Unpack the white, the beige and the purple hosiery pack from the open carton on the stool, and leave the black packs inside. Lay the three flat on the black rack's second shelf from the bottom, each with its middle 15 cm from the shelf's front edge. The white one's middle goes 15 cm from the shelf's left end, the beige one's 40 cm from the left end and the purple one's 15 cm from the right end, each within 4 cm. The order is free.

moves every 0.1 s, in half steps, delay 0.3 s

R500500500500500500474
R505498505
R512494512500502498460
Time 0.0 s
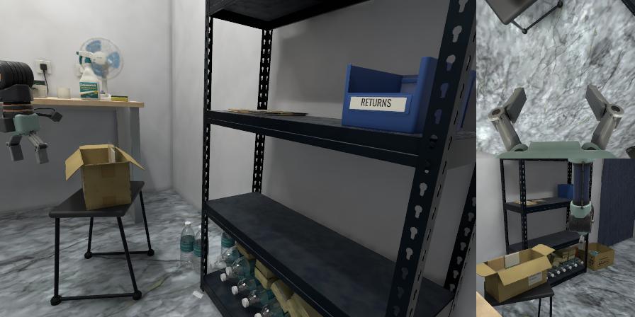C512 R357548425506600503593495464096e282490450

R526486525501504496460
R540480538501504494460
R553472555502506492467
R560466569504508491500
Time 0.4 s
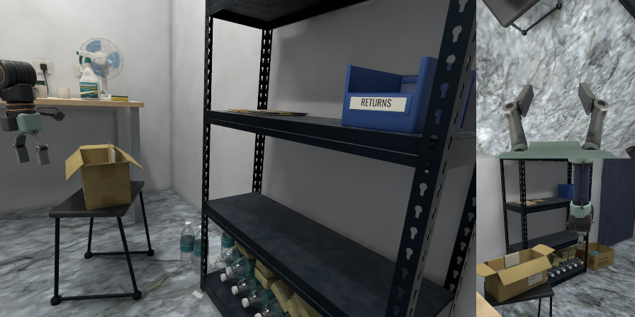C512 R361546429508600503593494463054e283490450

R561464577506508489500
R558464580506508489500
R551464585506508491500
R548462589508508491500
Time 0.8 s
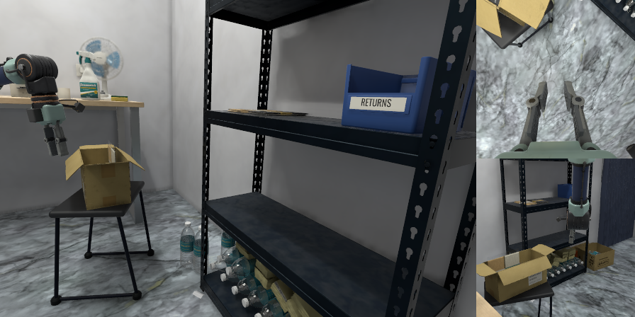C512 R373539444515599505590488457028e288489452

R542462589510506490500
R536462590510506490500
R531462593512508492500
R529462595511506494500
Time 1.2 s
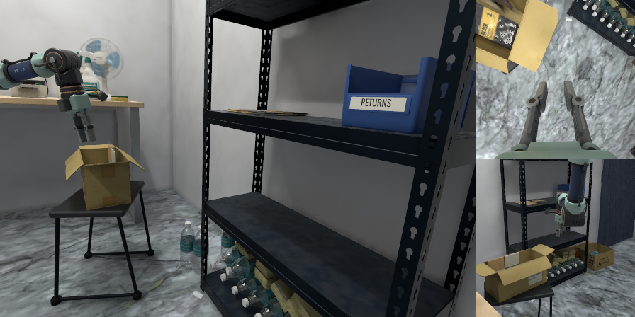C512 R382532461521597508587485452028e294487456

R523462594511506494500
R516460597513506494500
R510460598513506494500
R507460599513504496500
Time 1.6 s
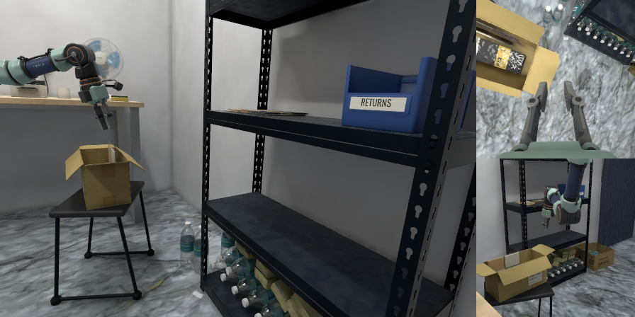C512 R389522484527595515583484446028e299485462

R504462598515504497500
R499460600515504497500
R491460598515504499500
R487460597515504499500
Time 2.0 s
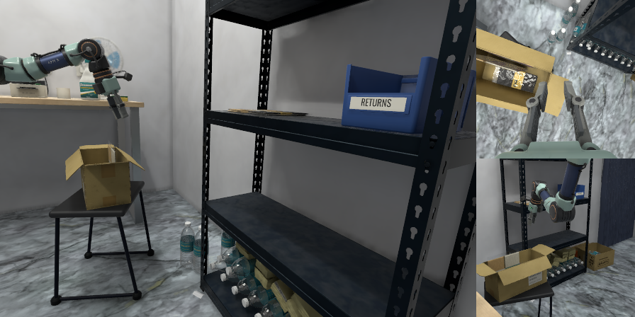C512 R390515503531593522580487442028e302483468

R484460597515504499500
R480460596516504501500
R479464590516504501500
R480468574512502500500
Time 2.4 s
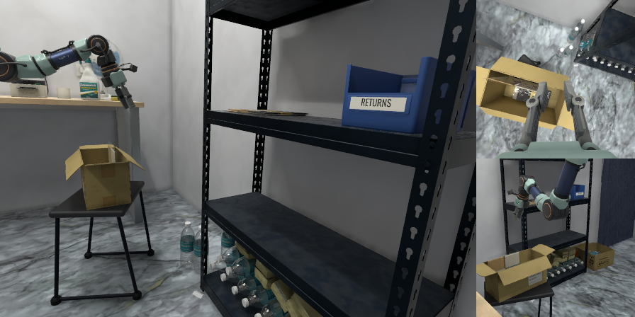C512 R387506524532590529578492438028e304481475

R481476555510500502500
R489484537506500501500
R495492517504500501500
R497496507
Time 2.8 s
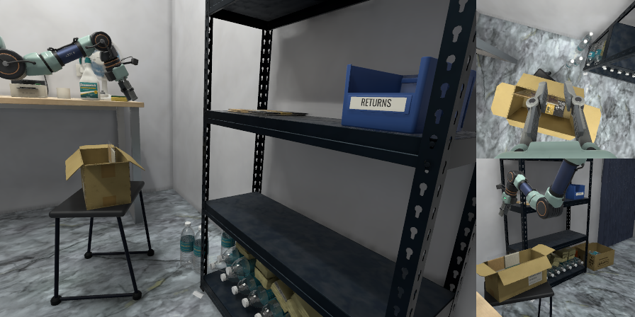C512 R383499541532587537577499436028e304478481

hold
hold
hold
B500498502
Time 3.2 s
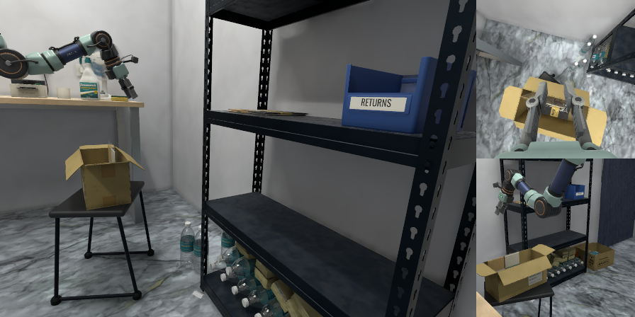C512 R382498543532587539577500436028e304478482

B500493508
B500487515
B501480523
B501473531
B502466539
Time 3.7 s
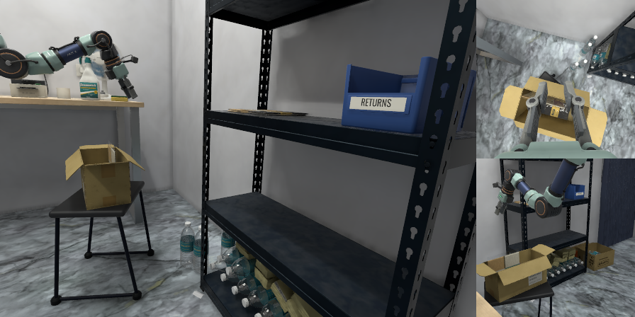C512 R381498544531587539578500438028e305478481

B502460545
B502454552
B503449558
B504446562
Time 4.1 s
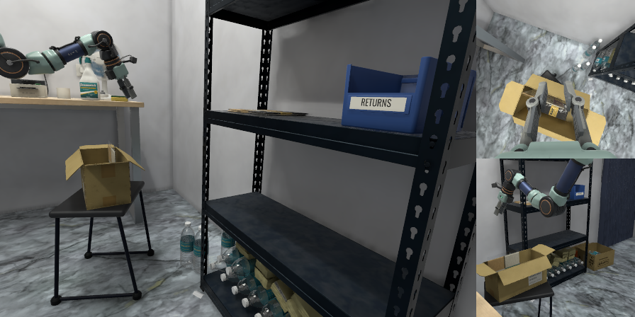C512 R379498545526587543586500449028e311478474

B505441567
B505438571
B505435575
B506430580
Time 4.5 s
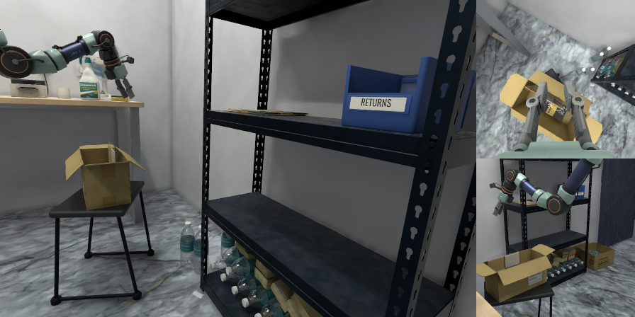C512 R375498546517587547594500466028e322478464

B506430580
B506429582
B506427585
B507427583
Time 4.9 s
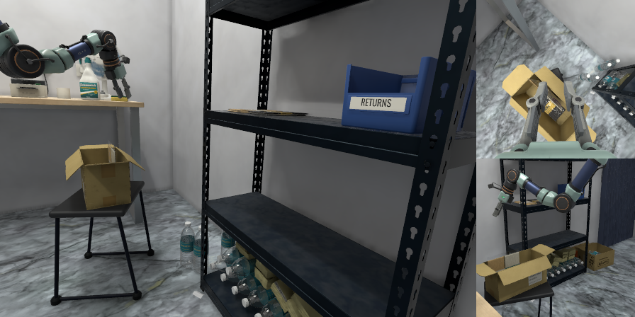C512 R371498547507587549599500486028e338478455

B507428583
B506430581
B505431579
B505435574
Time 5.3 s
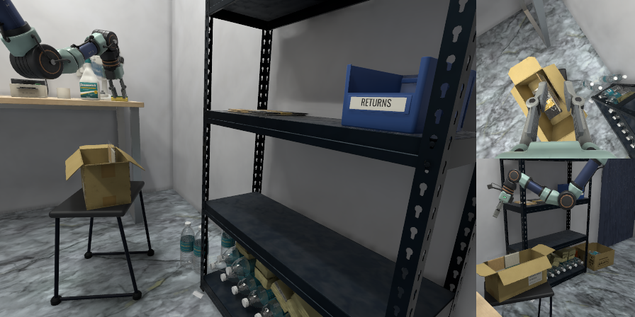C512 R366498547494587550599500512028e356478450

B505437573
B505442567
B504446562
B503450557
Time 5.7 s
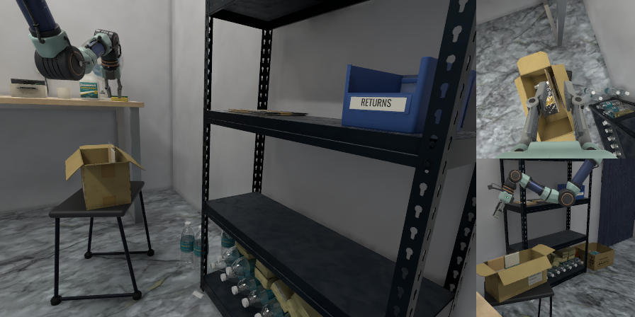C512 R361498546483587547594500534028e374478449

B502455552
B502461545
B502467537
B501474529
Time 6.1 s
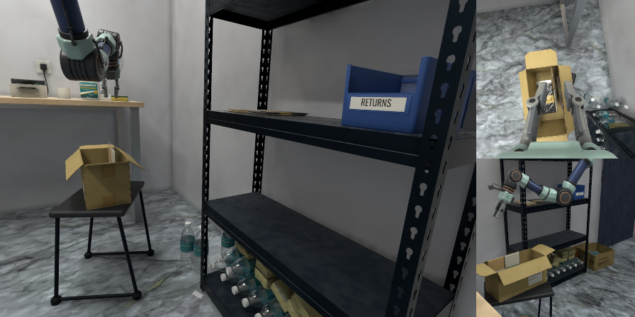C512 R357498544474587543586500552028e388478451

B501481523
B500488515
B500494507
hold
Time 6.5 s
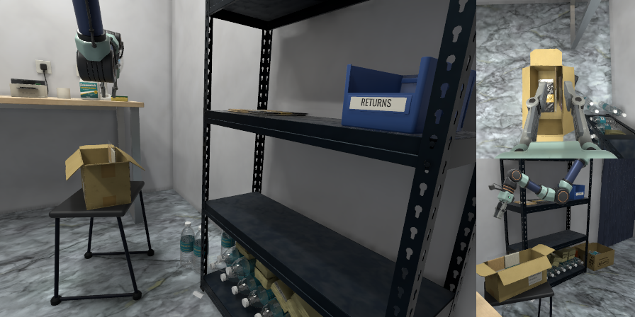C512 R356498543471587541581500558028e395478453

hold
hold
hold
hold
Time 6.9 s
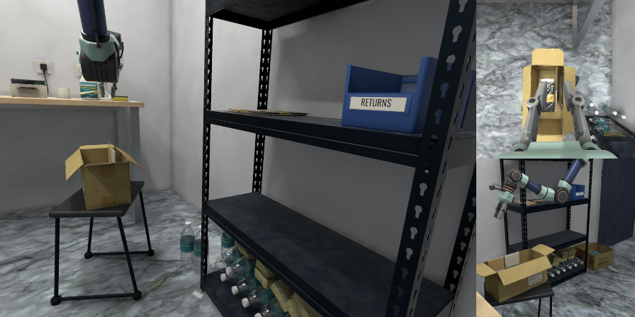C512 R355498543470587540581500559028e396478454

R500504500
R500514500e500514500
R500524500e500526500
R500534500e500536500
R500544500e500540498
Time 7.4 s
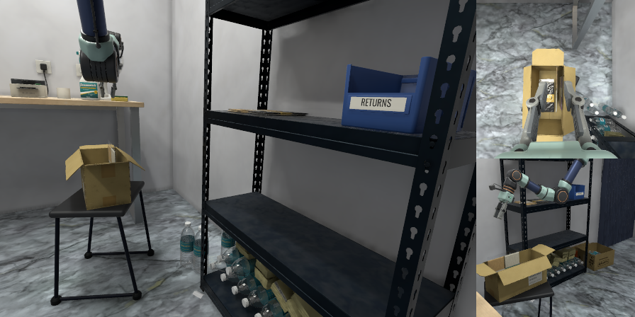C512 R356499543470587540581500559028e396479453

R500552500e501542496
R500548500e500542498
R500540500e500542500
R500538500e500542500
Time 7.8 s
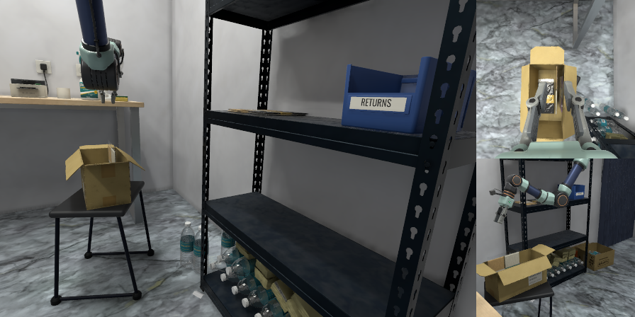C512 R356509543470587540581500559028e396488453

R500540500e500542500
R500542500e500542500
R500542500e500542500
R500542500e500542500
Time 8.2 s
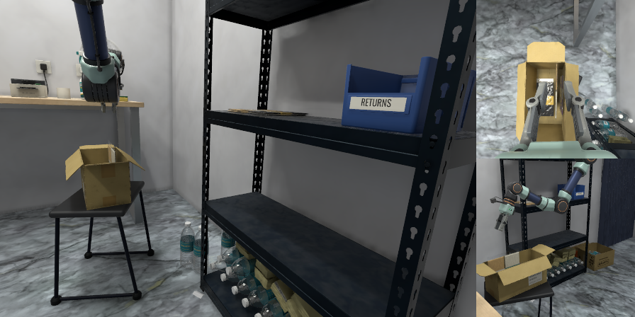C512 R356518543470587540581500559029e396497453

R500542500e500542500
R500542500e500542500
R500538500e500540500
R500538500e500540500
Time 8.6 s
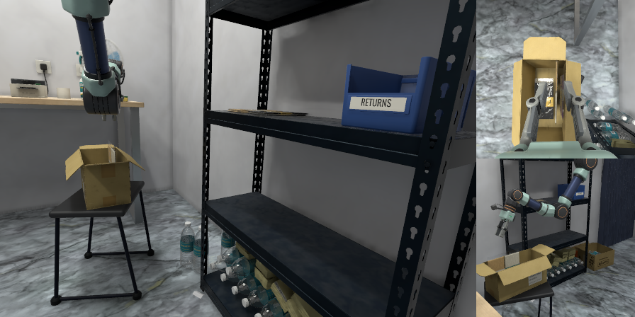C512 R356527543470587540581500559028e396506453

R500540500e500542500
R500540500e500542500
R500538500e500542502
R500532500e499540504
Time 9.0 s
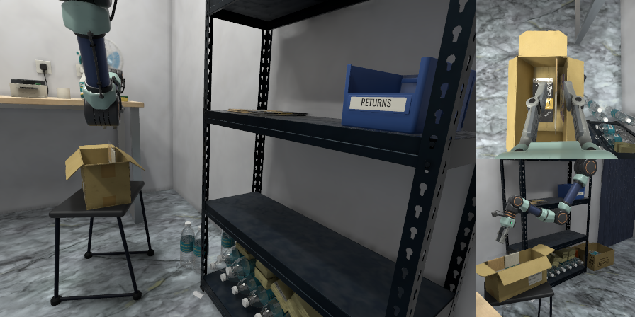C512 R356535543470587540581500559029e396515453

R500520500e499528504
hold
hold
hold
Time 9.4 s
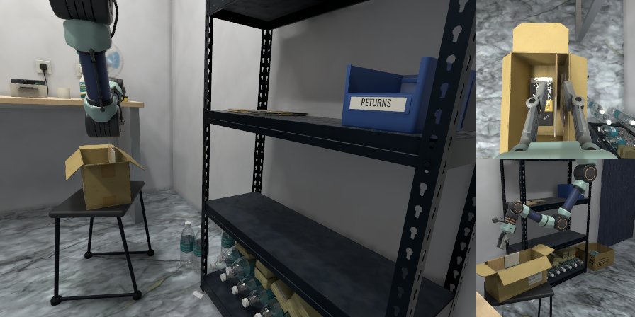C512 R356542543470587540581500559029e396523454

hold
hold
R498508502
R495516505
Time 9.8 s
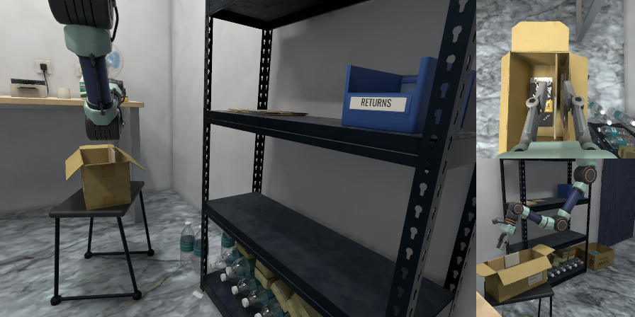C512 R356543543470587540581500559029e396523454

R492526511500502500500
R489534516500504500496
R488544518500504500500
R486552520500504500496
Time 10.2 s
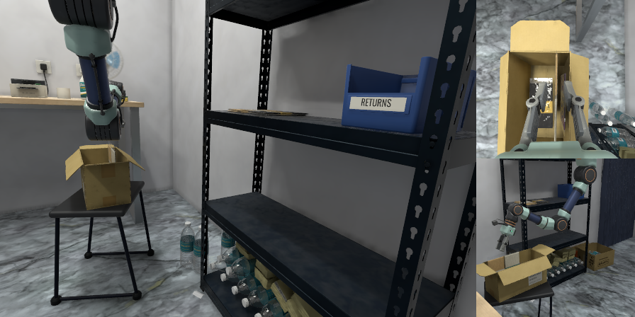C512 R355546544470587540581500559028e396523454

R486550520500504500500
R489540516502504500500
R491528513
R495518507
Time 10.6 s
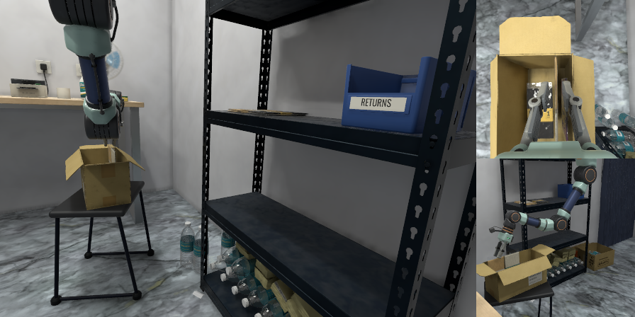C512 R351557549472587541583500556023e394522455

R497508504500502500500
R500502500
hold
R502500500500500500477
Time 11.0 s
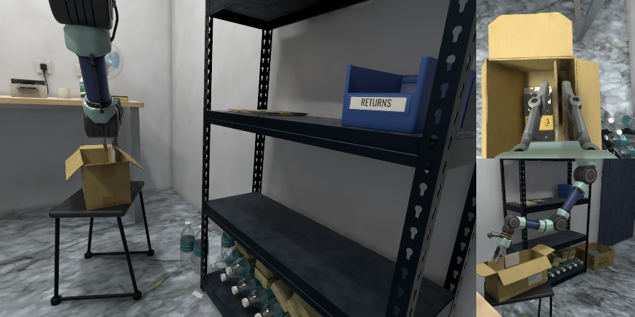C512 R350560551472587541584500555023e394521456

R500500500
hold
hold
hold
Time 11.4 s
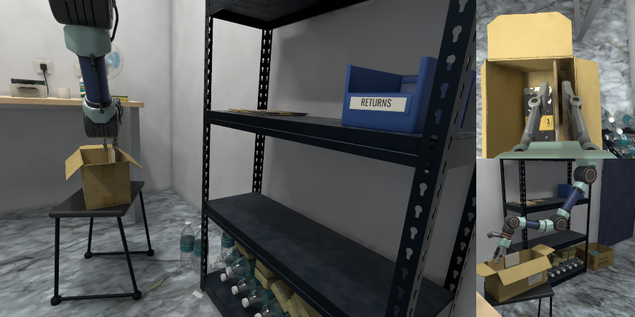C512 R350560551472587542584500555017e394521456

hold
hold
hold
hold
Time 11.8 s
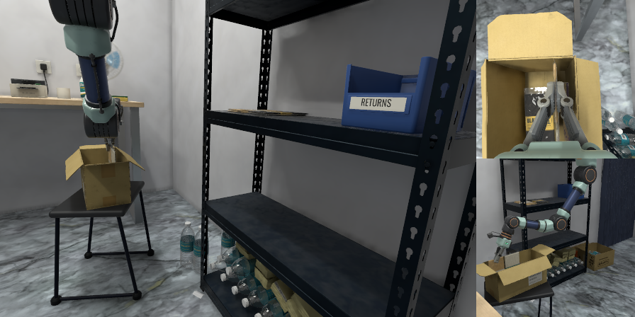C512 R350560550472587542584500555001e394521456

hold
hold
R500488500
R502474500
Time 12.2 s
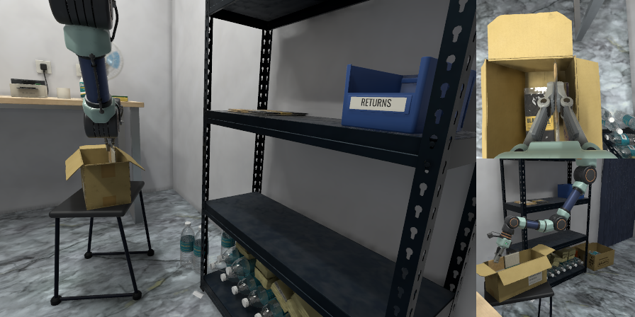C512 R350561550472587541584500555001e394521456

R502454500
R500434498
R500414498
R500400500500500500500
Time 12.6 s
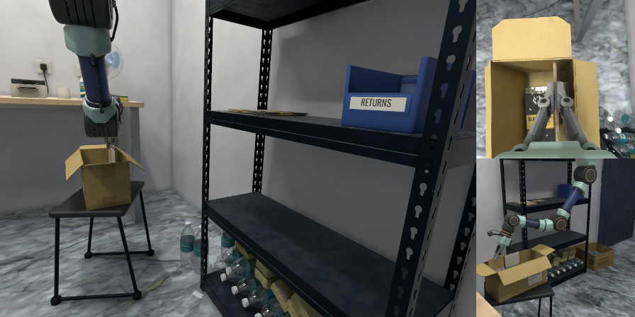C512 R351553550472587542584500555001e393521456

R500392502502500500500
R500392502504500501500
R504396501504498501500
R511400498507498497500
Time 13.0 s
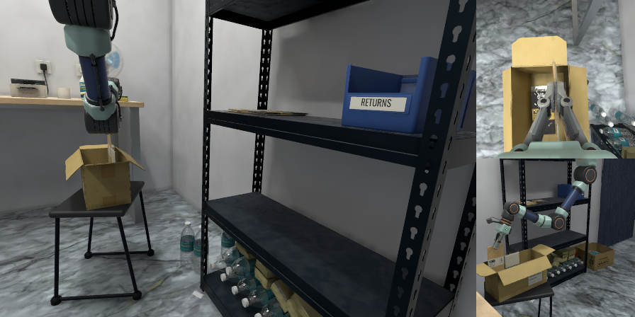C512 R351531550472586543584500555001e392517461

R528412491514498489500
R548434481518496479500
R572458465522496468500
R588476456526496460500
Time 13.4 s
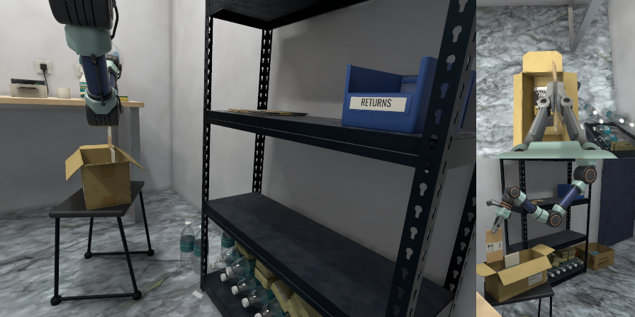C512 R355512549475583550582491556001e390513465

R591492448522496457500
R595502441517496456500
R594510436511496455500
R590520436506496456500
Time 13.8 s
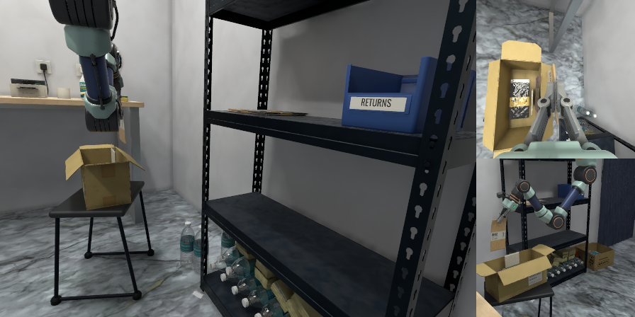C512 R374507539495577563573459555001e393520458

R586528433500496457500
R583536430494494456500
R579542428490492455500
R575546427484492458500
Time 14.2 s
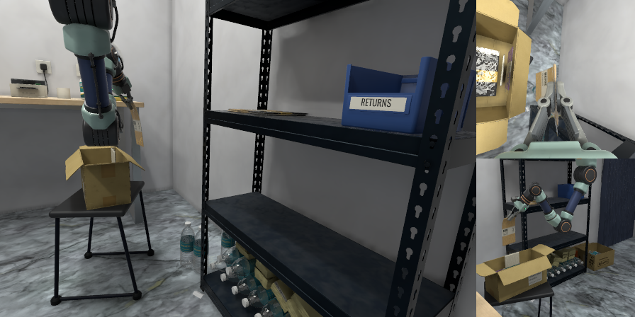C512 R392511524516573566555438556001e399529444

R571550426477490459500
R571552426473488458500
R570554424469488459500
R568554423465486461500
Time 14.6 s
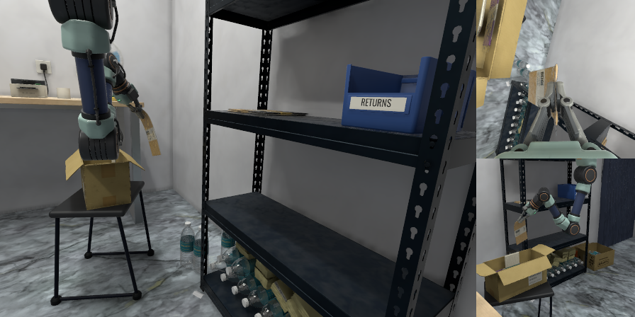C512 R406520511531573561533432565001e405535427

R569552426462484462500
R571548426460484466500
R575544427455484467500
R579542428453482469500
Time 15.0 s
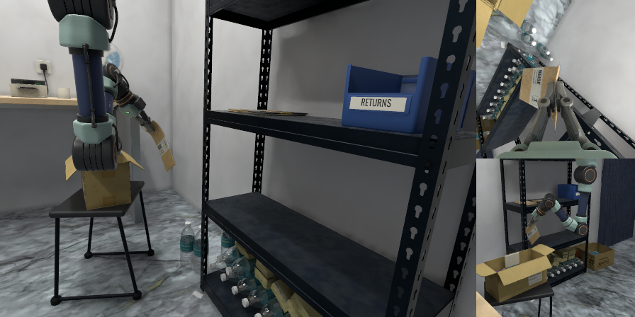C512 R423532493548575546503447584001e411537411

R582536432452480473500
R586532433452478475500
R589528438452474476500
R593524438451470478500
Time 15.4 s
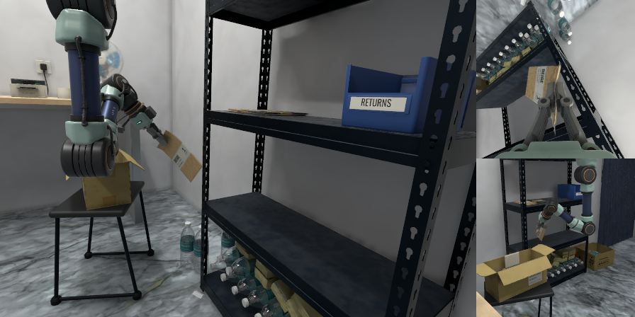C512 R440541478559576528482479596001e413536398

R593520440453470481500
R595518441453468479500
R595516441453464479500
R593514438453462481500
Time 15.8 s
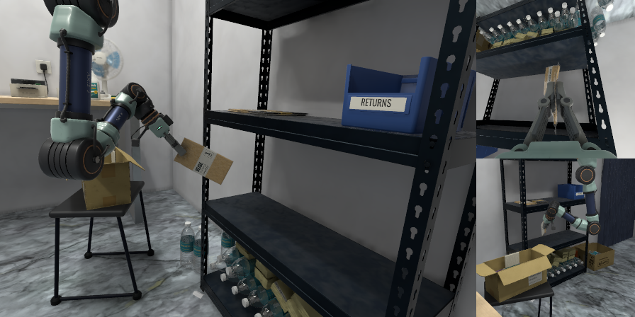C512 R460546465565574515460516590001e408535389

R591512440455462481500
R588512444455464479500
R586510445454464477500
R584512447453464479500
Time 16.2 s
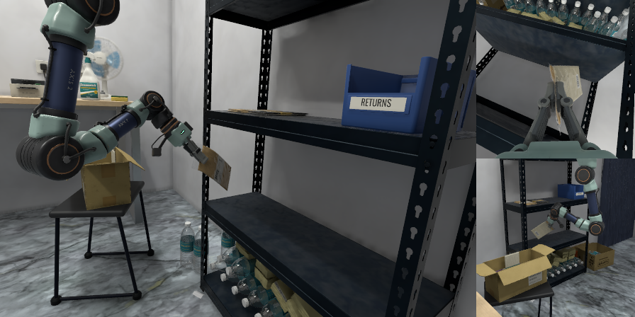C512 R478548454570570511444546569001e398533387

R585512447451466478500
R585512449451468478500
R585514449449468478500
R583516451449470478500
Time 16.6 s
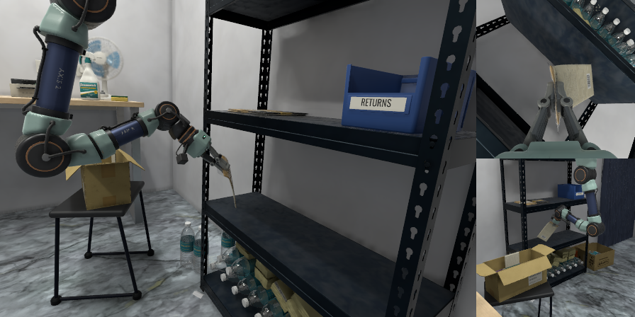C512 R499551442579561507440575528001e392533394

R586516455451474480500
R586516468458478484500
R588520488468484486500
R588524511478490488500
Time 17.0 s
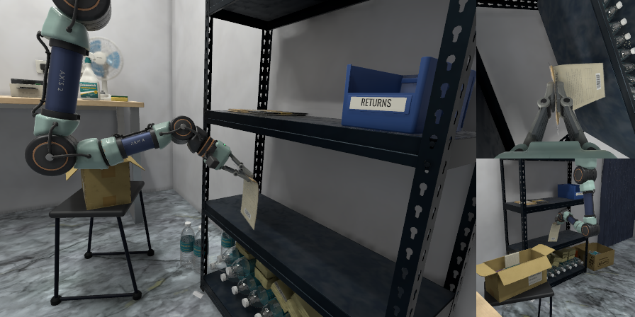C512 R517555432586551505450585487001e395535402

R586530531489496492500
R577534543499498496500
R560544540
R541554528
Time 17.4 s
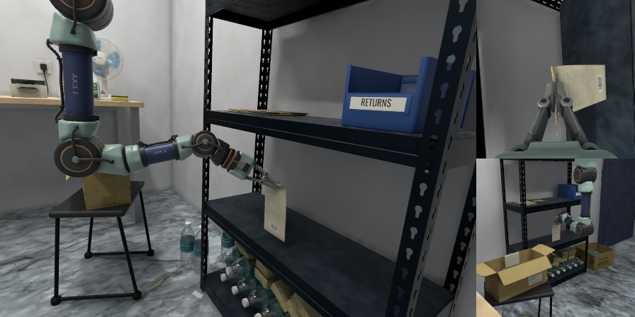C512 R536560435589545504458586473001e409537408

R514560511498500502500
R493564497497500506500
R478568488497500507500
R476568485494500509500
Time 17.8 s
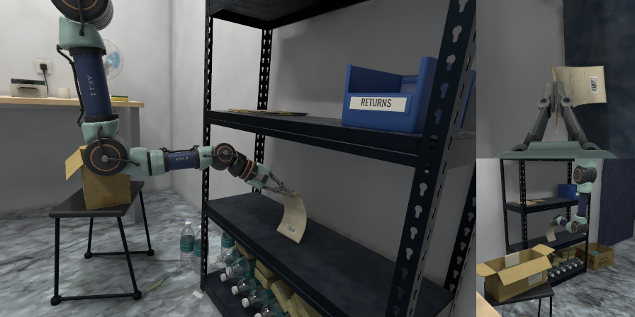C512 R543570440589545504458586472001e419536412

R484566489494500511500
R491564494494500511500
R498552500494500509500
R500544502494500509500
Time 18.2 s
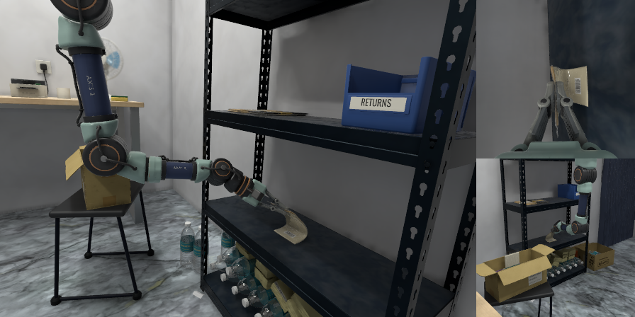C512 R539584437586550502453582469001e419537411

R502530502497500507500
R504520503
hold
hold
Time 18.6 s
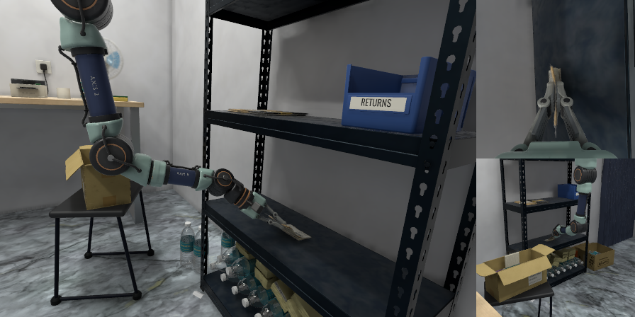C512 R539594438583555500448578466001e423536413

hold
hold
hold
hold
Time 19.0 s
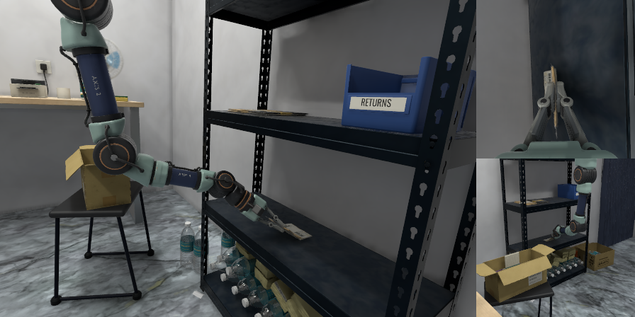C512 R539595438583556500447578466001e423536413

hold
hold
hold
hold
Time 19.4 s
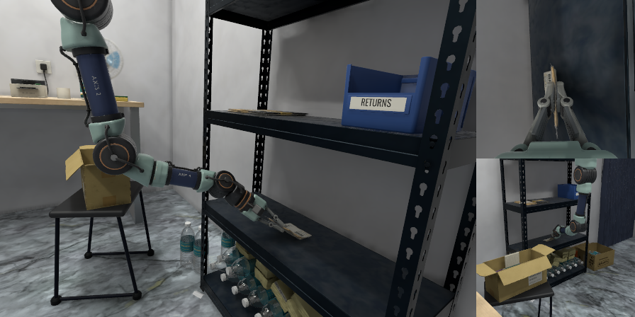C512 R539595438583556500448578466001e423536413

hold
hold
hold
hold
hold
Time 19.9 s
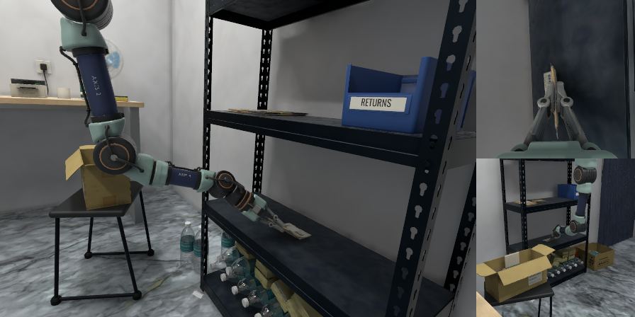C512 R539595438583556500448578466001e423536413

hold
hold
hold
hold
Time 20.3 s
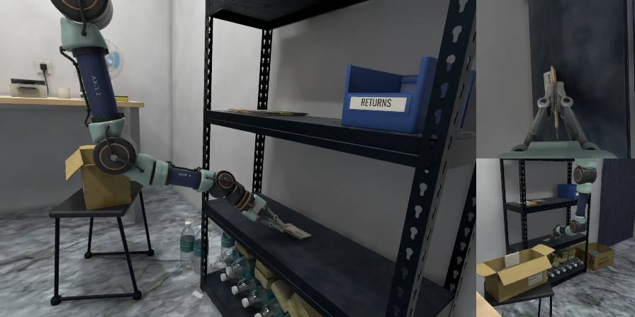C512 R539595438583556500448578466001e423536413

hold
hold
hold
hold
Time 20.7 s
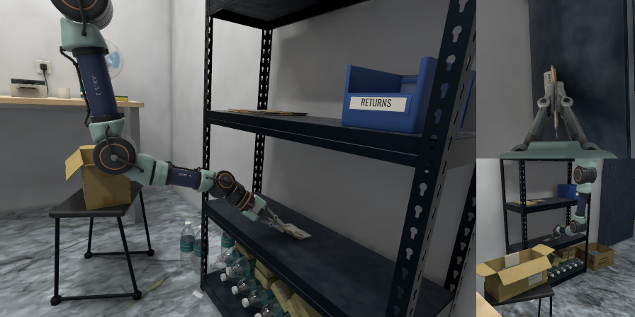C512 R539595438583556500448578466001e423536413

hold
hold
hold
hold
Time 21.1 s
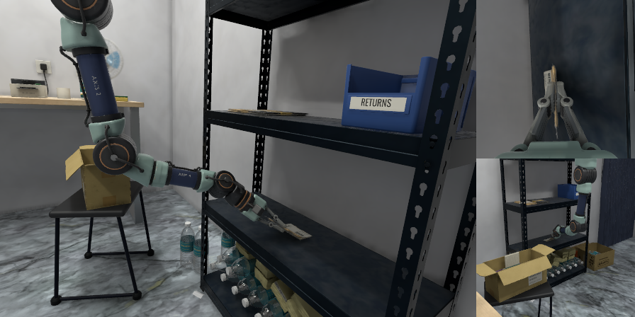C512 R539595438583556500448578466001e423536413

hold
hold
hold
hold
hold
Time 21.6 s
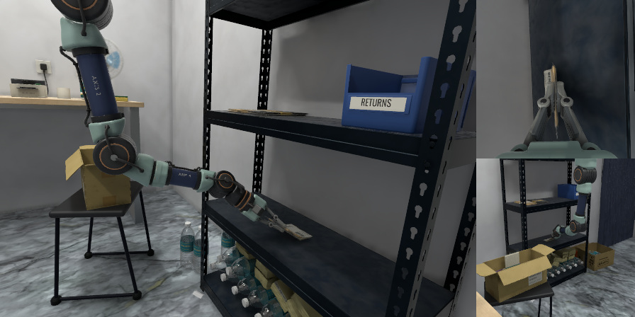C512 R539595438583556500448578466001e423536413

hold
hold
hold
hold
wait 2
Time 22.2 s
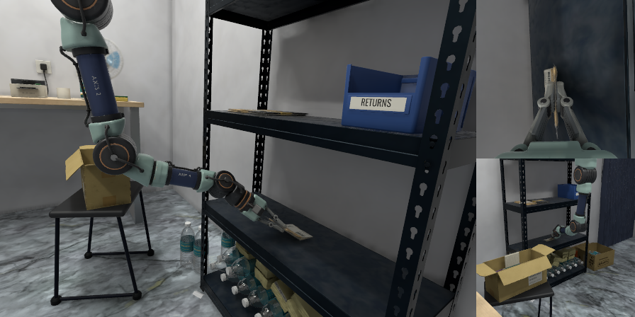C512 R539595438583556500448578466001e423536413

hold
hold
hold
hold
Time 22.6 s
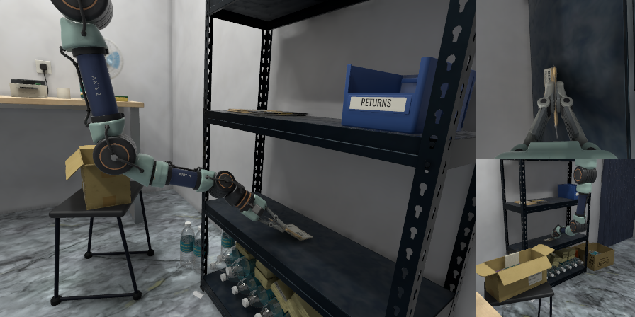C512 R539595438583556500448578466001e423536413

hold
hold
hold
hold
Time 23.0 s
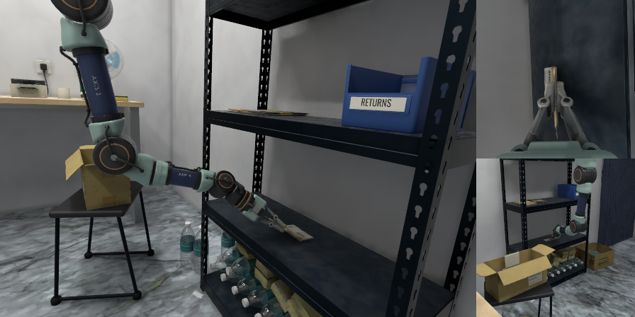C512 R539595438583556500448578466001e423536413

hold
hold
hold
hold
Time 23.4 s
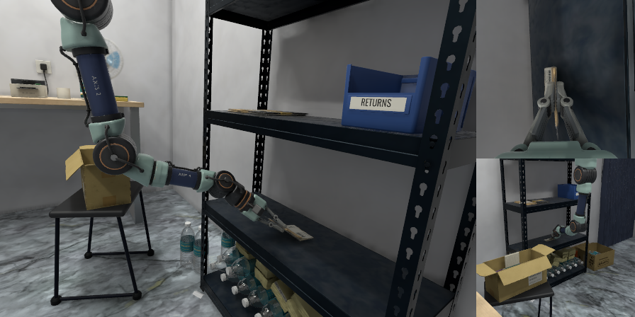C512 R539595438583556500447578466001e423536413

hold
hold
hold
hold
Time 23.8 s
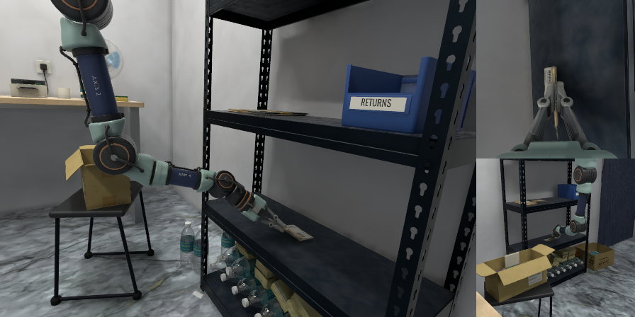C512 R539595438583556500447578466001e423536413

hold
hold
hold
hold
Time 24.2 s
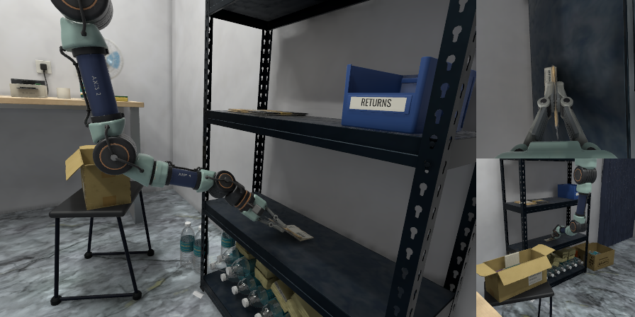C512 R539595438583556500448578466001e423536413

hold
hold
hold
hold
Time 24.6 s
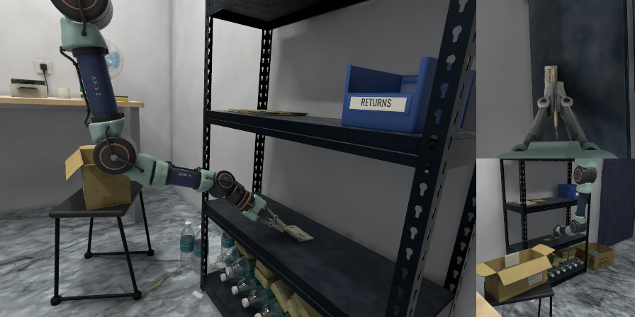C512 R539595438583556500448578466001e423536413

hold
hold
hold
hold
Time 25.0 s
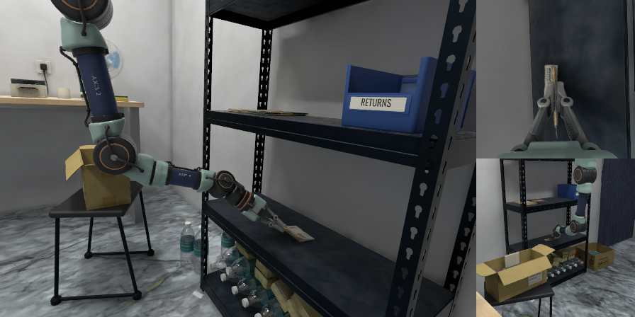C512 R539595438583556500447578466001e423536413

hold
hold
hold
hold
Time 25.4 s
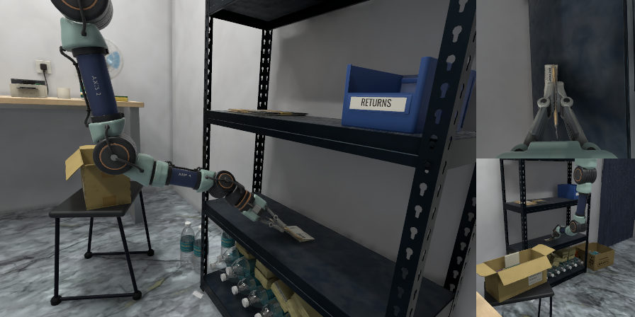C512 R539595438583556500448578466001e423536413

hold
hold
hold
hold
hold
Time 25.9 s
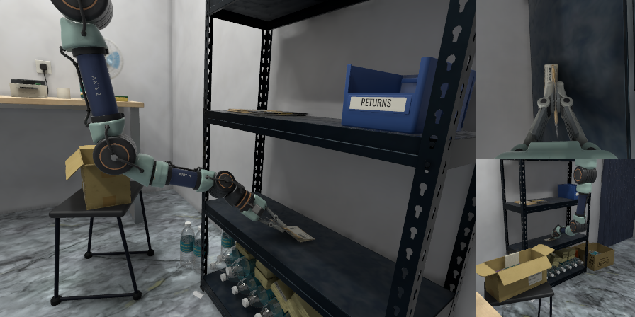C512 R539595438583556500448578466001e423536413

hold
hold
hold
hold
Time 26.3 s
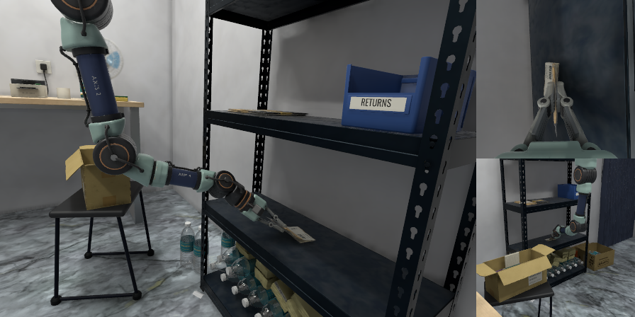C512 R539595438583556500447578466001e423536413

hold
hold
hold
hold
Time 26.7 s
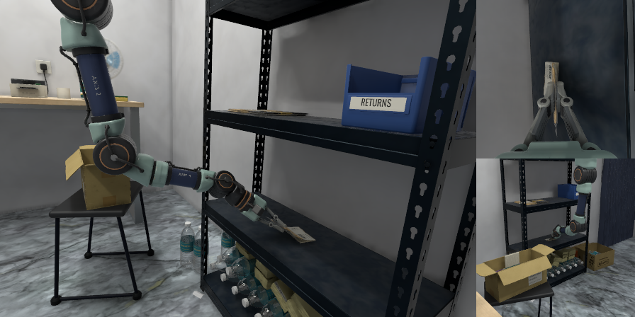C512 R539595438583556500448578466001e423536413

hold
hold
hold
hold
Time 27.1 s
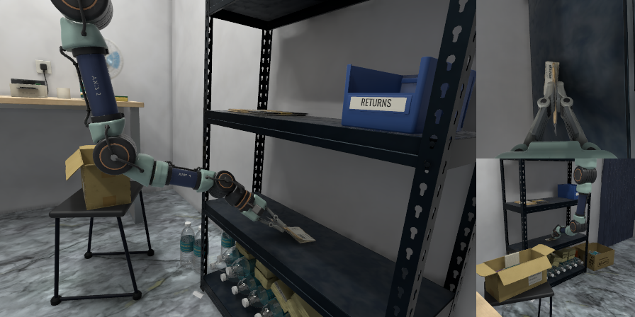C512 R539595438583556500447578466001e423536413

hold
hold
hold
hold
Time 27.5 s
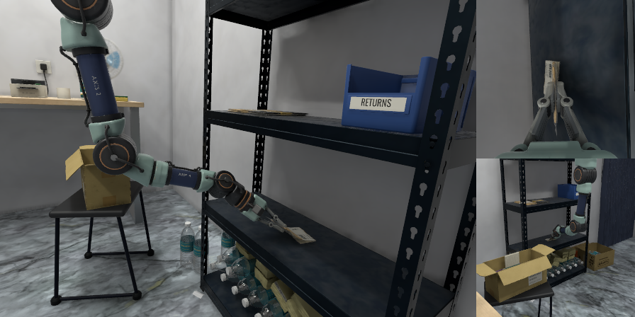C512 R539595438583556500448578466001e423536413

hold
hold
hold
hold
hold
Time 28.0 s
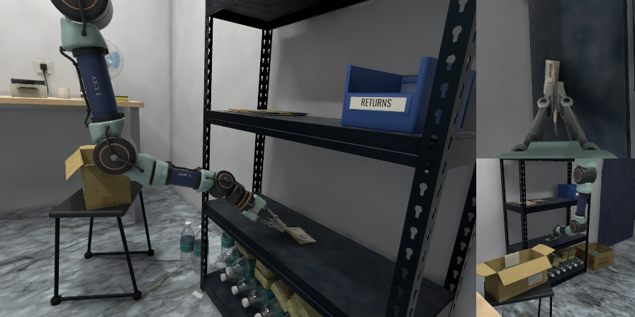C512 R539595438583556500448578466001e423536413

hold
hold
hold
hold
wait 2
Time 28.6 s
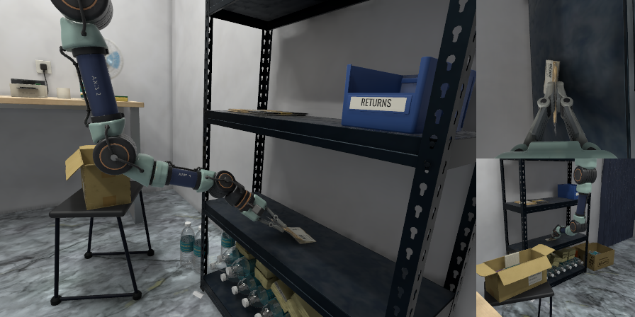C512 R539595438583556500448578466001e423536413

hold
hold
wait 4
R502490500500500498500
R504478503503500496500
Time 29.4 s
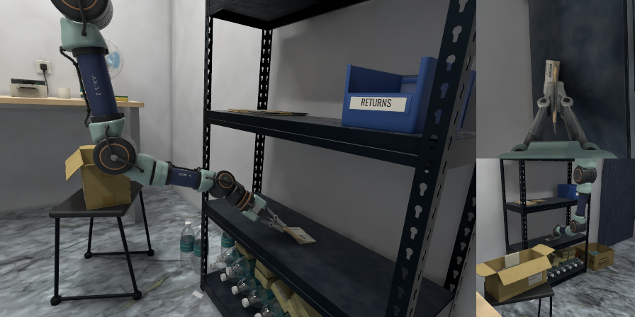C512 R539595438583556500448578466001e423536413

R507462505506500491500
R513444507509500487500
R519428510509500483500
R524418515512500480500
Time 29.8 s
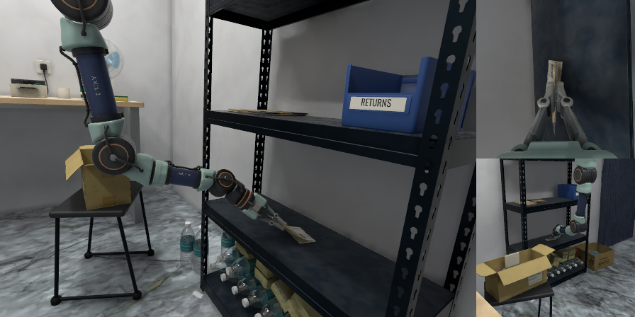C512 R540590438585553501450580468001e422536413

R529416520512500478500
R534422523512500478500
R542432526512500482500
R545444529511500484500
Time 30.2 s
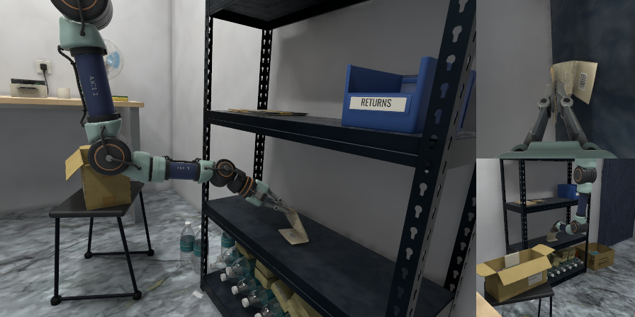C512 R544576441590543505460588474001e421536412

R551462532509500487500
R552476534506500491500
R550488534503498494500
R541496528
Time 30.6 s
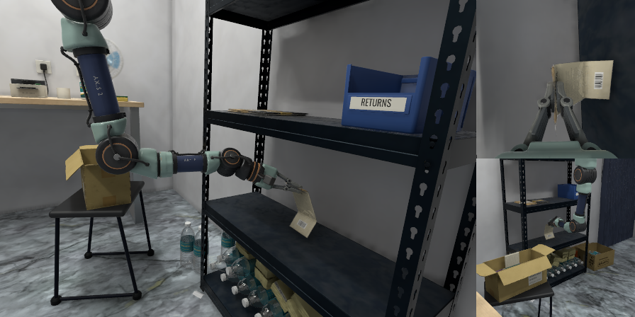C512 R554562448595529508472594482001e428535415

R529500520502500498500
R518500514
hold
R502500500
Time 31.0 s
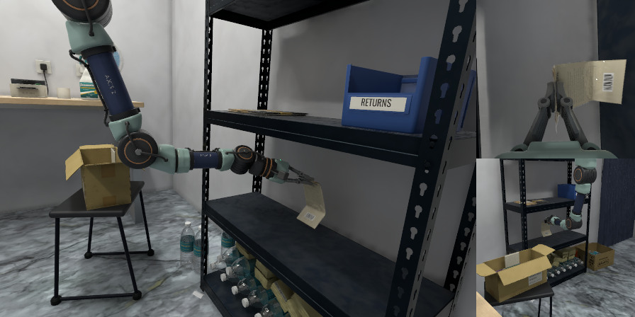C512 R564560454596526509475596484001e438532420

hold
hold
hold
hold
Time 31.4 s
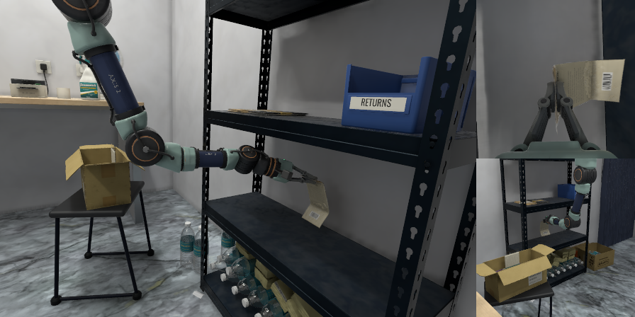C512 R565560454596526509475596484001e439532420

hold
hold
hold
hold
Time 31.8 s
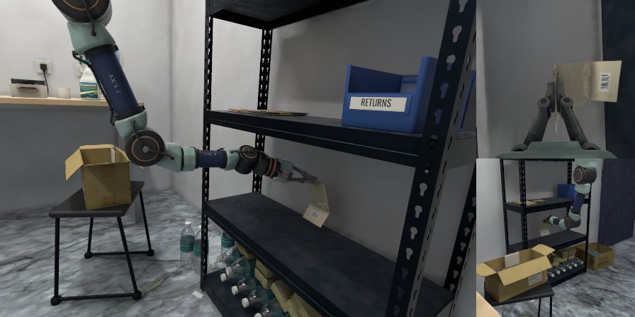C512 R565560454596526509475596484001e439532420

hold
hold
hold
hold
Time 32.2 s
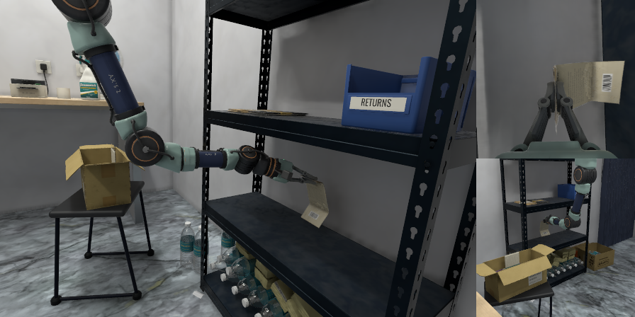C512 R565560454596526509475596484001e439532420

hold
hold
hold
hold
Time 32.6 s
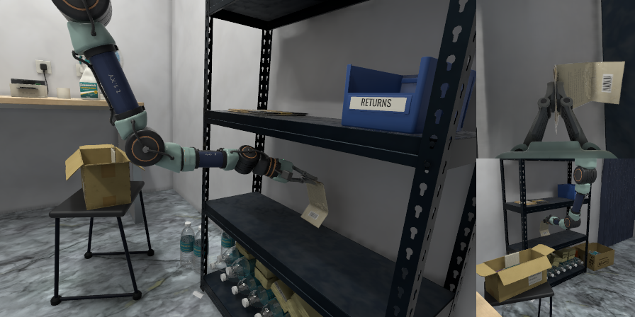C512 R565560454596526509475596484001e439532420

hold
hold
hold
hold
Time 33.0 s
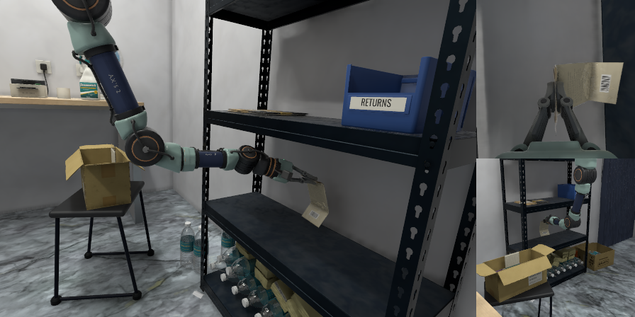C512 R565560454596526509475596484001e439532420

hold
hold
hold
hold
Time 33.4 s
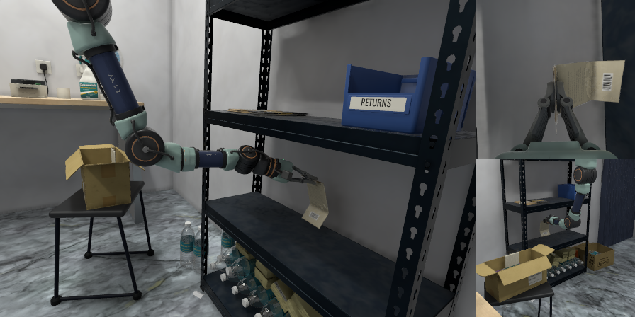C512 R565560454596526509475596484001e439532420

hold
hold
hold
hold
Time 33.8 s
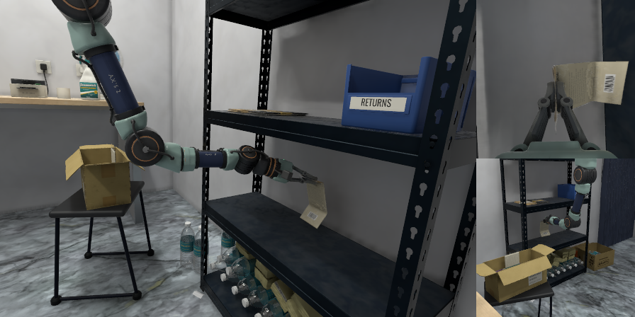C512 R565560454596526509475596484001e439532420

hold
hold
hold
R507502505
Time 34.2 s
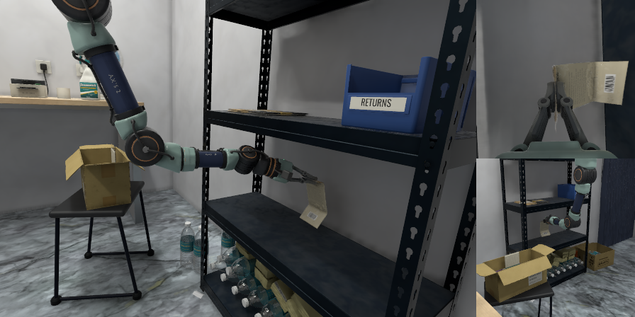C512 R565560454596526509475596484001e439532420

R516504511
R529506520498500502500
R538512526
R536518523497500504500
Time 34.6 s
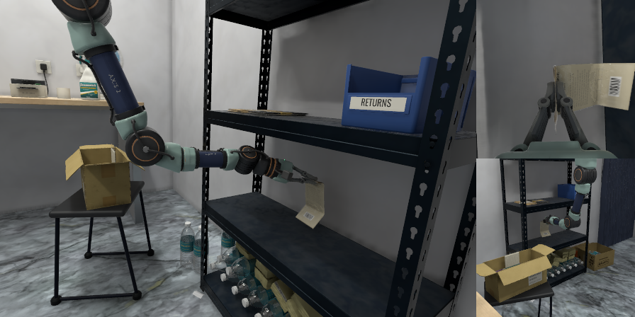C512 R566560456596526509475596484001e441531421

R525522517497500506500
R504524503497500507500
R485526491497500507500
R468522478497500507500
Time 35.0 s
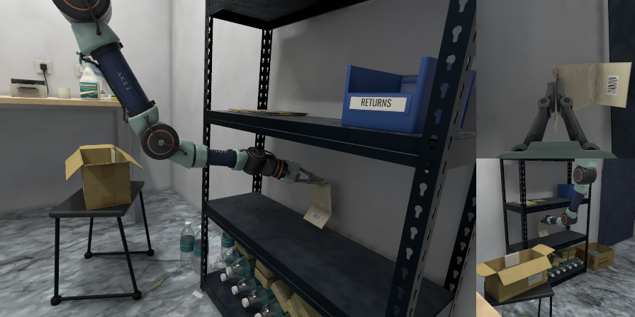C512 R573563460596528508474595482001e450526426

R457514471495500507500
R449516468495500507500
R449518468495500507500
R451520466494500509500
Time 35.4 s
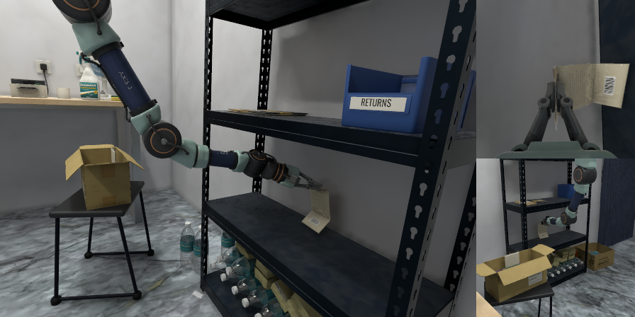C512 R569568457594533507469593480001e445529423

R457522469494500509500
R468520478
R478514486497500504500
R491506494
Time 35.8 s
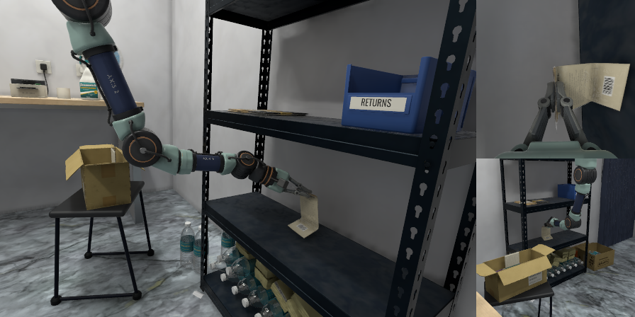C512 R557573450591540506462589475001e435533418

R498502498
hold
R500500500
hold
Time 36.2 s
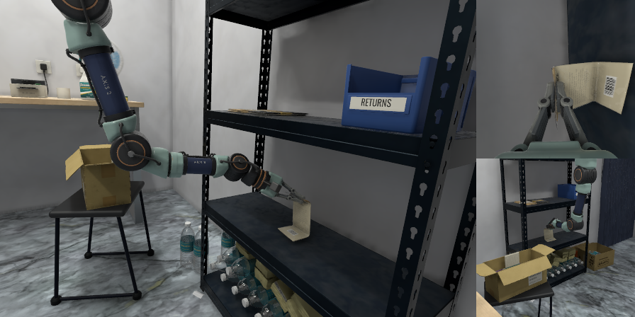C512 R554574448591542505461588474001e432534417

hold
hold
hold
hold
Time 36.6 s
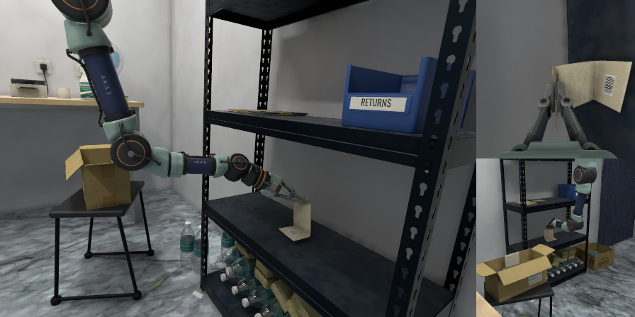C512 R554574448591542505461588474001e432534417

hold
hold
hold
hold
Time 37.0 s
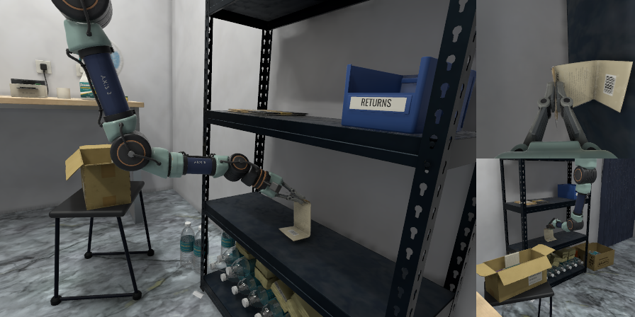C512 R554574448591542505461588474001e432534417

hold
hold
hold
hold
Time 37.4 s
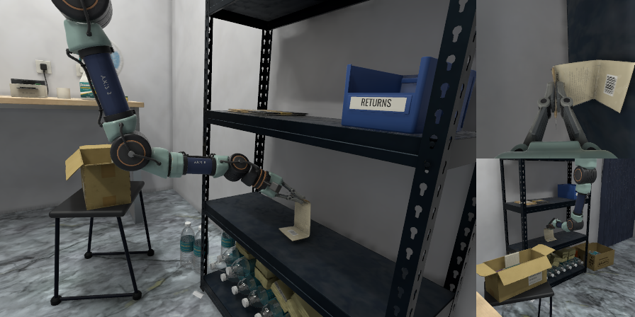C512 R554574448591542505461588474001e432534417

hold
hold
hold
hold
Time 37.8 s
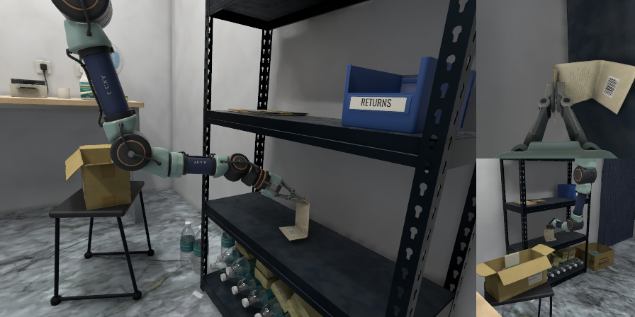C512 R554574448591542505461588474001e432534417

hold
hold
hold
hold
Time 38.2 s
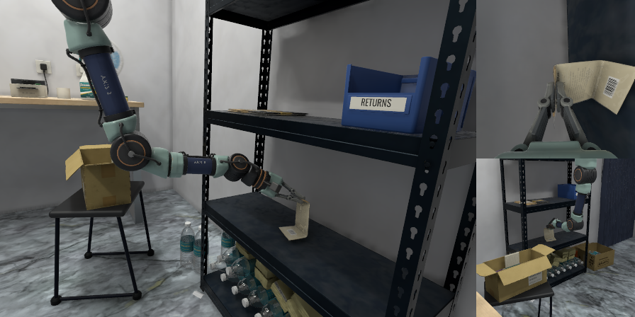C512 R554574448591542505461588474001e432534417

hold
hold
hold
hold
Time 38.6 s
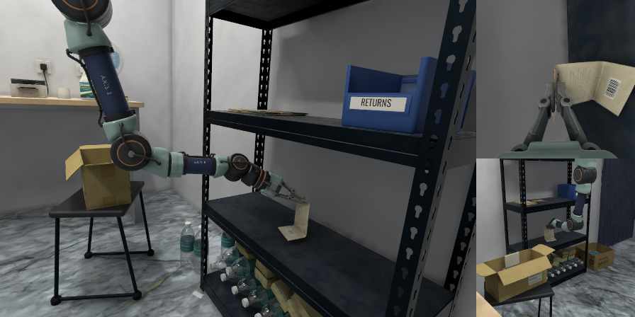C512 R554574448591542505461588474001e432534417

hold
hold
hold
hold
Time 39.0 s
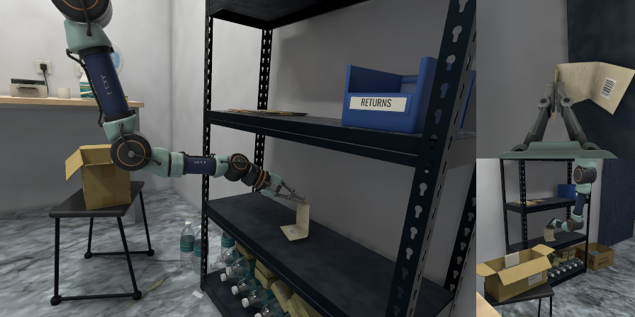C512 R554574448591542505461588474001e432534417

hold
hold
hold
hold
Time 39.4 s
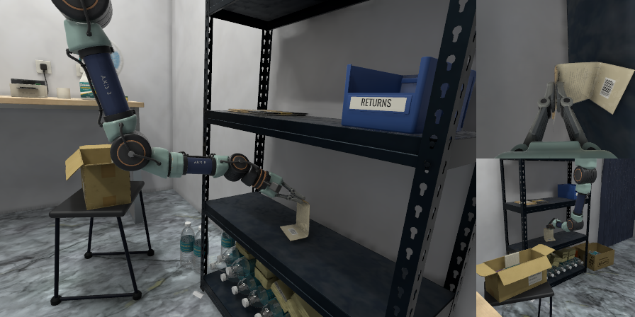C512 R554574448591542505461588474001e432534417

hold
hold
hold
hold
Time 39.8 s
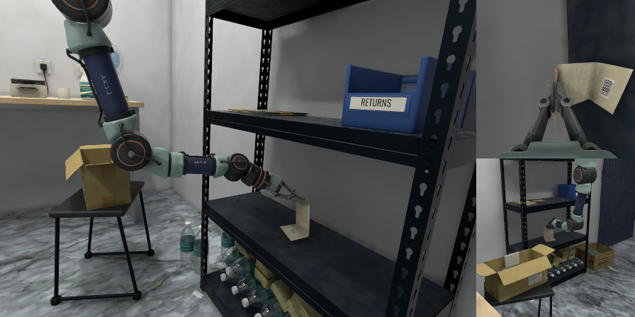C512 R554574448591542505461588474001e432534417

hold
hold
hold
hold
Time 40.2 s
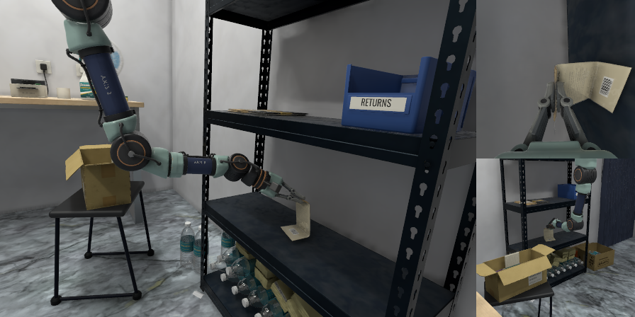C512 R554574448591542505461588474001e432534417

hold
hold
hold
hold
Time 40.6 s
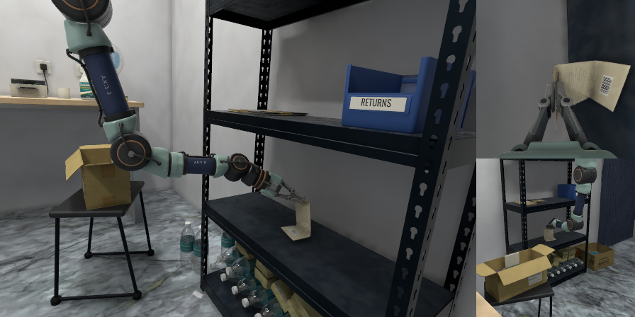C512 R554574448591542505461588474001e432534417

hold
hold
hold
hold
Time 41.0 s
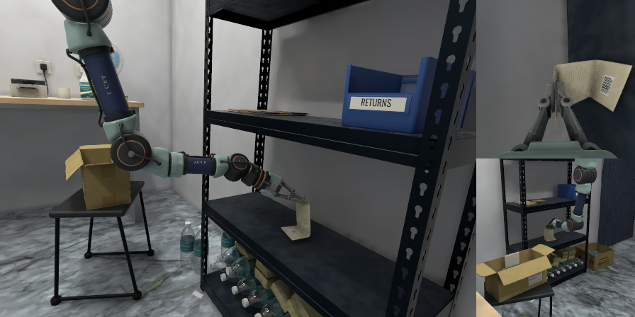C512 R554574448591542505461588474001e432534417

hold
hold
hold
hold
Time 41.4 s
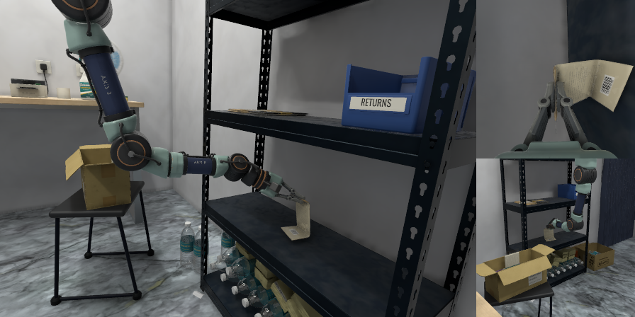C512 R554574448591542505461588474001e432534417

hold
hold
hold
hold
hold
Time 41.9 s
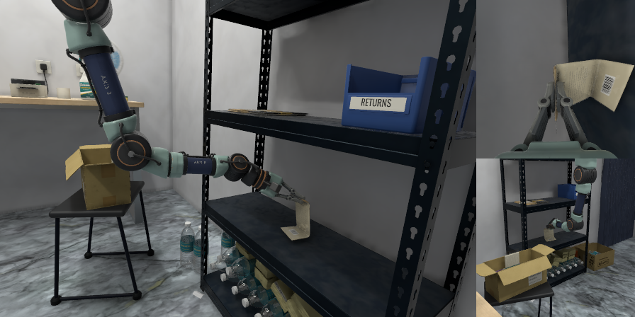C512 R554574448591542505461588474001e432534417

hold
hold
hold
hold
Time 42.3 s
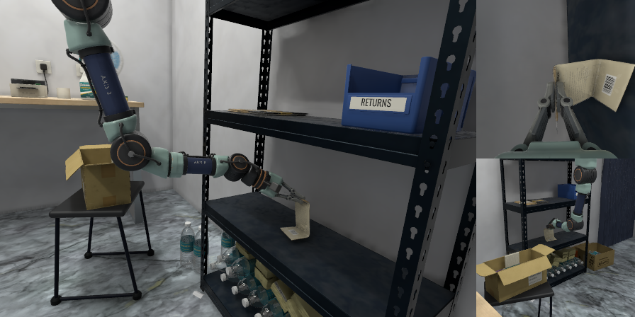C512 R554574448591542505461588474001e432534417

hold
R504490503503500496500
R509478506503500493500
R516460511506500489500
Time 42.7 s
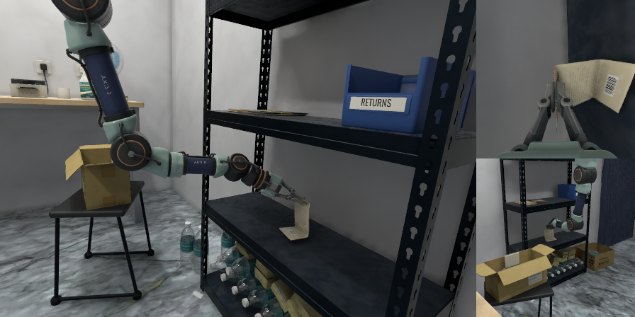C512 R554574448591542505461588474001e432534417

R524448515511500484500
R535450521512498482500
R541460528511498486500
R549472534508496489500
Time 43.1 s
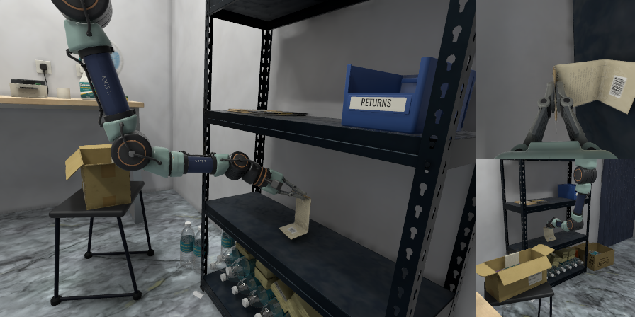C512 R557567450594534507468592479001e433534417

R549484534506496491500
R538494526505496495500
R523498517
R509500506
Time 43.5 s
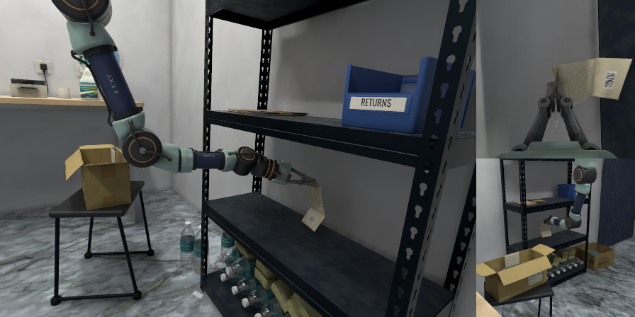C512 R566561456596525511476596484001e442531421

R502500502
hold
hold
hold
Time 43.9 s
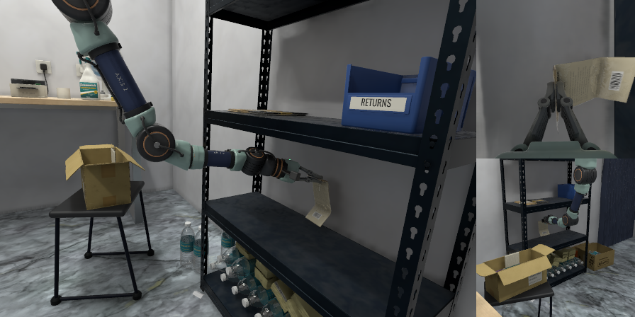C512 R570560459596524513478596485001e446529423

hold
hold
hold
hold
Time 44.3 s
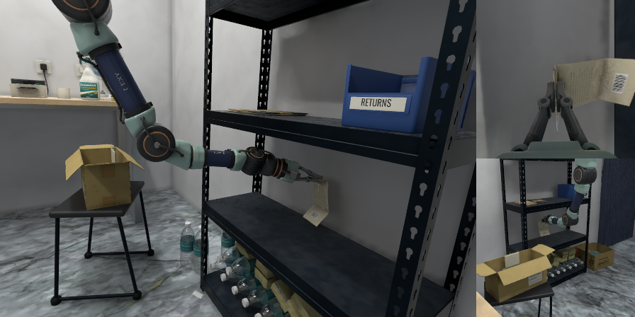C512 R570560459596524513478596485001e446529423

hold
hold
hold
hold
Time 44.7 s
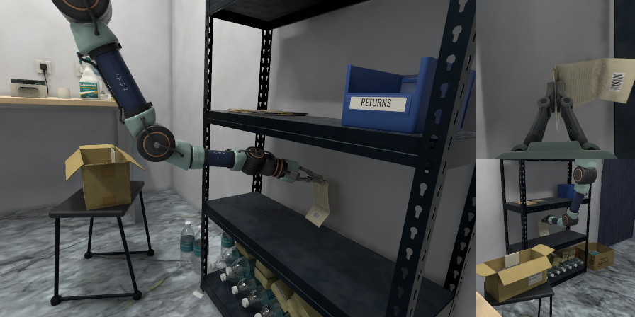C512 R570560459596524513478596485001e446529423

hold
hold
hold
hold
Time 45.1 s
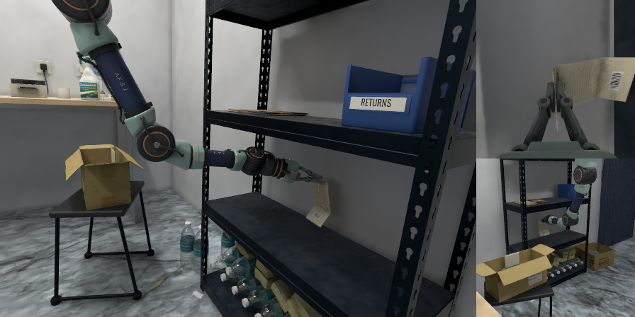C512 R570560459596524513478596485001e446529423

hold
hold
hold
hold
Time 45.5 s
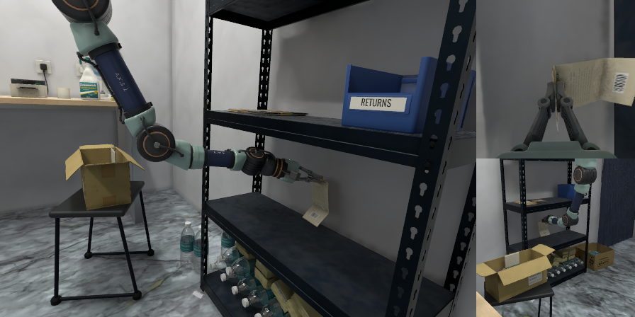C512 R570560459596524513478596485001e446529423

hold
hold
hold
hold
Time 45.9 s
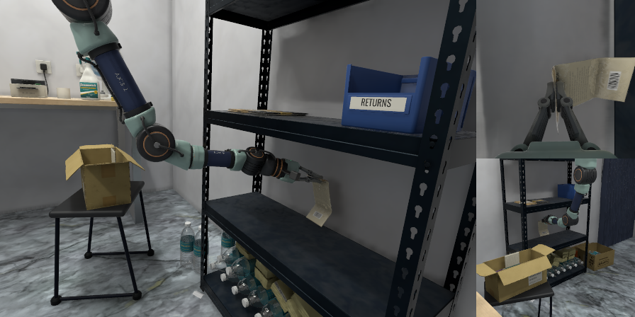C512 R570560459596524513478596485001e446529423

hold
hold
hold
hold
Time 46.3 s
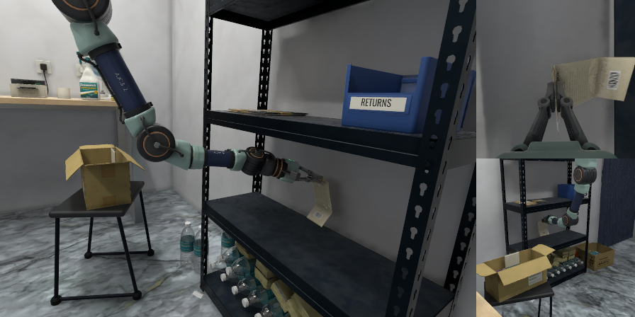C512 R570560459596524513478596485001e446529423

hold
hold
hold
hold
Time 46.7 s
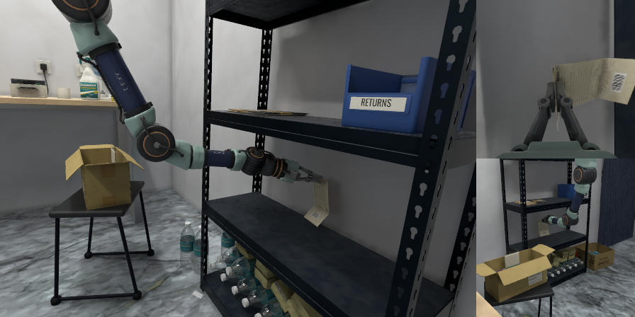C512 R570560459596524513478596485001e446529423

B501495500
B504483500
B508469500
B510461500
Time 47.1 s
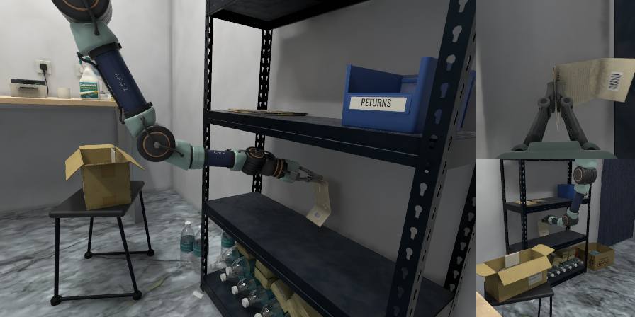C512 R571560459596524513478596485001e446529423

B508464500
B505478500
R491506492500500500500
hold
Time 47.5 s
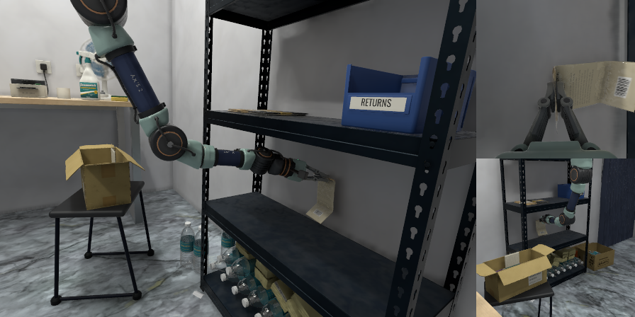C512 R584559468596524513478597486001e459529431

hold
hold
hold
hold
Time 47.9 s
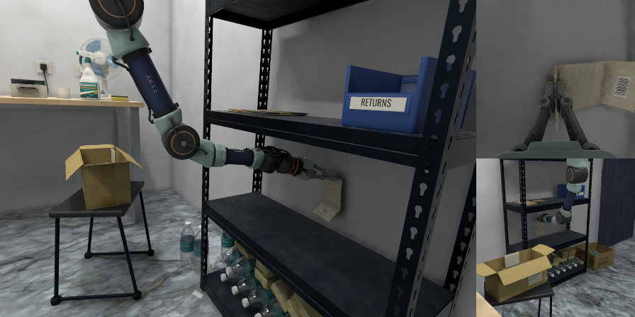C512 R584560468596524513478596486001e460529432

hold
R500500500500496500500
R502498502502492500500
R502498502504488503500
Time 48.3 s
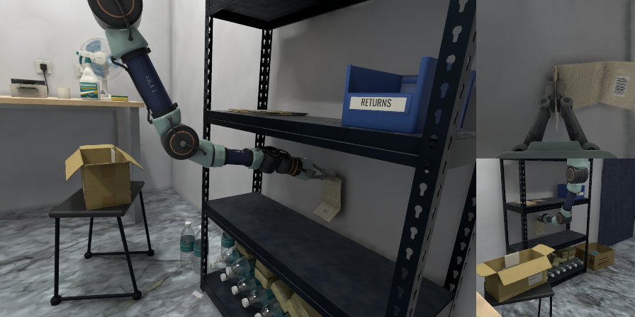C512 R585560468596524513478597486001e460529432

R502498502504484503500
R502498502504484503500
R502498502502488500500
hold
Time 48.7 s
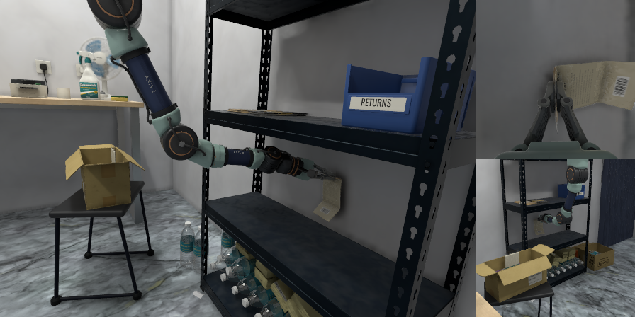C512 R585560468595525519478596486001e460529430

hold
hold
hold
hold
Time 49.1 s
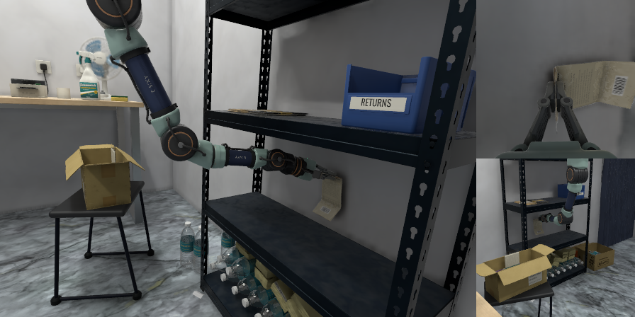C512 R585559469593525526479597485001e460529430

R500502500498498502500
R500506500495494503500
R500510500491492502500
R500514500489492504500
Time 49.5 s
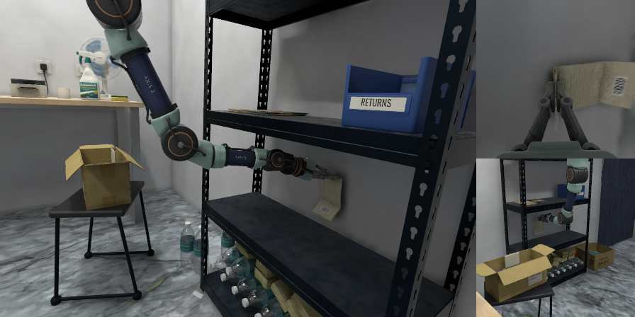C512 R585560469593525526478597485001e460529430

R498518500491496504500
R498524500493498505500
R500526500495500505500
R500524500497502506500
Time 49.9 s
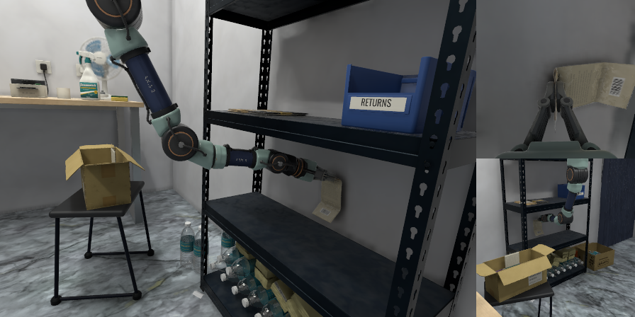C512 R585563469591529529477595477001e461529429

R500518500497502506500
R500514500497502504500
hold
hold
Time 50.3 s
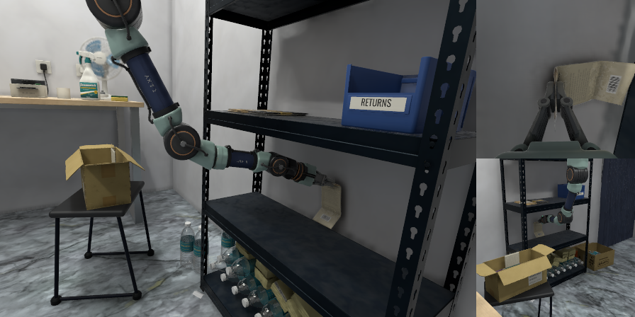C512 R585568469590534528473593474001e462528430

R498500500
hold
hold
hold
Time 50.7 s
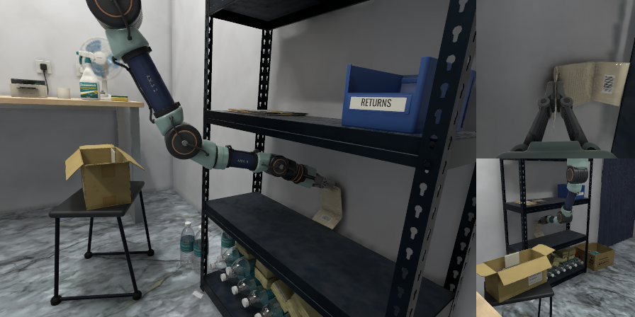C512 R585569469590534527472593474001e463528430

hold
hold
hold
hold
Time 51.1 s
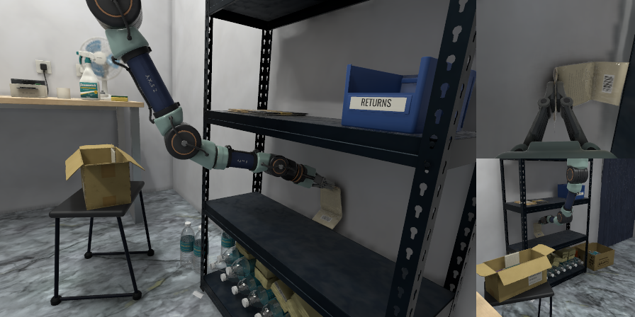C512 R585569469590534527472593474001e462528430

hold
hold
hold
hold
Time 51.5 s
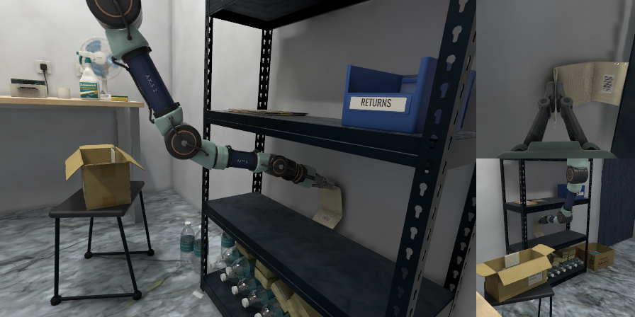C512 R585569469590534527472593474001e462528430

hold
hold
hold
hold
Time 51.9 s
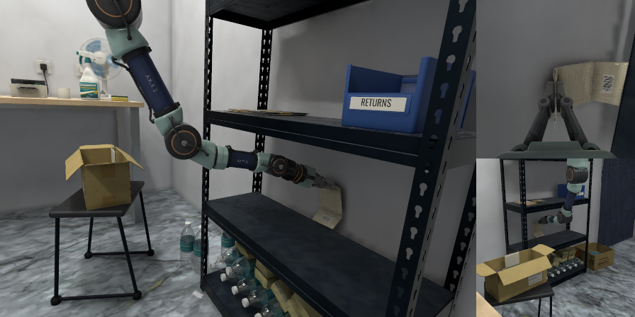C512 R585569469590534527472593474001e462528430

hold
hold
hold
hold
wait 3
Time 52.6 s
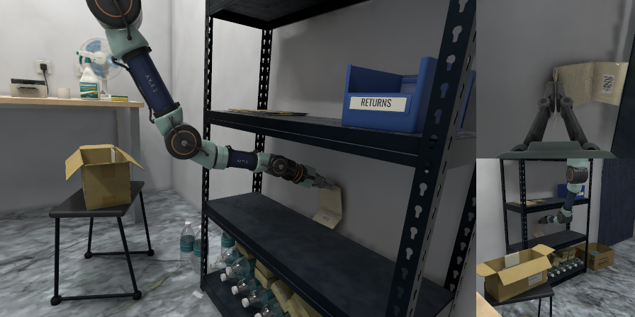C512 R585569469590534527472593474001e462528430

hold
hold
hold
hold
hold
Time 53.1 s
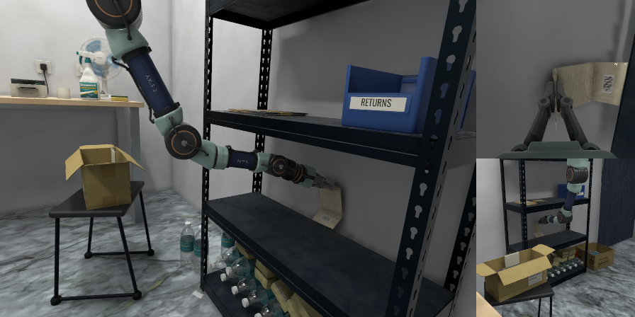C512 R585569469590534527472593474001e462528430

hold
hold
hold
R494502497
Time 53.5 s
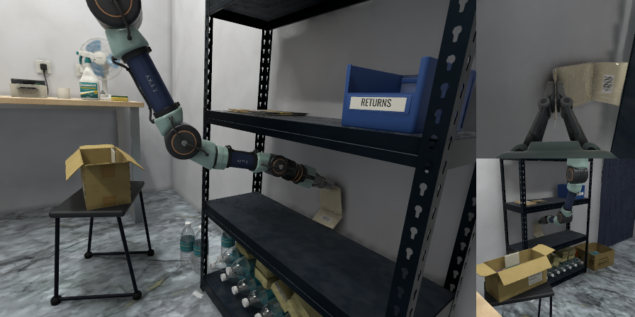C512 R585569469590534527472593474001e462528430

R489504492500502502500
R480506486499506504500
R475506483499506504500
R468506478500506502500
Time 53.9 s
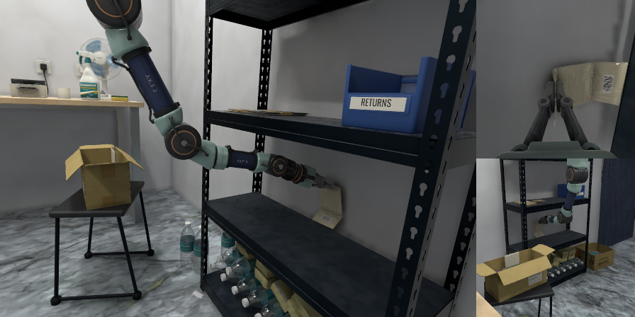C512 R584569468590535527472593474001e461529430

R463506472500506502500
R461506472499508504500
R462504474499508504500
R471502480
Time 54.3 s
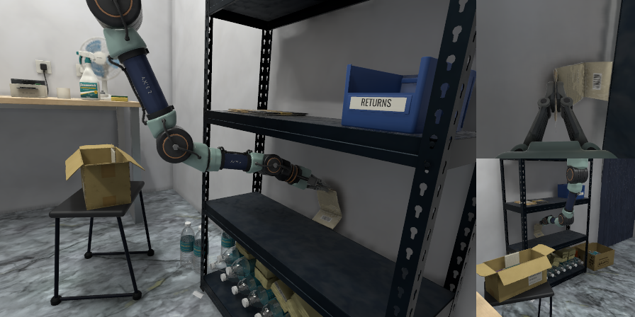C512 R578570464590537523469592475001e454532427

R478502486500504502500
R489502492
hold
hold
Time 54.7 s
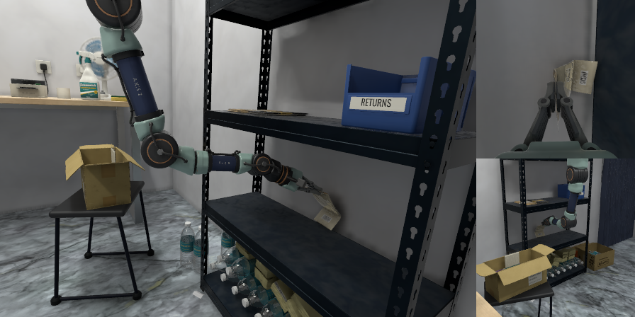C512 R571571459590539519465591476001e446534425

hold
hold
hold
hold
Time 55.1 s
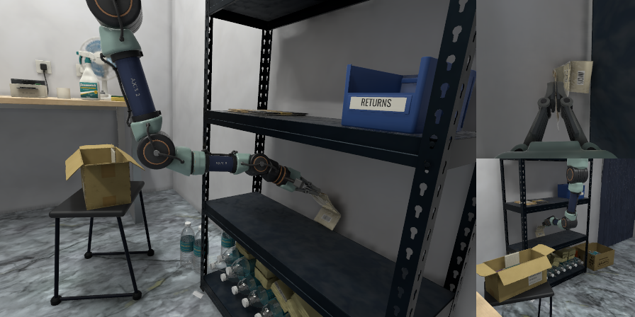C512 R570571458590540518465591476001e446534424

hold
hold
hold
hold
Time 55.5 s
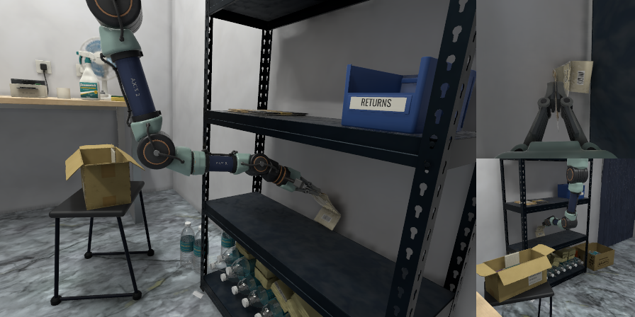C512 R570571458590540518465591476001e446534425

hold
hold
hold
hold
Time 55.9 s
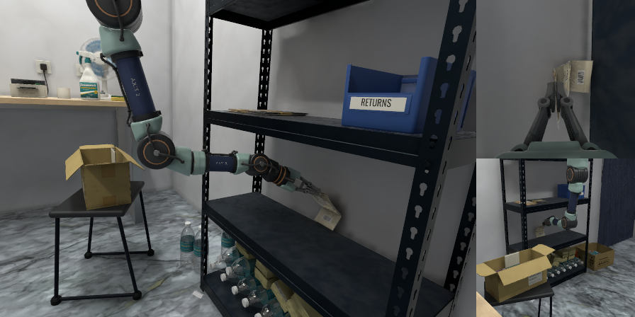C512 R570571458590540518465591476001e446534425

hold
hold
hold
hold
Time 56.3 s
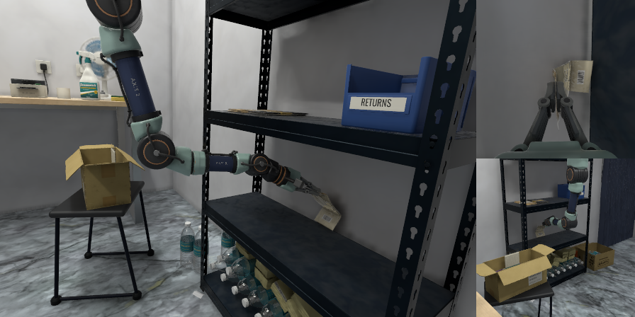C512 R570571458590540518465591476001e446534425

hold
hold
hold
hold
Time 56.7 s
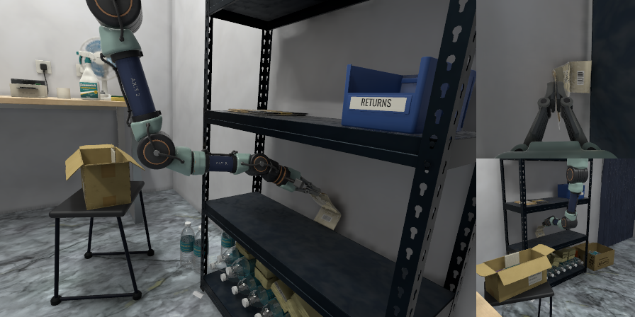C512 R570571458590540518465591476001e446534425

hold
hold
hold
hold
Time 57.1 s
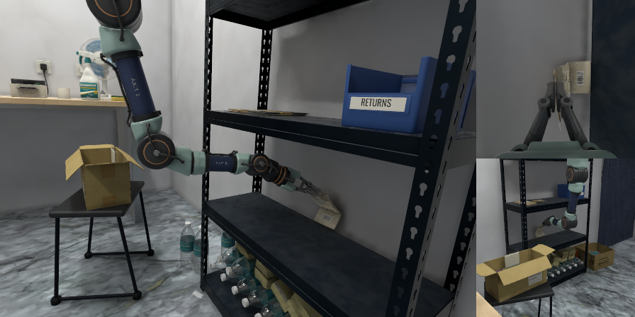C512 R570571458590540518465591476001e446534425

hold
hold
hold
hold
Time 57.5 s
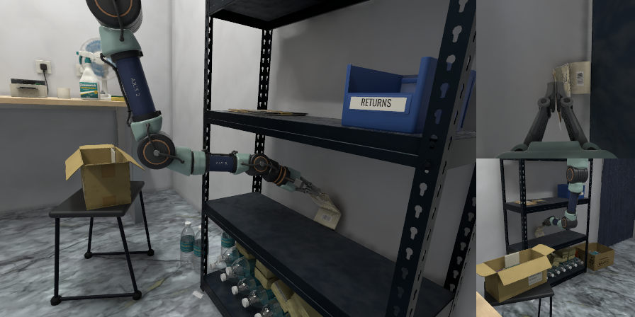C512 R570571458590540518465591476001e446534425

hold
hold
hold
hold
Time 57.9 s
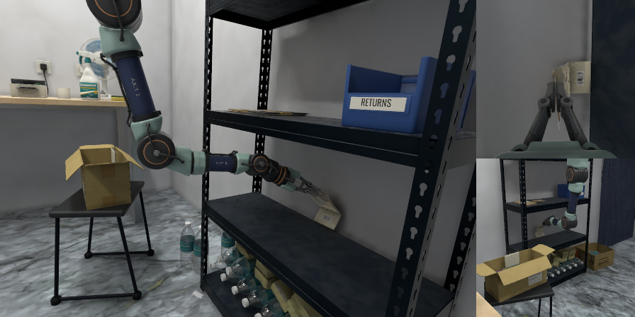C512 R570571458590540518465591476001e446534425

hold
hold
hold
hold
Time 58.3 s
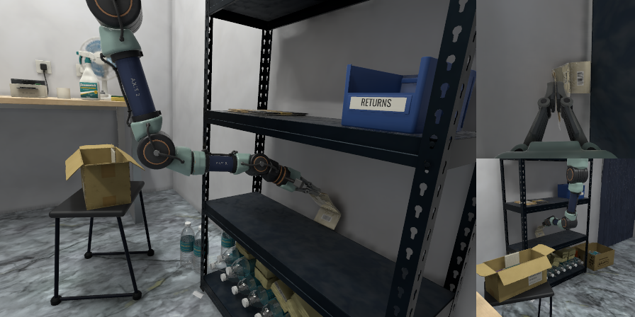C512 R570571458590540518465591476001e446534425

hold
hold
hold
hold
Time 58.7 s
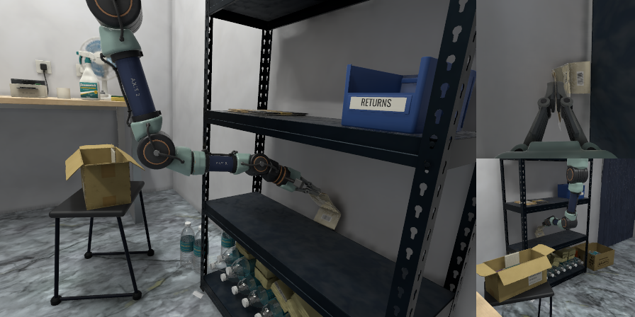C512 R570571458590540518465591476001e446534425

hold
hold
hold
hold
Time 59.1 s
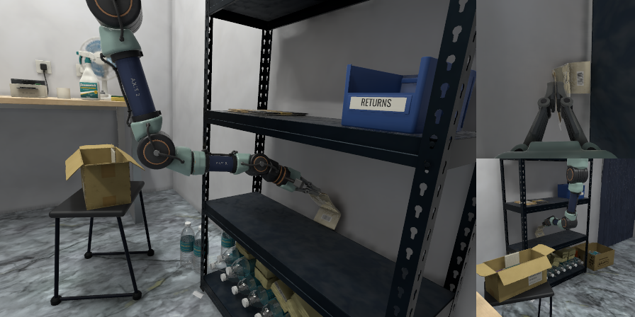C512 R570571458590540518465591476001e446534425

hold
hold
hold
hold
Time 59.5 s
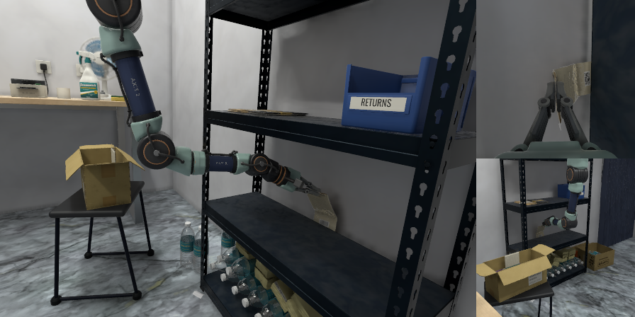C512 R570571458590540518465591476001e446534425

hold
hold
hold
hold
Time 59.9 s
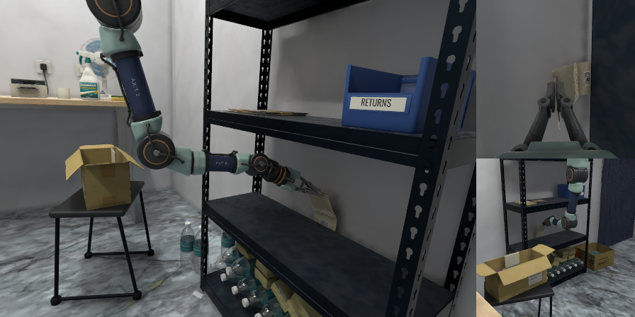C512 R570571458590540518465591476001e446534425

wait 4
R494506497500500502500
R487516491497500504500
R477528483495502505500
R468538478495504507500
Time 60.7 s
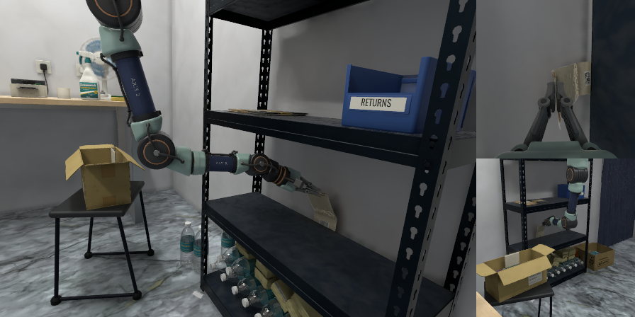C512 R569572458590540518464590476001e445534424

R464542475493504507500
R462544474492504509500
R461542472492504509500
R459542472492502509500
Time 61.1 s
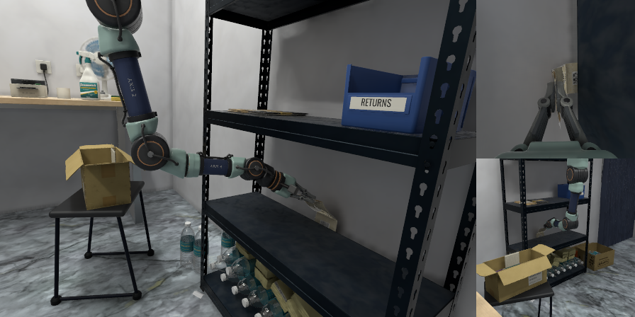C512 R563579454588545514460588473001e441536423

R457538471492502509500
R455534469494502509500
R455528469495502507500
R455524469495500507500
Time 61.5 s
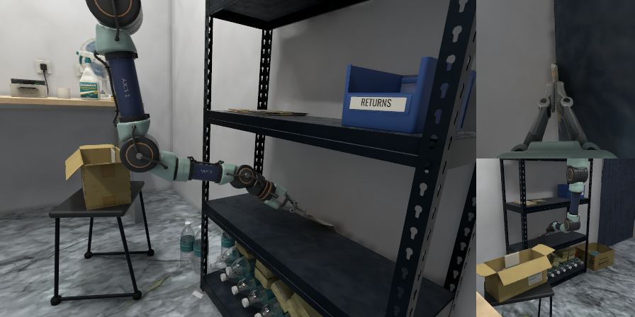C512 R553589447585552509453583469001e434536421

R455520471495500507500
R457516471497500506500
R467512479497500504500
R480508486497500504500
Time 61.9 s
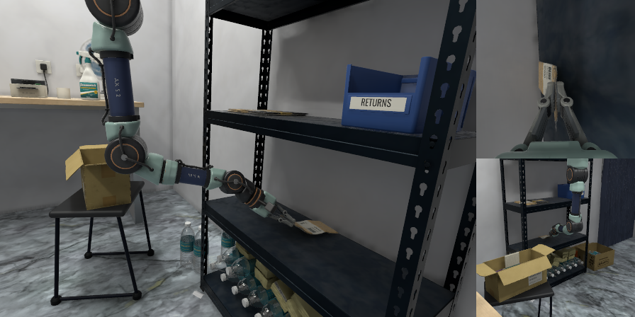C512 R543594440582556507449579466001e426537418

R493504495
hold
hold
hold
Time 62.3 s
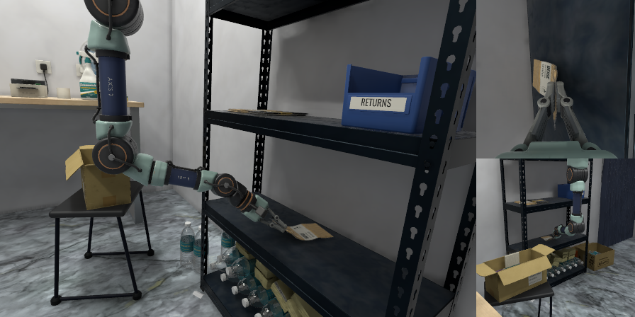C512 R539595438581558507447578465001e422537417

hold
hold
hold
hold
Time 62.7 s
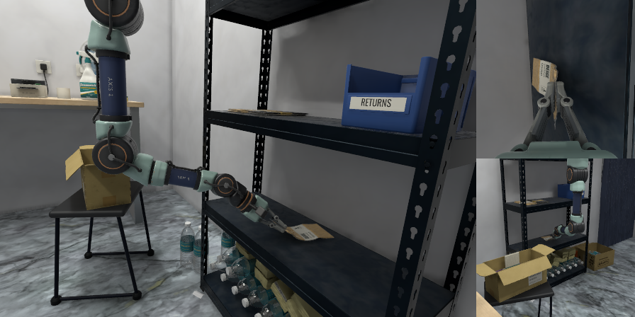C512 R539595438581558507447577465001e422537417

hold
hold
hold
hold
hold
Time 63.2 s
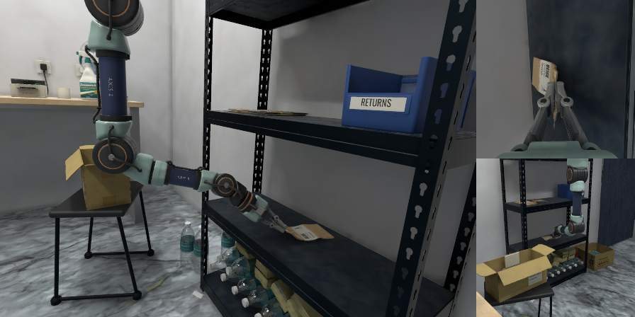C512 R539595438581558507447577465001e422537417

hold
hold
hold
hold
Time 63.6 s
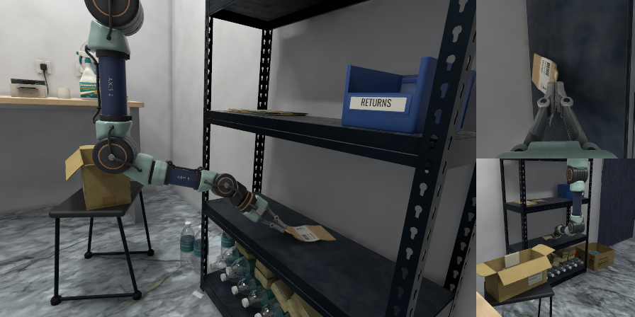C512 R539595438581558507447577465001e422537417

hold
hold
hold
hold
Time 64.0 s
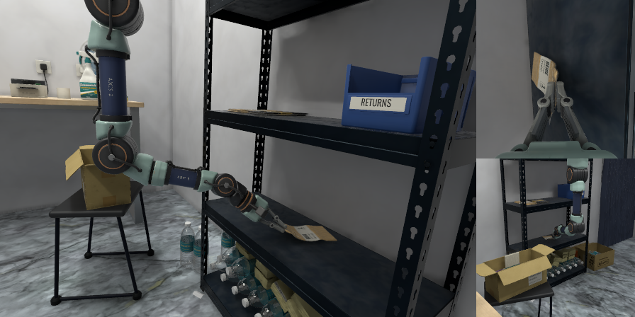C512 R539595438581558507447577465001e422537417

hold
hold
hold
hold
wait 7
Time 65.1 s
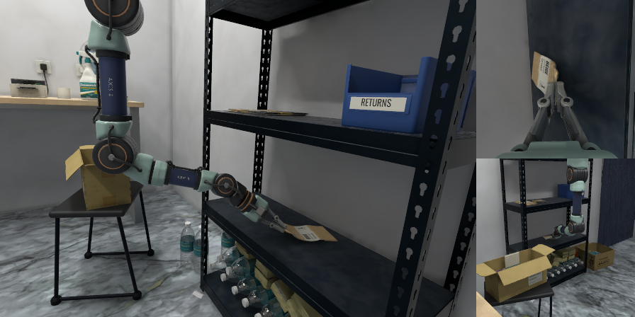C512 R539595438581558507447577465001e422537417

hold
hold
hold
hold
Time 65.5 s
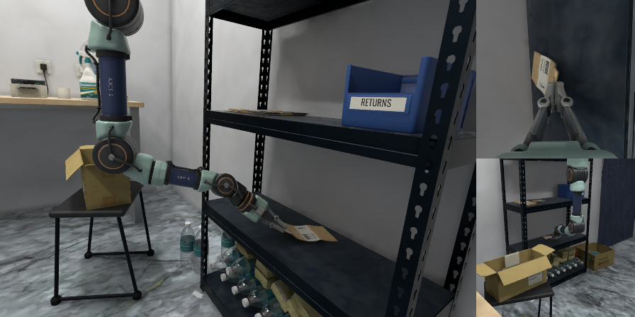C512 R539595438581558507447577465001e422537417

hold
hold
hold
hold
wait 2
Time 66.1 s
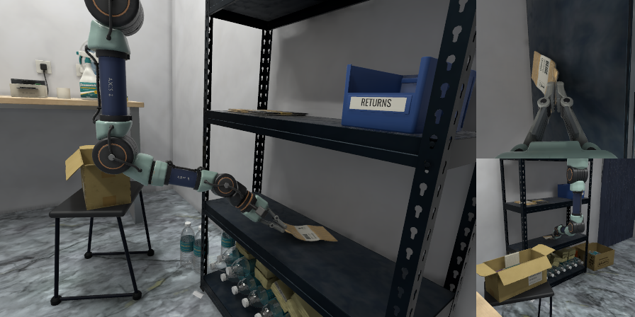C512 R539595438581558507447577465001e422537417

hold
hold
hold
hold
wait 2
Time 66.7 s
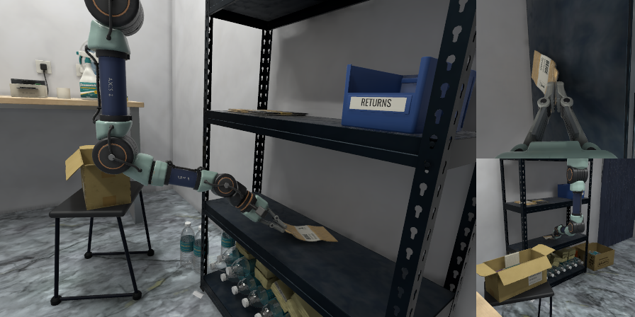C512 R539595438581558507447578465001e422537417

hold
hold
hold
hold
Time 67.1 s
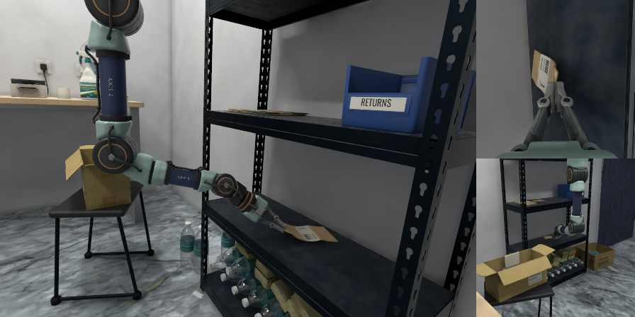C512 R539595438581558507447578465001e422537417

hold
hold
hold
hold
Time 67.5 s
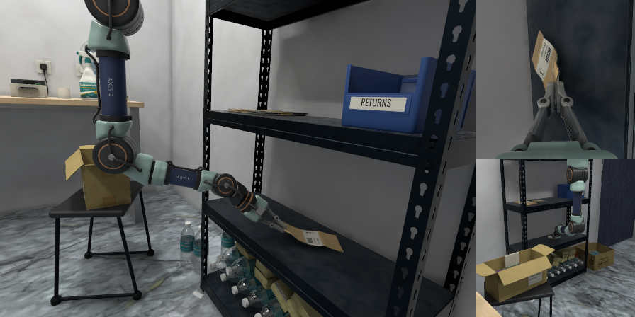C512 R539595438581558507447577465001e422537417

hold
hold
hold
hold
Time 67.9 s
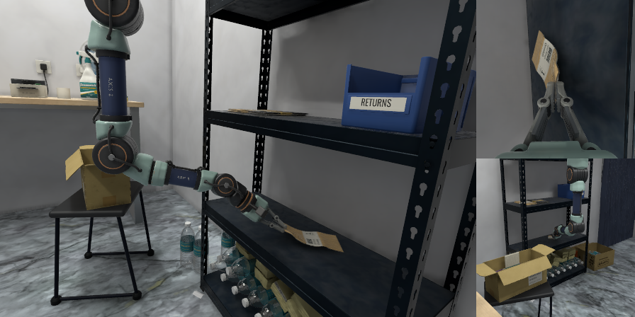C512 R539595438581558507447577465001e422537417

hold
hold
hold
hold
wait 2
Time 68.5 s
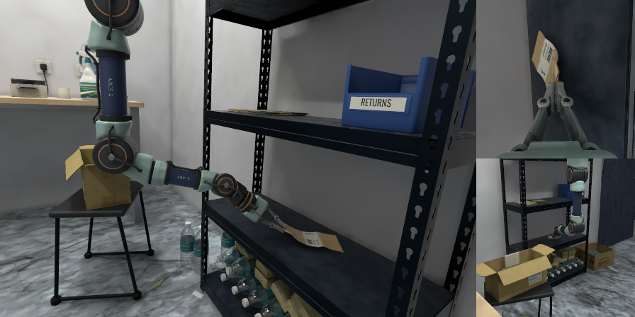C512 R539595438581558507447577465001e422537417

hold
hold
hold
hold
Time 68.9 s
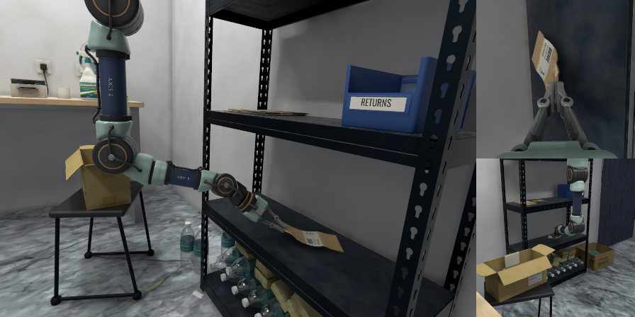C512 R539595438581558507447577465001e422537417

hold
hold
hold
hold
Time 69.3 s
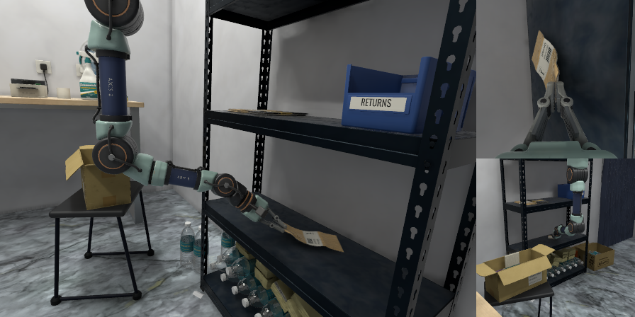C512 R539595438581558507447578465001e422537417

hold
hold
hold
hold
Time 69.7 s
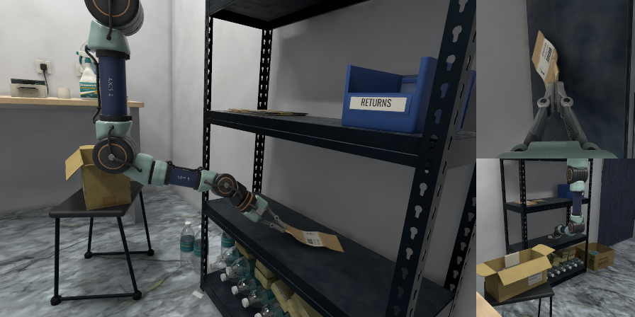C512 R539595438581558507447578465001e422537417

hold
hold
hold
hold
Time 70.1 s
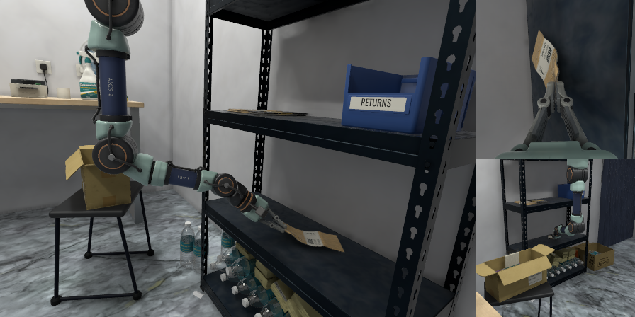C512 R539595438581558507447577465001e422537417

hold
hold
hold
hold
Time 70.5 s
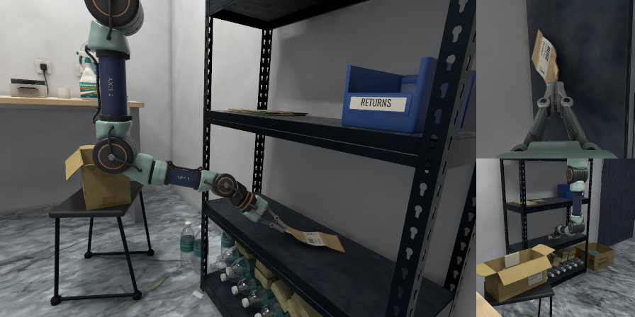C512 R539595438581558507447578465001e422537417

hold
hold
hold
hold
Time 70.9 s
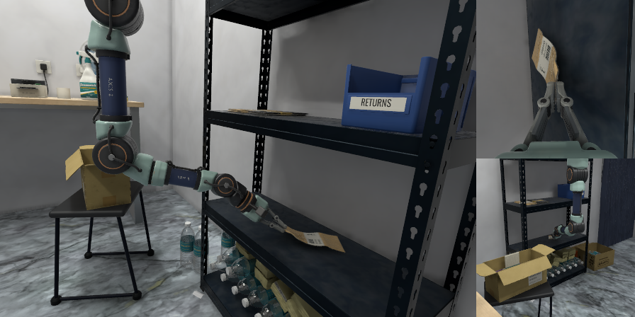C512 R539595438581558507447578465001e422537417

hold
hold
hold
hold
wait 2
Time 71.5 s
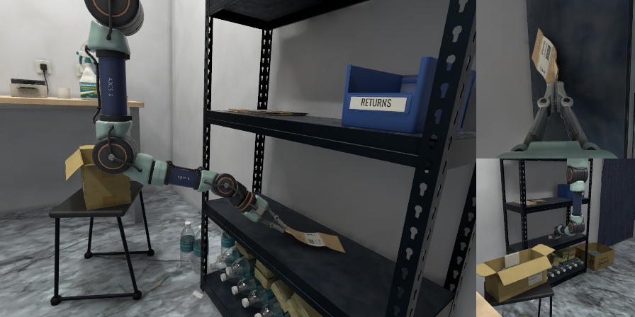C512 R539595438581558507447578465001e422537417

hold
hold
hold
hold
hold
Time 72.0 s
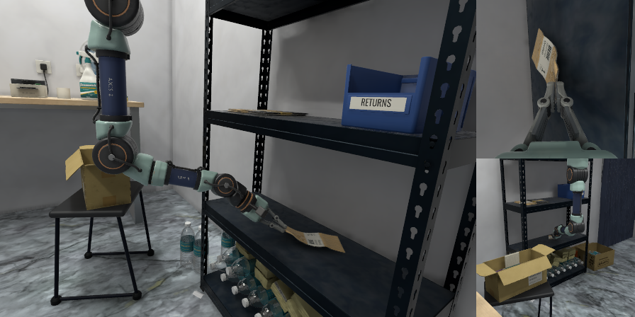C512 R539595438581558507447578465001e422537417

hold
hold
hold
hold
hold
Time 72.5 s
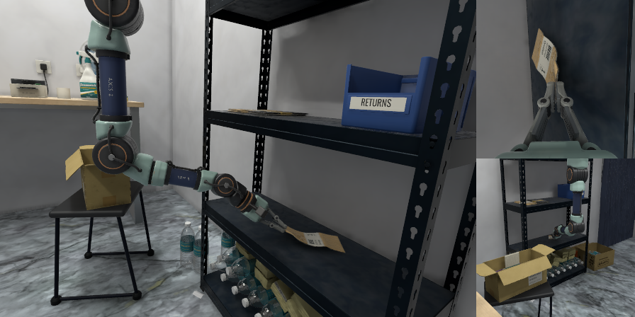C512 R539595438581558507447578465001e422537417

hold
hold
hold
hold
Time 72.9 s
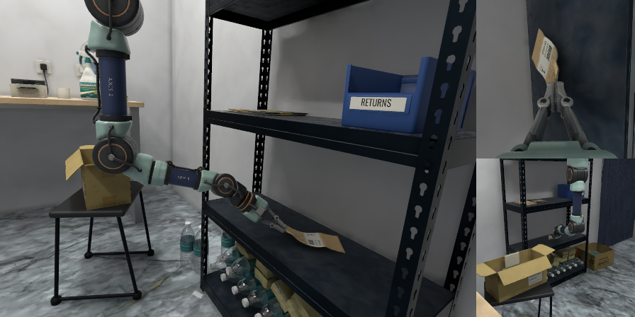C512 R539595438581558507447578465001e422537417

hold
hold
hold
hold
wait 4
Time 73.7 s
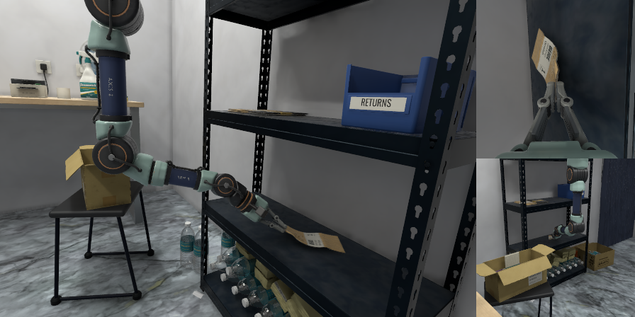C512 R539595438581558507447578465001e422537417

hold
hold
hold
hold
hold
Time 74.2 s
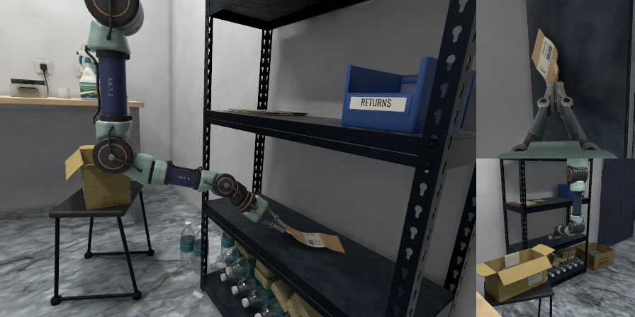C512 R539595438581558507447578465001e422537417

hold
hold
hold
hold
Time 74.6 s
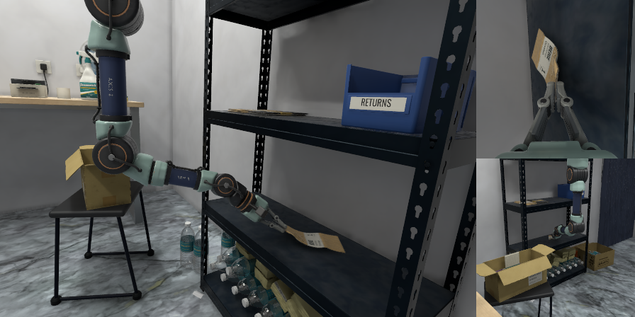C512 R539595438581558507447578465001e422537417

hold
hold
R498500502502498500500
R493502503506494503500
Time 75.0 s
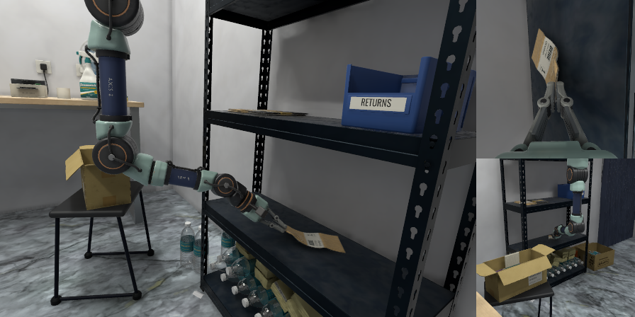C512 R539595438581558507447578465001e422537417

R487502504509488506500
R484502507511484508500
R482504511512480510500
R481502513514478511500
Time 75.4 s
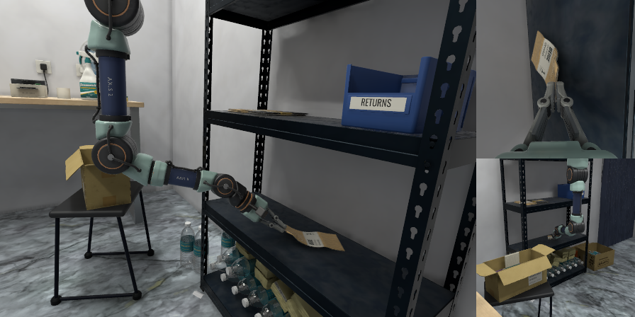C512 R538596438579560512447578466001e420537417

R481502513514478511500
R481502513514478511500
R481500513515480509500
R484500511513482509500
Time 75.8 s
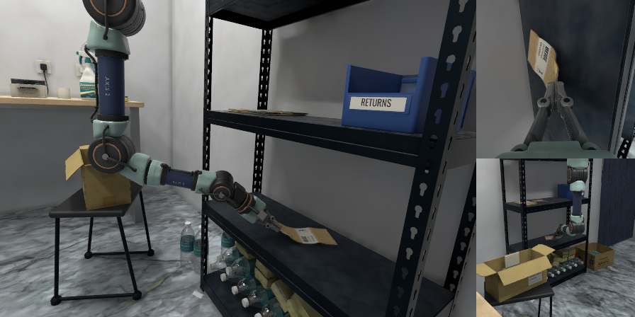C512 R534596440571564530446577465001e419537418

R486502508509486506500
R493500505506490503500
hold
hold
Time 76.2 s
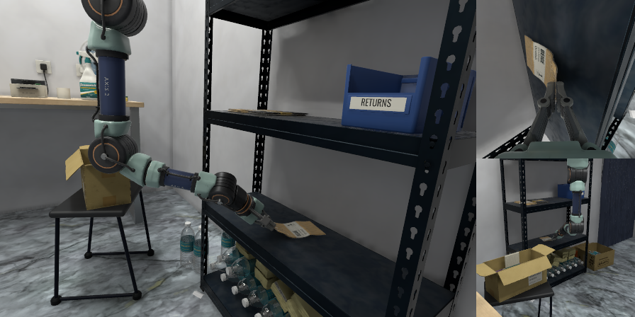C512 R530596443563564543446577465001e420537418

hold
hold
hold
hold
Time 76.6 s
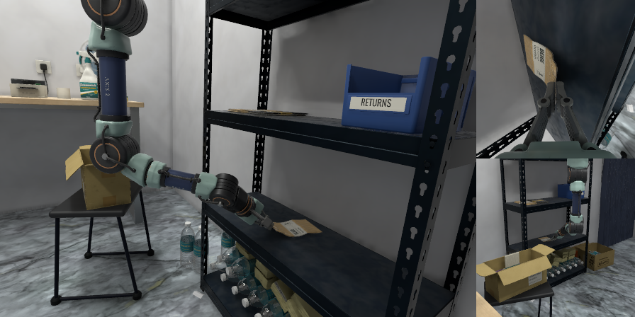C512 R530596443561564546447577465001e421537418

hold
hold
hold
hold
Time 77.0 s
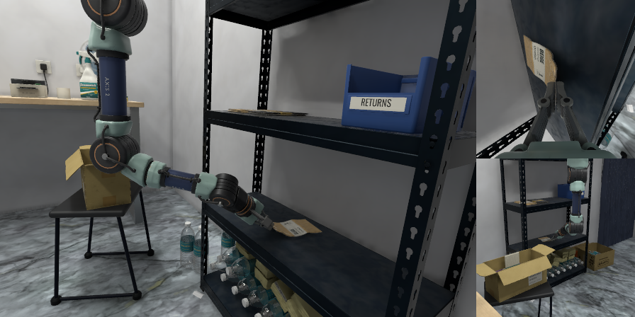C512 R530596443562564546447577465001e421537418

hold
hold
hold
hold
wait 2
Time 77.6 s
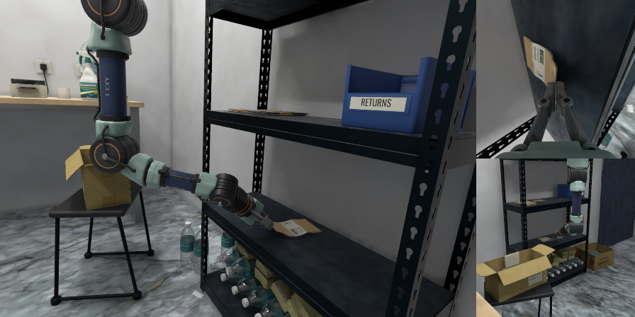C512 R530596443562564546447577465001e421537418

hold
hold
hold
hold
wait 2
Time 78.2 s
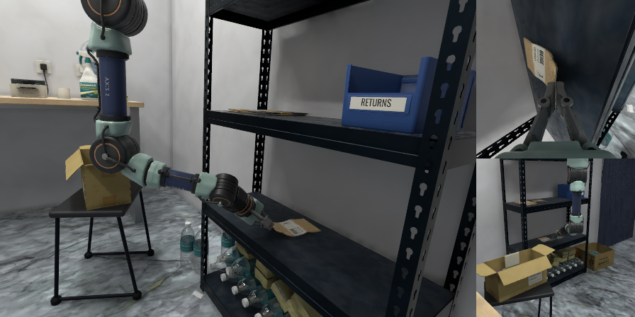C512 R530596443562564546447577465001e421537418

hold
hold
hold
hold
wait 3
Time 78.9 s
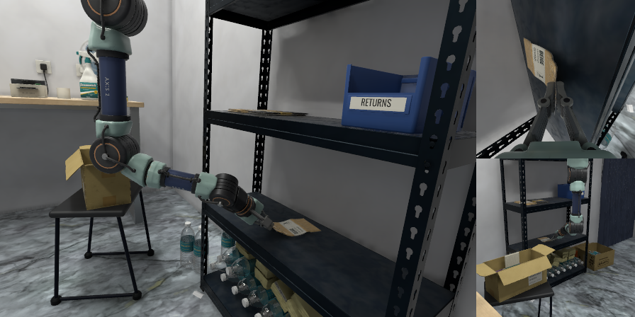C512 R530596443562564546447577465001e421537418

hold
hold
hold
hold
hold
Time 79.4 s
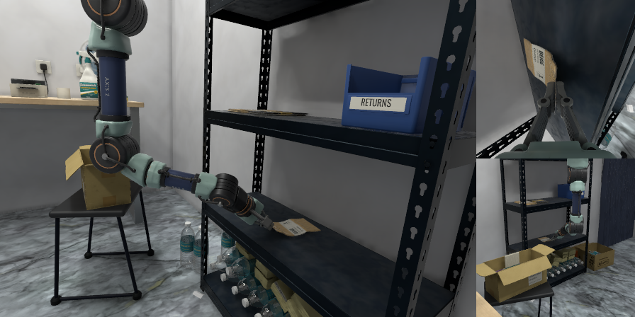C512 R530596443562564546447577465001e421537418

hold
hold
hold
hold
hold
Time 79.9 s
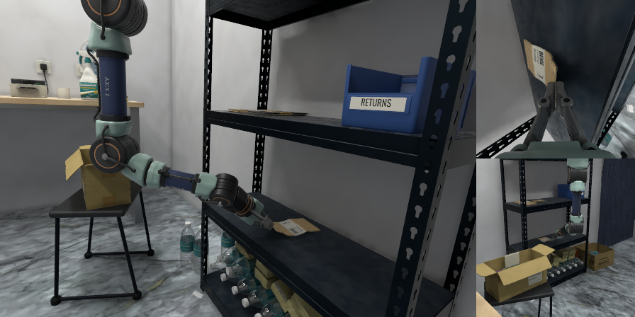C512 R530596443562564546447577465001e421537418

hold
hold
hold
hold
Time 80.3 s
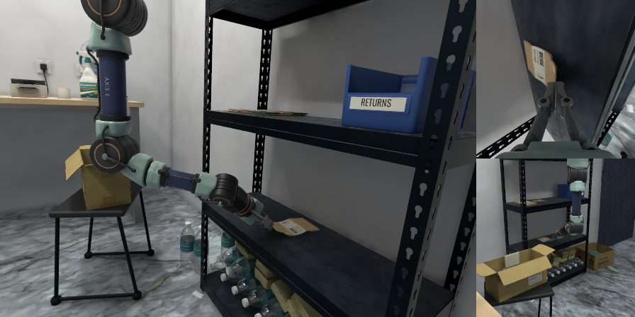C512 R530596443562564546447577465001e421537418

hold
hold
hold
hold
hold
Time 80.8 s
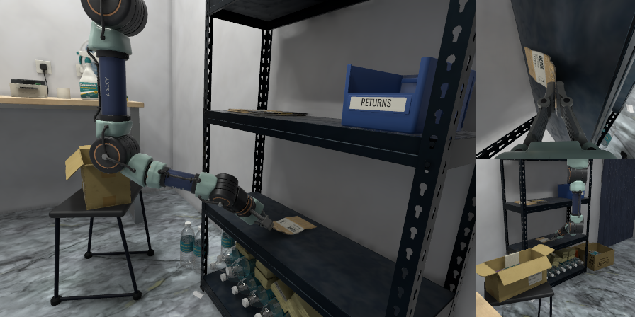C512 R530596443562564546447577465001e421537418

hold
hold
hold
hold
hold
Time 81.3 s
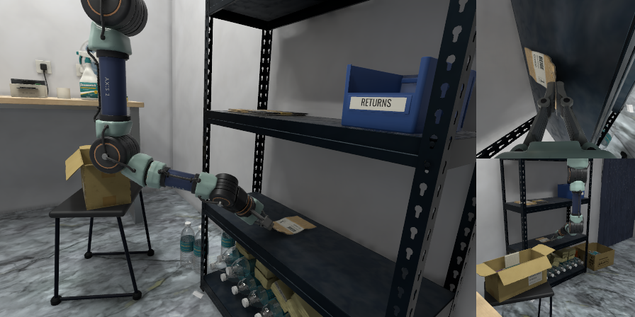C512 R530596443562564546447577465001e421537418

hold
hold
hold
hold
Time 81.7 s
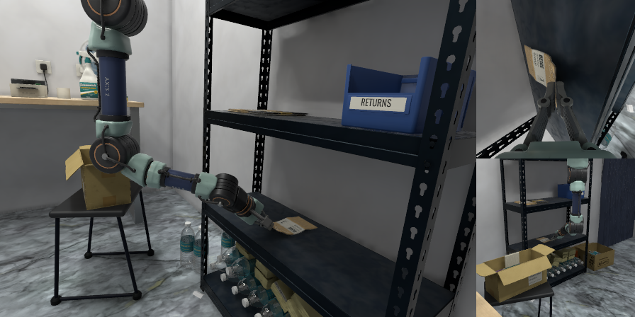C512 R530596443562564546447577465001e421537418

hold
hold
hold
hold
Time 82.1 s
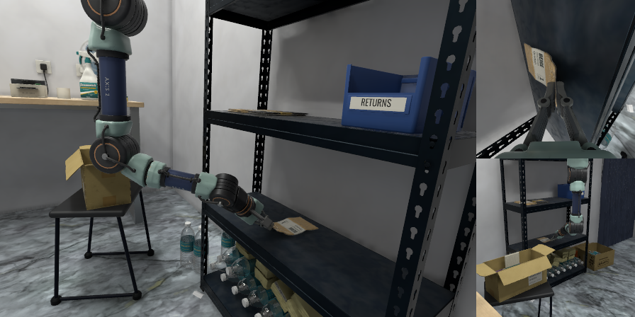C512 R530596443562564546447577465001e421537418

hold
hold
hold
hold
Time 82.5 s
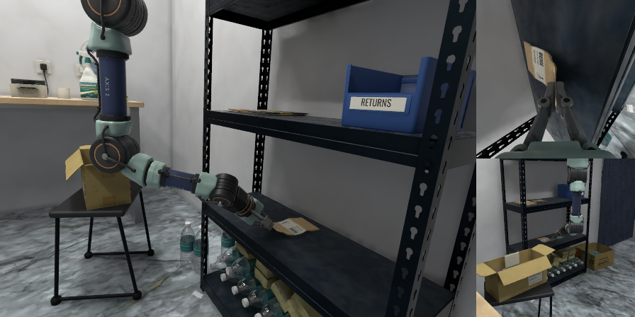C512 R530596443562564546447577465001e421537418

hold
hold
R503500493
R509502483
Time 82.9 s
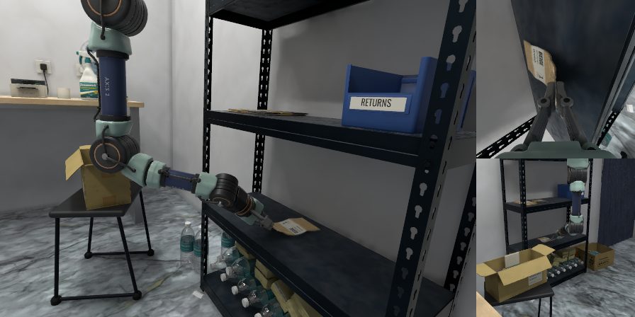C512 R530596443562564546447577465001e421537418

R517500473
R523500466500500502500
R520500469
R514500480
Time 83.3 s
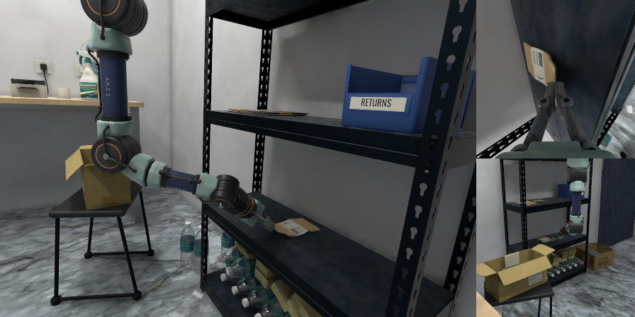C512 R532596439561564546447577465001e423537418

R506500491
hold
R500500500
hold
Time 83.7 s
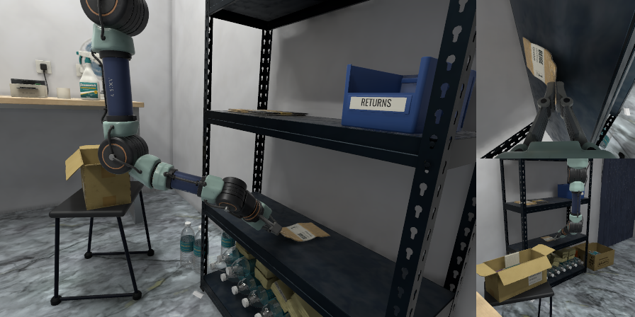C512 R535596435561564546446576465001e427537418

hold
R500500500500500500510
R500500500500500500503
R496500497500500500513
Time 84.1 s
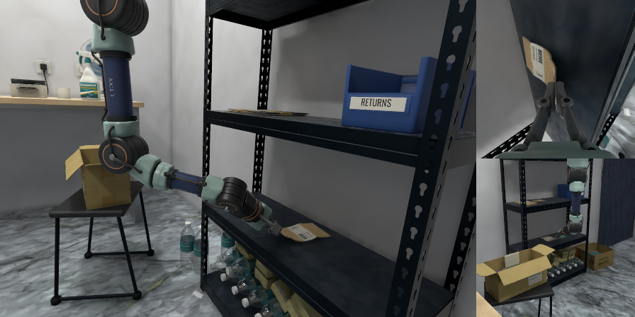C512 R535596435561564546446576465001e427537418

R487498491497500504500
R473496483494500509519
R457490471491500515500
R442482462491500517500
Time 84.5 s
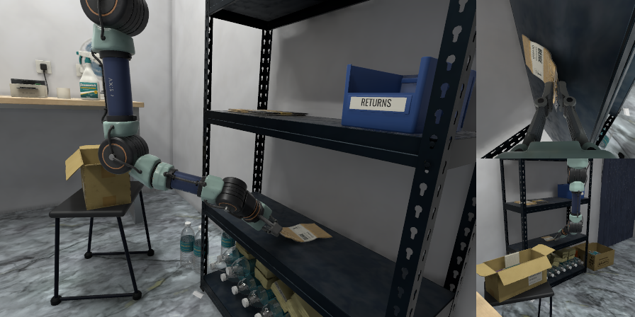C512 R533596434560566545445575463008e426537418

R431470456491500515500
R427460454492500511500
R433456457
R448460466
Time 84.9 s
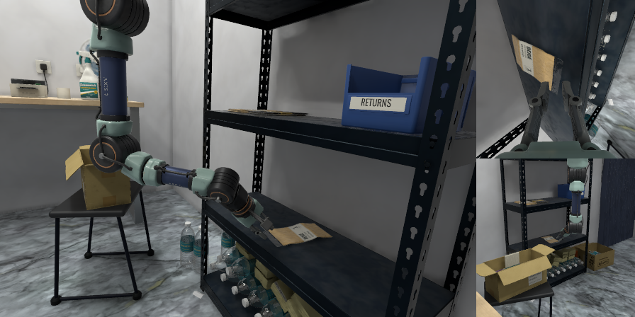C512 R522592426553574541438567459027e418536420

R466468477500500502500
R482480488
R493492495
R498498498
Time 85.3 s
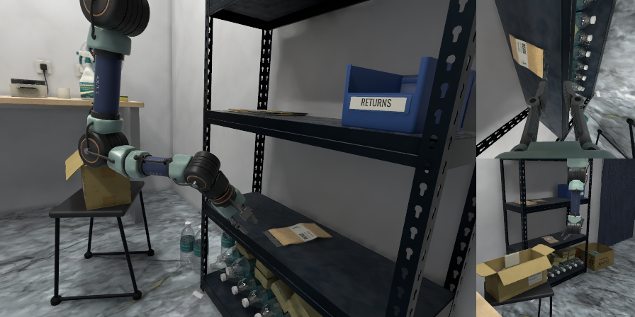C512 R510583419551576539436564458027e409535425

hold
hold
B499503500
B497513500
B493528500
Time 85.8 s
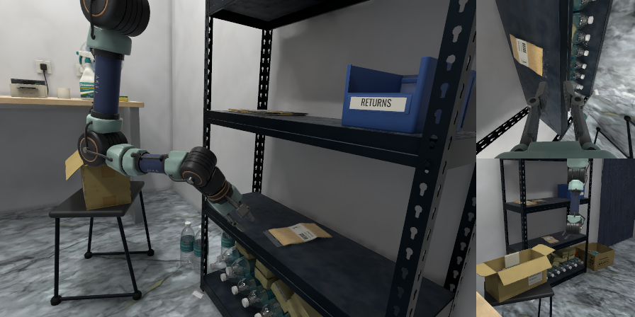C512 R509582418551577539436564458027e409535425

B489542500
B488547500
B490542500
B492530500
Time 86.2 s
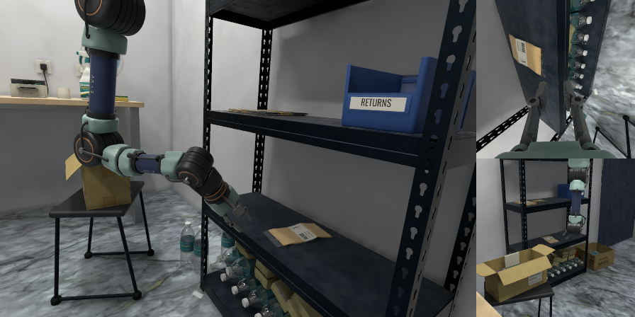C512 R501582412551577539436564458027e400535419

B496514500
hold
hold
hold
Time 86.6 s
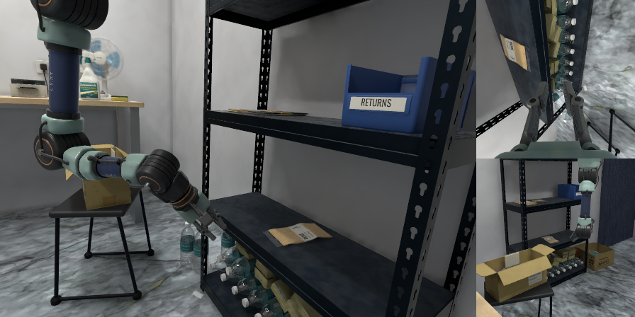C512 R487582403551577539436564458027e388535411

hold
hold
hold
R494496509503504505500
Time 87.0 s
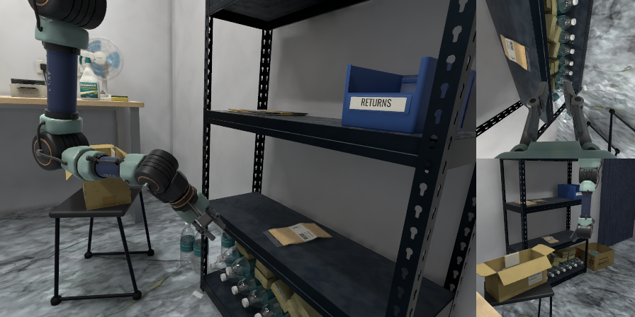C512 R489582404551577539436564458027e389535412

R484492517506510509500
R472488531509520518500
R460482547514528525500
R450476558518534532500
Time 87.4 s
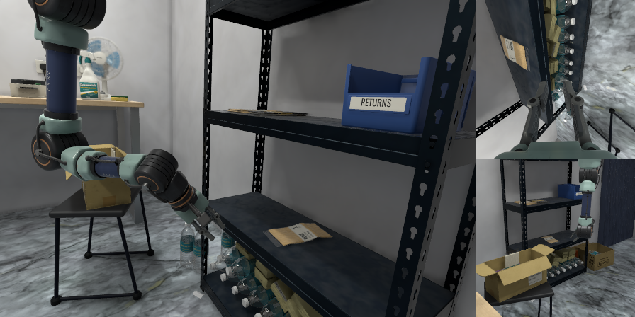C512 R488582405550577539433563460027e387535412

R441472564521540537500
R439472566520544536500
R437470572520546536500
R437470572520544536500
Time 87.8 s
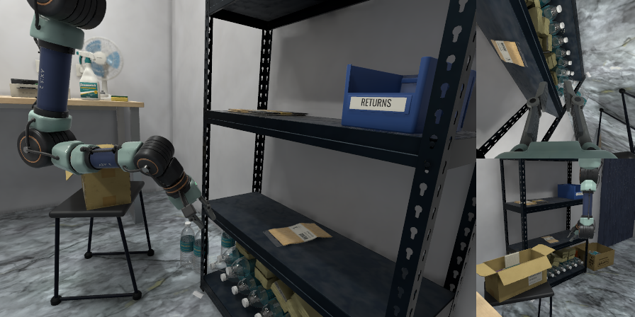C512 R477577418541583537413548488027e378532409

R439472572519544538500
R439472572517546538500
R437472575515546538500
R436472577513548537500
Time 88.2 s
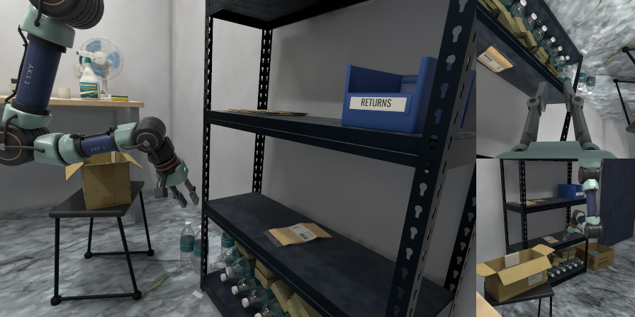C512 R463570433530588536406522525027e371530398

R438472578514548535500
R438472580512550535500
R436472579510550534500
R434470581510550534500
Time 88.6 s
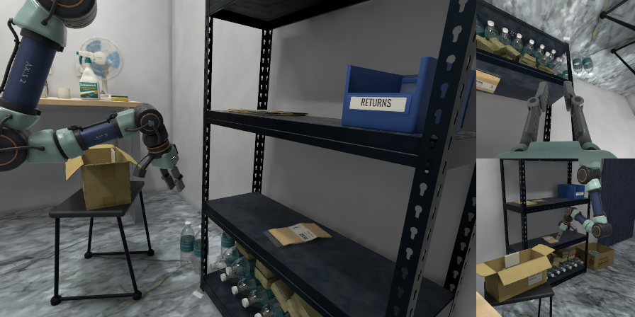C512 R450564449520591535419495558027e379530384

R434468581510550534500
R430466580509550536500
R428466578507548536500
R426464577507550536500
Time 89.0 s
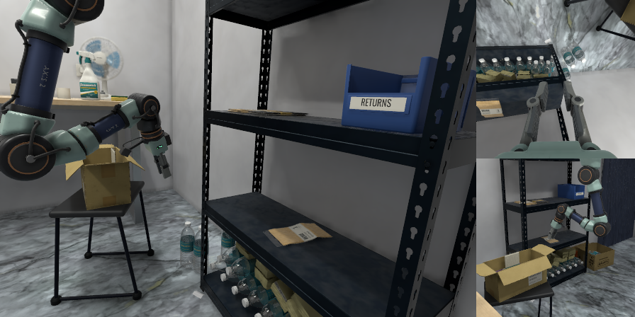C512 R435557466511593535451475583027e394534384

R424464577507550536500
R422468577505548538500
R420470576505548540500
R419472574502546541500
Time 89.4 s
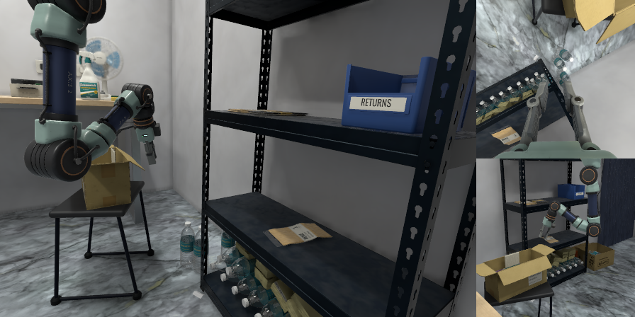C512 R422551480503593537487464592027e404537397

R417476572500546541500
R417482574498546540500
R412486575496546540500
R411490573494544540500
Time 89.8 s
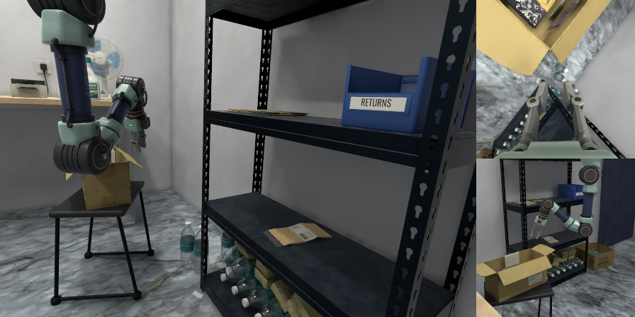C512 R404545495491591540531465588027e406537412

R412494567493542537500
R418496556492538533500
R428498547493532527500
R449500535496524520500
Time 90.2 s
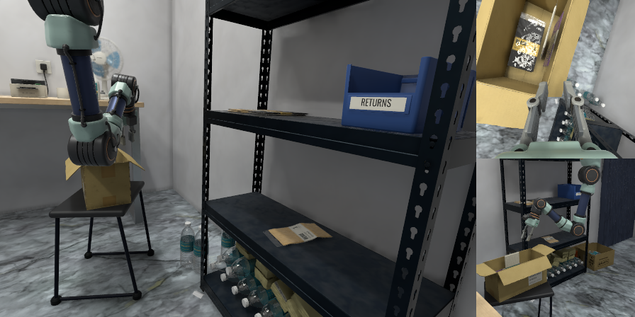C512 R383542512479589541570485570027e403534426

R470500521497514514500
R486498510498506508500
hold
hold
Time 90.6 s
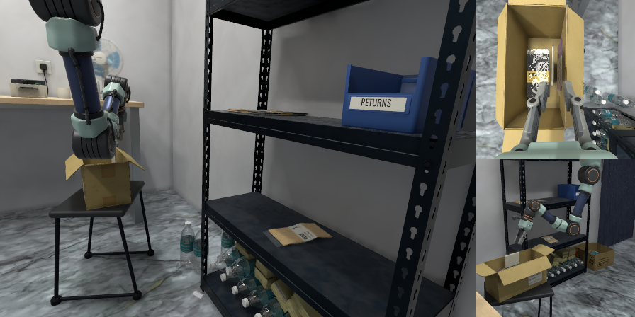C512 R372542519474587542582498557027e400532432

hold
R497508504
R495516507
R491526513
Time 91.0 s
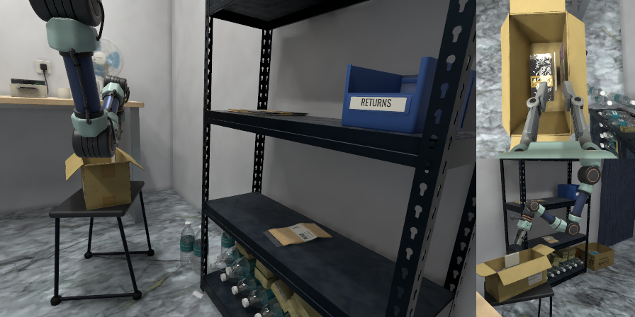C512 R371542520472587542583500555027e400532432

R488536518500502500497
R485546524500502500497
R483552525
R485548524
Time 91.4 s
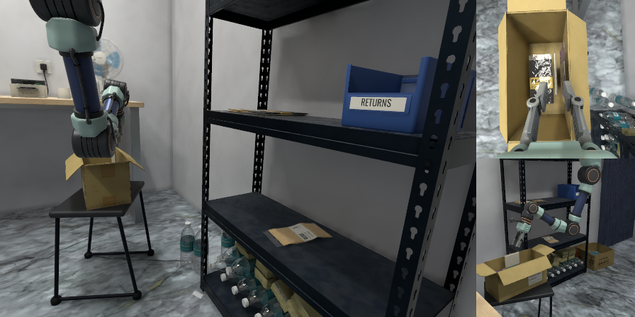C512 R369547523473587541584500555026e399532432

R488542520
R491530515
R494518509
R497508504
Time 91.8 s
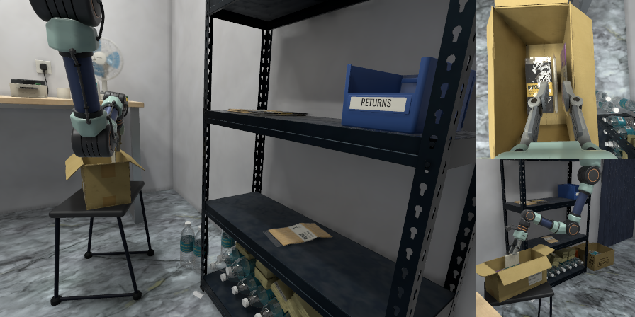C512 R366558528473587541584500555024e399532433

hold
hold
R500500500500500500476
hold
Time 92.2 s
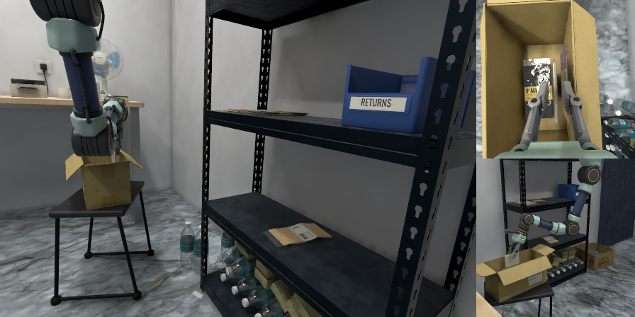C512 R365560529473587542584500555024e398532433

hold
hold
hold
hold
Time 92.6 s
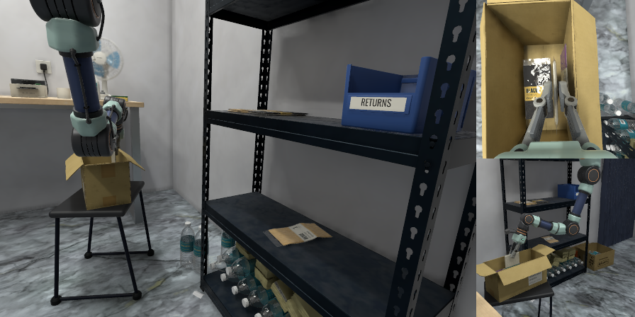C512 R365560529473587542584500555001e398532433

hold
hold
hold
hold
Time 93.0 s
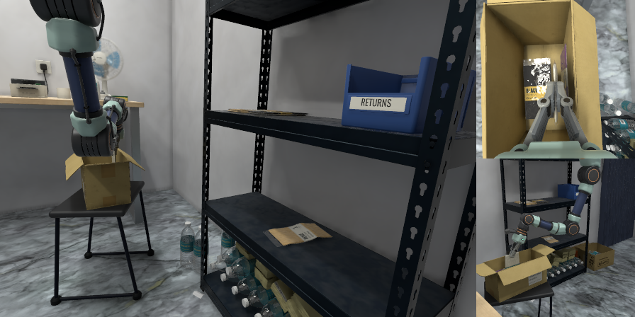C512 R365560529473587542584500555001e398532433

hold
R500488502
R500474502
R500452502
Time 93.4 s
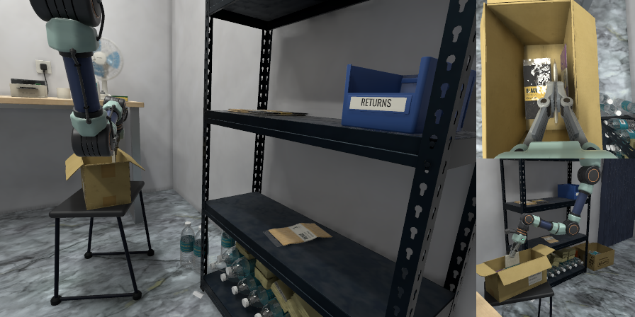C512 R365560529473587542584500555001e398532433

R500432502
R497416506500500500500
R494404509
R491398515502500502500
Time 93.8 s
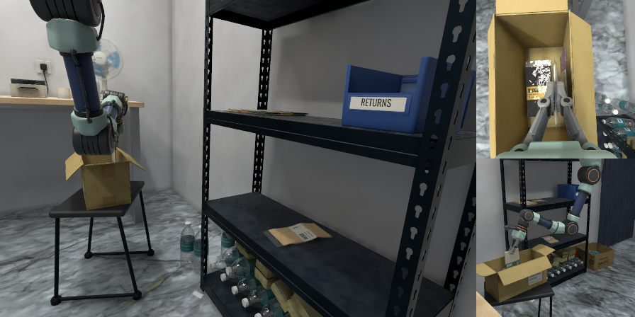C512 R365548529473587542584500555001e398530437

R488394520
R487396524504500501500
R489400526509498498500
R506416523514496490500
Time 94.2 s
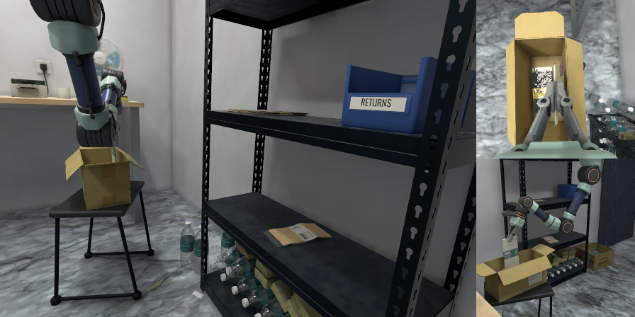C512 R363526532472586543584500555001e395525447

R523430519518494481500
R547454511522492468500
R563472502526488458500
R576488486525482452500
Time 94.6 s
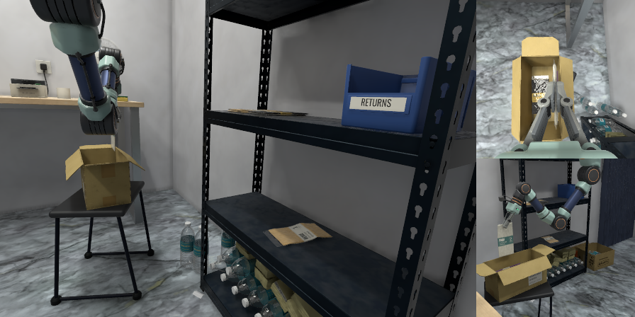C512 R365509537478583552581486557001e391518457

R583500473520480447500
R584514463513478443500
R580522456505476444500
R577528448496474446500
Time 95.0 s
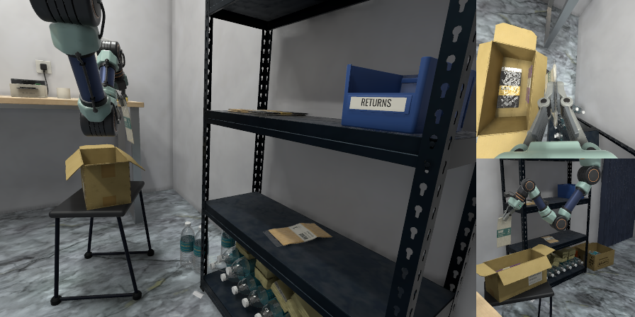C512 R382507533499577564561449561001e393522452

R572534441492472448500
R567540437488470447500
R561544434482470448500
R555546435477472451500
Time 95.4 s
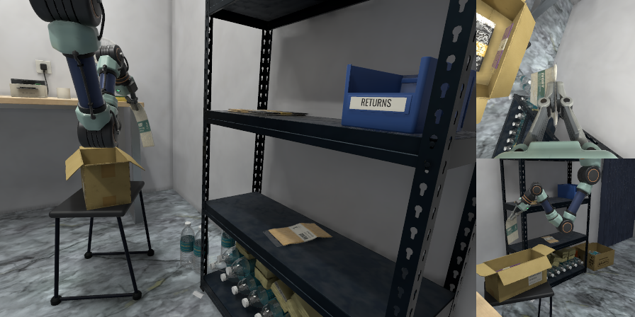C512 R396512524514575565528434570001e398529440

R551546436475472450500
R547546438473470452500
R542546439468470453500
R538544442466470457500
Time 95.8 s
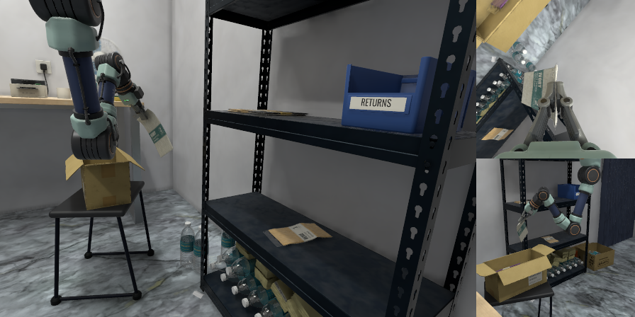C512 R410522509530576557483445582001e401534426

R535544446464470456500
R534540448463472460500
R534536448462470462500
R536530450460468466500
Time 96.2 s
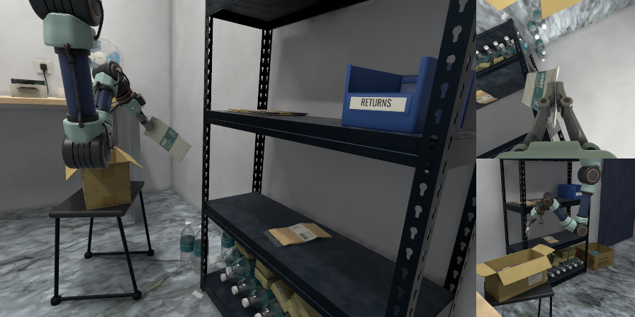C512 R417530498541577548454472584001e404536414

R538528450459468468500
R540524449457468471500
R543522445456466473500
R545520445455466477500
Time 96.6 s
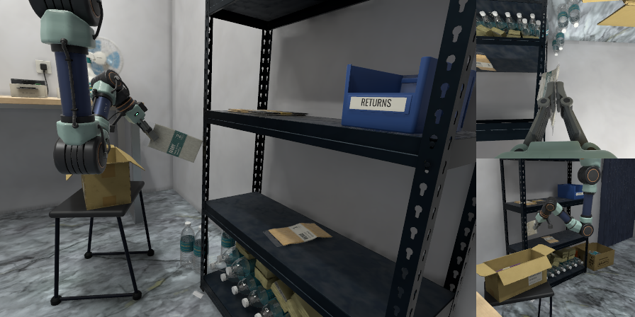C512 R426538486553577535431515571001e406537404

R547518444454466477500
R549516444453466479500
R556516443453466479500
R565516447455466479500
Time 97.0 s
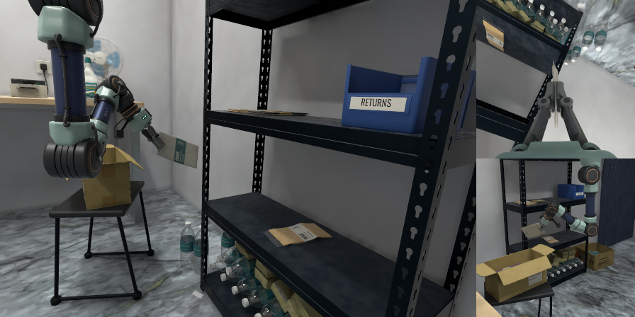C512 R436542474559578524421547540001e406536395

R572516453455468477500
R582516465460472474500
R594518477465476469500
R598518496477482463500
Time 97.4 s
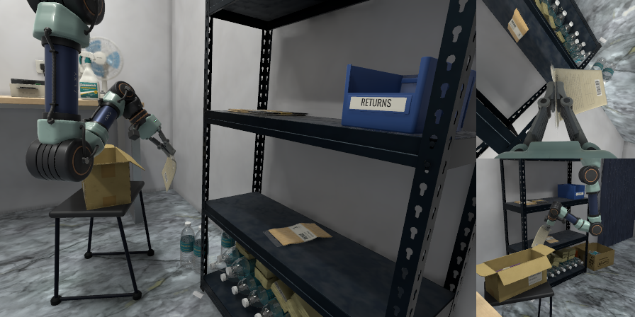C512 R448545464564575514424564506001e404535387

R601518515488484459500
R600520533496484458500
R597520547502484460500
R593520556506486467500
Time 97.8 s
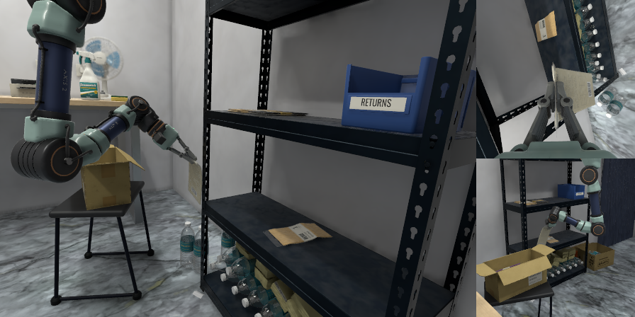C512 R472550463582557512446582481001e399535386

R590518562509486473500
R590514560510488480500
R593512558511492486500
R593510558510494490500
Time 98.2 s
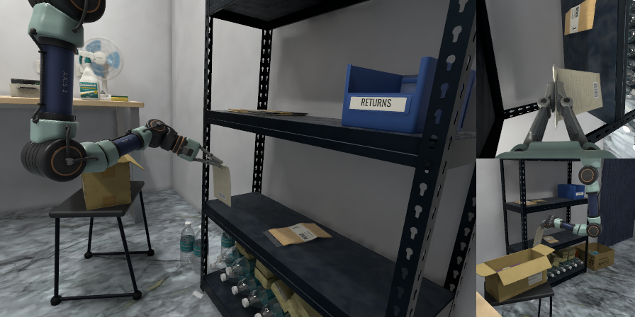C512 R492555475591536522468593479001e400536394

R593508558507494493500
R591506556507494495500
R586504553507496497500
R578504550504496499500
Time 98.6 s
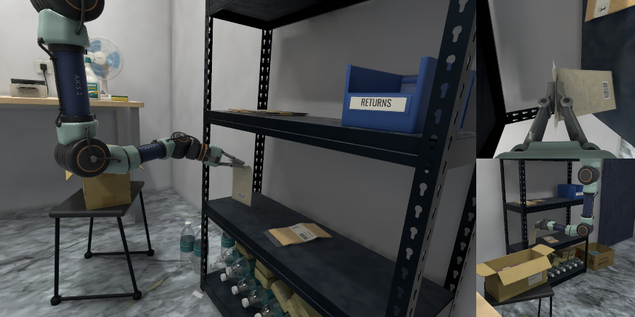C512 R510557485592529527475595483001e410537409

R567502545504496499500
R545500533
R528500522
R514500511502498500500
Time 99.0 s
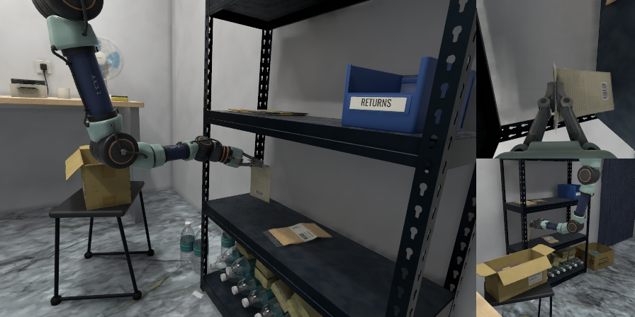C512 R528558496592526530478596485001e422534422

hold
hold
hold
hold
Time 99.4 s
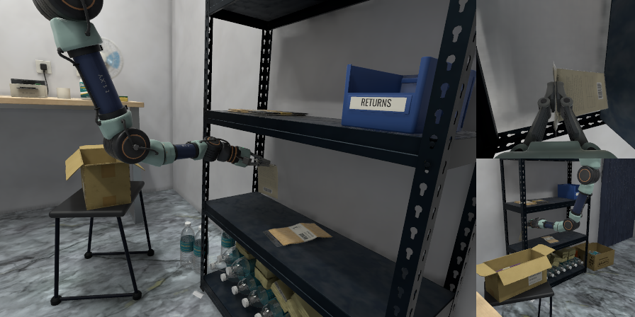C512 R531558498592525531478596485001e425532425

hold
hold
R502500502
hold
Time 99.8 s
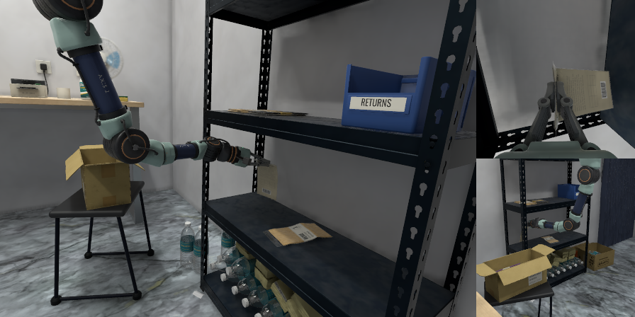C512 R531558498592525531478597486001e425532425

hold
hold
hold
hold
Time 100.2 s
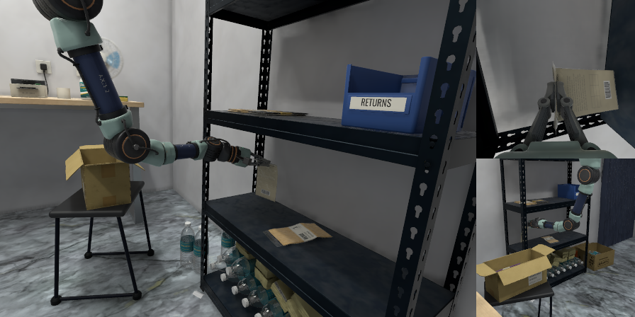C512 R531558498592525531478597486001e425532425

hold
hold
hold
hold
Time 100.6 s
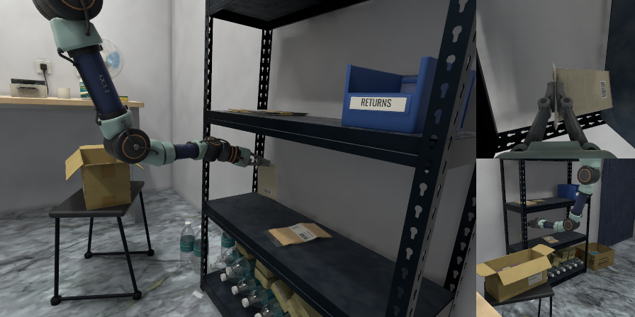C512 R531558498592525531478597486001e425532425

hold
hold
hold
hold
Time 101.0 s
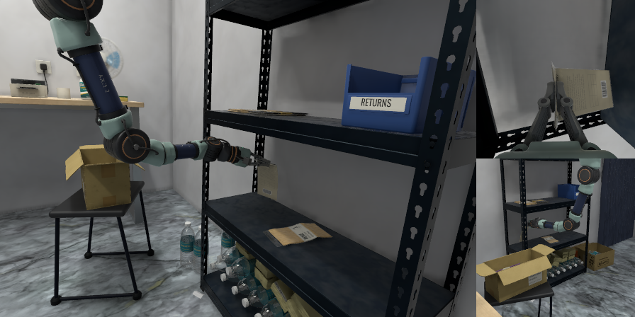C512 R531558498592525531478597486001e425532425

hold
hold
hold
hold
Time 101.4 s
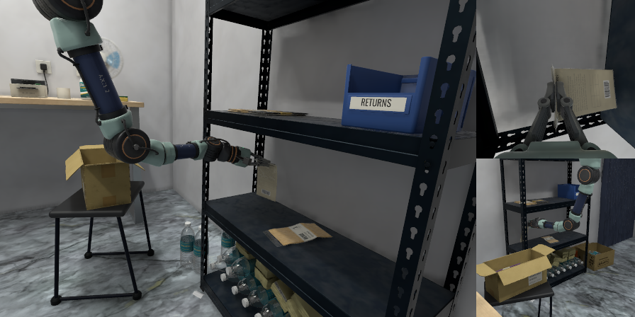C512 R531558498592525531478597486001e425532425

hold
hold
hold
hold
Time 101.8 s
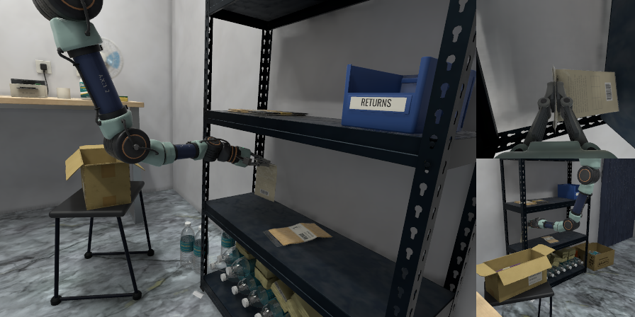C512 R531558498592525531478597486001e425532425

hold
hold
hold
hold
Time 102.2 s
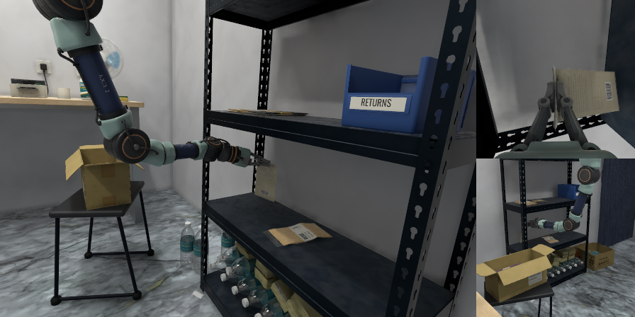C512 R531558498592525531478597486001e425532425

hold
hold
hold
hold
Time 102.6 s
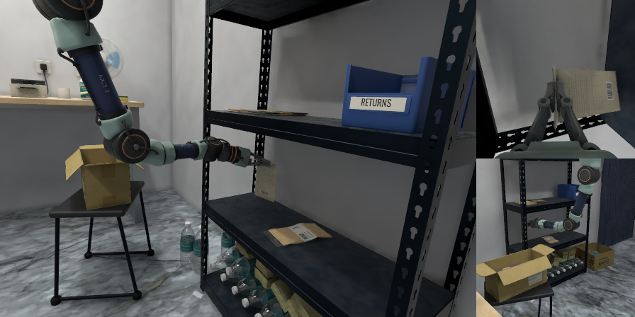C512 R531558498592525531478597486001e425532425

hold
hold
hold
hold
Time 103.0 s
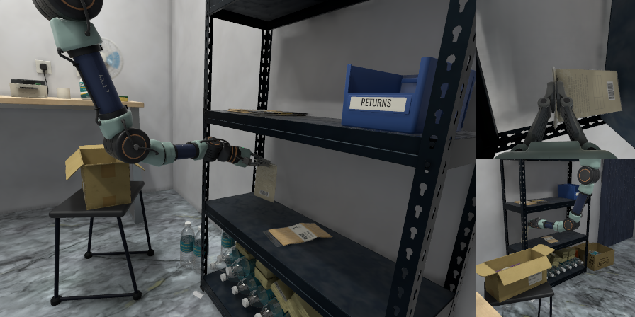C512 R531558498592525531478597486001e425532425

hold
hold
R504504503
R507510505
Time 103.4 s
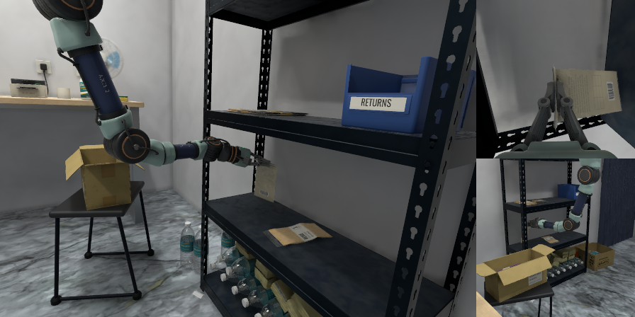C512 R531558498592525531478597486001e425532425

R511520506500500502500
R509530506497500504500
R498534502497502504500
R483532495497502506500
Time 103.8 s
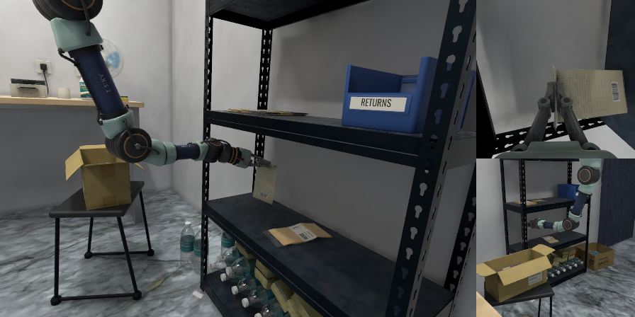C512 R532560499591526531478596486001e427531427

R463528483495504507500
R450524472493506507500
R443526469493506507500
R441528470493508507500
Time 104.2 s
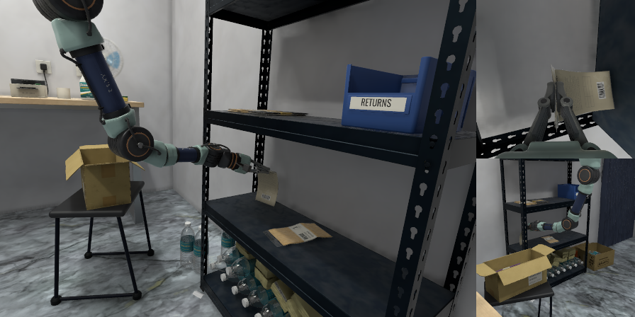C512 R527568497591531528473595483001e426532426

R444534471490508508500
R450538474488508510500
R459546480488508512500
R466552485487508514500
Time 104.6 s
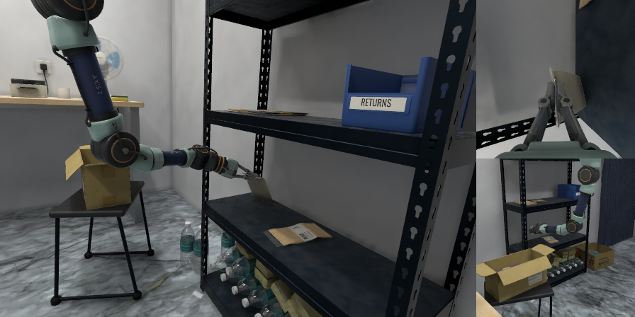C512 R515574490590538521467592478001e418535420

R476556489487508514500
R481558492487506516500
R490554498487506514500
R497546504488506512500
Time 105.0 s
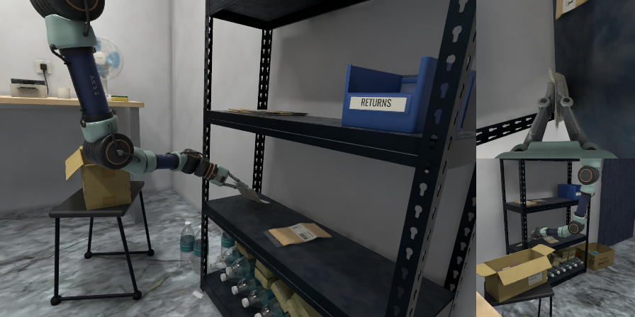C512 R508584487588546513458587472001e416535420

R499532504490504510500
R500522502495502507500
R500510500
R500502500500500502500
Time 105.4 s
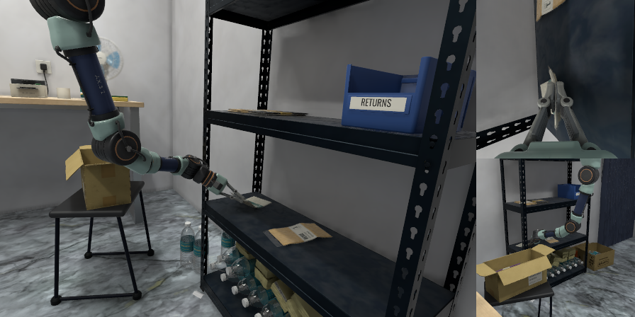C512 R507594488584555504450580467001e419533425

hold
hold
hold
hold
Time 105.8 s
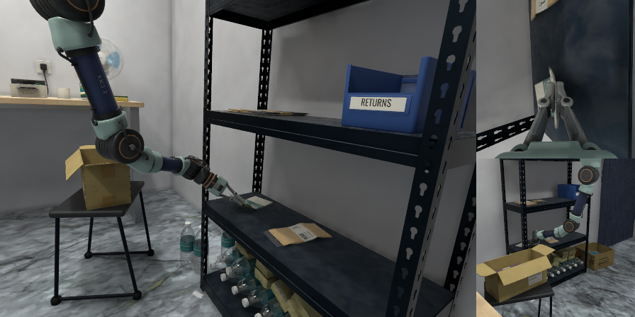C512 R507595488583556504448579466001e420533426

hold
hold
hold
hold
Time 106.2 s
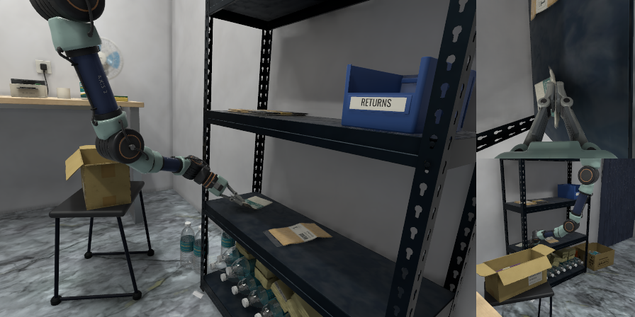C512 R507595488583556504449579466001e420533426

hold
hold
hold
hold
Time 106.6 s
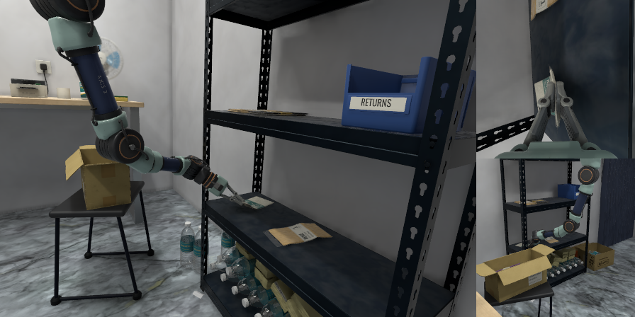C512 R507595488583556504449579466001e420533426

hold
hold
hold
hold
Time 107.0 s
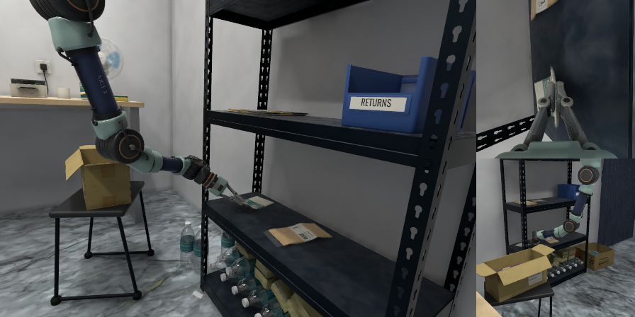C512 R507595488583556504449579466001e420533426

hold
hold
hold
hold
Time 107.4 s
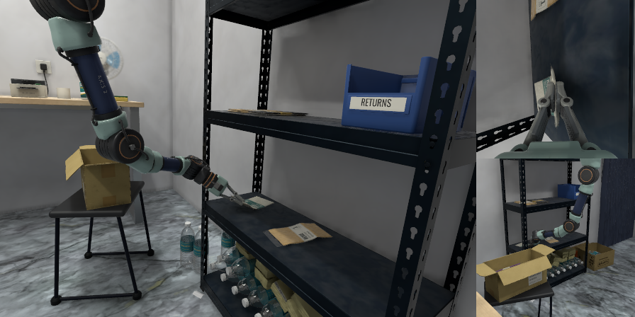C512 R507595488583556504449579466001e420533426

hold
hold
hold
hold
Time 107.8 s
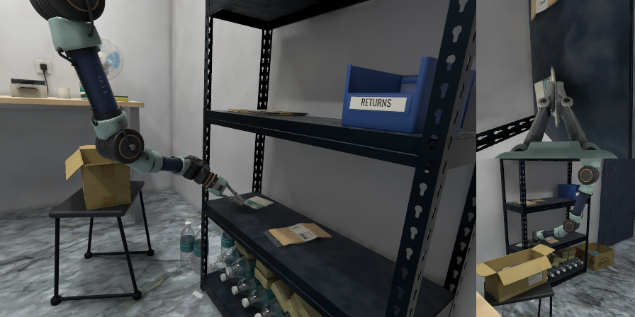C512 R507595488583556504449579466001e420533426

hold
hold
hold
hold
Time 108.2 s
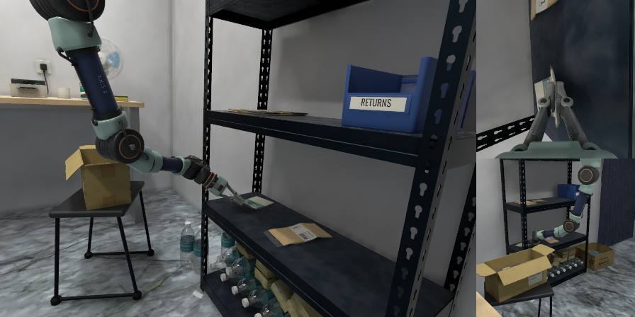C512 R507595488583556504449579466001e420533426

hold
hold
hold
R503502494
R506502491498502500509
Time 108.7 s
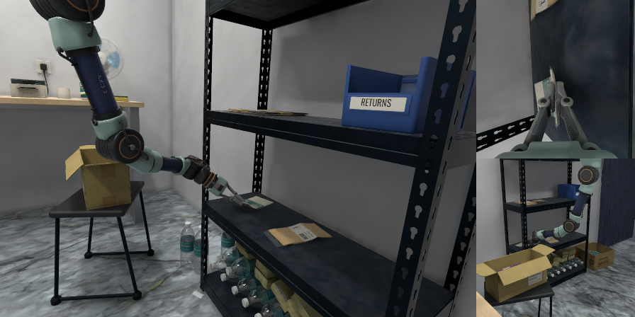C512 R507595488583556504449579466001e420533426

R509500487
R509498485498502500514
R501500486498502502500
R488500488495500505517
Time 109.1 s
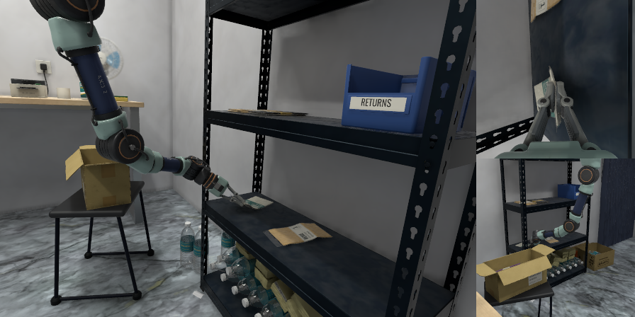C512 R508595486583556503448579466005e420533426

R469498480491500513500
R451494468488500520500
R435482457488500520500
R428470452489500516500
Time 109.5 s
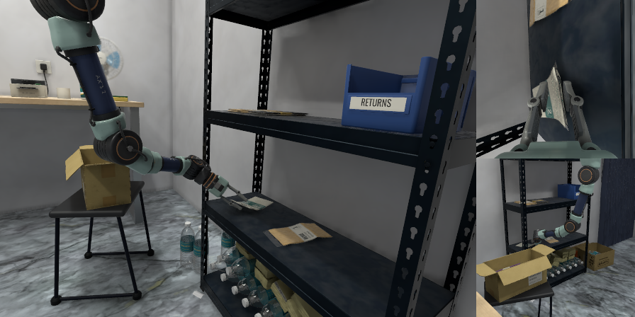C512 R506595483580560500445575463027e418534423

R426456451
R435452457497502504500
R453458467498502502500
R472470478
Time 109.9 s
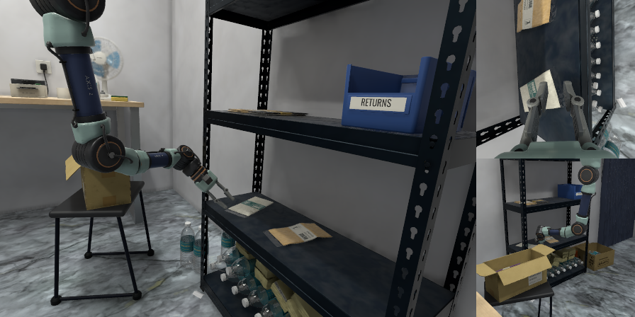C512 R489587472573569496437565458027e409537410

R487486491
hold
hold
R491496506504502501522
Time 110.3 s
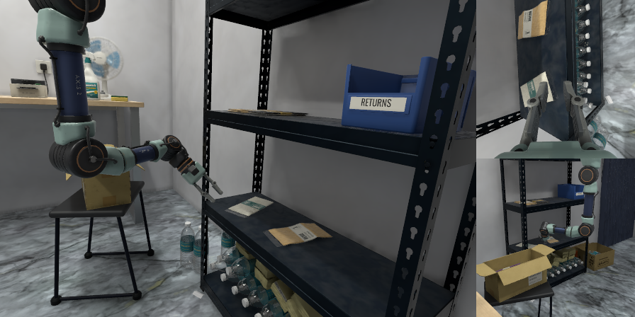C512 R483582468572569495436564458027e405537403

R477492514509506504540
R457488522515510507540
R441480533521516508540
R423474542526518511539
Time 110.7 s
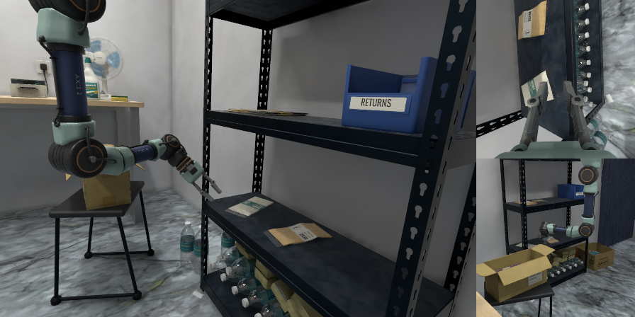C512 R481581469571570496434565461033e405537403

R413470549530520514500
R409468548530522516500
R409464548532522516500
R411460548532520516500
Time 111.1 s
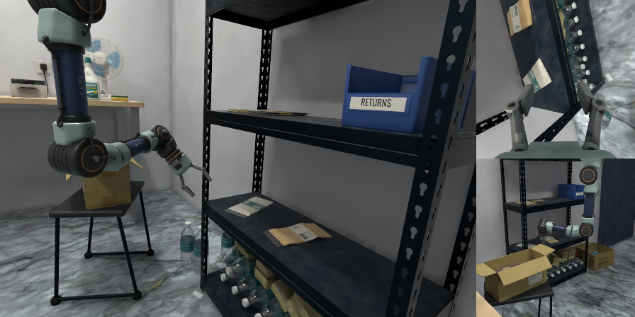C512 R465576477566575501426565482084e405537404

R411458548533520519500
R413458549533522521500
R413454551534524523500
R415450553536524525500
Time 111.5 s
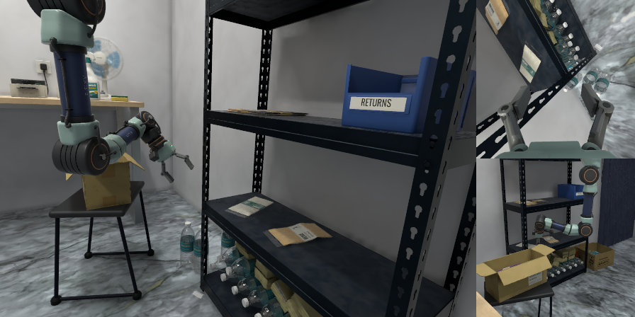C512 R443566488556582511417555513084e406537407

R416446553537526530500
R417446551536526533500
R415446549536528535500
R412454542529528538500
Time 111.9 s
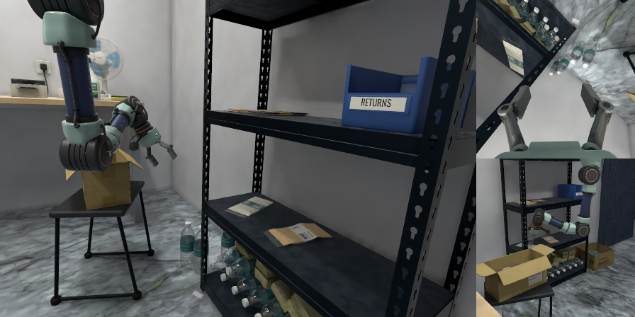C512 R427557498545586522414535537084e405536414

R405458539527526542500
R402474534521524541500
R401490530517524540500
R399508528512522541500
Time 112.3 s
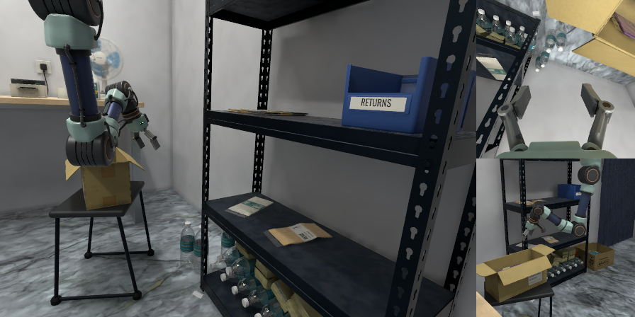C512 R408547507527590535419501559084e403535422

R398522523511520541500
R409530517507518536500
R425532510504516531500
R448526506502510523500
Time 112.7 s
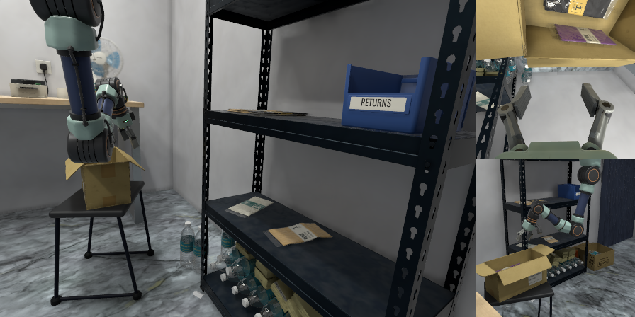C512 R387548513508591541434474570084e400534426

R467518504501506515500
R484510501500502508500
hold
hold
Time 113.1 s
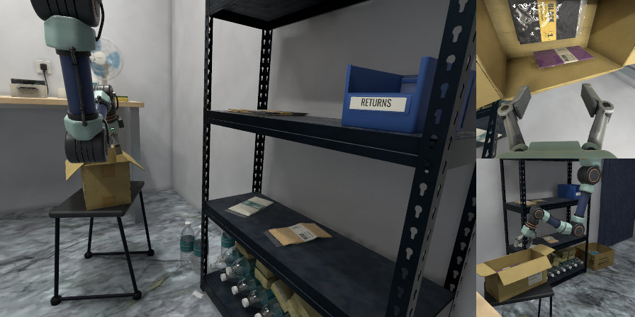C512 R374553514496590542446463575084e399534425

hold
R502508502
R504518503
R506532503
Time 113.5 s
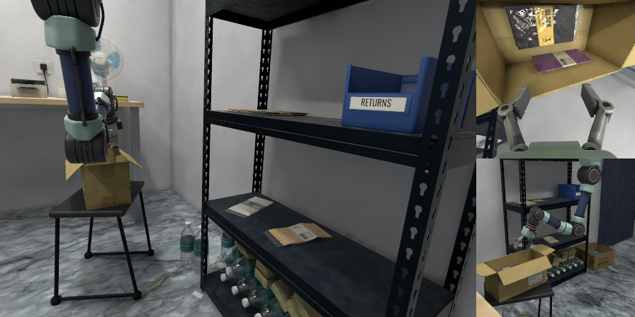C512 R374554514495590542446462575084e399534424

R506546503
R507560505
R509566506
R511564506
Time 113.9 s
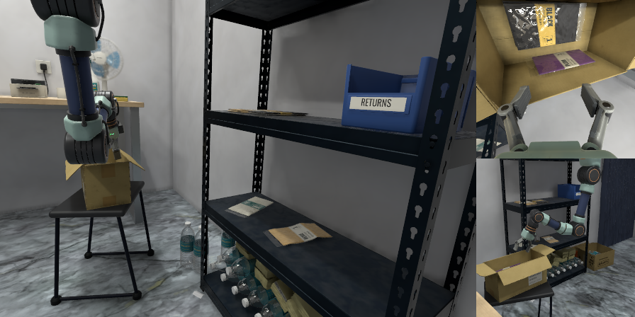C512 R375562515495591542446462575084e400535422

R509562506
R506552509
R502540513
R497526516
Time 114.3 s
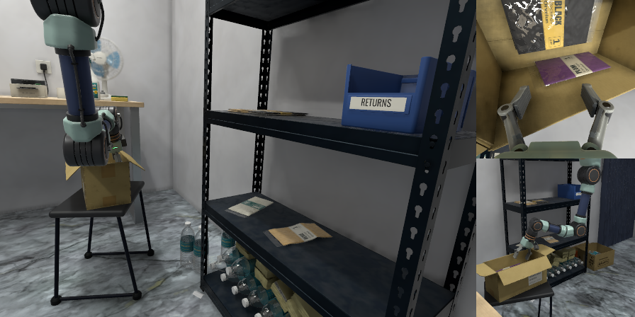C512 R377576517495591542446462575084e401535420

R495518517
R490508519
R489502516
R491500515
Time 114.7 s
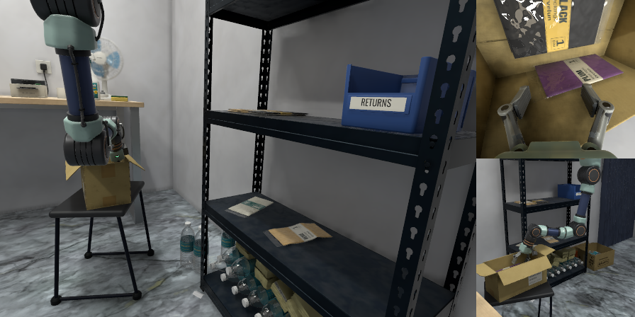C512 R376581520495590542446462575084e400535422

R494500509
hold
hold
hold
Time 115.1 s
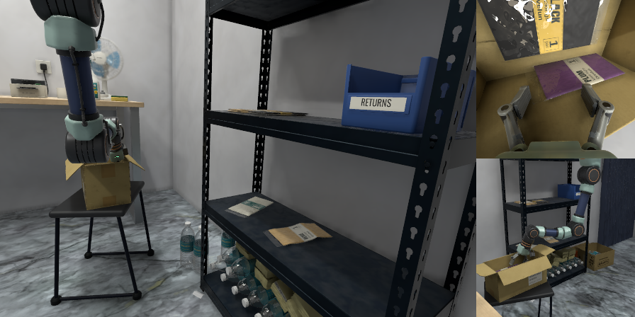C512 R374582523495590542446462575084e399534425

R497500506
R492500511
R484498517
R481500523
R481500527
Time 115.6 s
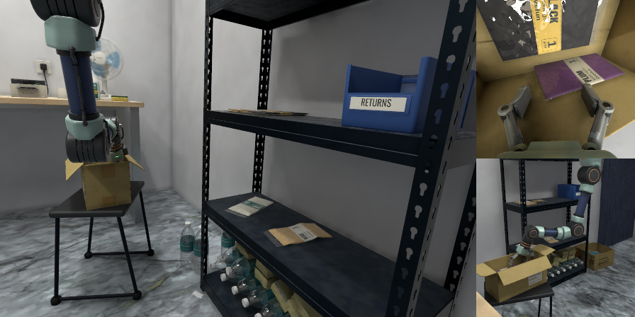C512 R373582524495590542446462575084e399534426

R481500525
R484498521
R486500520
R491500517
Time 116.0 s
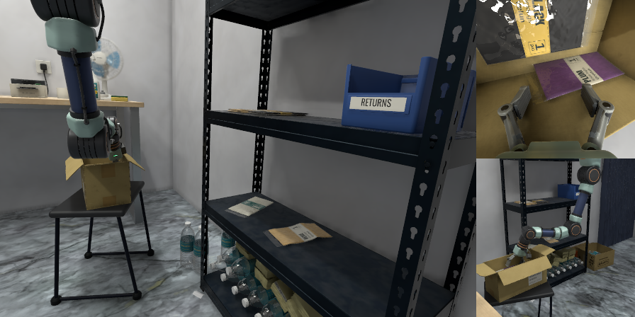C512 R369582530495590542446462575084e396532432

R494500509
hold
R498500500
hold
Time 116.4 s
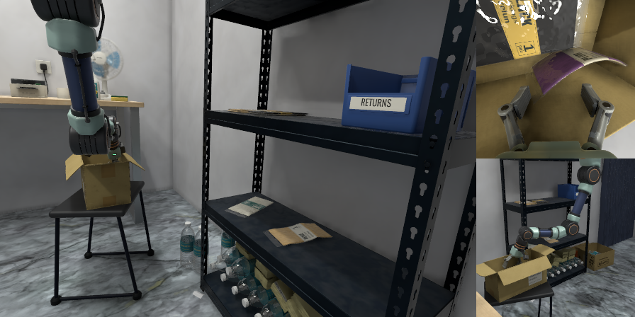C512 R367582533495590542446462575084e395531435

hold
hold
hold
hold
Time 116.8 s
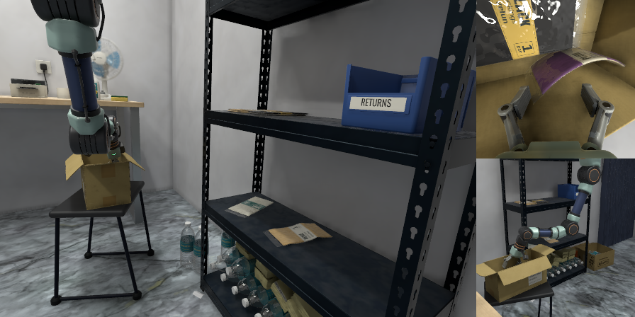C512 R367582532495590542446462575084e395531436

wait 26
R500502500496500499500
R502504500491500496493
R502508500481500492500
R500510500474500489489
R500510498472500488500
R501508496473504491496
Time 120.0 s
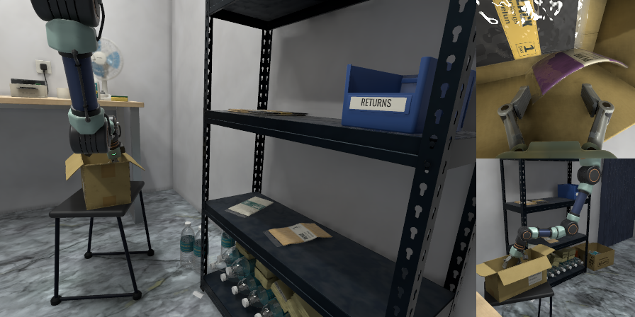C512 R367582532497592538446467577079e394529439

R500506492480514498500
R496502491487522504497
R494500489490528508500
R492498488494532511497
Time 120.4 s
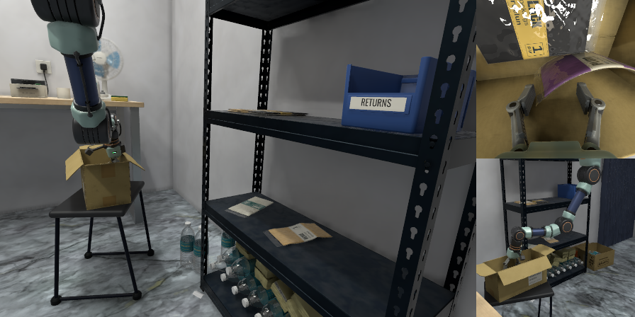C512 R367585532504598518448487584068e390523449

R492500488498534512500
R492500486498534510497
R494498487498534510500
R494498489498534508496
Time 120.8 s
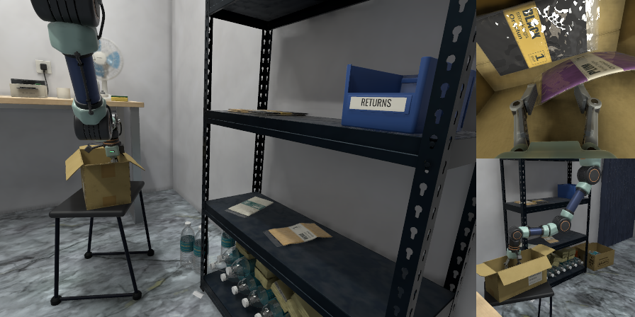C512 R366584529501599513466488593061e390523449

R496498487498536508500
R497500485499536506496
R498500487501534506500
R498498489503534505497
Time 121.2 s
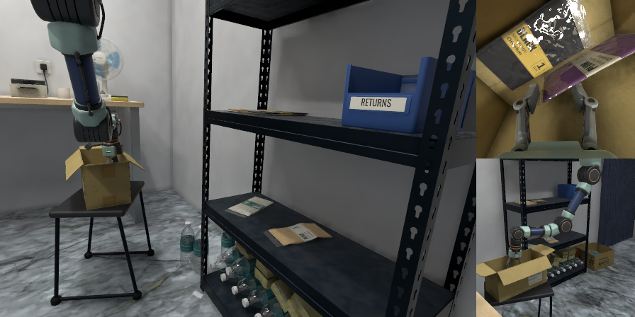C512 R365584527498599512492488599054e391525447

R500498492503536505500
R502500492504534503497
R503502494504532503500
R503502494504530503500
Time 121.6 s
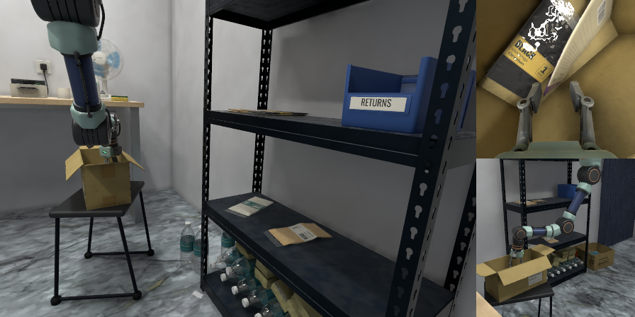C512 R364584524497599514519487597047e392527444

R501500496504522503500
R500500498504514501500
R500500498
R500500498500502500500
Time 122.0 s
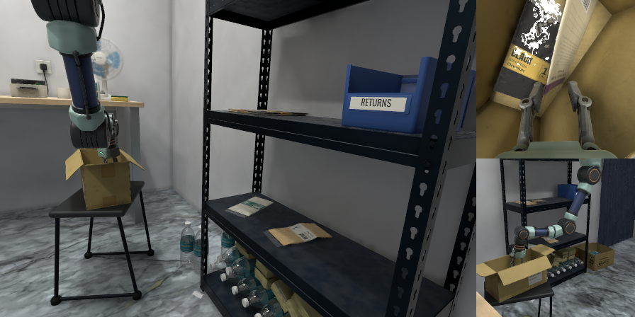C512 R365584523498599517542486590044e392528441

hold
hold
hold
hold
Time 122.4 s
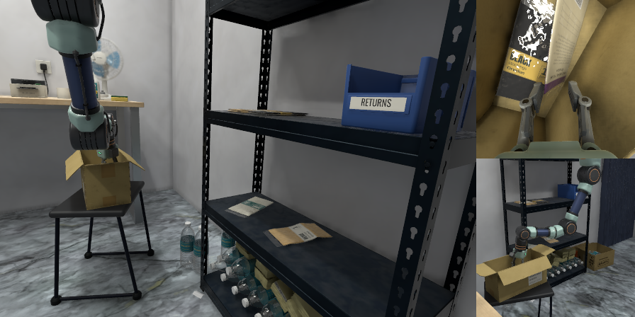C512 R365584522499598518546485588044e392528440

hold
hold
hold
hold
hold
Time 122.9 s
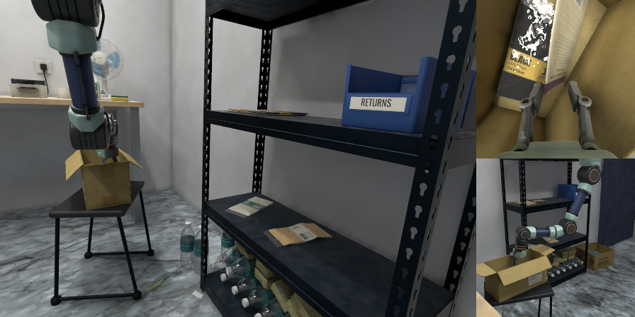C512 R365584522499598518546485588044e392528440

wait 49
R504498501502506500494
R506496501502512498487
R510496500504518499500
R510494502508522500485
R512496502508526500500
R510500500508524500495
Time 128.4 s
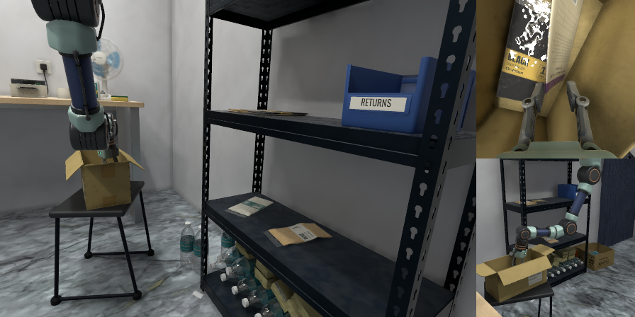C512 R366583522501598521555482582029e392529439

R508500502506520499500
R506500501504514499500
R504500503504508501500
R502500502502502500500
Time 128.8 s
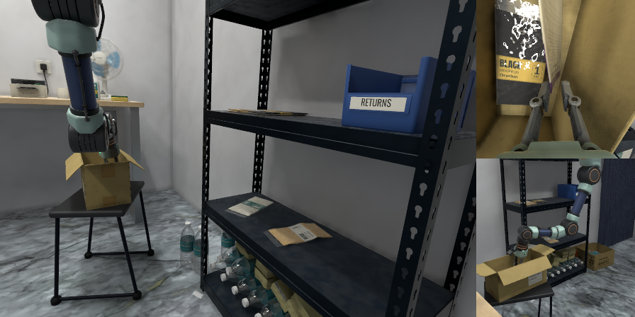C512 R368583523505597525567478571020e393530437

hold
hold
hold
hold
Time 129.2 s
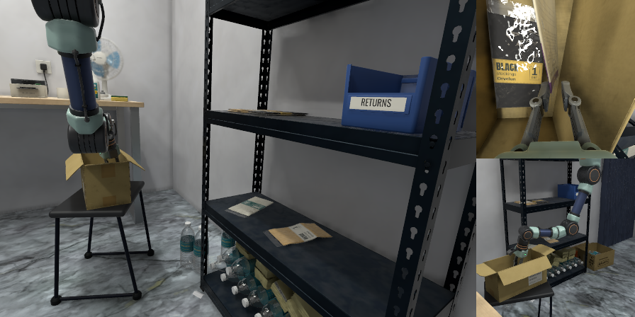C512 R369583523506596526569477569020e393530436

hold
hold
hold
hold
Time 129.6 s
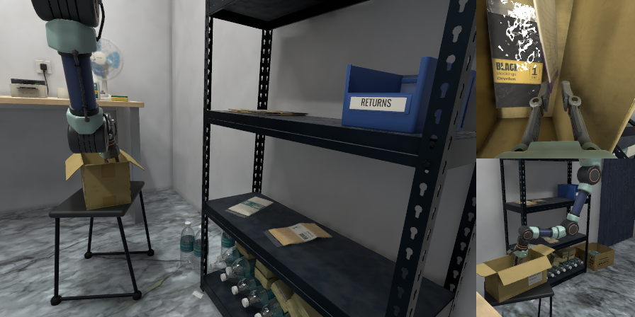C512 R369583523506596526568477569020e393530436

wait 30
R498502502
R495506507504502503500
R491510515505502505500
R486514520507502505500
R481512527509504506500
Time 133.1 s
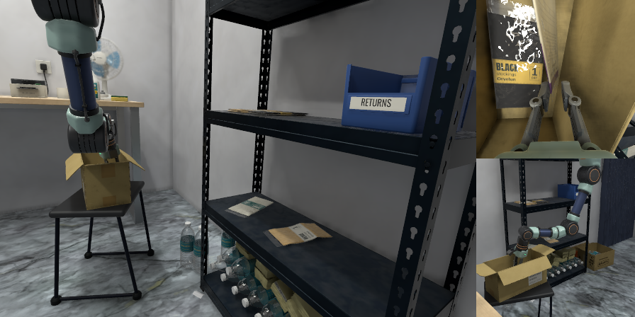C512 R368583524505596527569477569020e393530437

R476510532511504508497
R475508534511502508500
R473506536509500506500
R473504534509500506500
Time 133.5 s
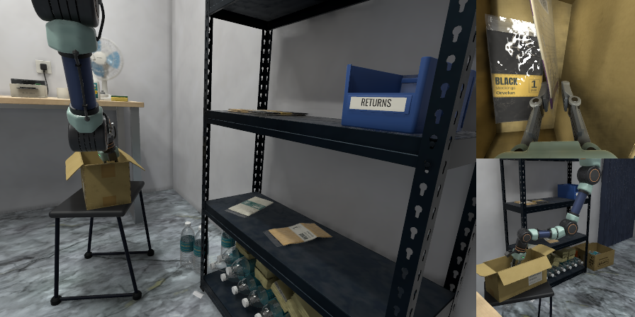C512 R363586530501594534572476565017e392529439

R474502532507500505500
R479502523506500503500
R487500516504500503500
R495500507
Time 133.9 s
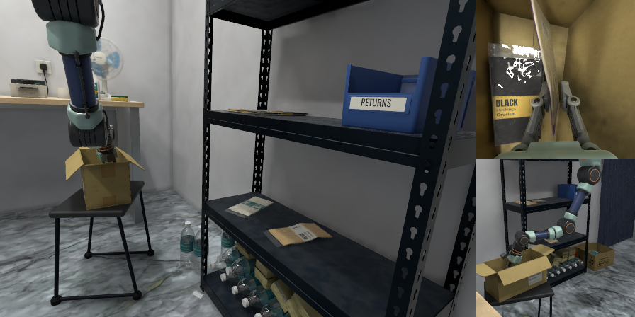C512 R358587536498592538573475564017e389526444

hold
hold
hold
hold
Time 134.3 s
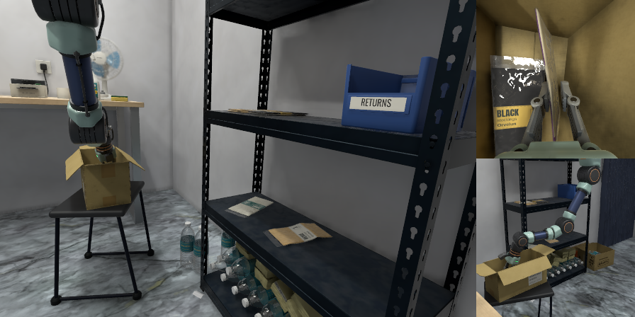C512 R357587539497592540573475563017e388525446

hold
hold
R495502505500500500496
R492502509500500500483
R492500509
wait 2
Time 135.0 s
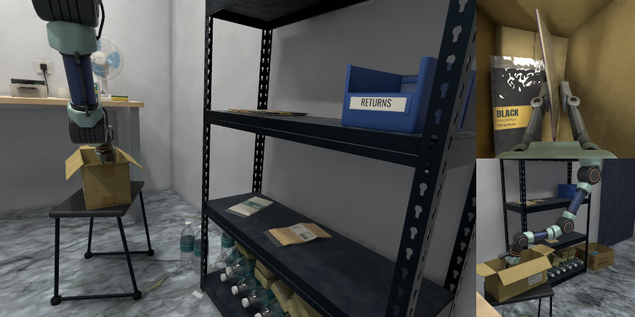C512 R356588539497592540573475563010e387524447

hold
hold
hold
hold
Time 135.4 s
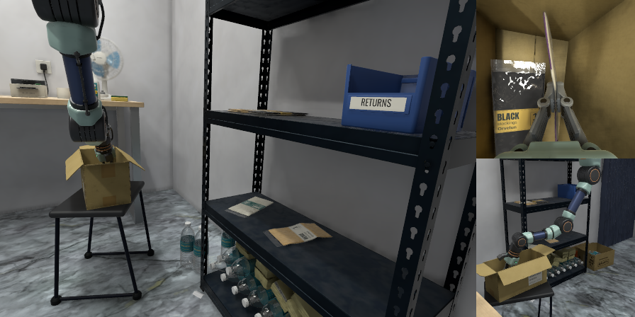C512 R355588540497592539573475564001e387524447

R500492498
R501484496
R500472492
R500460488
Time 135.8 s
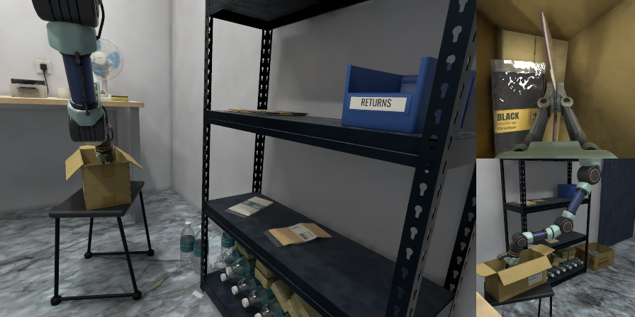C512 R355587540497592540573475563001e387524447

R501444486500502502500
R501432486499502504500
R501420484498504508500
R499414484498506512500
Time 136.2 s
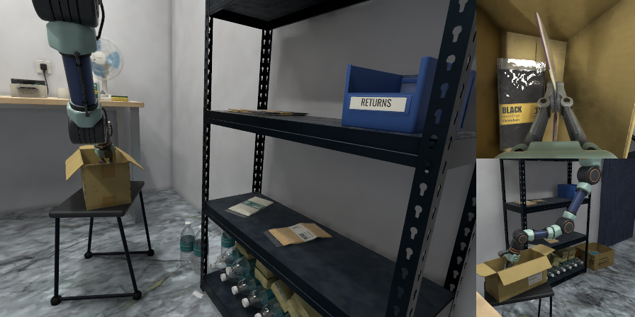C512 R355580538496592540573475563001e388526444

R499408485495506513500
R498404487495506517500
R498402487494508519500
R499404485494508519500
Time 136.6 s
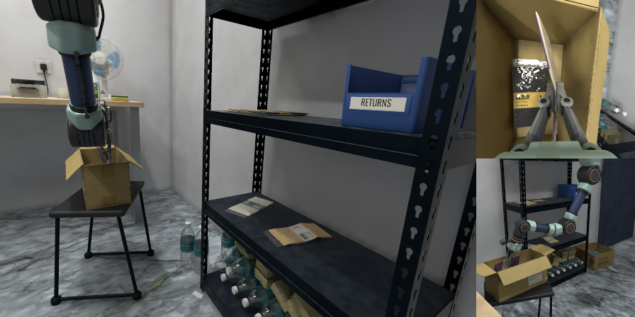C512 R355560534490591539577482561001e390527443

R498414487495508517500
R498430491495506513500
R497450493498504510500
R499468496499502506500
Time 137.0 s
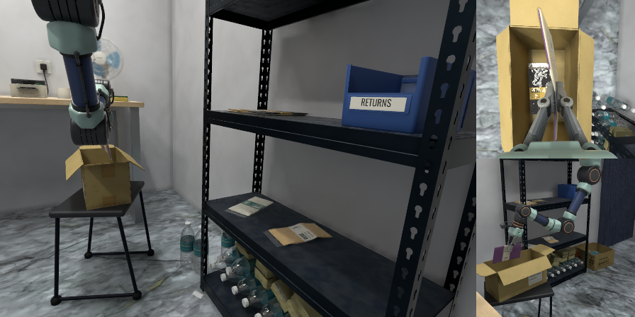C512 R355542531481591538582494557001e390525446

R500484498
hold
hold
hold
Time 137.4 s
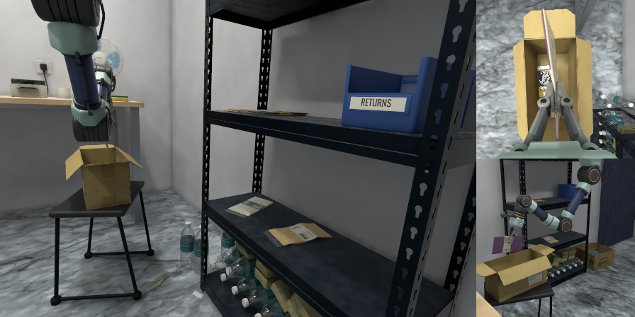C512 R355532529476590537584500555001e390523449

hold
hold
hold
hold
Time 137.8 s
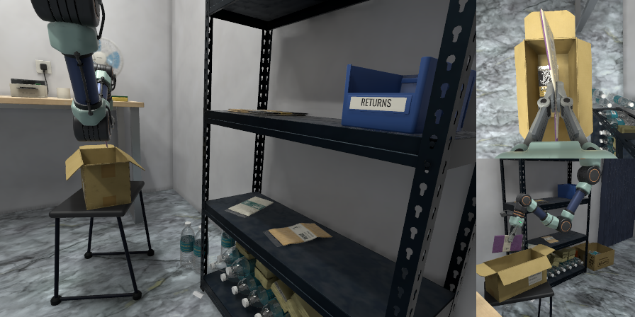C512 R355532530476590537584500555001e390523449

hold
hold
hold
hold
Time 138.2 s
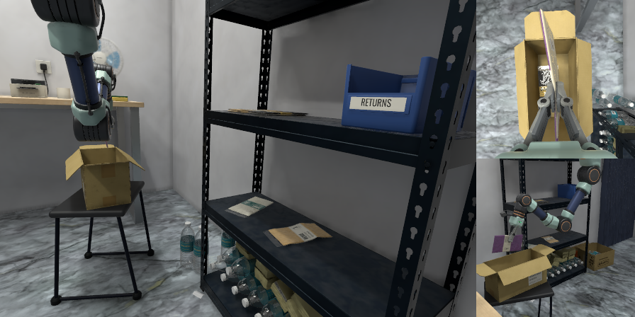C512 R355532530476590537583500555001e390523449

hold
B494498500
B483495500
B470491500
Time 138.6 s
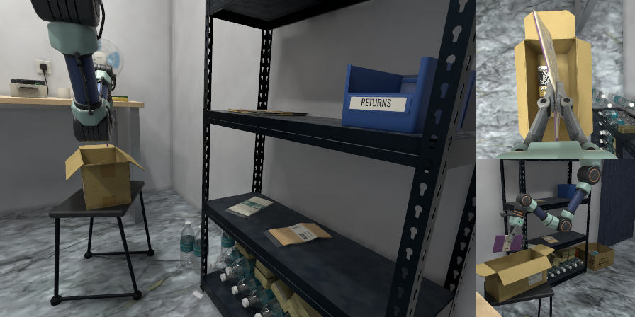C512 R355532530476590537583500555001e390523449

B459489499
B451486499
B444484500
B439483500
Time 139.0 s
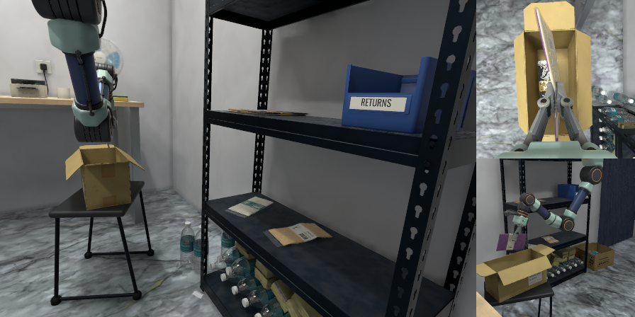C512 R362532520476590537584500555001e397523439

B439484499
B439483499
B444484499
B451486500
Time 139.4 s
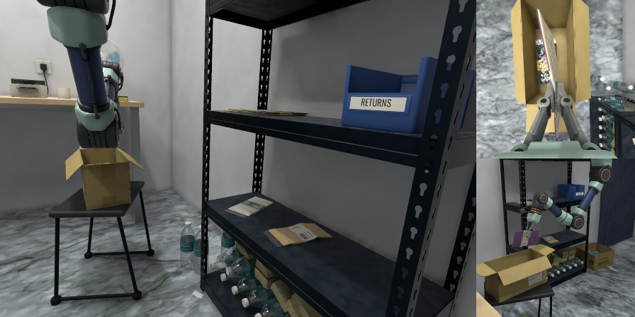C512 R377532498476590537584500555001e412523418

B459489500
B469492500
B481495500
hold
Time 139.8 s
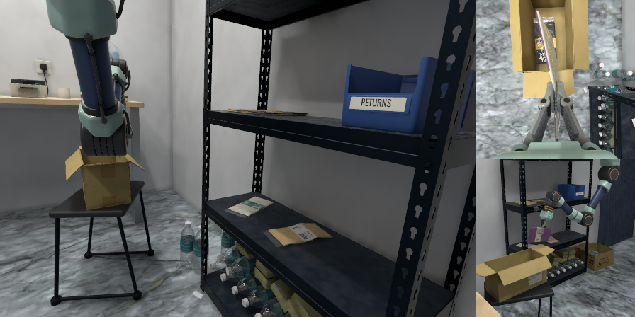C512 R392532478476590537584500555001e425523399

hold
hold
hold
hold
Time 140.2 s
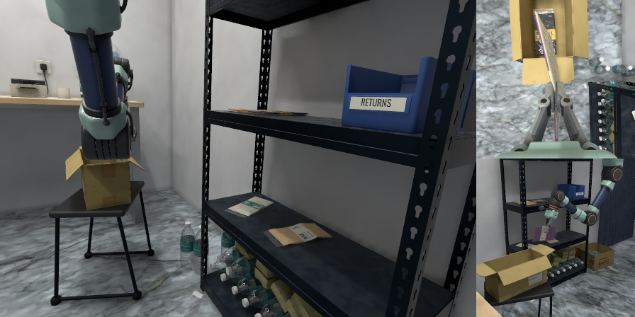C512 R393532476476590537584500555001e428523395

hold
hold
hold
hold
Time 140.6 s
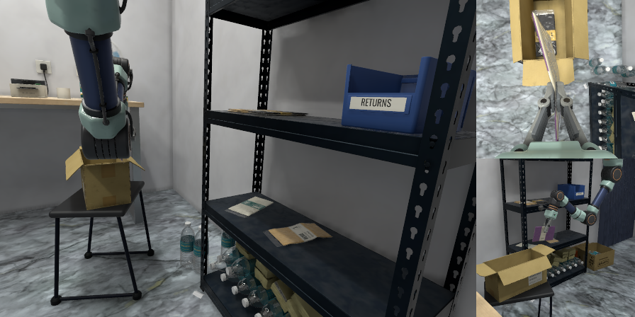C512 R393532476476590537584500555001e428523395

hold
R509498494502496498500
R521496486507490497500
R540496471511482494500
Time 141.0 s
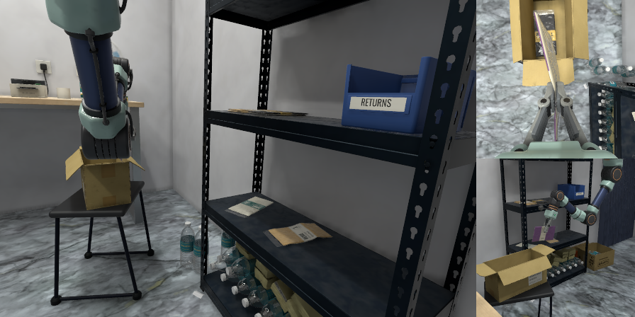C512 R393532476476590537583499555001e428523395

R555496460514474490500
R569496448519466485500
R577496437520462481500
R582502432519460477500
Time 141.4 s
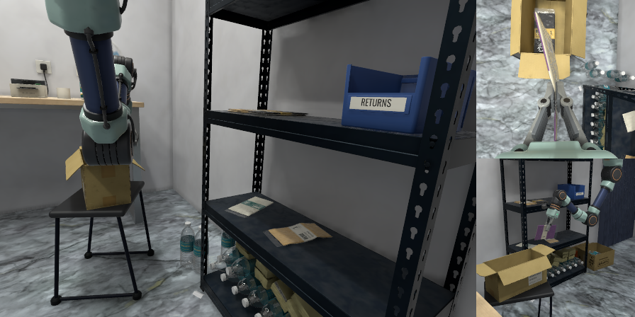C512 R403531469475587542574489567001e432527389

R580510432517460475500
R580520434513460472500
R580528434510458467500
R579534436507458465500
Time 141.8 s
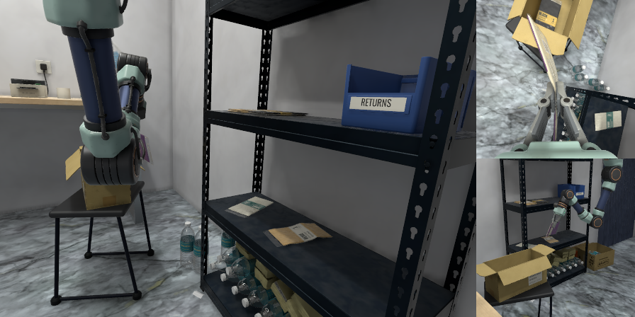C512 R420532455476585547548468582001e440534374

R579538438503460464500
R581542438499460463500
R581544438497460465500
R581542438495458462500
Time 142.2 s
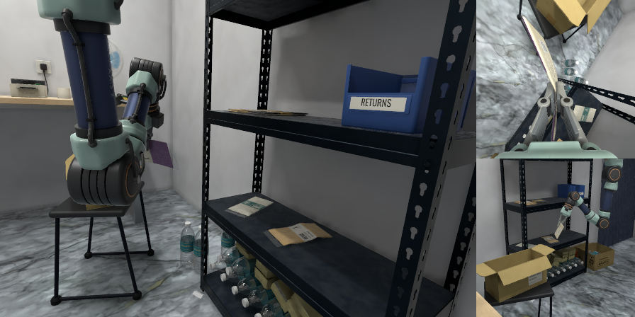C512 R437539441483588545512456589001e444537357

R579540438493458462500
R579536438489458463500
R581534436487456463500
R581530438485456462500
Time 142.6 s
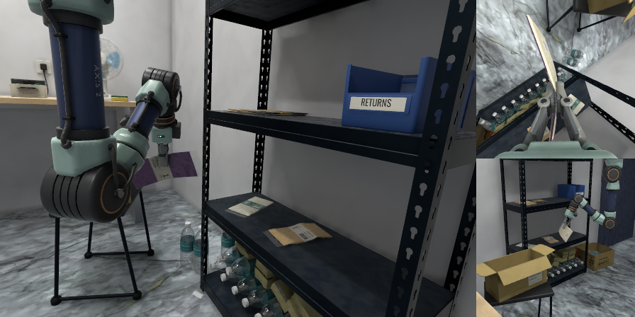C512 R452547429492591540477460589001e442537345

R583528437483456462500
R585526439480456464500
R587524439478454465500
R586524443474456466500
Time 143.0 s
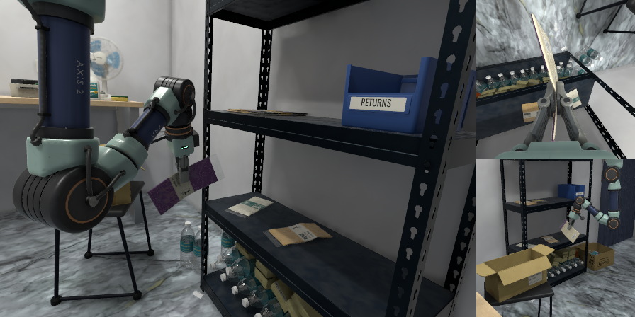C512 R472554414507595529437482575001e438536339

R588526446471458468500
R592530446471456470500
R589530448471456472500
R591532448469456472500
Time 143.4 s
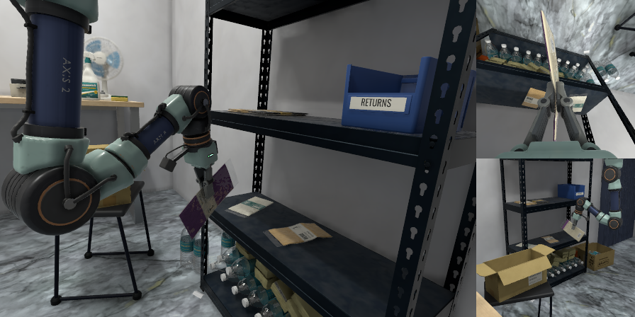C512 R489559404520596518416507554001e434536339

R593534451466456473500
R591532452468456476500
R593532453468456476500
R591530452468456474500
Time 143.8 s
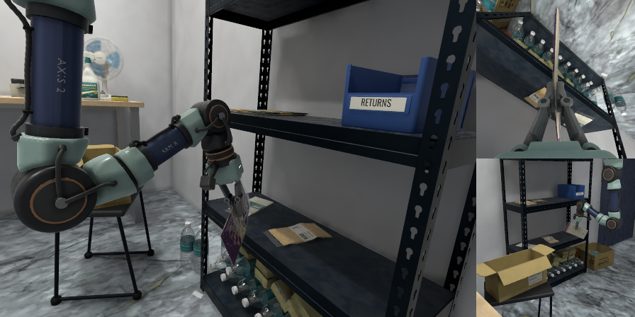C512 R511566391535593505407534515001e434536342

R593528453468456474500
R589524458470460476500
R588522468474464477500
R590520487479472480500
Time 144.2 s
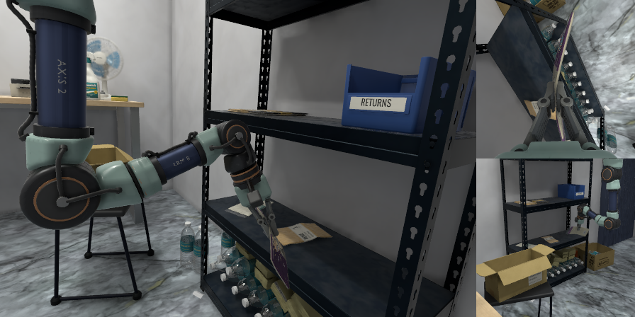C512 R528572383549587499414548481001e435536345

R589518505487480483500
R591516526494488489500
R592516540500496492500
R593516544503500493500
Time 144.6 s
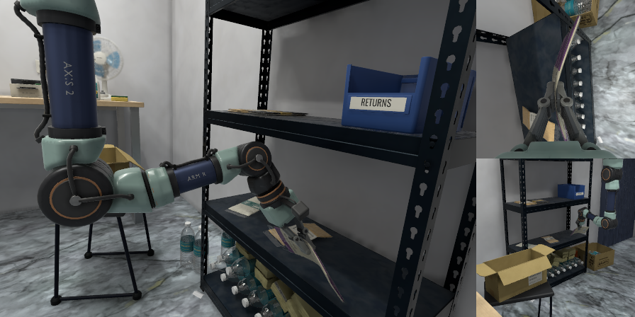C512 R549577380561579498429554455001e442537350

R593516544503500493500
R581512536503498493500
R568510529505498493500
R547508519
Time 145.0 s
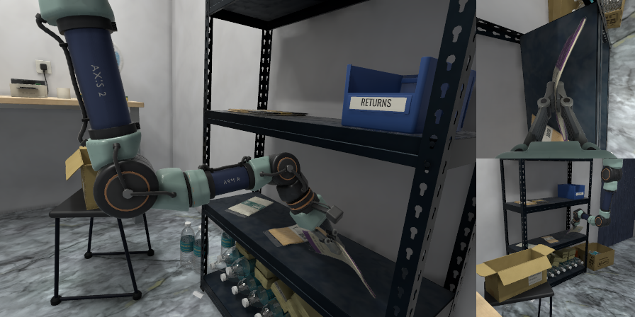C512 R569581389565576499432558455001e459535357

R530506512503500496500
R513502505
hold
R500500500
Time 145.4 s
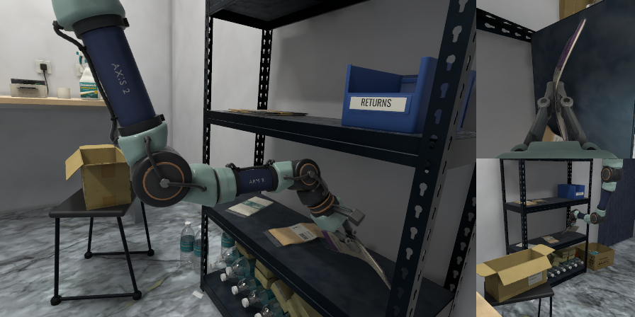C512 R578582392567574502434561456001e469533361

hold
hold
hold
hold
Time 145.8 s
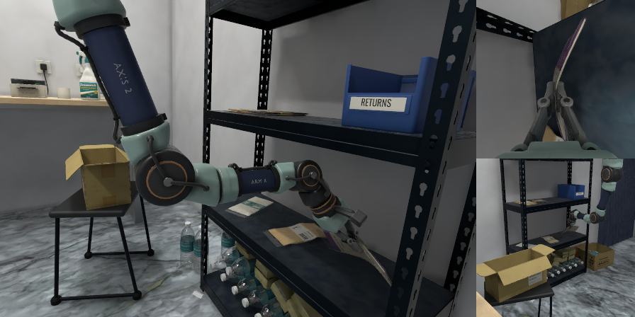C512 R578582393568573502434562457001e469532361

hold
hold
hold
hold
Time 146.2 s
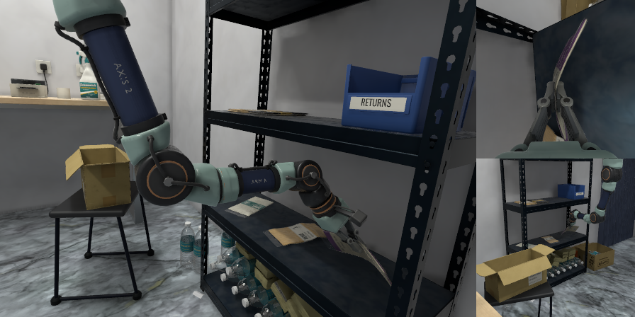C512 R578582393568573502434562457001e469532361

hold
hold
hold
hold
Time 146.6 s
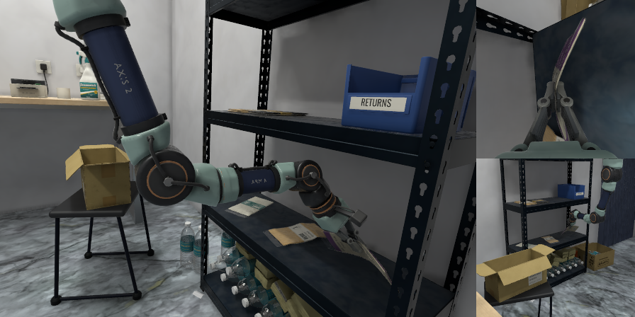C512 R578582393568573502434562457001e469532361

R506504499
R513510498503500496500
R521518498505500493500
R527526499506500491500
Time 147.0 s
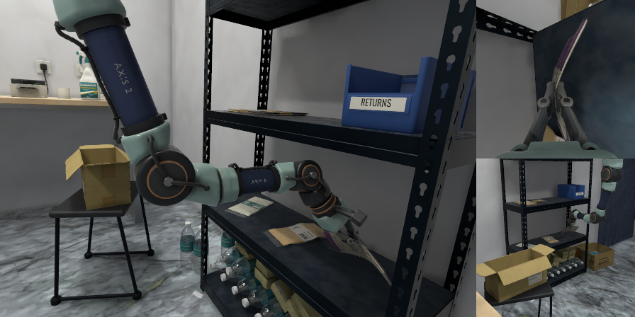C512 R579583393568573502434562457001e469532361

R527532497509500487500
R523538494509500483500
R510540492512500482500
R502536492511500484500
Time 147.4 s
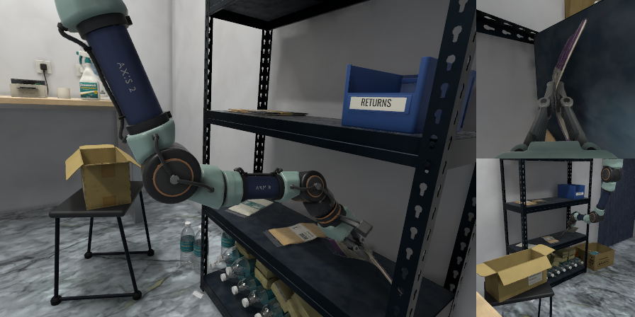C512 R584588392573569505439568460001e473531362

R497528495509500487500
R498518498506500491500
R498510500503500494500
hold
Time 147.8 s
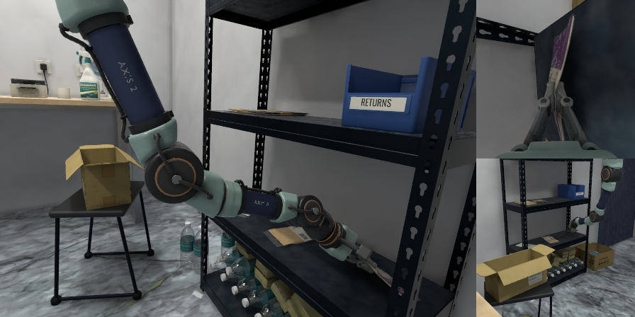C512 R585596391580559510447578465001e473531361

hold
hold
hold
hold
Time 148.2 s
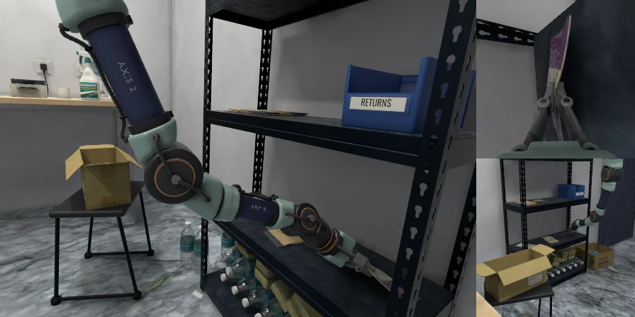C512 R585597391581557510449579466001e473531361

hold
R498500500
hold
hold
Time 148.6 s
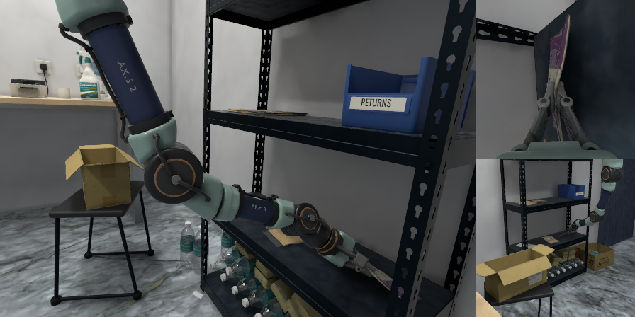C512 R585597391581557510449579466001e473531361

hold
hold
hold
hold
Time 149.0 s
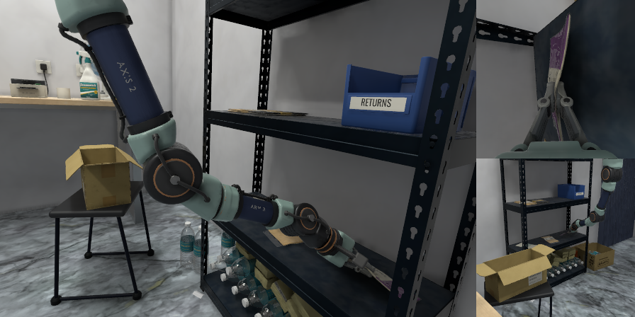C512 R585597391581557510449579466001e473531361

hold
hold
hold
hold
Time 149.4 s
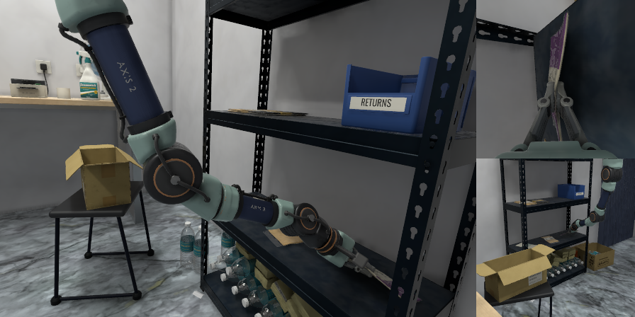C512 R585597391581557510449579466001e473531361

hold
hold
hold
hold
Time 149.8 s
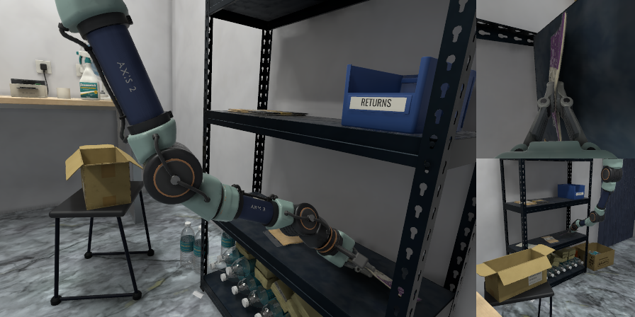C512 R585597391581557510449579466001e473531361

hold
hold
hold
hold
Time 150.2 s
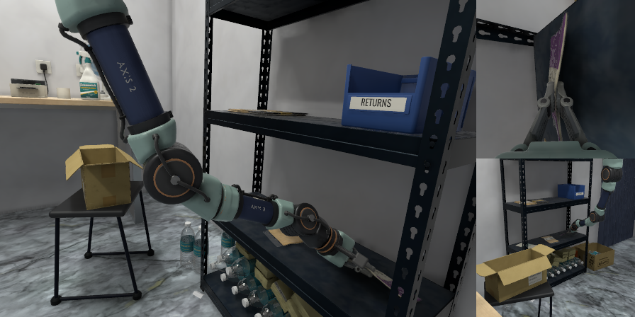C512 R585597391581557510449579466001e473531361

hold
hold
hold
hold
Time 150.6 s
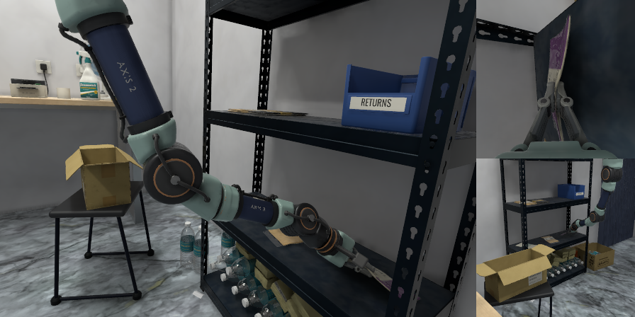C512 R585597391581557510449579466001e473531361

hold
hold
hold
hold
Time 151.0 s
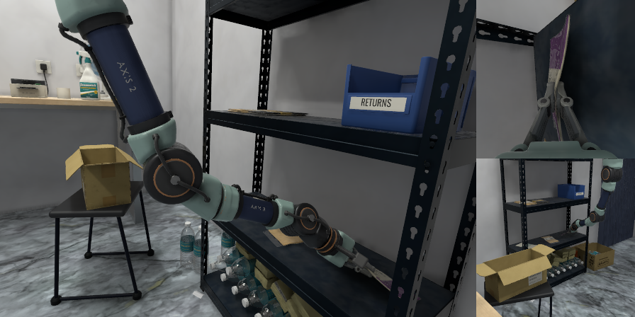C512 R585597391581557510449579466001e473531361

hold
hold
hold
hold
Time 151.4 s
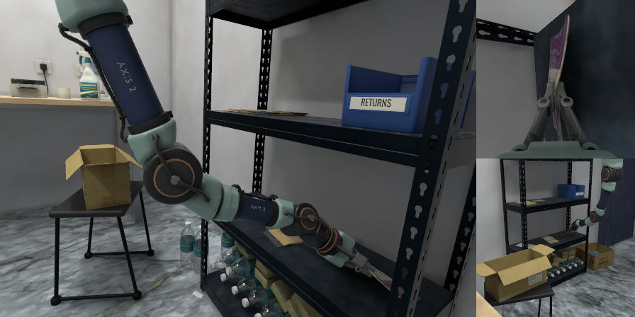C512 R585597391581557510449579466001e473531361

hold
hold
hold
hold
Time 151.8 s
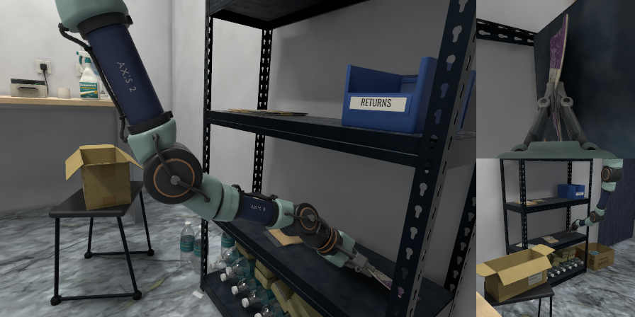C512 R585597391581557510449579466001e473531361

hold
hold
hold
hold
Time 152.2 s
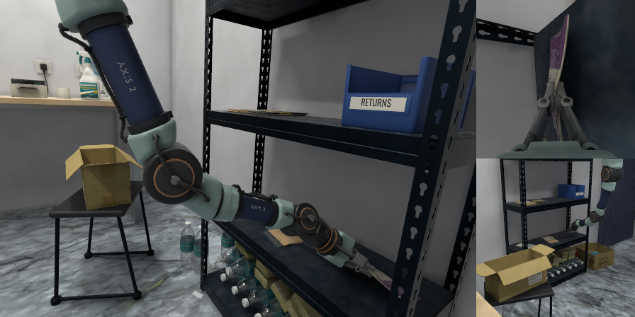C512 R585597391581557510449579466001e473531361

R499500504
R497500507500500502510
R494502509499500504507
R492502509497500504519
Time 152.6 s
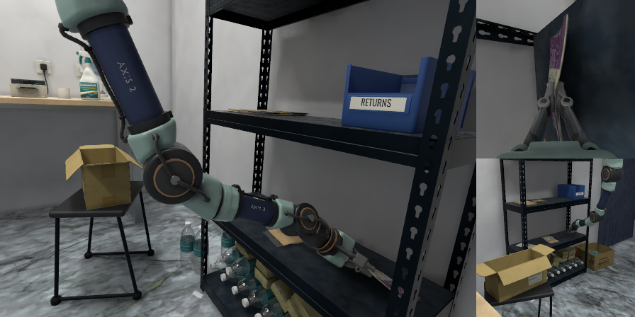C512 R585597391581558510449579466001e473531361

R491500502495500505500
R487500493492500511513
R475502483488500520500
R462500476485500524500
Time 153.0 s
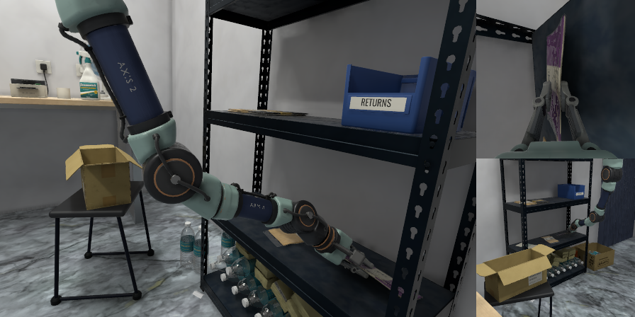C512 R583597392580560509446577464023e472531361

R447490467488500520500
R438480460491500513504
R431468454
R426456451498500502507
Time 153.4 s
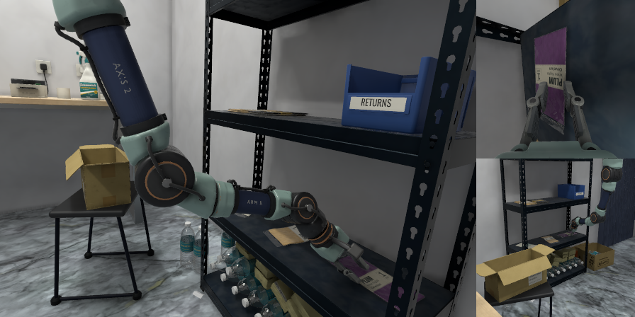C512 R574596386569572503435564458029e466533359

R424450449500500500500
R426448449502500498509
R428448452503502496500
R433452455501502496505
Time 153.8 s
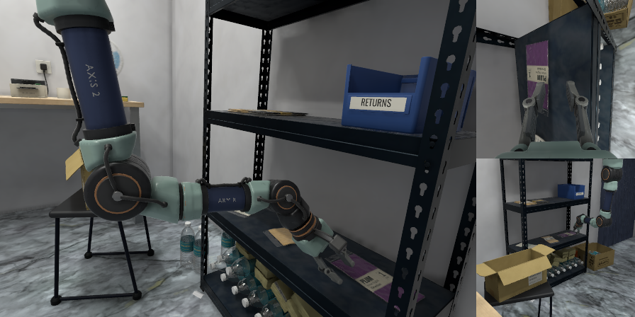C512 R560587377568573502435562457038e448537352

R450462464
R468476478500500498500
R488488490
hold
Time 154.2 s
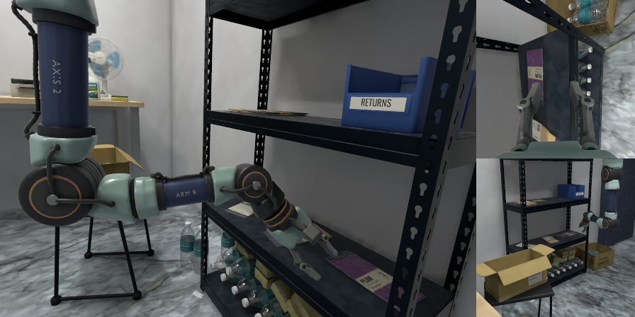C512 R545577367569572503436564458048e431536347

hold
hold
hold
hold
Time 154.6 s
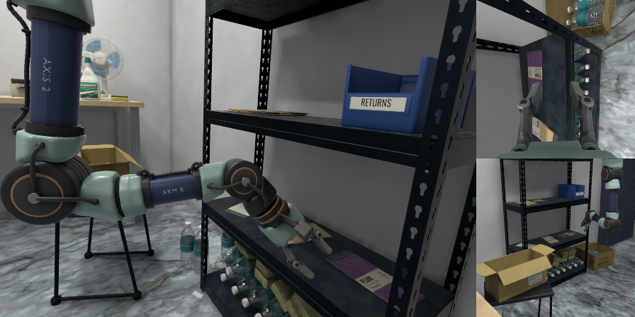C512 R544576366570572503436564458048e429536347

hold
hold
hold
hold
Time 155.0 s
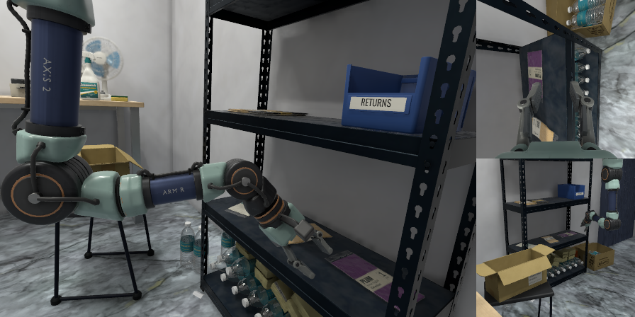C512 R544576366570572503436564458048e429536347

hold
hold
hold
hold
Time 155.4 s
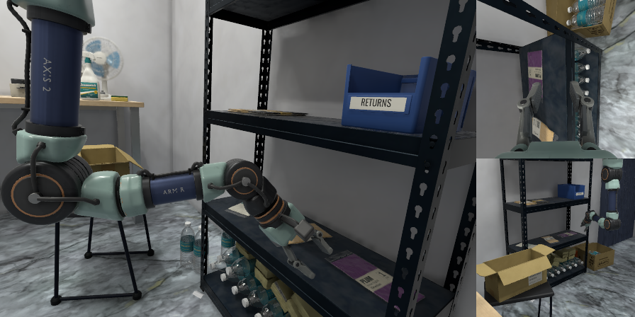C512 R544576366570572503436564458048e429536347

done
